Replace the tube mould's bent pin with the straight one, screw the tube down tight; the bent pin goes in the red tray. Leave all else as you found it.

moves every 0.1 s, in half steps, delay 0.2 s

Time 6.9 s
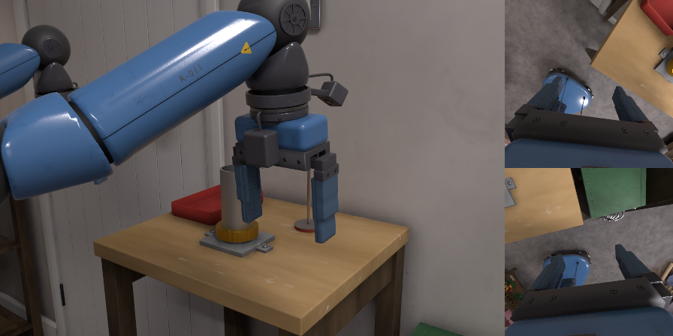C514 R508555382506600507576500436094e439524341 L419562459508600505596494474094e352528413

hold
R500504500 L500504500
R500518500e500518500 L500518500e500518500
R500536500e500536500 L500536500e500536500
R500546500e498544500 L500546500e498544498
R500546500e498542498 L500546500e498542498
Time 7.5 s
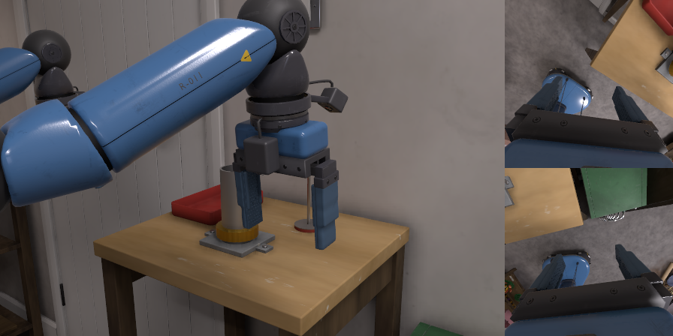C514 R508559382506600507576500436094e439528341 L419566459508600505596494474094e352532413

R500542500e498540500 L500542500e498540500
R500528500e502538502 L500530500e502538502
R498512500e502524502 Le502524502
hold
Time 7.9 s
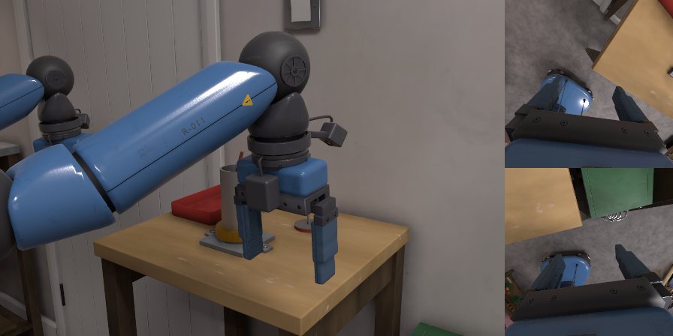C514 R508568382506600507576500436094e439537341 L419575459508600505596494474094e352541413

R500498500
hold
hold
R494500522500496500500
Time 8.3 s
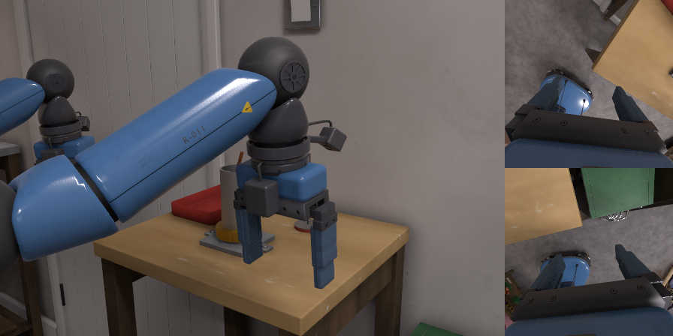C514 R508569382506600507576500436094e439538341 L419575459508600505596494474094e352541413

R485498548498492500500
R478498576496488501500
R473498593496486503500
R471496601496484503500
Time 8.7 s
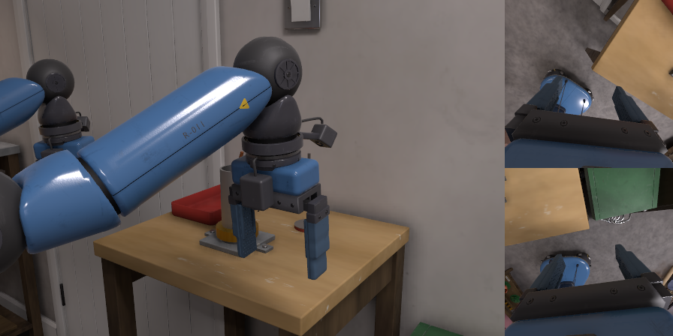C514 R505568392506600506580499440094e440536345 L419575459508600505596494474094e352542413

R471494601496484503500
R473494601496484503500
R473494603496484503500
R474494605498484502500
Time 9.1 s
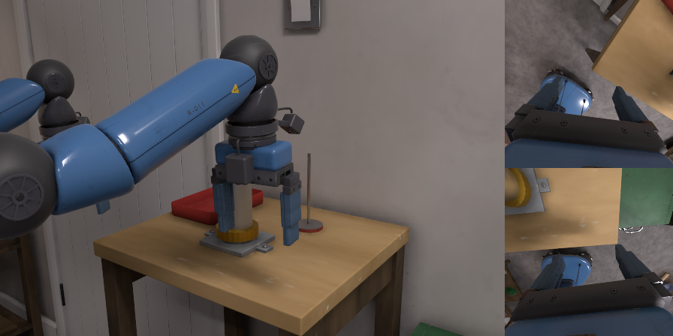C514 R498568414503600503587499450094e442531358 L419575459508600505596494474094e352542413

R475494605498484502500
R482494605498486502500
R487496602498490502500
R492496595498494500500
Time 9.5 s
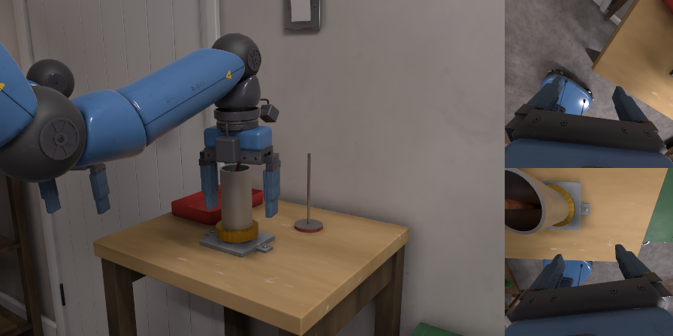C514 R493567437501600501592500461094e445520373 L419575459508600505596494474094e352542413

R498496584500496500486
R499496559
R501498536
R503500516
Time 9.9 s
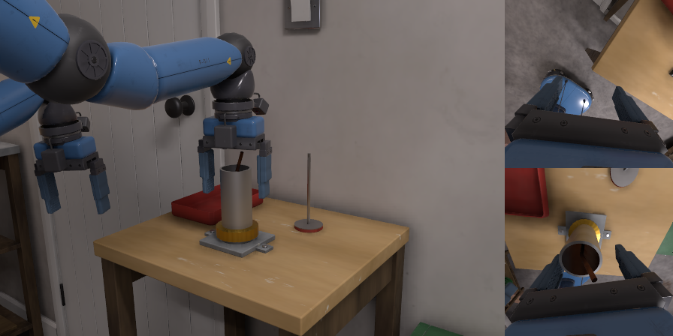C514 R491566455500600499593500464090e448502388 L419575459508600505596494474094e352542413

hold
hold
R500500500500500500466
hold
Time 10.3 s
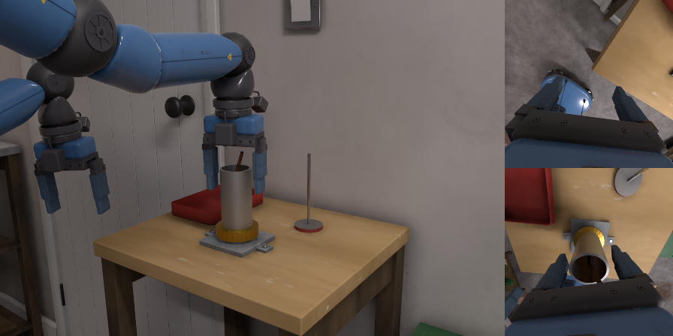C514 R491566457500600500593500464080e449499390 L419575459508600505596494474094e352542413

hold
hold
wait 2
R500498500500450500500
R500498500500400500500
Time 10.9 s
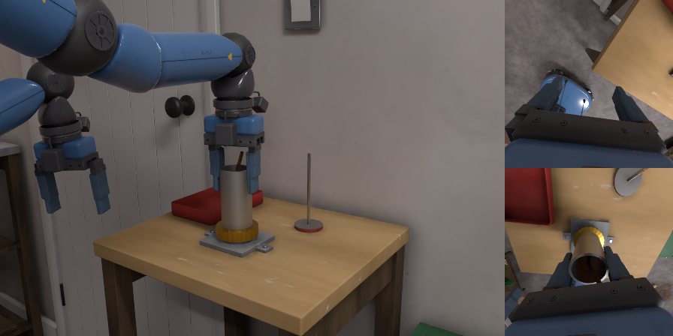C514 R491566457500600500593500464056e449498390 L419575459508600505596494474094e352542413

R500498500500382500500
R500498500500382500500
R500498500500382500500
R500498500500382500500
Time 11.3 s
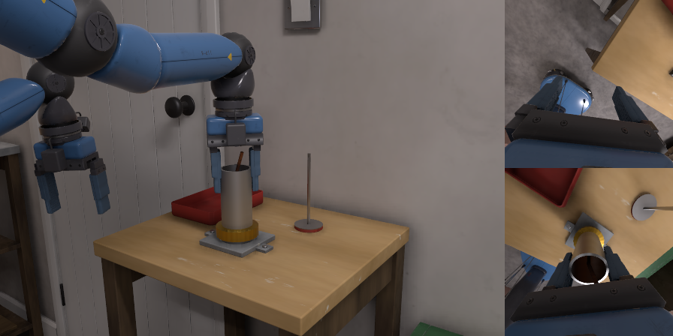C514 R491566457500600500594500533056e449499390 L419575459508600505596494474094e352542413

R498498500500382500500
R498498500500382500500
R498498500500382500500
R498498500500382500500
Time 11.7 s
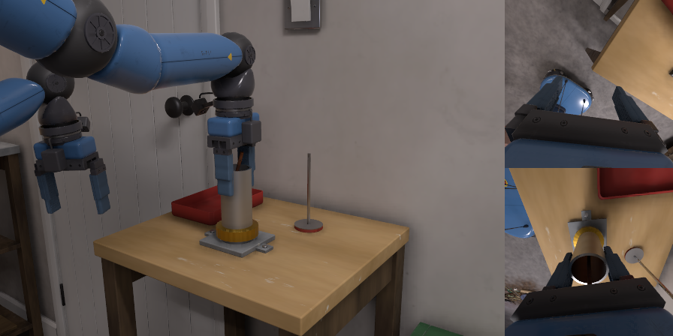C514 R491566458500600500533500594056e449499390 L419575459508600505596494474094e352542413

R498498500498382500500
R498498500498382500500
R498498500498382500500
R498498500498382500500
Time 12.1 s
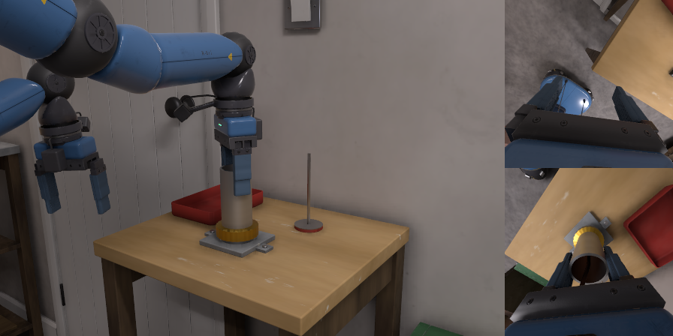C514 R491566458500600500447500585056e449498390 L419575459508600505596494474094e352542413

R498498500498382500500
R498498500500382500500
R498498500500382500500
R498498500500382500500
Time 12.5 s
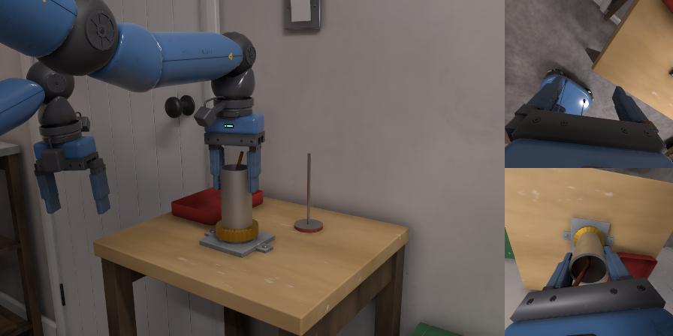C514 R491566458500600500401500511056e449498390 L419575459508600505596494474094e352542413

R498498500500382500500
R498498500500382500500
R500498500500382500500
R500498500500382500500
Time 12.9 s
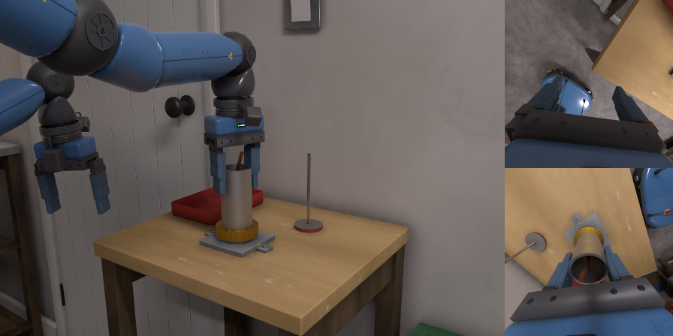C514 R491566458500600500430500429056e449498390 L419575459508600505596494474094e352542413

R500498500500382500500
R500498500500384500500
R500498500500384500500
R500498500500390500510
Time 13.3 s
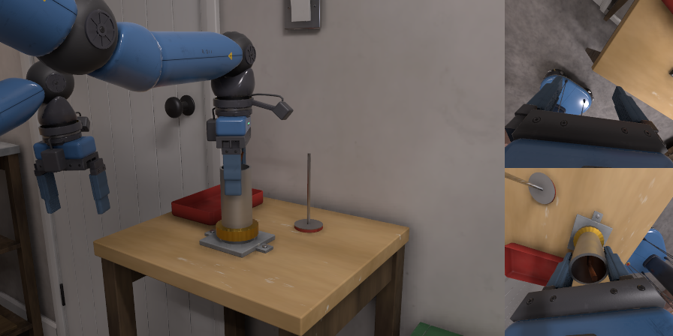C514 R491566458500600500512500401056e449498390 L419575459508600505596494474094e352542413

R500498500500432500500
R500498500500476500500
hold
hold
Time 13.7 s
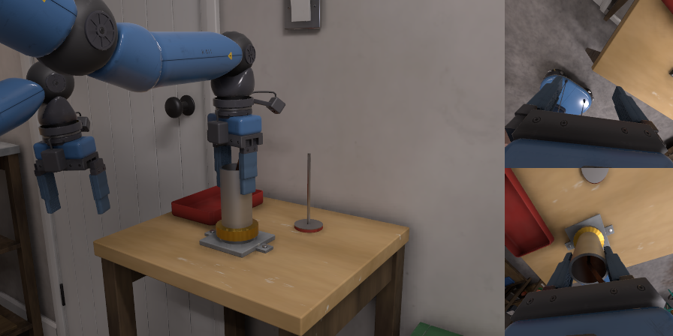C514 R491566458500600500568500427056e449498390 L419575459508600505596494474094e352542413

hold
R498500498500508500500
R498500500500548500500
R500500500500592500500
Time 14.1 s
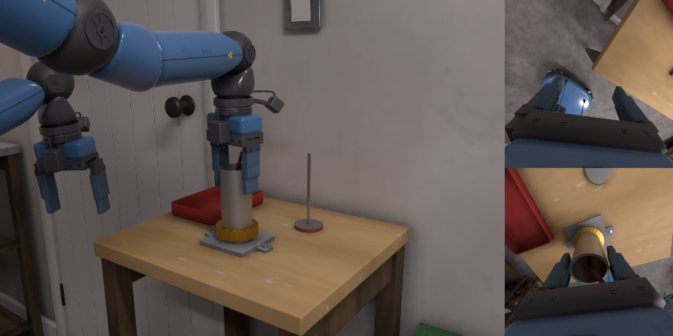C514 R491565458500600500568500427066e449498390 L419575459508600505596494474094e352542413

R500500500500610500500
R500500500500612500500
R500500500500612500500
R500498500500612500500
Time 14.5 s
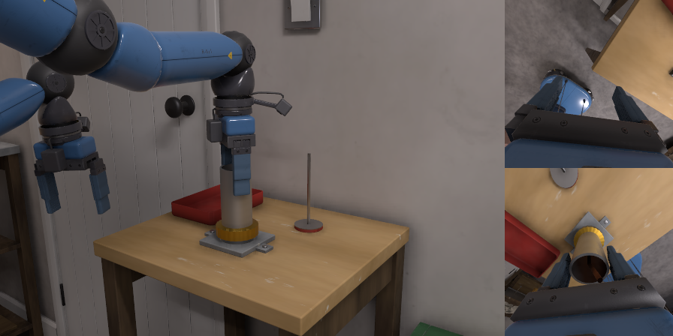C514 R491566458500600500508500400066e449498390 L419575459508600505596494474094e352542413

R500498500500614500500
R500498500500614500500
R500500498500612500500
R500500498500612500500
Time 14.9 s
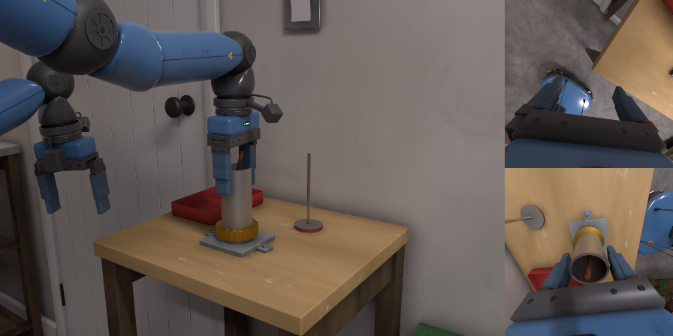C514 R491565458500600500430500429066e449498390 L419575459508600505596494474094e352542413

R500500500500614500500
R500498500498614500500
R500498500498614500500
R500498500500612500500
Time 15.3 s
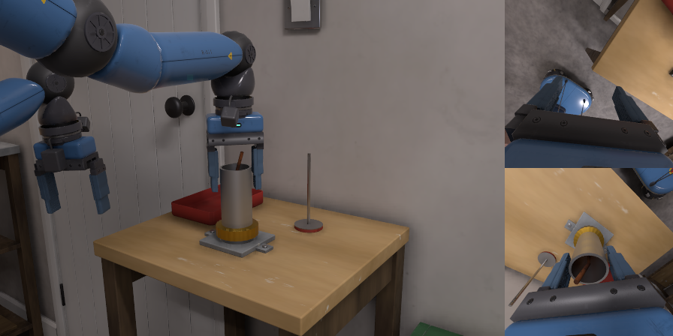C514 R491566458500600500400500507066e449498390 L419575459508600505596494474094e352542413

R500500500500612500500
R500500498500612500500
R500498498500612500500
R500500500500612500500
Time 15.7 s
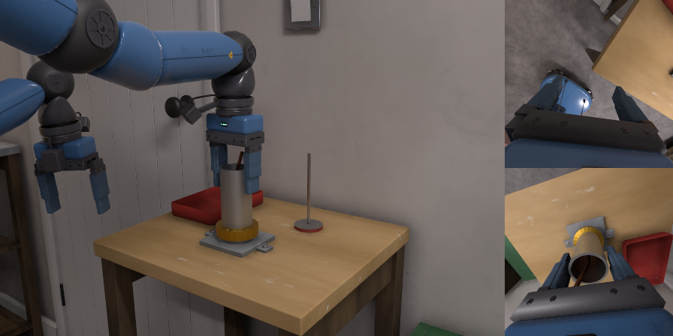C514 R491566458500600500441500580066e449498390 L419575459508600505596494474094e352542413

R500500500500614498500
R498498500500614498500
R498498500500612500500
R500500500500604500480
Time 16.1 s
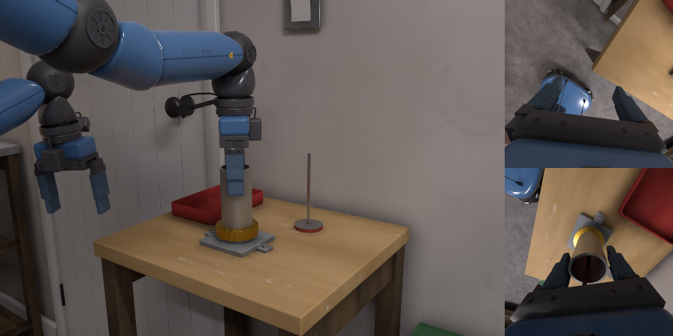C514 R491566458500600500522500597066e449498390 L419575459508600505596494474094e352542413

R500500500500566500500
hold
hold
R500500498500500500500
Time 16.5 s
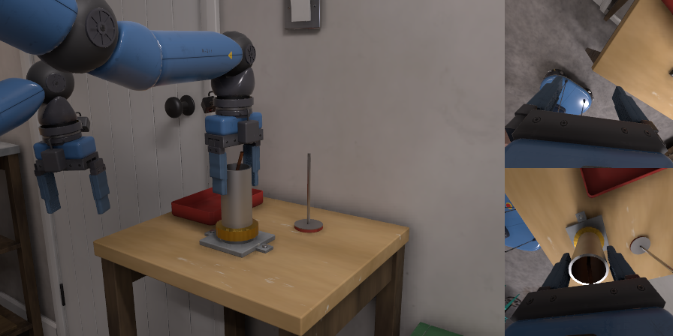C514 R491566458500600500574500567066e449497391 L419575459508600505596494474094e352542413

hold
hold
R500498500
hold
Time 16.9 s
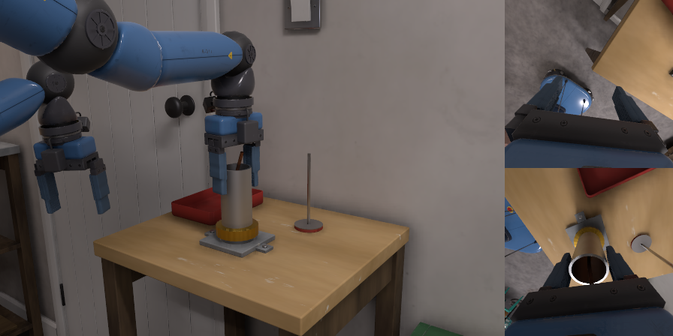C514 R491566458500600500574500567056e449498390 L419575459508600505596494474094e352542413

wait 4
R500496500
hold
hold
R500496500500452500500
R498496500500404500500
R498496500500388500500
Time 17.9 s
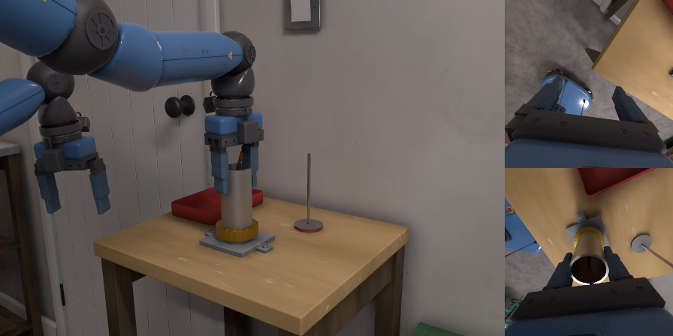C514 R491566458500600500564500577055e449498390 L419575459508600505596494474094e352542413

R498496500500386500500
R500496500500386500500
R500496500500386500500
R500496500500386502500
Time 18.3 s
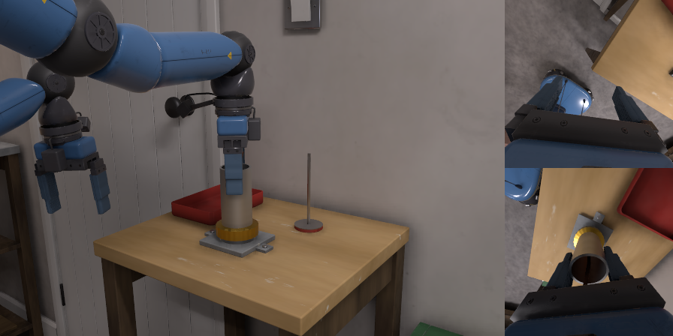C514 R491565458500600500483500598055e449498390 L419575459508600505596494474094e352542413

R500496500500386502500
R500496500500386500500
R500496500500386500500
R500496500500386500500
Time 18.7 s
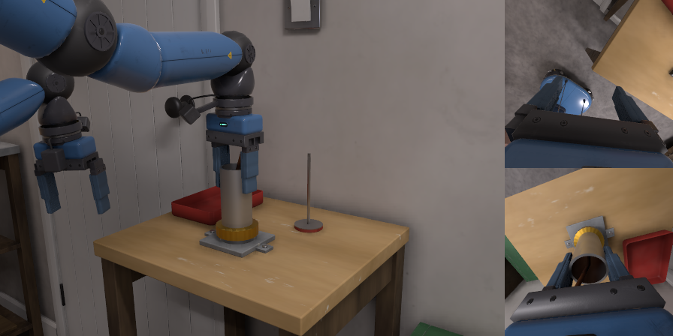C514 R491565458500600500414500551055e449499390 L419575459508600505596494474094e352542413

R500496500500386500500
R500496500500388500500
R500496500500388500500
R500496500500386500500
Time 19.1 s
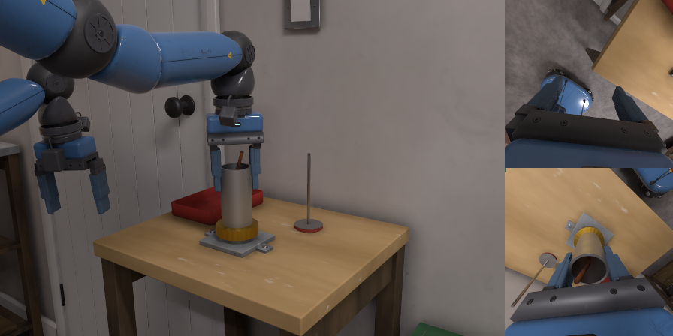C514 R491565458500600500406500467055e448499390 L419575459508600505596494474094e352542413

R500496500500386500500
R500496500500386500500
R500496500500386500500
R500496500500386500500
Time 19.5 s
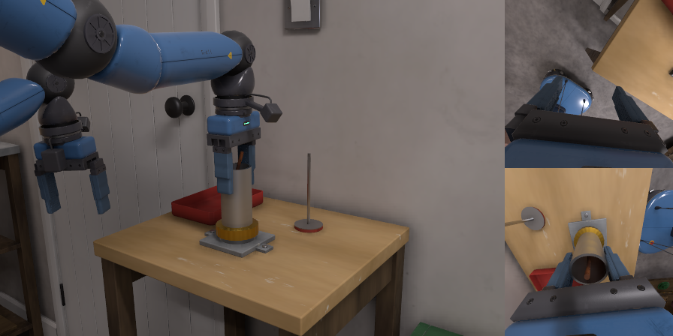C514 R491565458500600500464500407055e449499390 L419575459508600505596494474094e352542413

R500496500500386500500
R500496500500386500500
R500496500500394500511
R500496500500434500500
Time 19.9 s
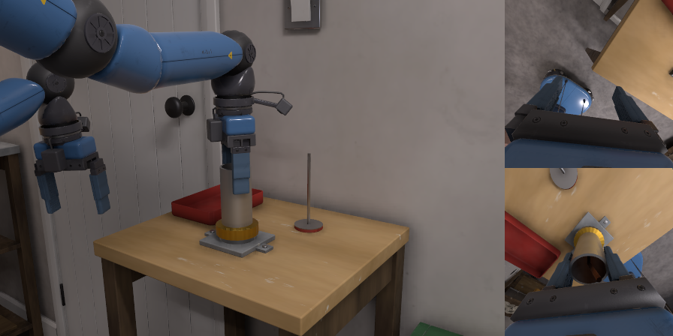C514 R491565458500600500548500412055e449499390 L419575459508600505596494474094e352542413

hold
hold
hold
R498502498498500500500
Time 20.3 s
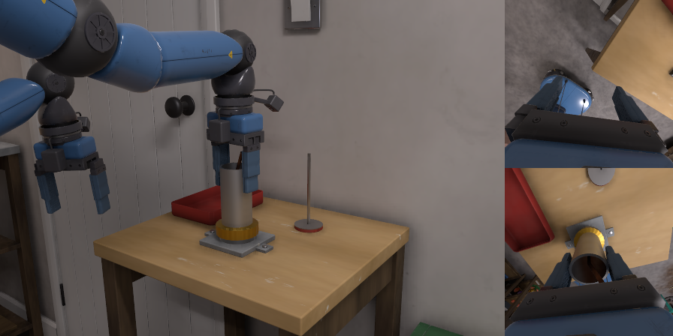C514 R491565458500600501572500430066e449498390 L419575459508600505596494474094e352541413

R498502498498508500500
R498500498500548500500
R500500498500590500500
R500500498500610500500
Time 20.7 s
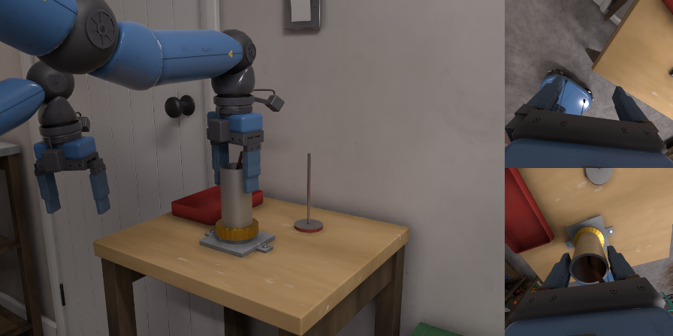C514 R491565458500600500560500420066e449498390 L419575459508600505596494474094e352542413

R500498500500614500500
R500500500500614500500
R500500500500614500500
R500500498500614500500
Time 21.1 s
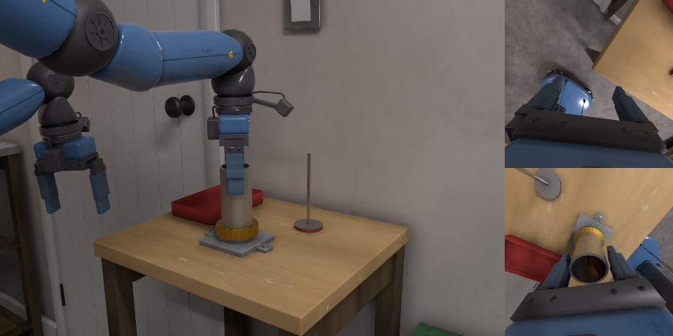C514 R491565458500600500479500402066e449498390 L419575459508600505596494474094e352542413

R498498498500614500500
R498498500500614500500
R500498500500612500500
R500498500500612500500
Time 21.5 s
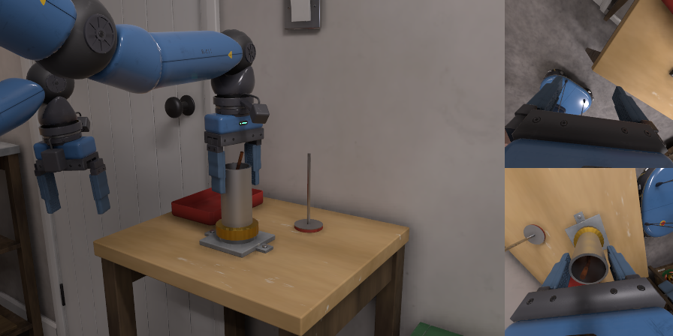C514 R491565458500600500412500453066e449499390 L419575459508600505596494474094e352542413

R500500500500614500500
R500500500500614500500
R500498500500614500500
R500498500500614500500
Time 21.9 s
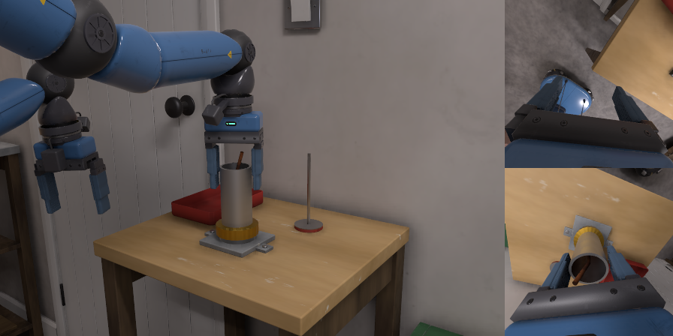C514 R491565458500600500407500537066e449499390 L419575459508600505596494474094e352542413

R498500500500614500500
R498500500500614500500
R500500498500614500500
R500500498500614500500
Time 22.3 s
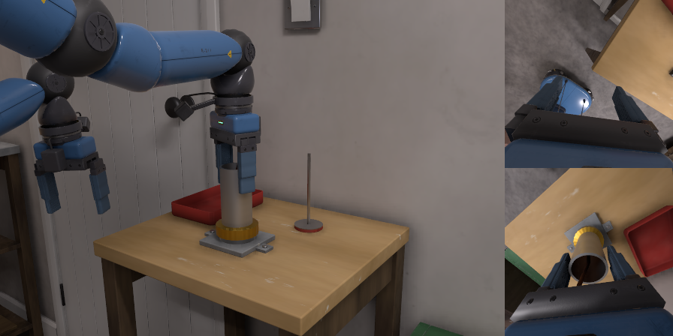C514 R491565458500600500468500595066e449498390 L419575459508600505596494474094e352542413

R500500498500606500480
R500498500500564500500
R500498500500522500500
hold
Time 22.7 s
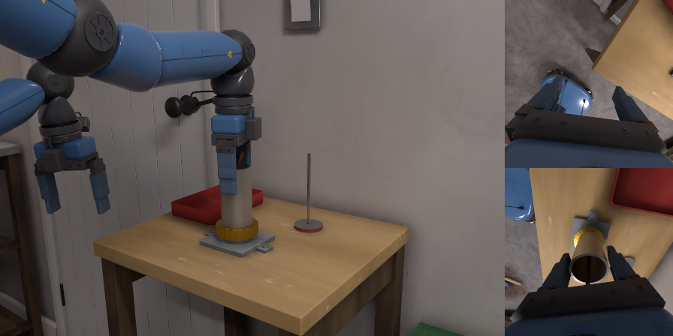C514 R491565458500600500538500593064e449498390 L419575459508600505596494474094e352542413

hold
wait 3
R500500500500452500500
R500500500500404500500
R500500500500388500500
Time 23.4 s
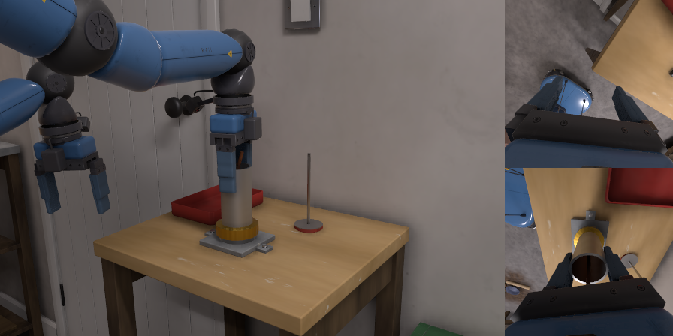C514 R491565458500600500535500594055e449498390 L419575459508600505596494474094e352542413

R500500500500386500500
R500500500500386502500
R500500500500386502500
R500500500500386502500
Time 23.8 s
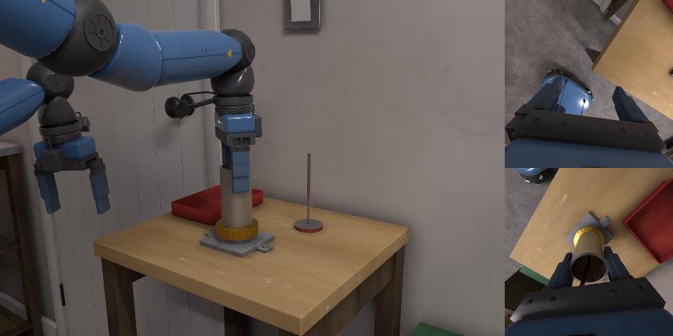C514 R491565458500600500452500588055e449498390 L419575459508600505596494474094e352542413

R500500500500386500500 L500500500
R500500500500386500500
R500500500500386500500
R500500500500386500500
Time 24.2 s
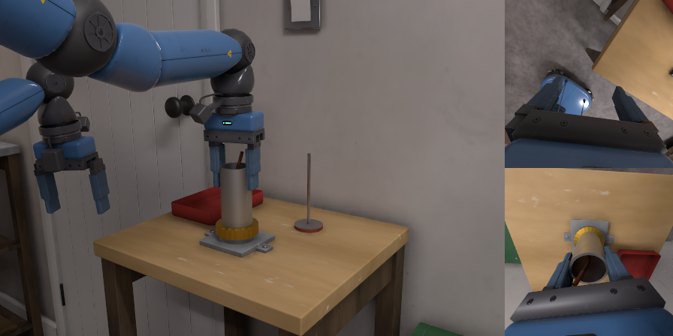C514 R491565458500600500402500520055e448499390 L419575459508600505596494474094e352542413

R500500500500386500500
R500500500498386500500
R500500500498386500500
R500500500500386500500
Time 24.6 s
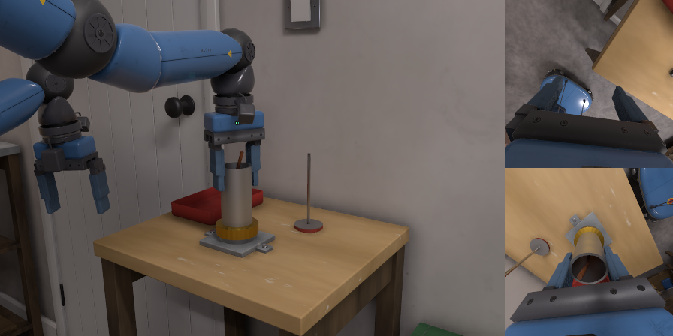C514 R491565458500600500421500438055e449499390 L419575459508600505596494474094e352542413

R500500500500386500500
R500500500498386500500
R500500500500386500500
R500500500500386500500
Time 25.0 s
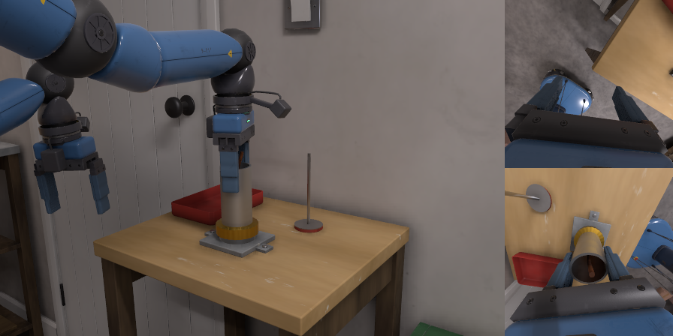C514 R491564458500600500496500400055e449499390 L419575459508600505596494474094e352542413

R500500500500396500511
R500500500500436500500
R500500500500476500500
hold
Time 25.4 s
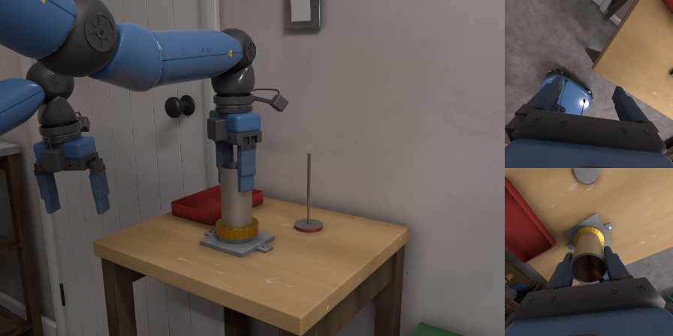C514 R491564458500600500568500427055e449499390 L419575459508600505596494474094e352542413

hold
hold
R500498500500510500500
R500498500500550500500
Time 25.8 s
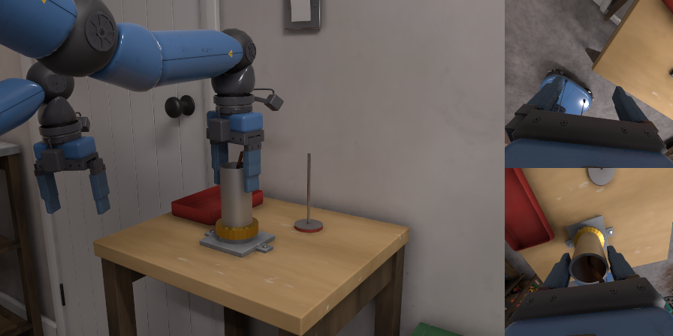C514 R491565458500600500572500431066e449498390 L419575459508600505596494474094e352542413

R500500498500590500500
R498500498500610500500
R500500500500614500500
R500498500500614500500
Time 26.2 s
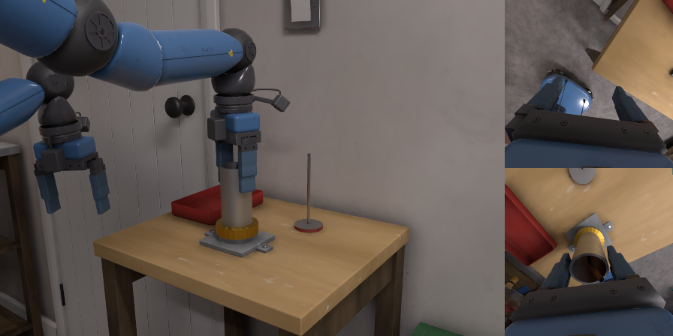C514 R491565458500600500533500406066e449499390 L419575459508600505596494474094e352542413

R500498500500614500500
R500500500498614500500
R500500500498614500500
R498498498500614500500
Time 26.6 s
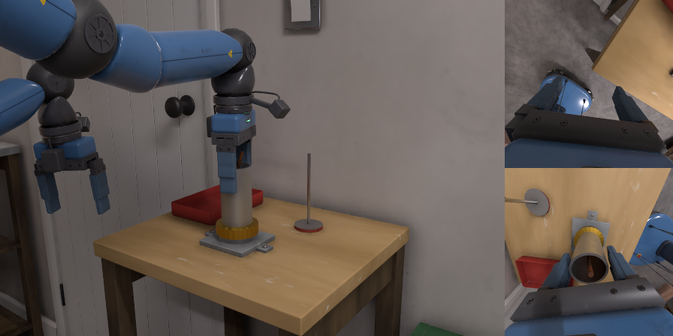C514 R491565458500600500449500414066e449498390 L419575459508600505596494474094e352542413

R498498498500614500500
R500500500500612500500
R500500500500614500500
R500500500500614500500
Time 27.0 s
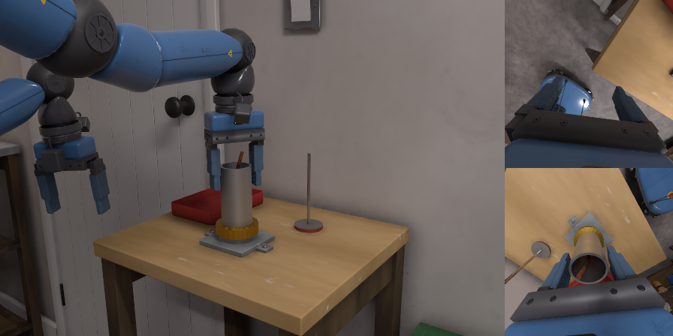C514 R491564458500600500401500484066e449498390 L419575459508600505596494474094e352542413

R500500500500614500500
R500498500500614500500
R498500498500614500500
R500500498500614500500
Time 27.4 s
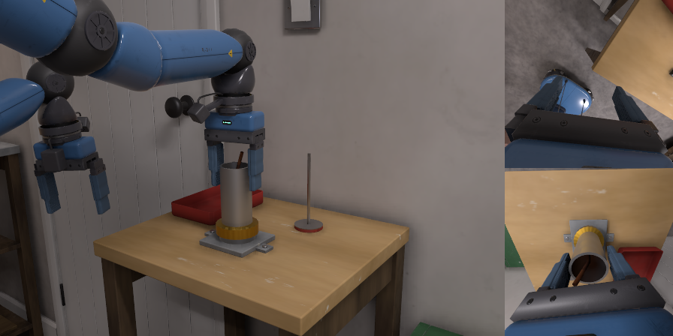C514 R491564458500600500424500565066e449498390 L419575459508600505596494474094e352542413

R500500500500614500500
R500498500500614500500
R500498500500606500480
R500500500500566500500
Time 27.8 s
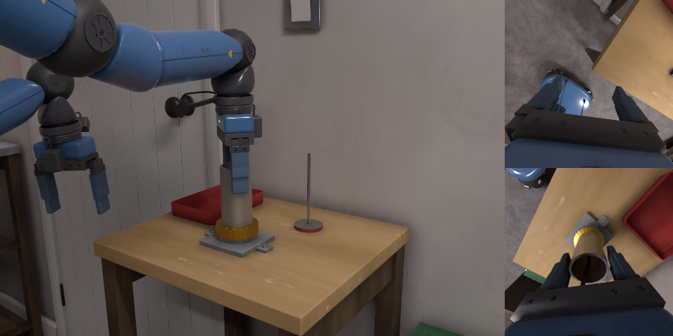C514 R491565458500600500500500600066e449498390 L419575459508600505596494474094e352542413

R500500500500522500500
hold
hold
R500498500
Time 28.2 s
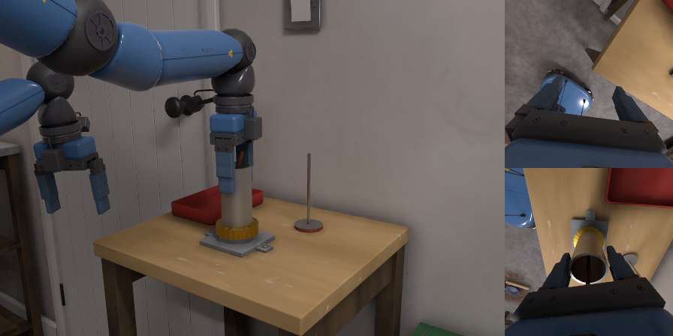C514 R491565458500600500539500592055e449498390 L419575459508600505596494474094e352542413

hold
hold
R500498500500452500500
R500498500500404500500
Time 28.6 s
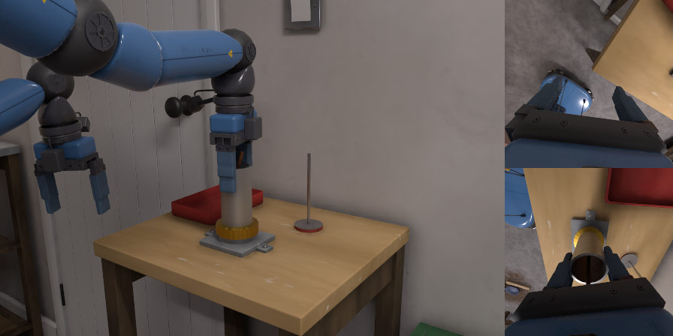C514 R491565458500600500539500592055e449498390 L419575459508600505596494474094e352542413

R500498500500388500500
R500498500500386500500
R500498500500386500500
R500498500500386500500
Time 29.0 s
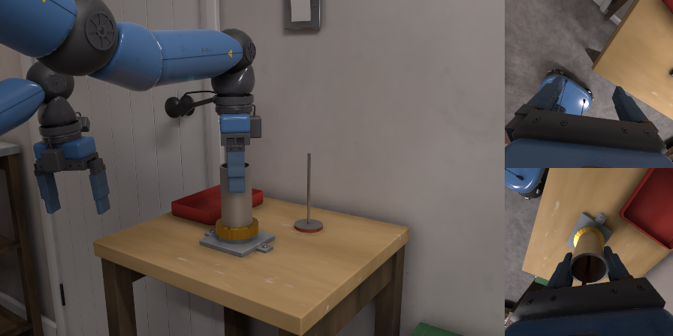C514 R491565458500600500472500596055e449498390 L419575459508600505596494474094e352542413

R500498500500386500500
R500498500500386500500
R500498500500386500500
R500498500500386500500
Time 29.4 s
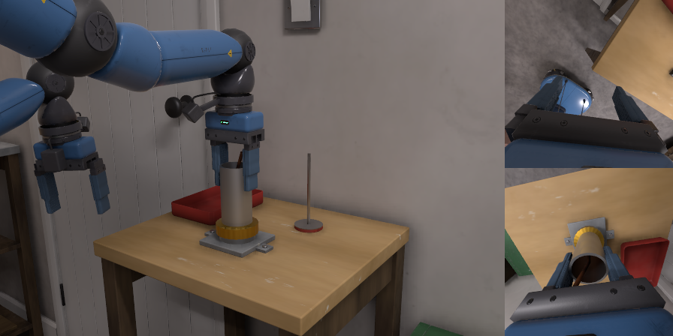C514 R491564458500600500409500541055e449499390 L419575459508600505596494474094e352542413

R500498500500386500500
R500498500500386500500
R500498500500388500500
R500498500500388500500
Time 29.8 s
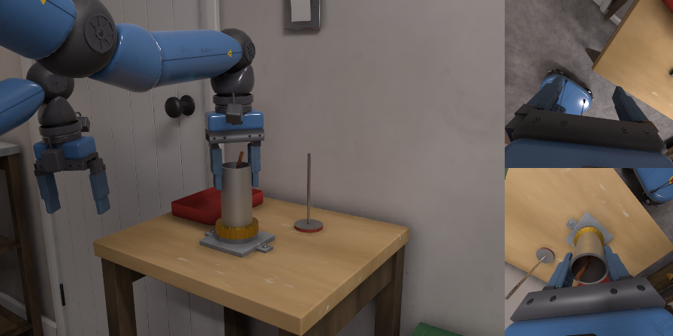C514 R491564458500600500410500456055e449499390 L419575459508600505596494474094e352542413

R500498500500386500500
R500498500500386500500
R500498500500386500500
R500496500500386500500
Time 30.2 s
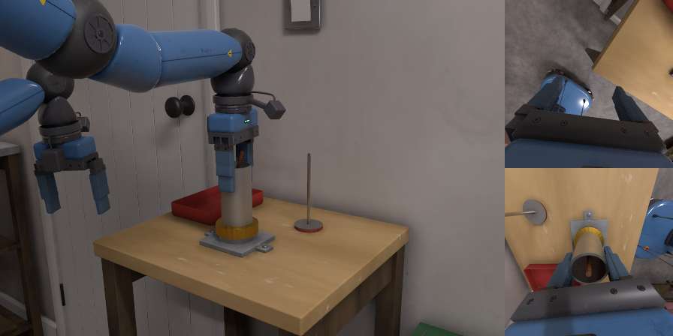C514 R491564458500600500475500403055e449499390 L419575459508600505596494474094e352542413

R500492500500386500500
R500486500500394500500
R500488500500434500500
R498494498500478500500
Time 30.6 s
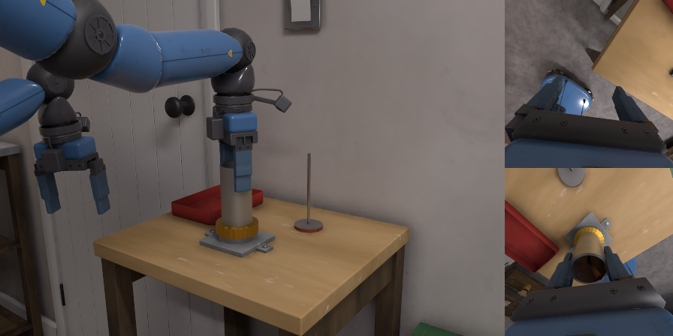C514 R491564458500600500557500418055e449499390 L419575459508600505596494474094e352542413

R498498498
hold
R500494500
R500476500500506500500
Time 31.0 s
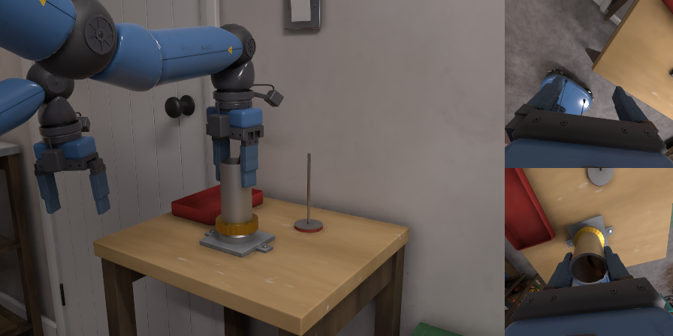C514 R491563458500600500571500430055e449499390 L419575459508600505596494474094e352542413

R500452500500516500500
R500426500500540500500
R498410498502562500500
R495418495511562496500
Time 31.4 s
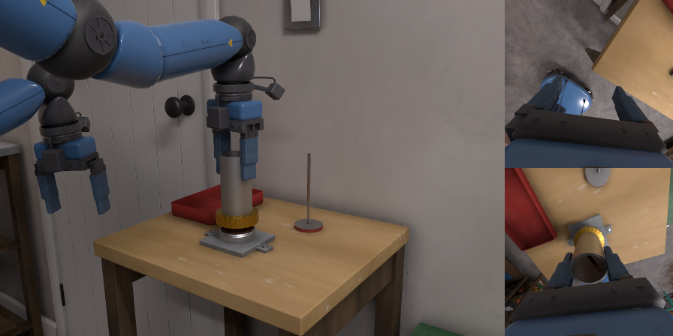C514 R491556458500600500564500423055e449499390 L419575459508600505596494474094e352542413

R494436491520554490500
R491446485524548489500
R488442480531550490500
R483436475539554490500
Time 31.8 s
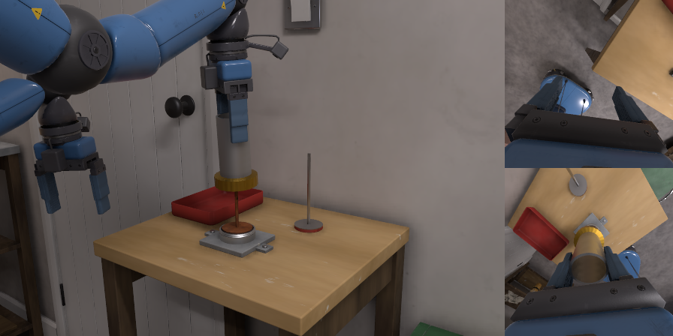C514 R490539457506599511525509404055e446508385 L419575459508600505596494474094e352542413

R483436473539550492500
R485444476534542495500
R489462486524528497500
R495482495510512500500
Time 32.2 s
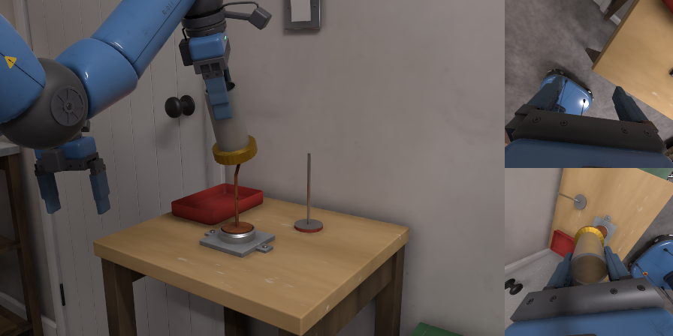C514 R487526451520592533489535407055e440520376 L419575459508600505596494474094e352542413

hold
R502500502500500500500
R500500500
R502498487504508501500
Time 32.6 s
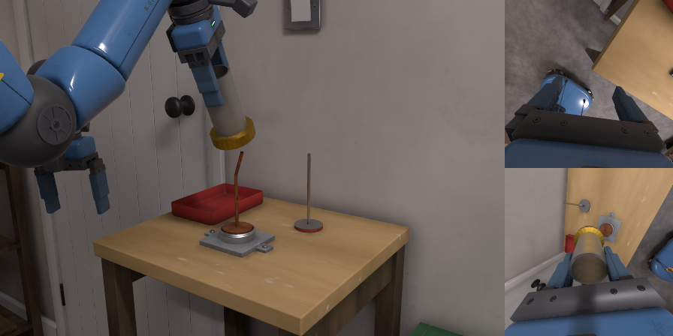C514 R486523450523590537481542411055e440521375 L419575459508600505596494474094e352542413

R510498468509524504500
R522504443514540508500
R532514423519554513500
R537526417518564519500
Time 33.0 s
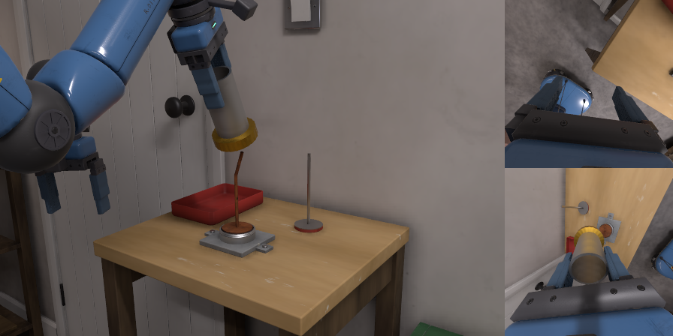C514 R488523445526589538469545417055e439525371 L419575459508600505596494474094e352542413

R538542423510564522500
R540554431505560526500
R539562439501558526500
R540568445497558529500
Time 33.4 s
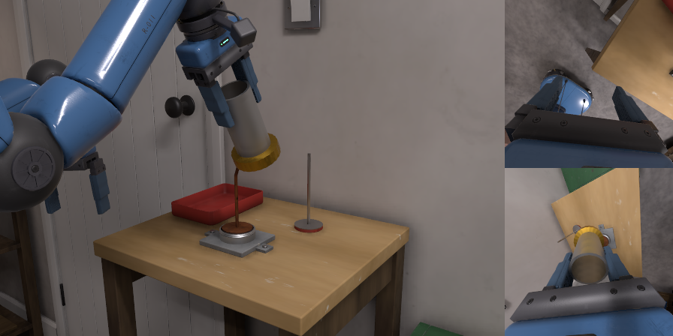C514 R497531428529589534429544446055e440530361 L419575459508600505596494474094e352542413

R542570453494560532500
R540574466488562533500
R537578483483560536500
R530580496482554534500
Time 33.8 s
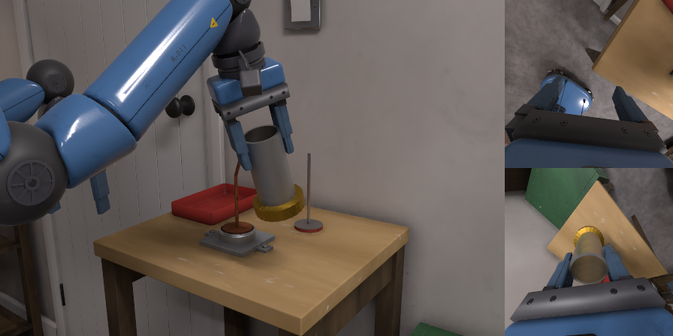C514 R506547417520596519404523484055e445529359 L419575459508600505596494474094e352542413

R521578502485544525500
R511570504489530514500
R504546501495514505500
R498524500500506500500
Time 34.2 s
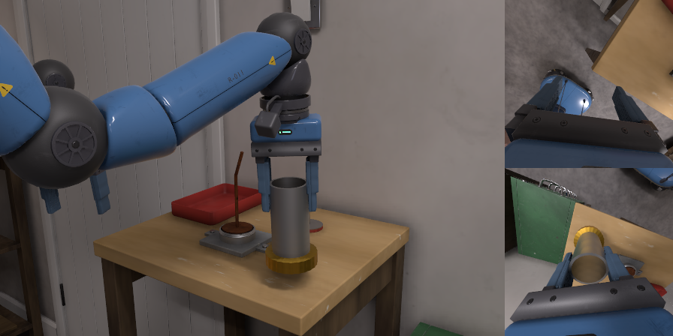C514 R512565416501600501402501520055e453521364 L419575459508600505596494474094e352542413

hold
hold
hold
R500502500
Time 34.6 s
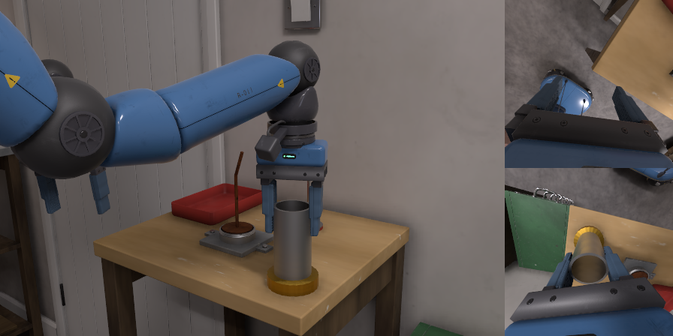C514 R513570416501600500403500525055e453521364 L419575459508600505596494474094e352542413

R500502500500500500515
hold
hold
hold
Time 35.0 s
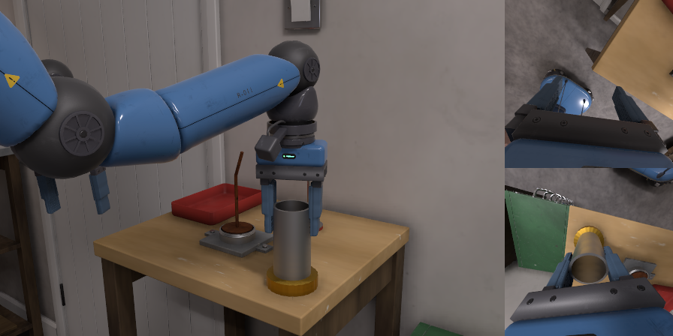C514 R513570416500600500403500525055e453521364 L419575459508600505596494474094e352542413

hold
hold
hold
hold
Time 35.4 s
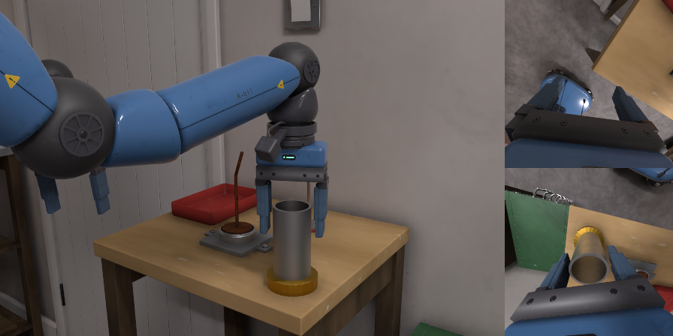C514 R513570417500600500403500525070e453521364 L419575459508600505596494474094e352542413

R507490523514498489500
R510478553530496478500
R497468578552498472500
R477460590568500471468
R449460585574506471500
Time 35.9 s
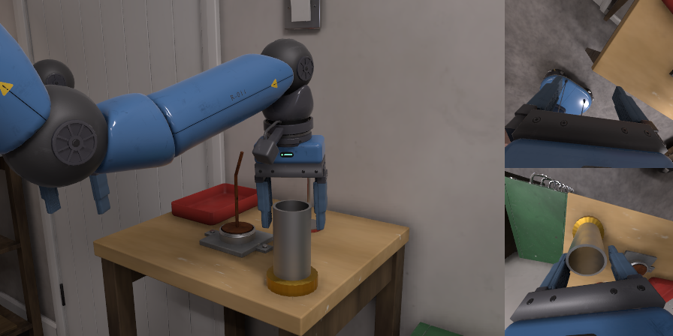C514 R514567424511598516403507524070e448526361 L419575459508600505596494474094e352542413

R427464575571514476500
R411476564564524482500
R406488553555530487500
R422496538542526494500
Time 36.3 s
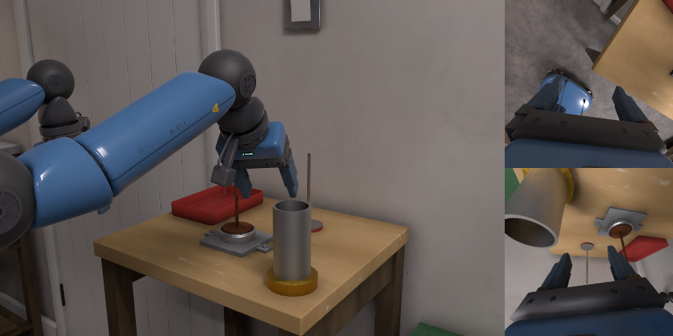C514 R501559442530573561407509536053e428540348 L419575459508600505596494474094e352542413

R446498525528518497500
R474500513514510497500
R493502503
R500500500502500502500
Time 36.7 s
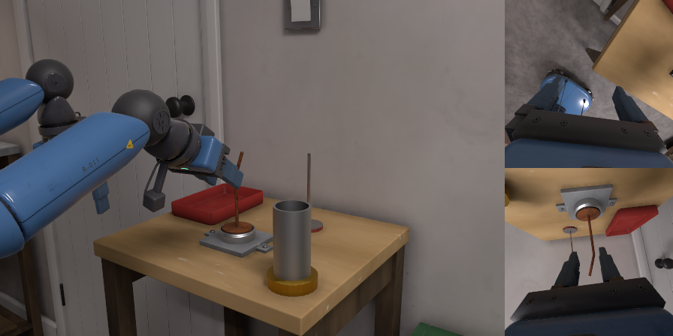C514 R486558449545554572415501552038e418543340 L419575459508600505596494474094e352542413

hold
hold
R509514515
R518528529
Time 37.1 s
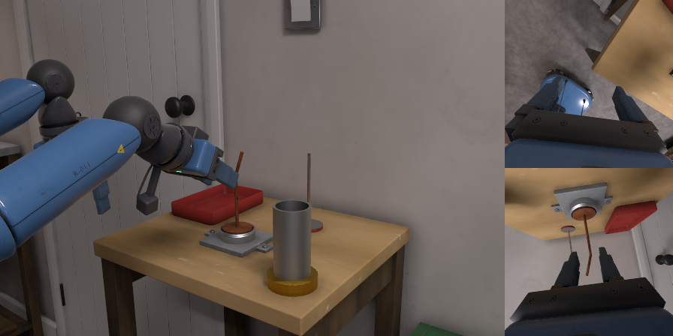C514 R486558449545553572415500553038e418544340 L419575459508600505596494474094e352542413

R526538540
R528542541
R523532532
R514520520
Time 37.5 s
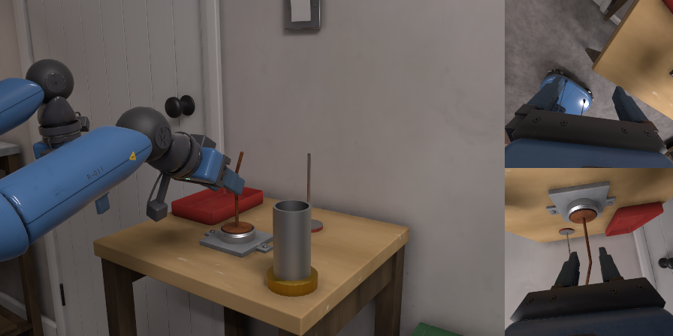C514 R490565456545553572415500553038e422541347 L419575459508600505596494474094e352542413

R506508509
hold
hold
R500498500500500498462
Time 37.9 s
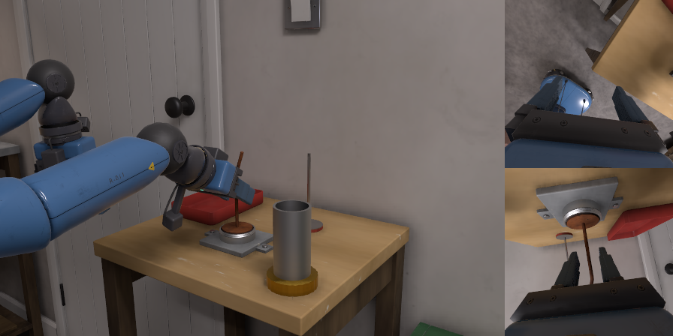C514 R492569460545553572415500553038e424540350 L419575459508600505596494474094e352542413

hold
hold
hold
hold
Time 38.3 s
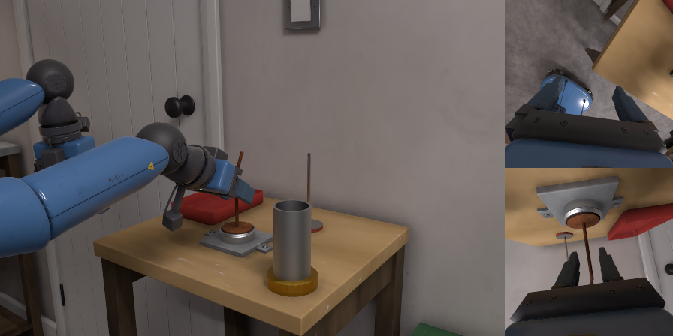C514 R493569460545553572415501553024e423540350 L419575459508600505596494474094e352542413

hold
hold
hold
R500486500
R500470500
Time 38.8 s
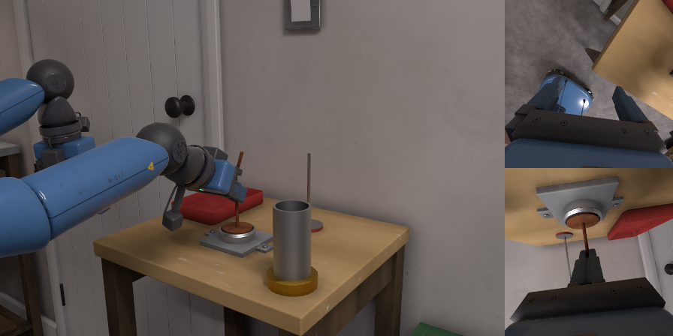C514 R492569460545553572415500553005e423540350 L419575459508600505596494474094e352542413

R500464500
R498468500
R498482500
R500494500
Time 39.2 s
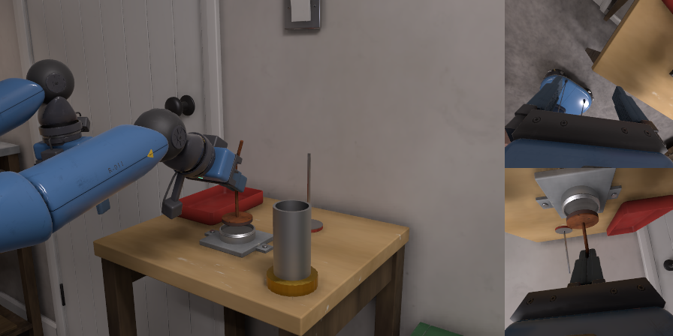C514 R492562460545553572415500553005e424540350 L419575459508600505596494474094e352542413

hold
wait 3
R490494520
R480488543
R470488567500496500500
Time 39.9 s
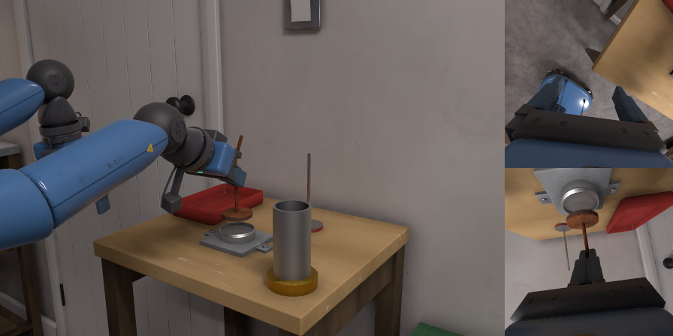C514 R492562460545553572415500553005e424539351 L419575459508600505596494474094e352542413

R465490582500492500500
R461492591500490500500
R459500592500488500500
R462516587500486500500
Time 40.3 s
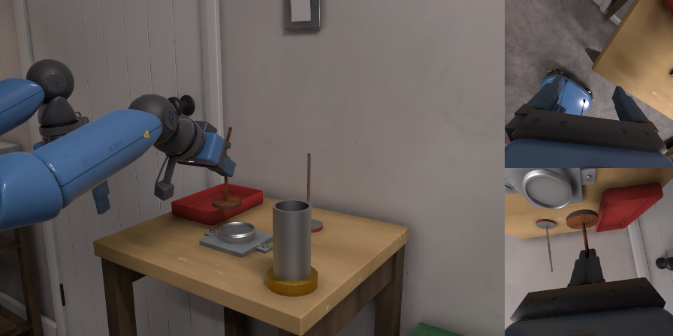C514 R485560476542553574413500550005e425534363 L419575459508600505596494474094e352542413

R466532578502486500500
R477550551502488500500
R490560522500490500500
R499548504
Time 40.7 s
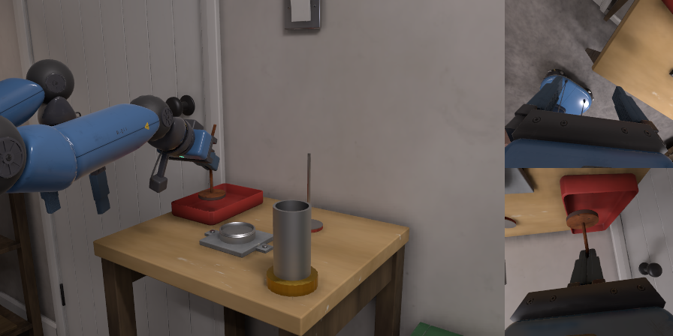C514 R477564494535552578409500541005e427526375 L419575459508600505596494474094e352542413

R502528498
R501514496
hold
R500502498
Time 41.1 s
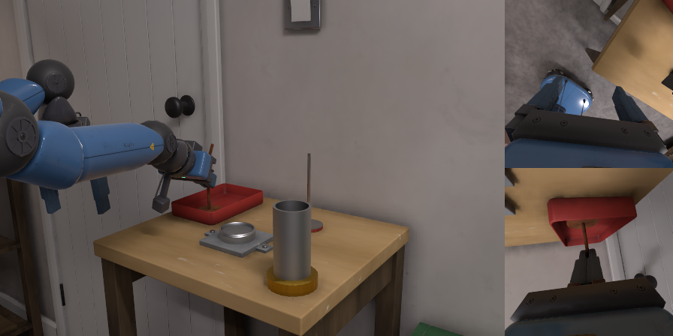C514 R476573496533552579407500538005e428524377 L419575459508600505596494474094e352542413

hold
R500502500500498500521
hold
hold
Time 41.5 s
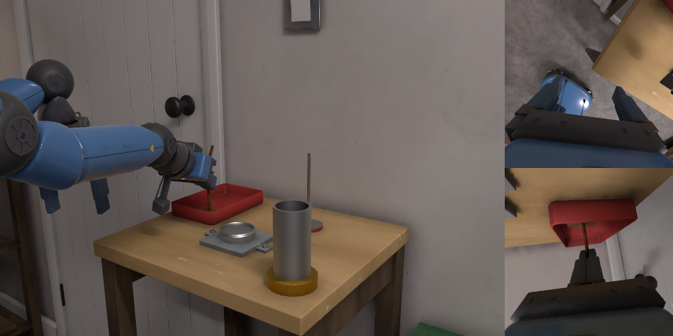C514 R476573496533552579407500538005e428524377 L419575459508600505596494474094e352542413

R500500500
hold
hold
hold
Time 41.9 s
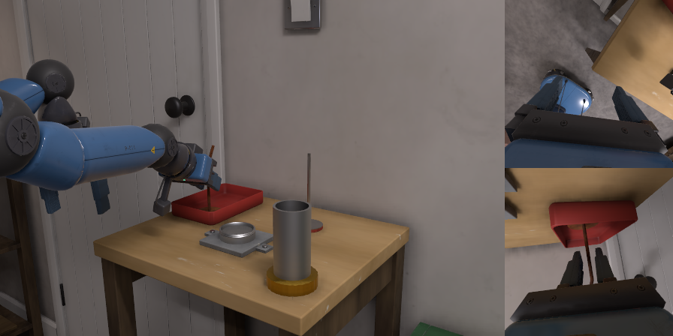C514 R476574496532552579407500537026e428524377 L419575459508600505596494474094e352542413

hold
R494490481498498502500
R494480456499496504512
R516472436498502502500
R545464426500508500500
R569464427502514500500
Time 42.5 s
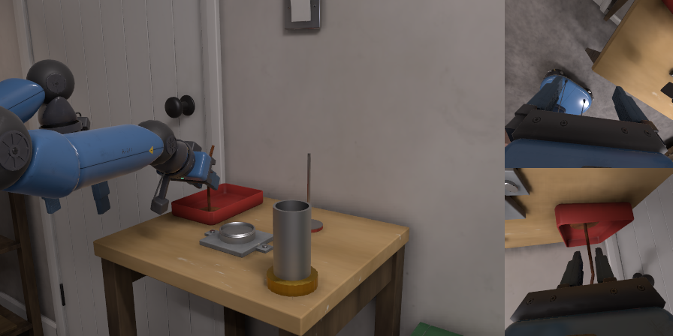C514 R476571489530553579407499536026e427531368 L419575459508600504596494474094e352542413

R585468435502518500500
R593470445500520498500
R599470452500520498500
R601472462500520498500
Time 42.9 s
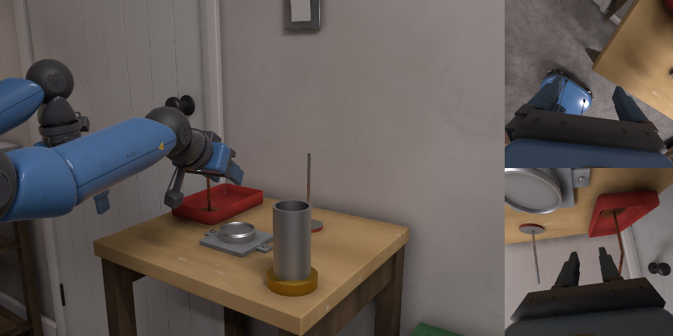C514 R492564474539553576411499546038e430534361 L419575459508600505596494474094e352542413

R596476469498520500500
R577482477498516500500
R552488486500510500500
R526494495500506500500
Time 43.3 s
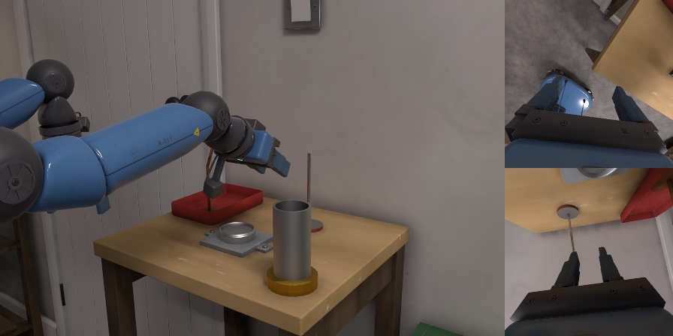C514 R514558467550553569419500559038e437530363 L419575459508600505596494474094e352542413

hold
hold
hold
R500500498
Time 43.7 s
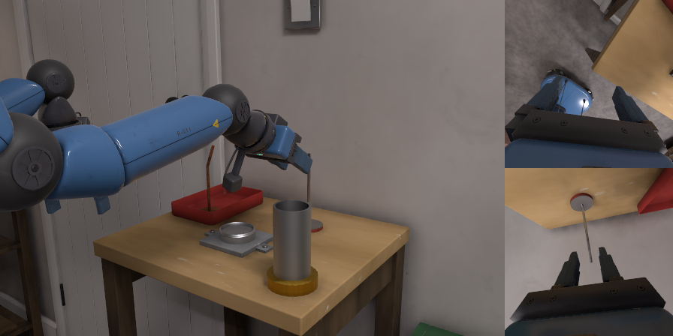C514 R519557466552553567421500562038e439529364 L419575459508600505596494474094e352542413

hold
R505506507
R516518519
R526532532
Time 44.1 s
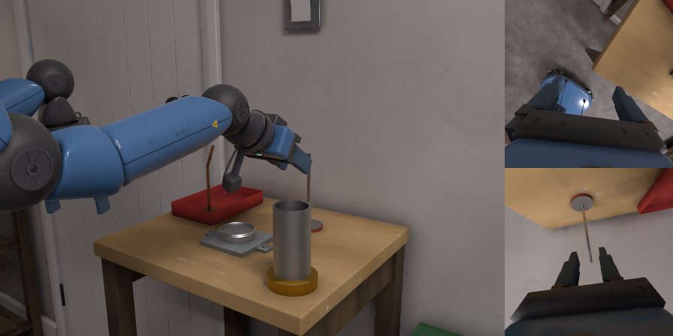C514 R519558467552553567421500562038e439529364 L419575459508600505596494474094e352542413

R534542540
R532538537
R521526524
R511514512
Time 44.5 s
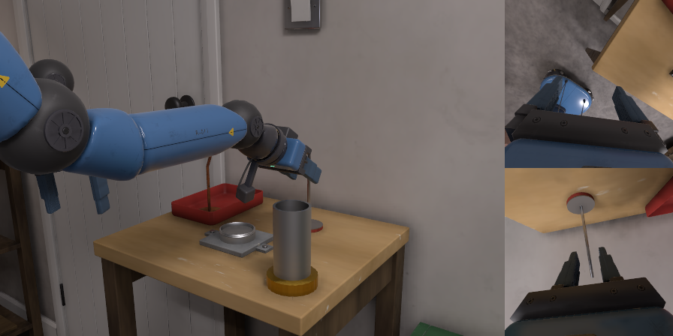C514 R526566475552553567421500562038e447518374 L419575459508600505596494474094e352542413

hold
hold
R500500498
R500500500500500500462
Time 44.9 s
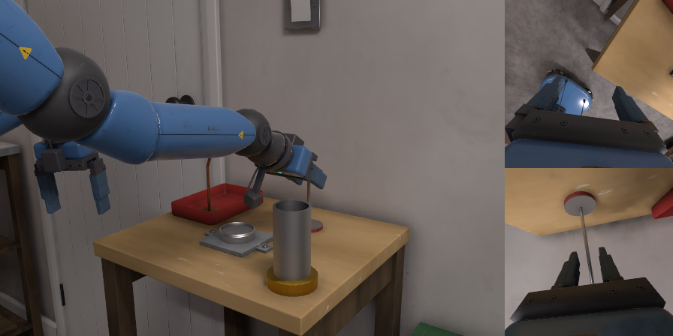C514 R527567476552553567421500562038e449514376 L419575459508600505596494474094e352542413

hold
hold
hold
hold
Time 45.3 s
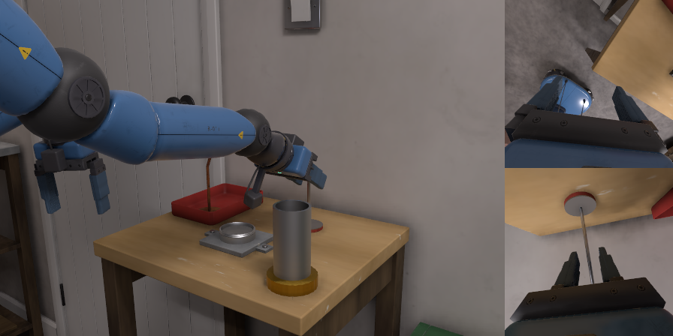C514 R527568476552553567421500562035e449514376 L419575459508600505596494474094e352542413

hold
hold
hold
hold
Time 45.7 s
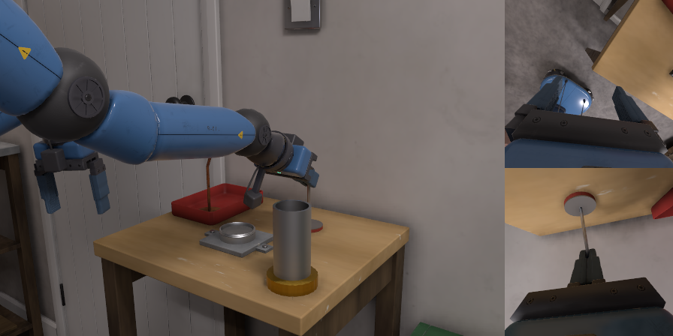C514 R527568476552553567421500562005e449514376 L419575459508600505596494474094e352542413

hold
R500474500
R500448500
R500438500
R500444498
R500466498
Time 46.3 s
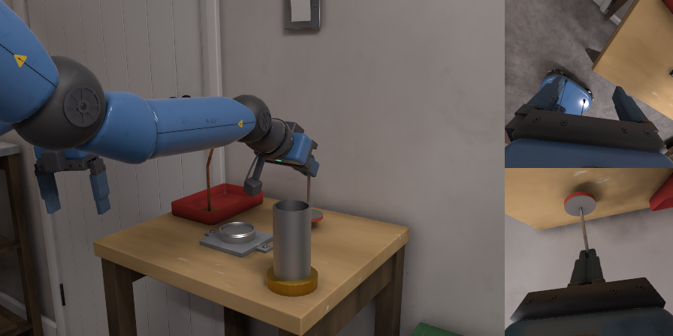C514 R527559476552553567421500562005e447517375 L419575459508600505596494474094e352542413

R500488500
hold
hold
hold
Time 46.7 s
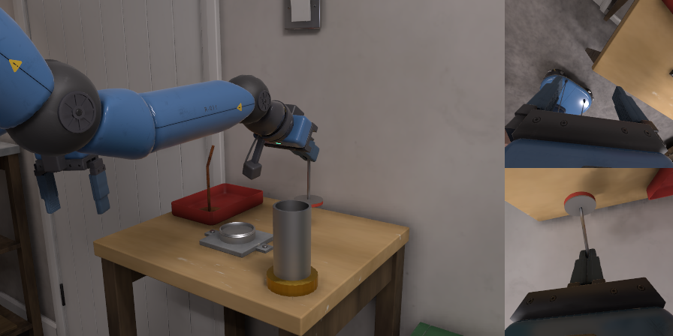C514 R527555476552553567421500562005e447518374 L419575459508600505596494474094e352542413

R482496491500498498500
R460496481500496498500
R439500471502496500500
R426502463502496500500
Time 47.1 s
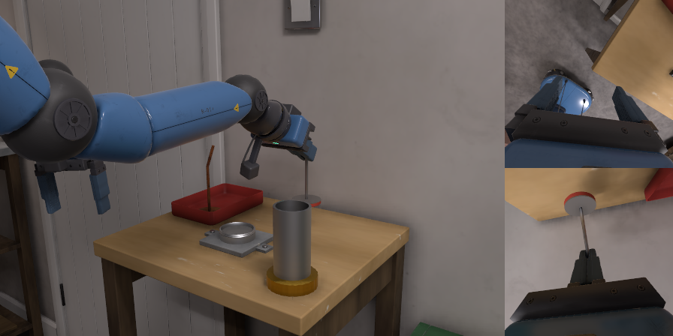C514 R523554474552553567420501561005e444522371 L419575459508600505596494474094e352542413

R419506461502494498500
R417508461502494498500
R417512463502492498500
R423514468502490498500
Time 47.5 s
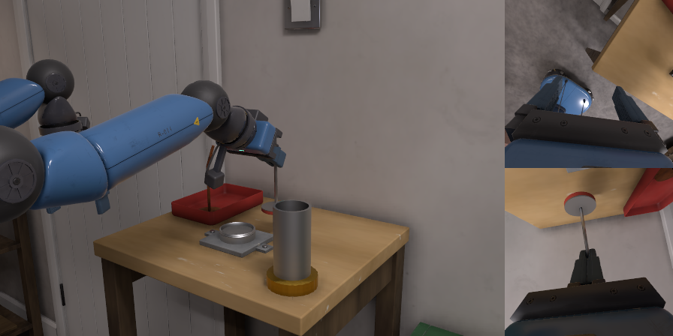C514 R506555465549552570418500558005e432534359 L419575459508600505596494474094e352542413

R439512477502492500500
R457508486
R478504494
hold
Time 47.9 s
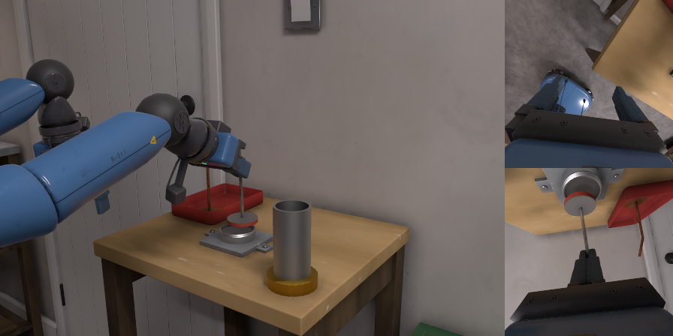C514 R492558459546551573415500553005e423540350 L419575459508600505596494474094e352542413

hold
hold
hold
hold
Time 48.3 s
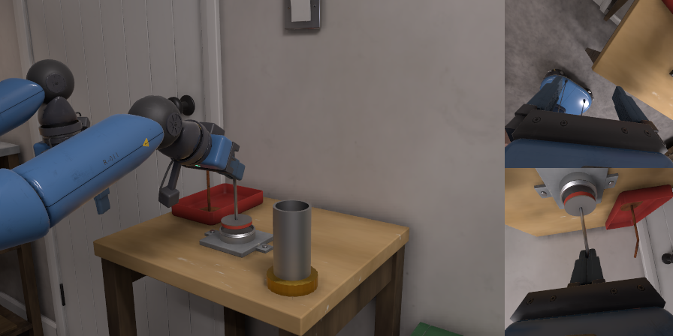C514 R492558459546551573415500553005e423540349 L419575459508600505596494474094e352542413

R500510498
R500518498
R500518498
R500514500
hold
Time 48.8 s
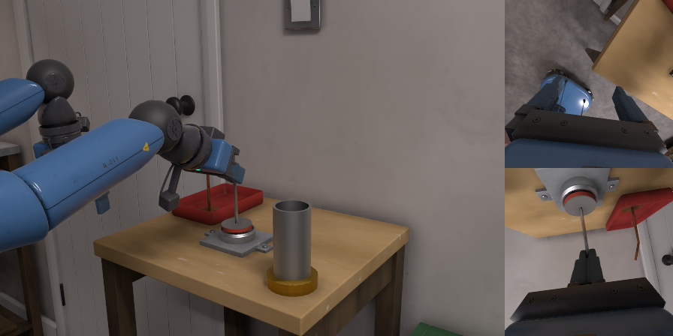C514 R492561459546551573415500553005e423541349 L419575459508600505596494474094e352542413

hold
R500504498500500500521
hold
hold
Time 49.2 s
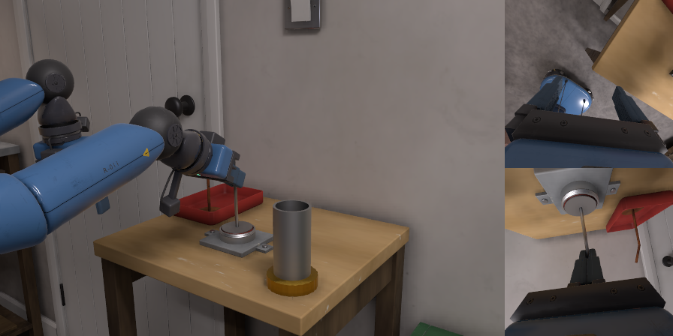C514 R492562459546550573415500553005e423541349 L419575459508600505596494474094e352542413

R500500500
hold
hold
hold
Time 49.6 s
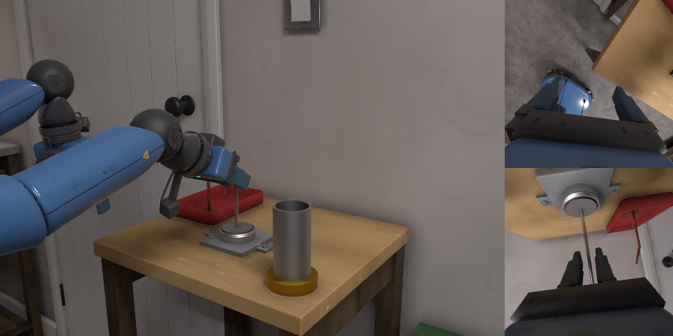C514 R492562459546550573415500553026e423541348 L419575459508600505596494474094e352542413

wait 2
R493494483483492505500
R488488461463486511540
R504484434448484516540
R524482412436484518540
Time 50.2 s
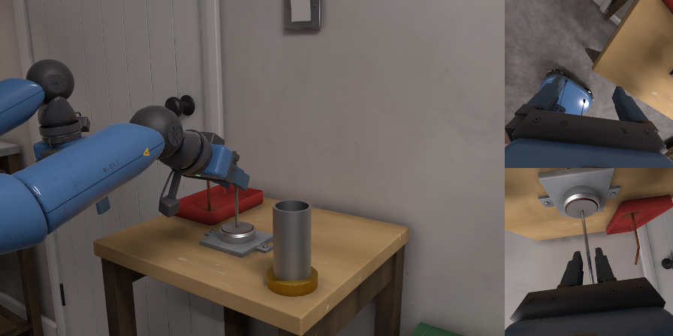C514 R491561456542558570413503550026e424540349 L419575459508600505596494474094e352542413

R544480400432482519540
R555480396435484521540
R565482396441486524537
R568486401450490524500
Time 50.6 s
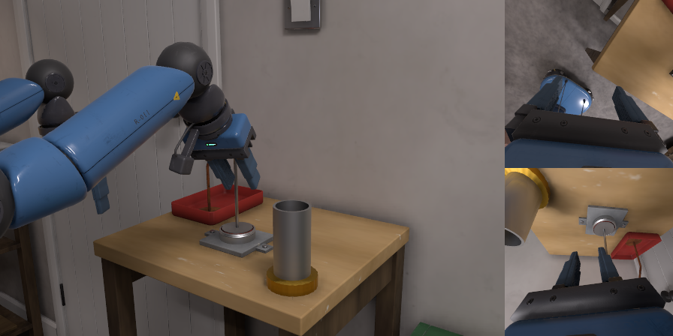C514 R498558437526588540407512535050e437533358 L419575459508600505596494474094e352542413

R556490422463494521500
R540492445476498515500
R523496471487500509500
R506498491
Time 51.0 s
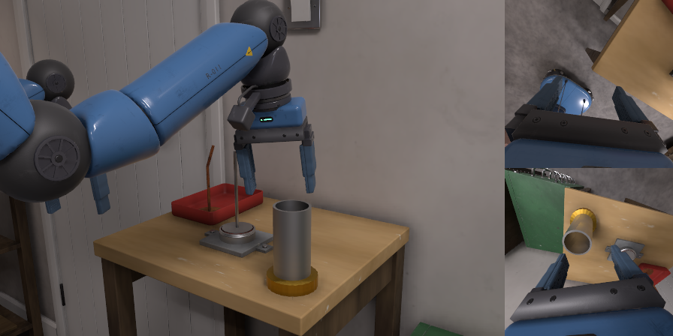C514 R511555419510599510403507525080e451523363 L419575459508600505596494474094e352542413

hold
R500498500
R500502500500500500492
R500518500498500502500
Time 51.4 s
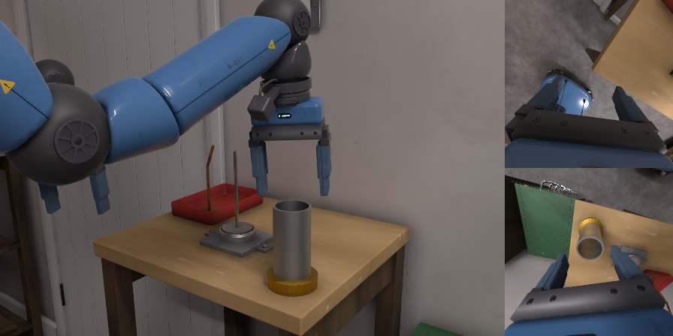C514 R513555417507600507403506525080e452522363 L419575459508600505596494474094e352542413

R498536498495500505500
R498552498493500507500
R498558498493500507500
R498548498495500507500
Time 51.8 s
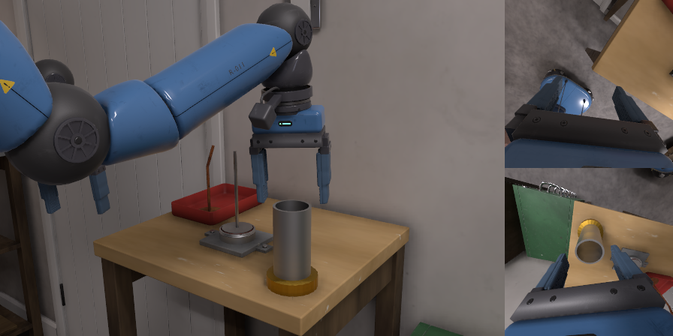C514 R513561417505600504403504525072e452522363 L419575459508600505596494474094e352542413

R500530498497500505500
R500514498
hold
hold
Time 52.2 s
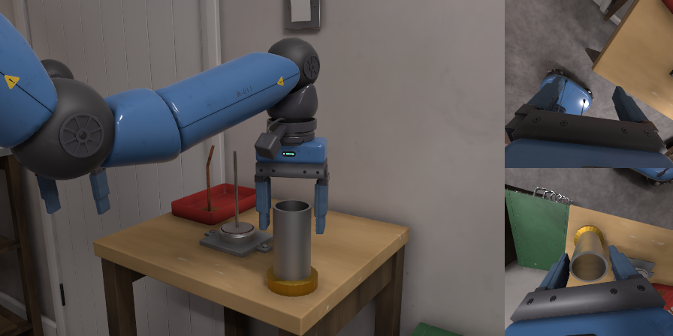C514 R513570417500600500403500524072e453521364 L419575459508600505596494474094e352542413

R500498500500500500474
hold
R500500500
hold
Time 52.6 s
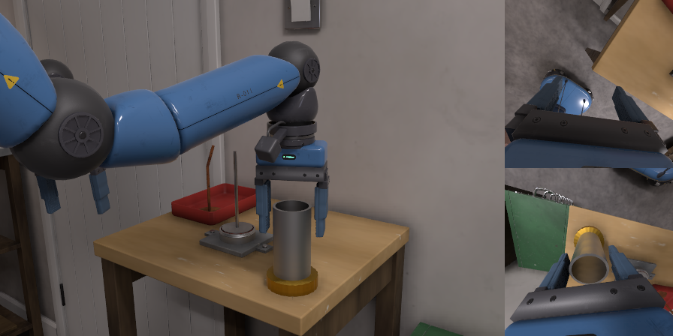C514 R513570416500600500403500524070e453521364 L419575459508600505596494474094e352542413

hold
hold
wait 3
R500476500500496500500
R498450498502488498500
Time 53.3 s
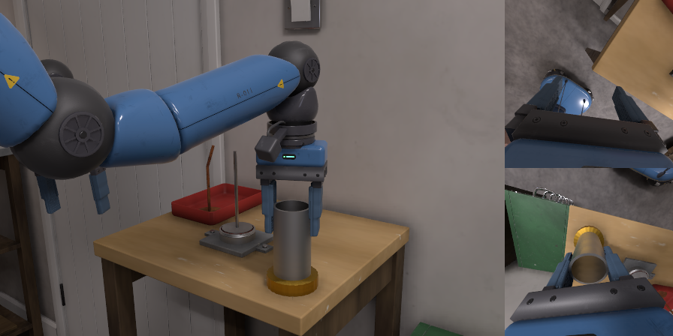C514 R513570416500600500403500524055e453521364 L419575459508600505596494474094e352542413

R489426498509472486500
R477414496517456474500
R466408505520444466500
R458410516517438462500
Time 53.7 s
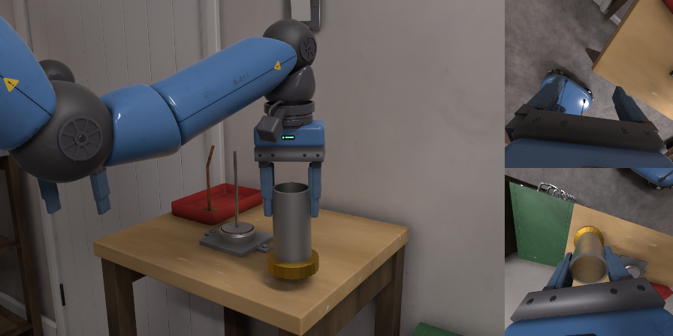C514 R511558416507600506401506509055e449526361 L419575459508600505596494474094e352542413

R455418533511436463500
R456422547508438466500
R458426557504440471500
R461430561503444471500
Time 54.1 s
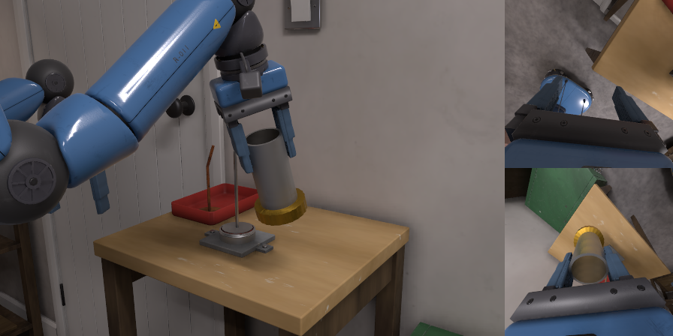C514 R502540421526593526412534466055e441531359 L419575459508600505596494474094e352542413

R467442551501454475500
R474458536500466482500
R485476519500480490500
R495490505
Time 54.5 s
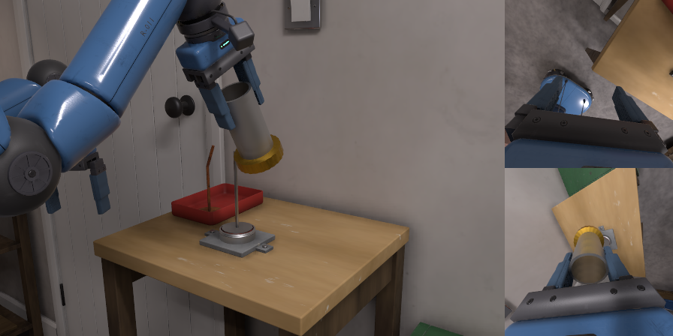C514 R494526432531587539440550438055e439529364 L419575459508600505596494474094e352542413

hold
hold
hold
R492498520493484497500
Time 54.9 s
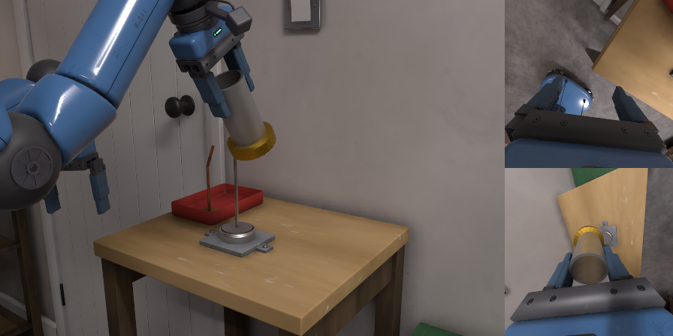C514 R492524434532586540445551434055e439529364 L419575459508600505596494474094e352542413

R486498541486466492500
R480500563477448488500
R478508576471436487500
R487526570464430493500
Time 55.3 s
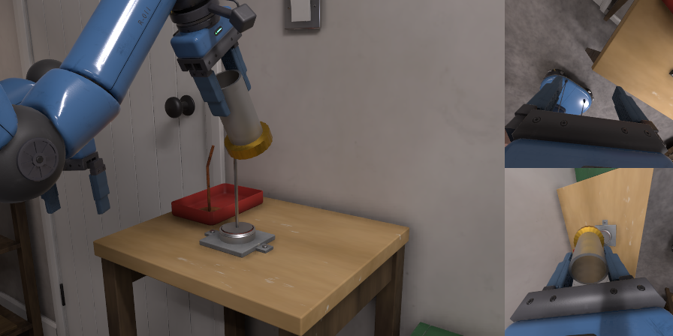C514 R490524440528588539459548422055e439525370 L419575459508600505596494474094e352542413

R502544555459432500500
R511552537460440506500
R515552524463448511500
R513556516468450512500
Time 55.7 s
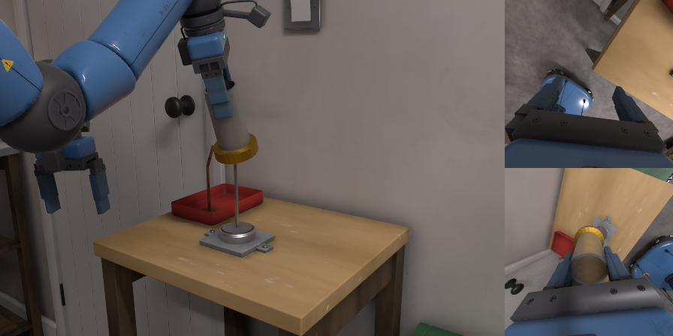C514 R488532454514596523508522403055e444513382 L419575459508600505596494474094e352542413

R508570511473440509500
R505582507481434508500
R502586502491438504500
R502578498498452500500
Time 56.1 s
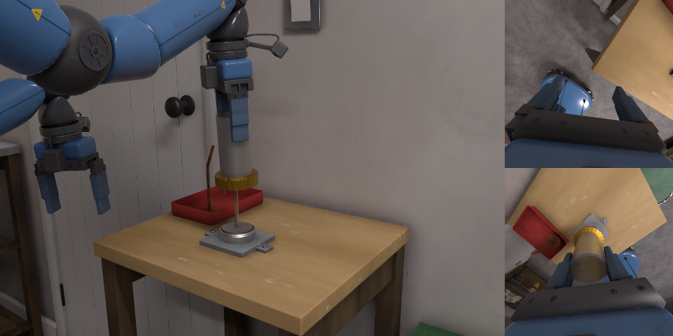C514 R491547458501600503548502412055e448500390 L419575459508600505596494474094e352542413

R502560498500474498500
R502536498
R500522498
R498516498
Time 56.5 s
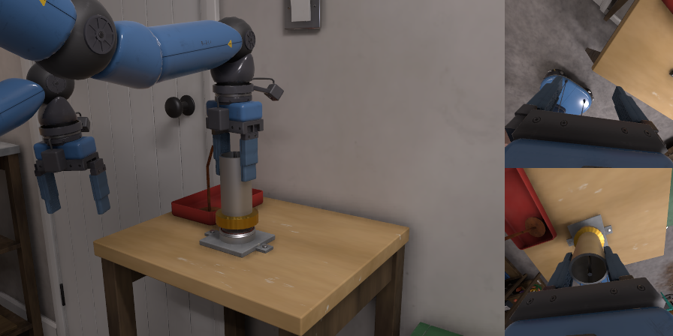C514 R491562458501600500572500430055e448499390 L419575459508600505596494474094e352542413

hold
R500502500500500500500
hold
hold
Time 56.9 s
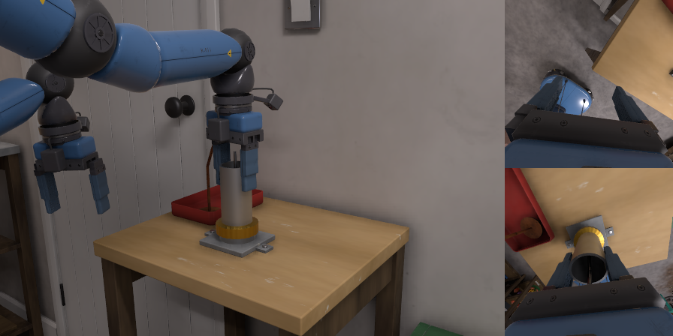C514 R491564458500600500571500430055e449499390 L419575459508600505596494474094e352542413

R500502500500550500500
R500502500500600500500
R500502500500616500500
R500502500500618500500
R500502500500618500500
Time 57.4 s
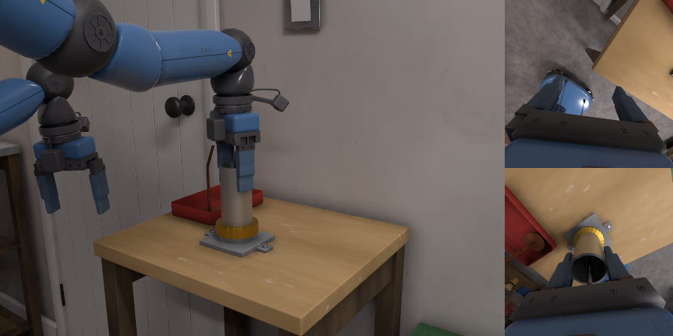C514 R491564458501600500531500405055e449499390 L419575459508600505596494474094e352542413

R500502500502618500500
R500502500502618500500
R500502500502618500500
R500502500502618500500
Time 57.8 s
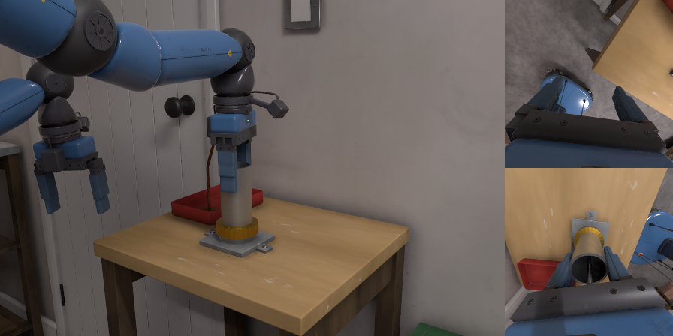C514 R491565458500600500445500417055e449499390 L419575459508600505596494474094e352542413

R500502500502618500500
R500502500502618500500
R500502500502618500500
R500502500502618498500
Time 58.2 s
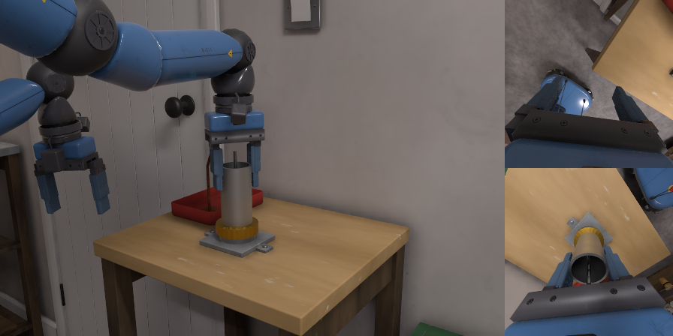C514 R491565458500600500400500491055e449498390 L419575459508600505596494474094e352542413

R500502500502618498500
R500502500502618498500
R500502500500618498500
R500502500500618498500
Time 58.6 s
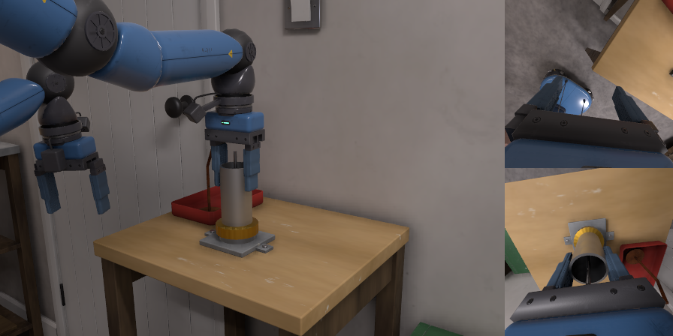C514 R491565458500600500431500573055e449498390 L419575459508600505596494474094e352542413

R500502500500618498500
R500502500500618498500
R500502500500616498500
R500502500500618498500
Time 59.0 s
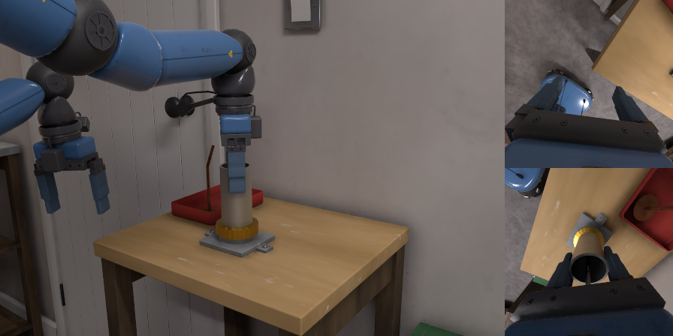C514 R491565458500600500514500599055e449498390 L419575459508600505596494474094e352542413

R500502500500618498500
R500502500500618500500
R500502500500618500500
R500502500500616500500
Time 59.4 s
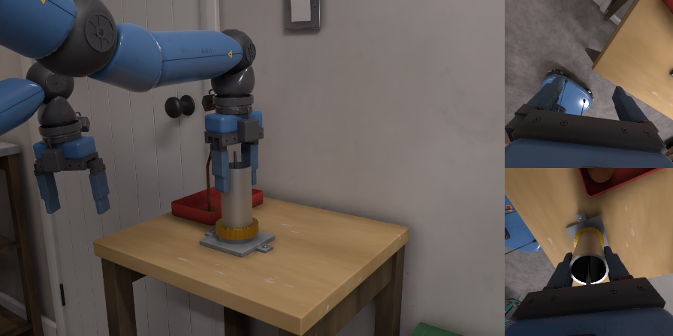C514 R491565458500600500586500551055e449499390 L419575459508600505596494474094e352542413

R500504500500608500511
R500504500500568500500
R500504500500524500500
hold
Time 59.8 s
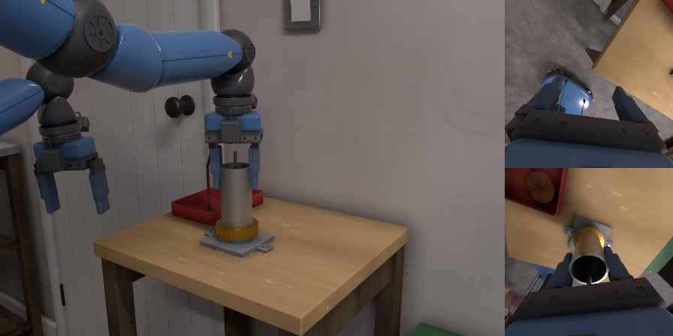C514 R491565458500600500596500472055e449499390 L419575459508600505596494474094e352542413

R500504500500500500500
hold
R500498500500492500500
R500496500500450500500
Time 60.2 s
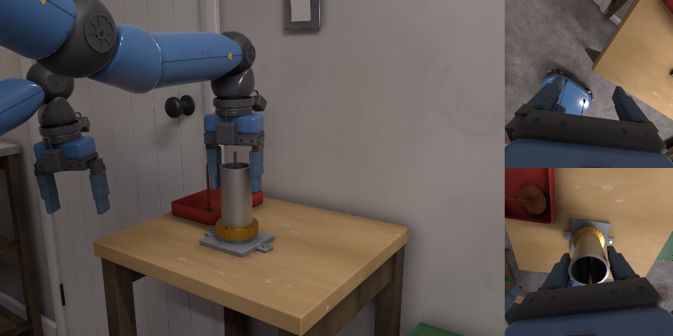C514 R491566458500600500594500467066e449499390 L419575459508600505596494474094e352542413

R500496500500408500500
R500498500500390500500
R500500500500386500500
R500500500500384500500
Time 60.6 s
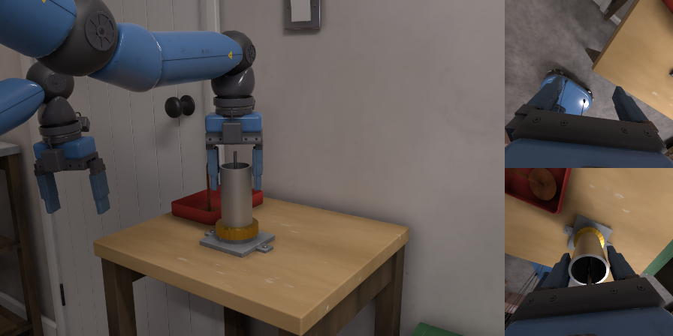C514 R491565458500600500599500514066e449498390 L419575459508600505596494474094e352542413

R500498500500384500500
R500498500500386500500
R500498498500386500500
R500498498500384500500
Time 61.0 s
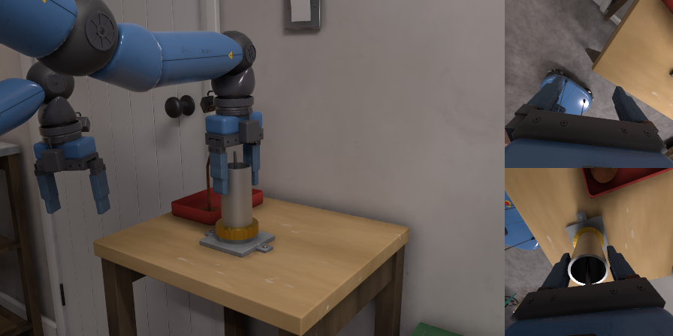C514 R491565458500600500552500585066e449498390 L419575459508600505596494474094e352542413

R500500500500384500500
R500500500500386500500
R498498500500386500500
R498498500500384500500
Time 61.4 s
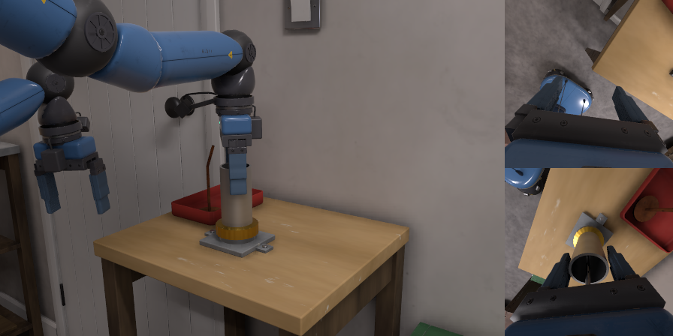C514 R491565458500600500468500595066e449498390 L419575459508600505596494474094e352542413

R500500500500384500500
R500500498500386500500
R500498498500386498500
R500498500500384498500
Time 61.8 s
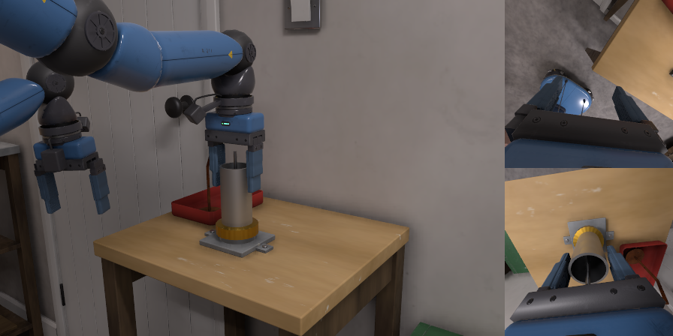C514 R491565458500600500407500536066e449498390 L419575459508600505596494474094e352542413

R500500500500384500500
R500498500500386500500
R500498500500386500500
R500500500500384500500
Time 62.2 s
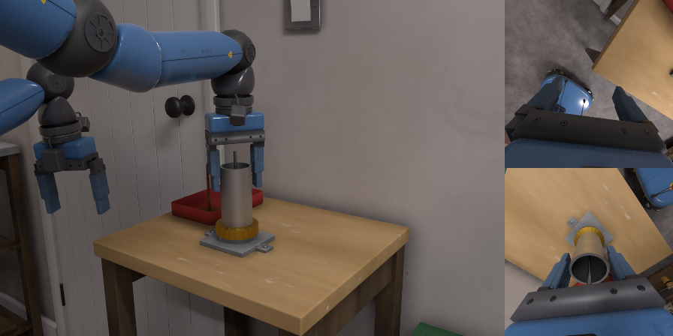C514 R491565458500600500413500451066e449499390 L419575459508600505596494474094e352542413

R500500500500392500480
R500498498500434498500
R500498500500478498500
hold
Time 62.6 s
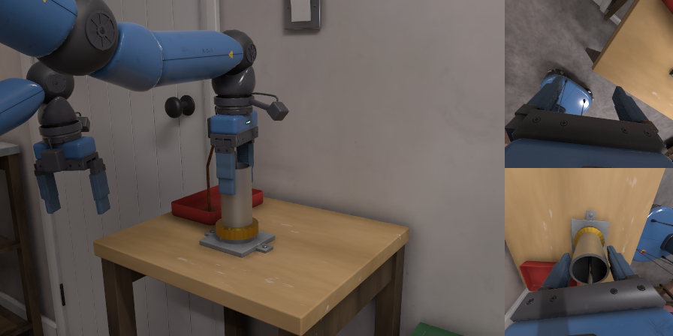C514 R491565458500600500475500403066e449499390 L419575459508600505596494474094e352542413

hold
R500500500
hold
hold
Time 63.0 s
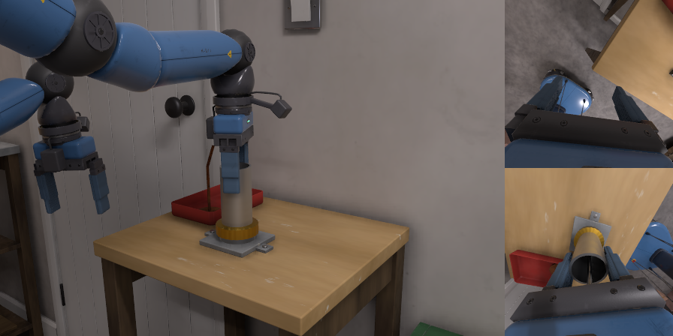C514 R491565458501600500479500402056e449499390 L419575459508600505596494474094e352542413

R500500500500550500500
R500500500500598500500
R500500500500614500500
R500500500500614500500
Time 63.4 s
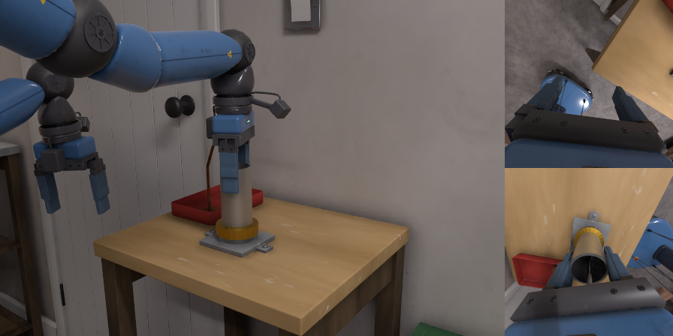C514 R491565458501600500454500411056e449499390 L419575459508600505596494474094e352542413

R500500500500614500500
R500500500502616500500
R500500500502616500500
R500500502502616500500
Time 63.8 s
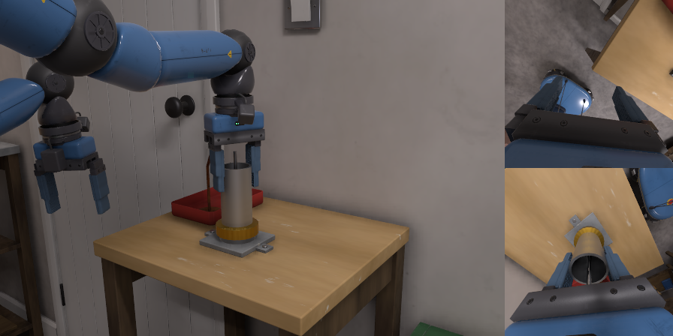C514 R491565458500600500403500478056e449498390 L419575459508600505596494474094e352542413

R500500502502616500500
R500500502502614500500
R500500502502614500500
R500500502502616500500
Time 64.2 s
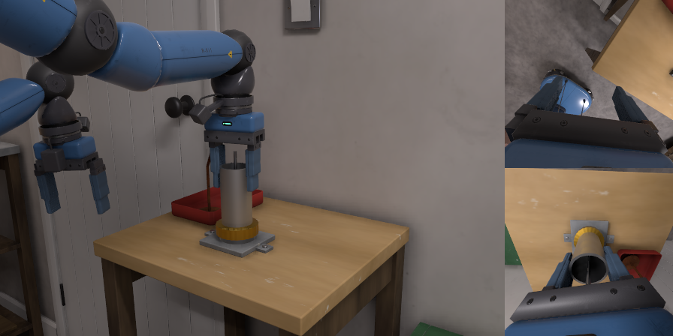C514 R491565458500600500421500561056e449498390 L419575459508600505596494474094e352542413

R500500500502616498500
R500500500500616498500
R500500500500614498500
R500500500500614498500
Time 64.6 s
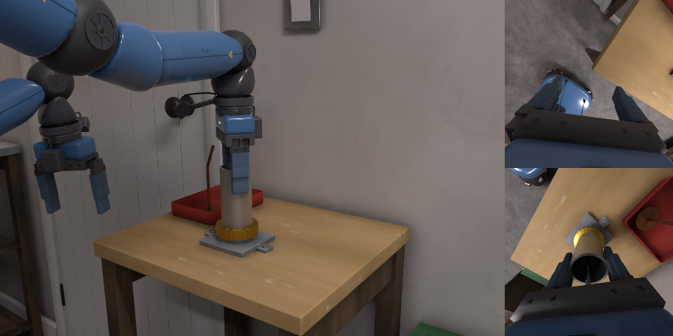C514 R491565458500600500496500600056e449498390 L419575459508600505596494474094e352542413

R502500500500616498500
R502500500500616498500
R502500500500616498500
R500500500500616498500
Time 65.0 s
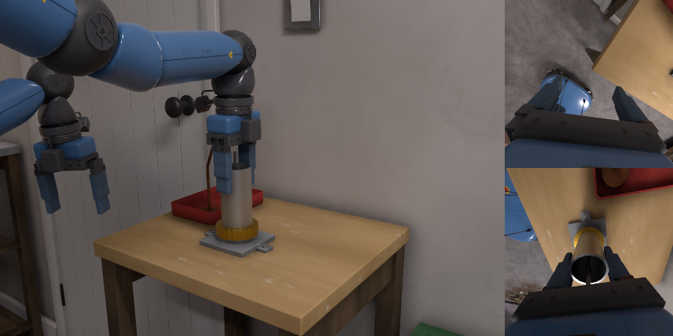C514 R491565458500600500575500566056e449498390 L419575459508600505596494474094e352542413

R500500500500616500500
R500500500500606500510
R500500500500566500500
hold
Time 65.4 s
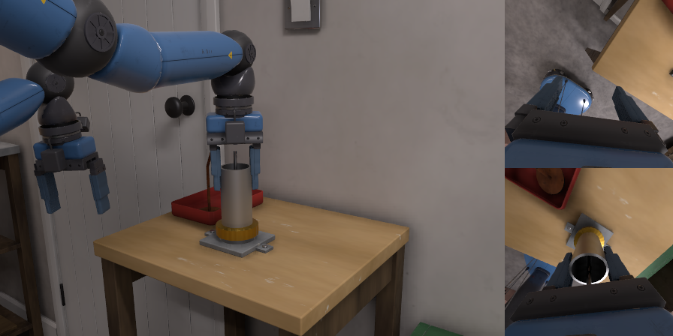C514 R491565458500600501599500485056e449499390 L419575459508600505596494474094e352542413

hold
hold
hold
R500498500500492500500
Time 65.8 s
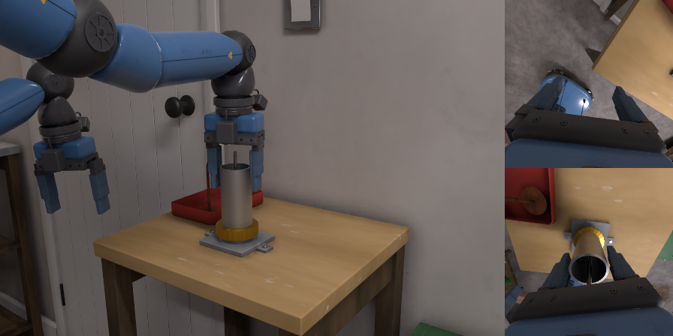C514 R491565458500600501594500467066e449499390 L419575459508600505596494474094e352542413

R500498500500452500500
R500500500500408500500
R500500498500388500500
R500498498500386498500
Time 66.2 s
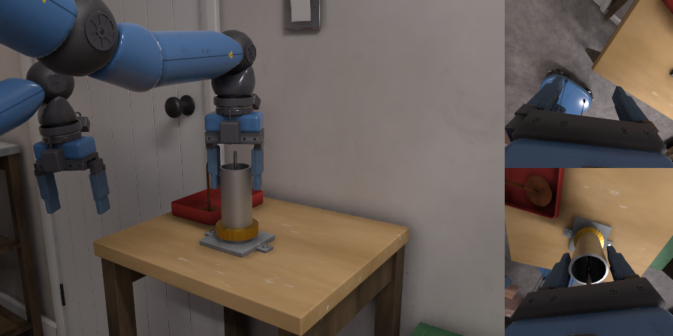C514 R491565458500600500600500502066e449498390 L419575459508600505596494474094e352542413

R500500500500384498500
R498500500500384500500
R500498500500384500500
R500500498498386500500
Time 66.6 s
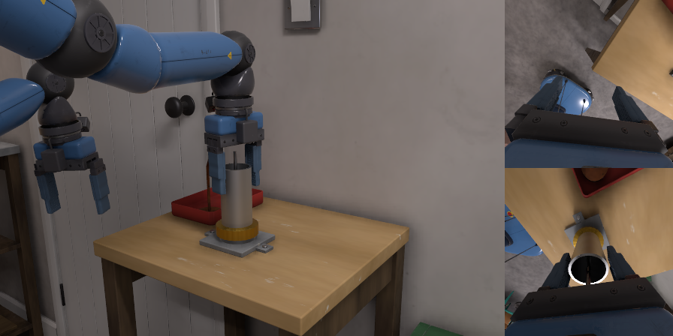C514 R491565458500600500562499579066e449499390 L419575459508600505596494474094e352542413

R500500500498386500500
R500498500500384500500
R500498500500384500500
R500500498500386500500
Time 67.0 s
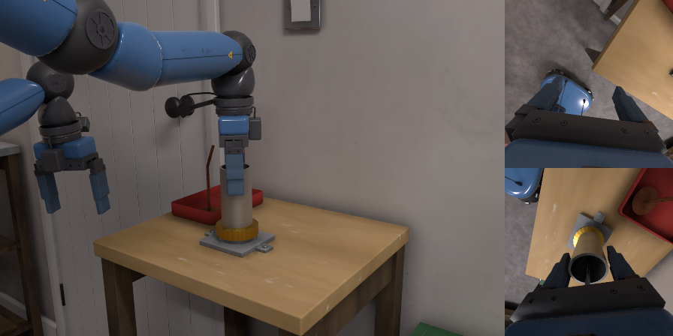C514 R491565458500600500479500598066e449498390 L419575459508600505596494474094e352542413

R498500500500384500500
R498500500500384500500
R500498500500386500500
R500500498500386500500
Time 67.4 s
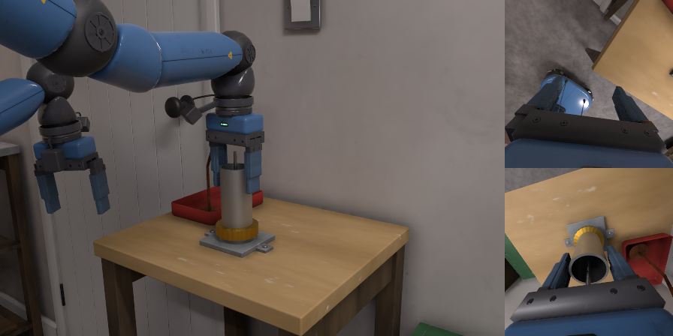C514 R491565458500600500411500546066e449499390 L419575459508600505596494474094e352542413

R500500498500384500500
R500500500500384500500
R500498500500386500500
R500498500500392498480
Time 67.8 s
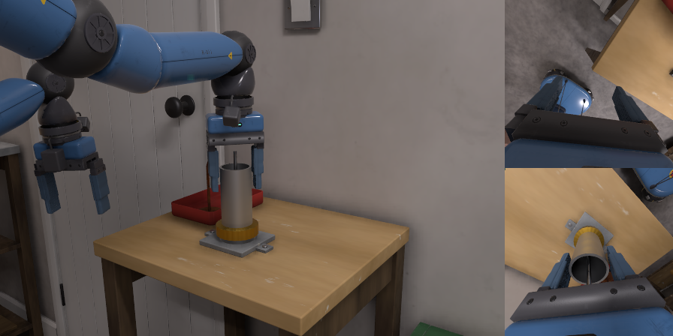C514 R491565458500600500408500461066e449498390 L419575459508600505596494474094e352542413

R500500500500432498500
hold
hold
R500498500500500500500
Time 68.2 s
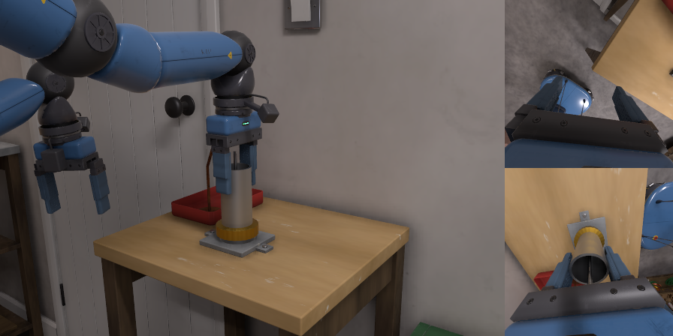C514 R491565458500600500439500421056e449498390 L419575459508600505596494474094e352542413

hold
hold
R500498500500550500500
R500498500500598500500
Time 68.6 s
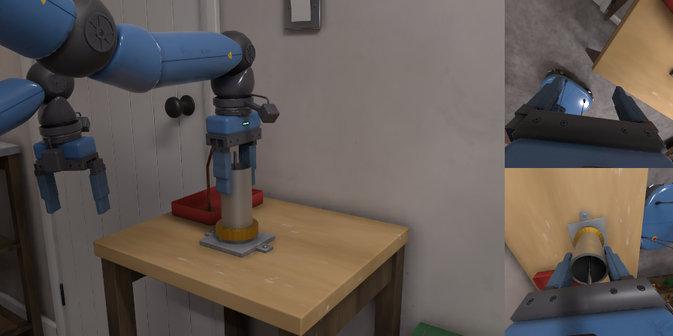C514 R491565458500600500439500420056e449499390 L419575459508600505596494474094e352542413

R500498500500614500500
R500498500500614500500
R500498500500614500500
R500498500500616500500
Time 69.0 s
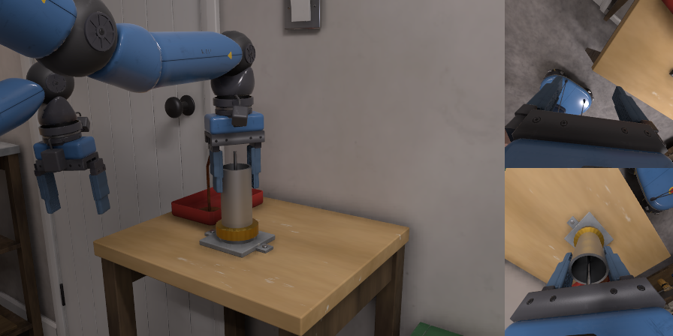C514 R491565458500600500401500489056e449498390 L419575459508600505596494474094e352542413

R500498500500616500500
R500498500500614500500
R500498500500616500500
R500498500500616500500
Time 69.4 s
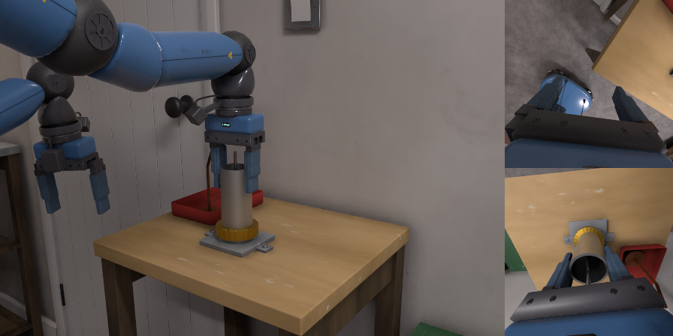C514 R491565458500600500428500569056e449498390 L419575459508600505596494474094e352542413

R500498500500616500500
R500498500500616500500
R500498500500616500500
R500498500500614500500
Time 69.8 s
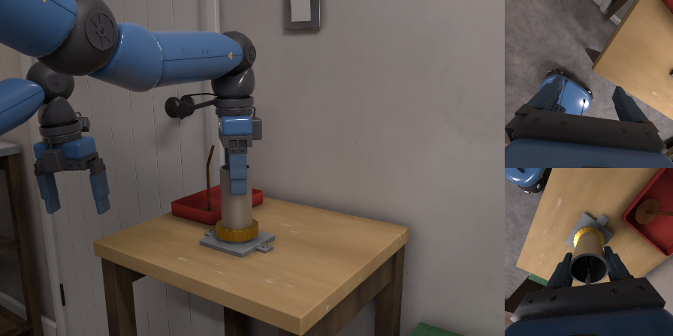C514 R491566458500600500508500600056e449498390 L419575459508600505596494474094e352542413

R500498500500614500500
R500498500500614500500
R500498500500616500500
R500498500500616500500
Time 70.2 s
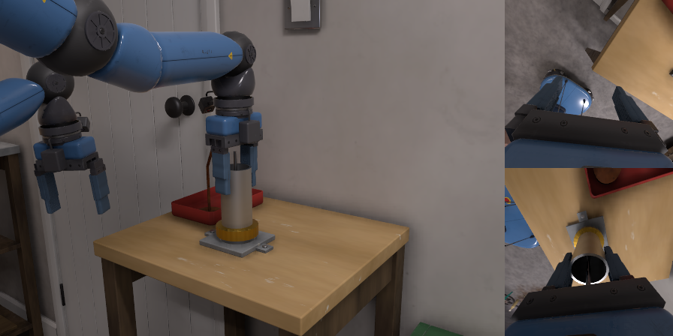C514 R491566458500600500581500558056e449498390 L419575459508600505596494474094e352542413

R500498500500616500500
R500498500500608500510
R500498500500566500500
hold
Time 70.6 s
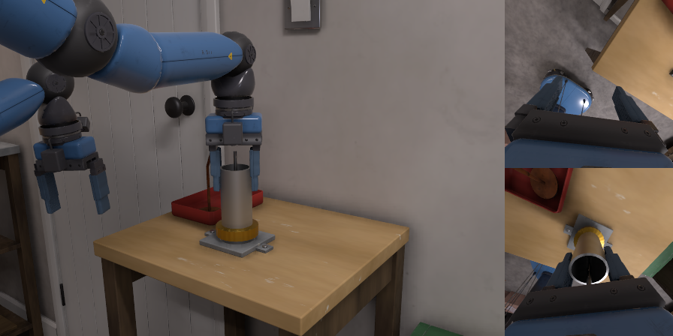C514 R491566458500600500597500476056e449499390 L419575459508600505596494474094e352542413

hold
R500502498500492500500
R500502498500452500500
R500500500500408500500
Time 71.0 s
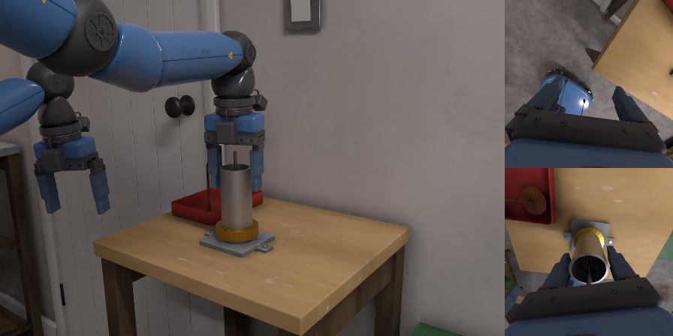C514 R491566458500600501595500469066e449499390 L419575459508600505596494474094e352542413

R500498500500388500500
R500498500500386500500
R498500500500384498500
R498500500500384498500
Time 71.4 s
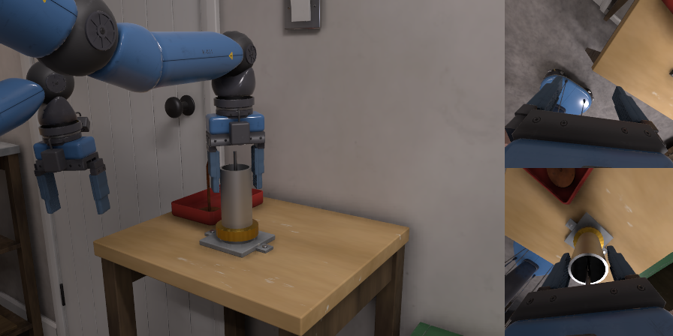C514 R491566458500600500590500544066e449498390 L419575459508600505596494474094e352542413

R500500498498384500500
R500498498498384500500
R500498500500386500500
R500500500500386500500
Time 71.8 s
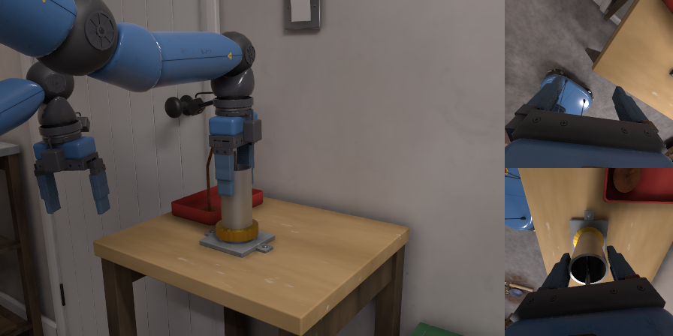C514 R491565458501600500522500597066e449498390 L419575459508600505596494474094e352542413

R500500500500384500500
R500500500500384500500
R500500500500386500500
R500498498500386500500
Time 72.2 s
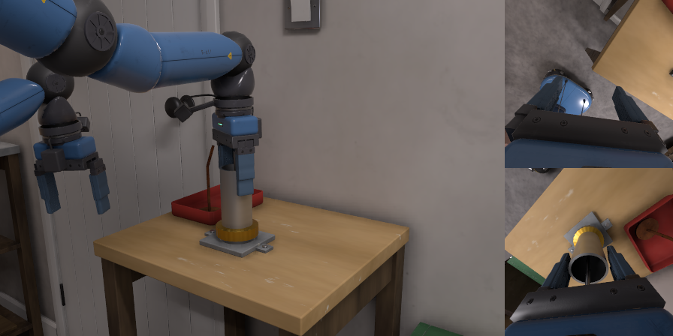C514 R491566458501600500439500579066e449498390 L419575459508600505596494474094e352542413

R500498498498384500500
R498500500498384500500
R498498502500384500500
R500500500500384500500
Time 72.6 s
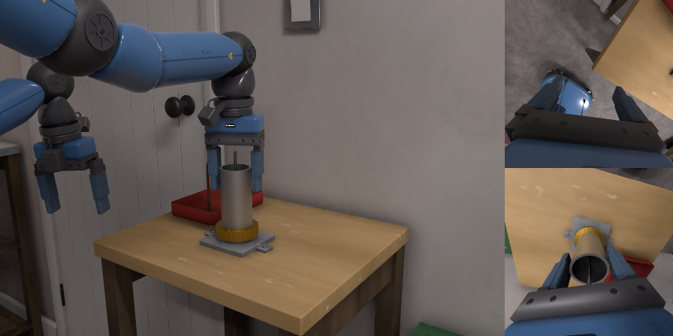C514 R491566458500600500400500504066e449498390 L419575459508600505596494474094e352542413

R500500498500386500500
R500498498500394500480
R500498500500434500500
R500500500500476500500
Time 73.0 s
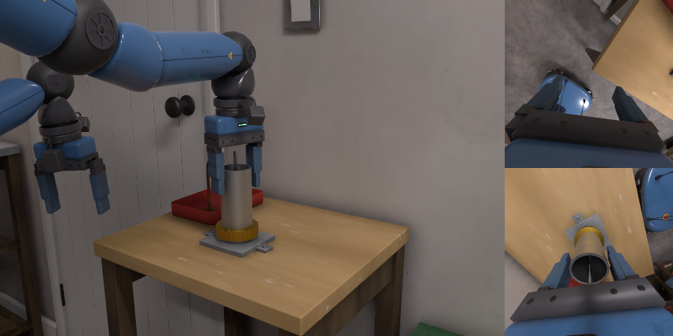C514 R491566458500600500431500427066e449498390 L419575459508600505596494474094e352542413

hold
hold
hold
hold
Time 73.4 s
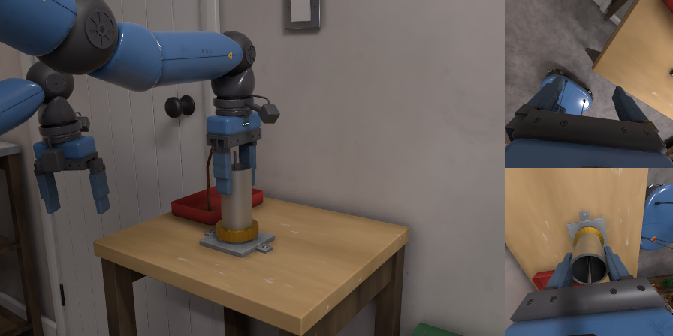C514 R491566458500600500440500420056e449498390 L419575459508600505596494474094e352542413

hold
R500500500500550500500
R500500500500598500500
R500500500500612500500
R500500500500614500500
R500500500500616500500
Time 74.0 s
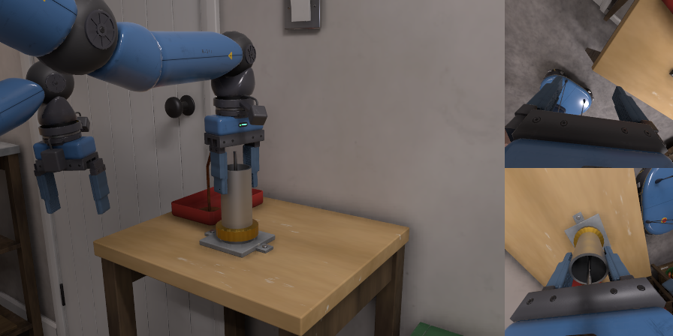C514 R491566458500600500410500456056e449498390 L419575459508600505596494474094e352542413

R500500500500616500500
R500500500500614500500
R500500500500614500500
R500500500500614500500
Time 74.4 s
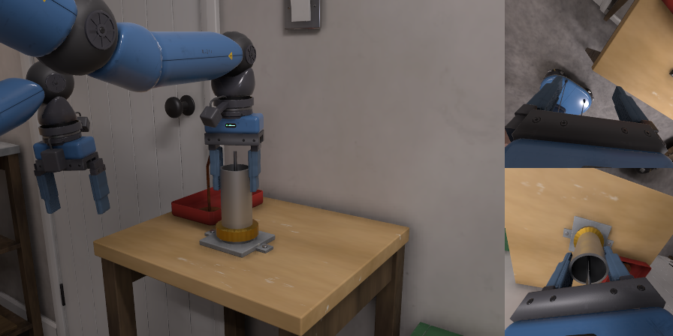C514 R491566458500600500409500542056e449498390 L419575459508600505596494474094e352542413

R500500500500616500500
R500500500500616500500
R500500500500614500500
R500500500500614500500
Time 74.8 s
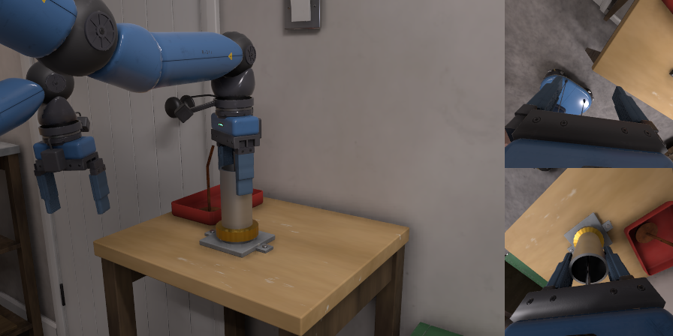C514 R491566458500600500474500596056e449498390 L419575459508600505596494474094e352542413

R500500500500614500500
R500500500500614500500
R500500500500610500500
R500500500500588500500
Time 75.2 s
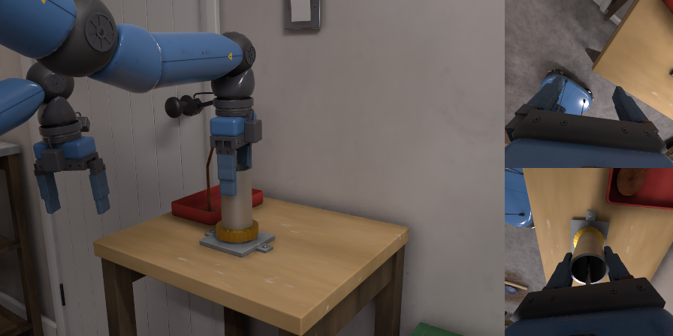C514 R491566458500600500557500582056e449499390 L419575459508600505596494474094e352542413

R500500500500566500500
R500500500500556500500
R500500500500554500500
R500500500500554500500
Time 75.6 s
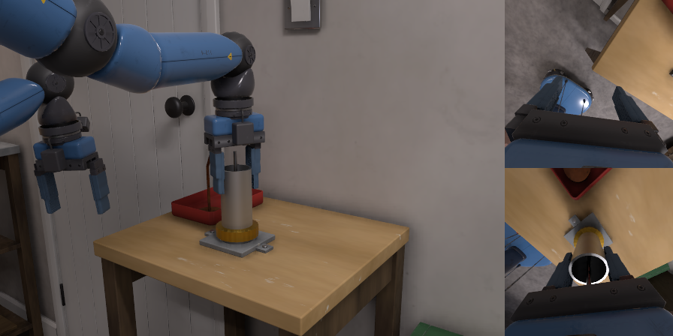C514 R491566458500600500594500534056e449499390 L419575459508600505596494474094e352542413

R500500500500554500500
R500500500500556500500
hold
hold
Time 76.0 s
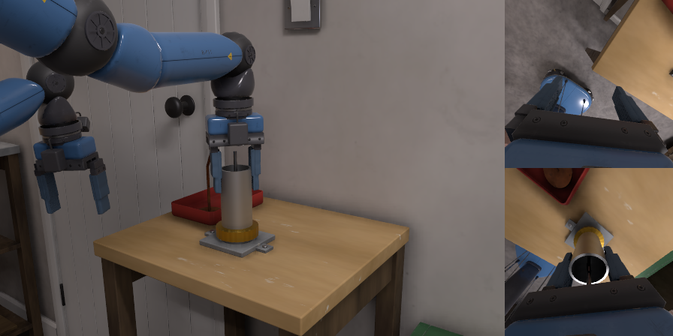C514 R491566458500600500599500513057e449499390 L419575459508600505596494474094e352542413

R500500500500508500500
hold
R500500500500506500521
hold
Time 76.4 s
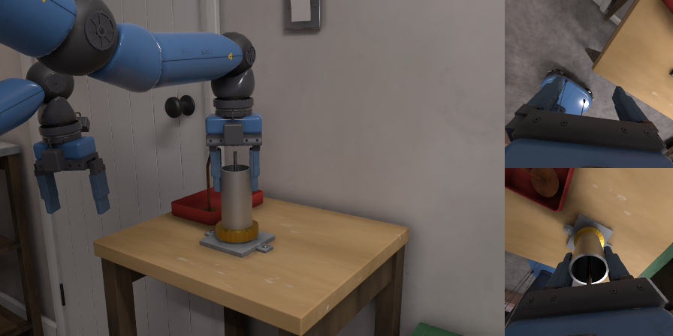C514 R491566458500600500600500498055e449498390 L419575459508600505596494474094e352542413

hold
hold
hold
R500498500
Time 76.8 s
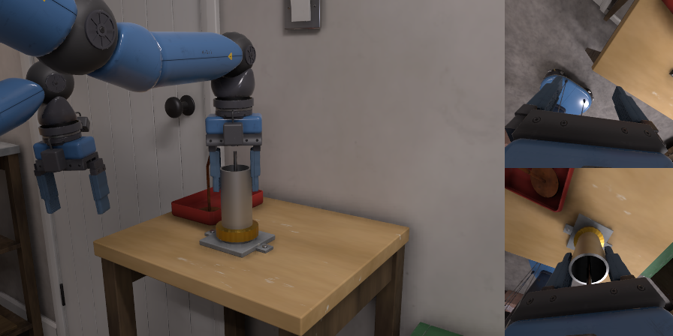C514 R491566458500600500600500497072e449498390 L419575459508600505596494474094e352542413

hold
hold
hold
R499488496509498494500
R500478492516498489500
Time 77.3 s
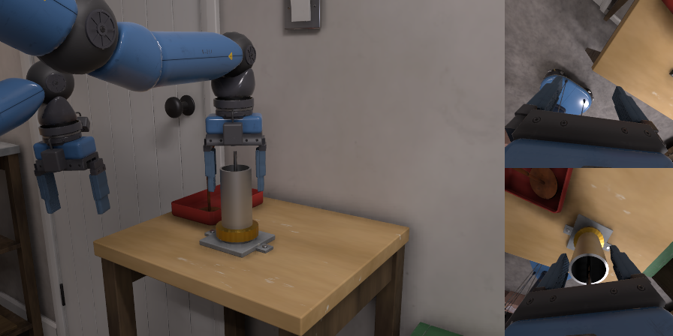C514 R491566458500600500600500496076e449498390 L419575459508600505596494474094e352542413

R497472486518498486518
R497462484523498483500
R497458482529496480500
R496454480531496480500
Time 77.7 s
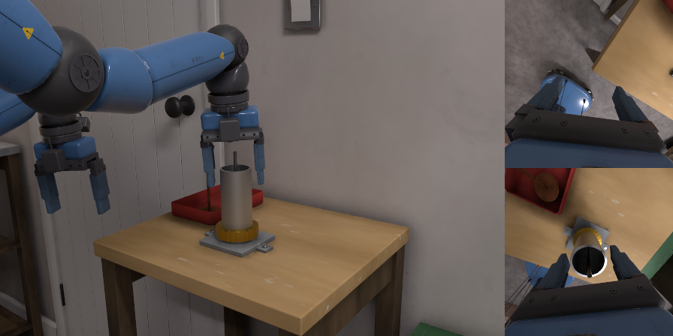C514 R491561456508599512600492497077e443515380 L419575459508600505596494474094e352542413

R490446478534498477500
R481436473539498472500
R471430467543496467500
R466426464544496465500
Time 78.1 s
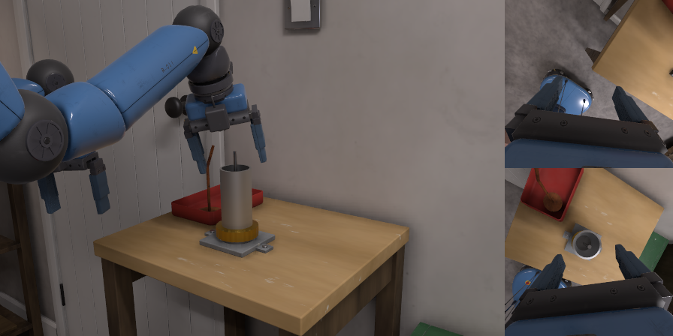C514 R489550451523590537597477494094e434530366 L419575459508600504596494474094e352542413

R467432468539496470500
R475448474530496478500
R485468485519496484500
R495486495
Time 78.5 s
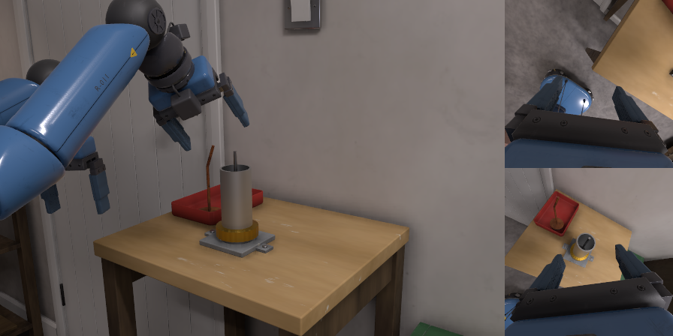C514 R483535444540567563590459487094e423540349 L419575459508600505596494474094e352542413

hold
hold
hold
hold
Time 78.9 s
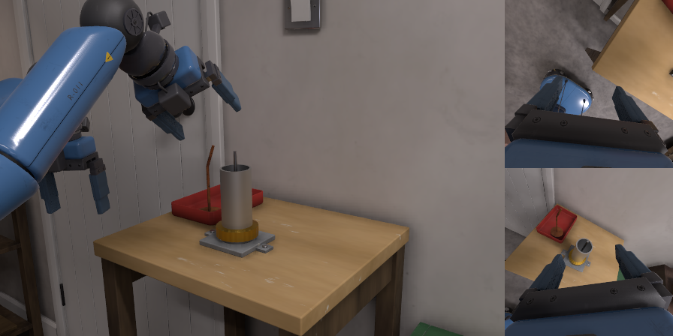C514 R481532443542561567588455486094e422541347 L419575459508600505596494474094e352542413

hold
R500502500
hold
hold
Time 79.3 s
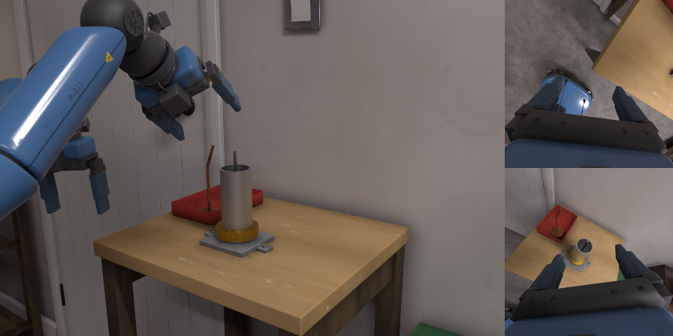C514 R481532443542561567588455486094e422541347 L419575459508600505596494474094e352542413

hold
hold
hold
hold
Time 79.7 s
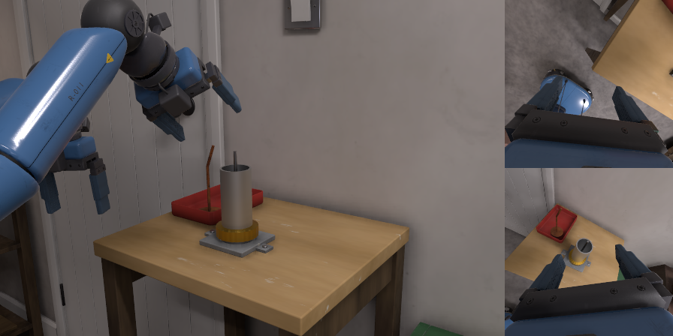C514 R481532443542561567588455486094e422541347 L419575459508600505596494474094e352542413

hold
hold
hold
hold
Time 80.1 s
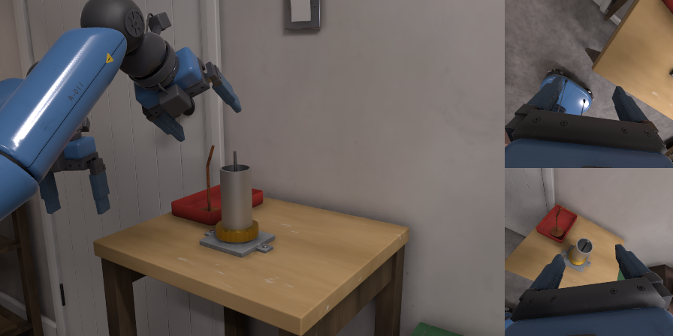C514 R481532443542561567588455486094e422541347 L419575459508600505596494474094e352542413

done
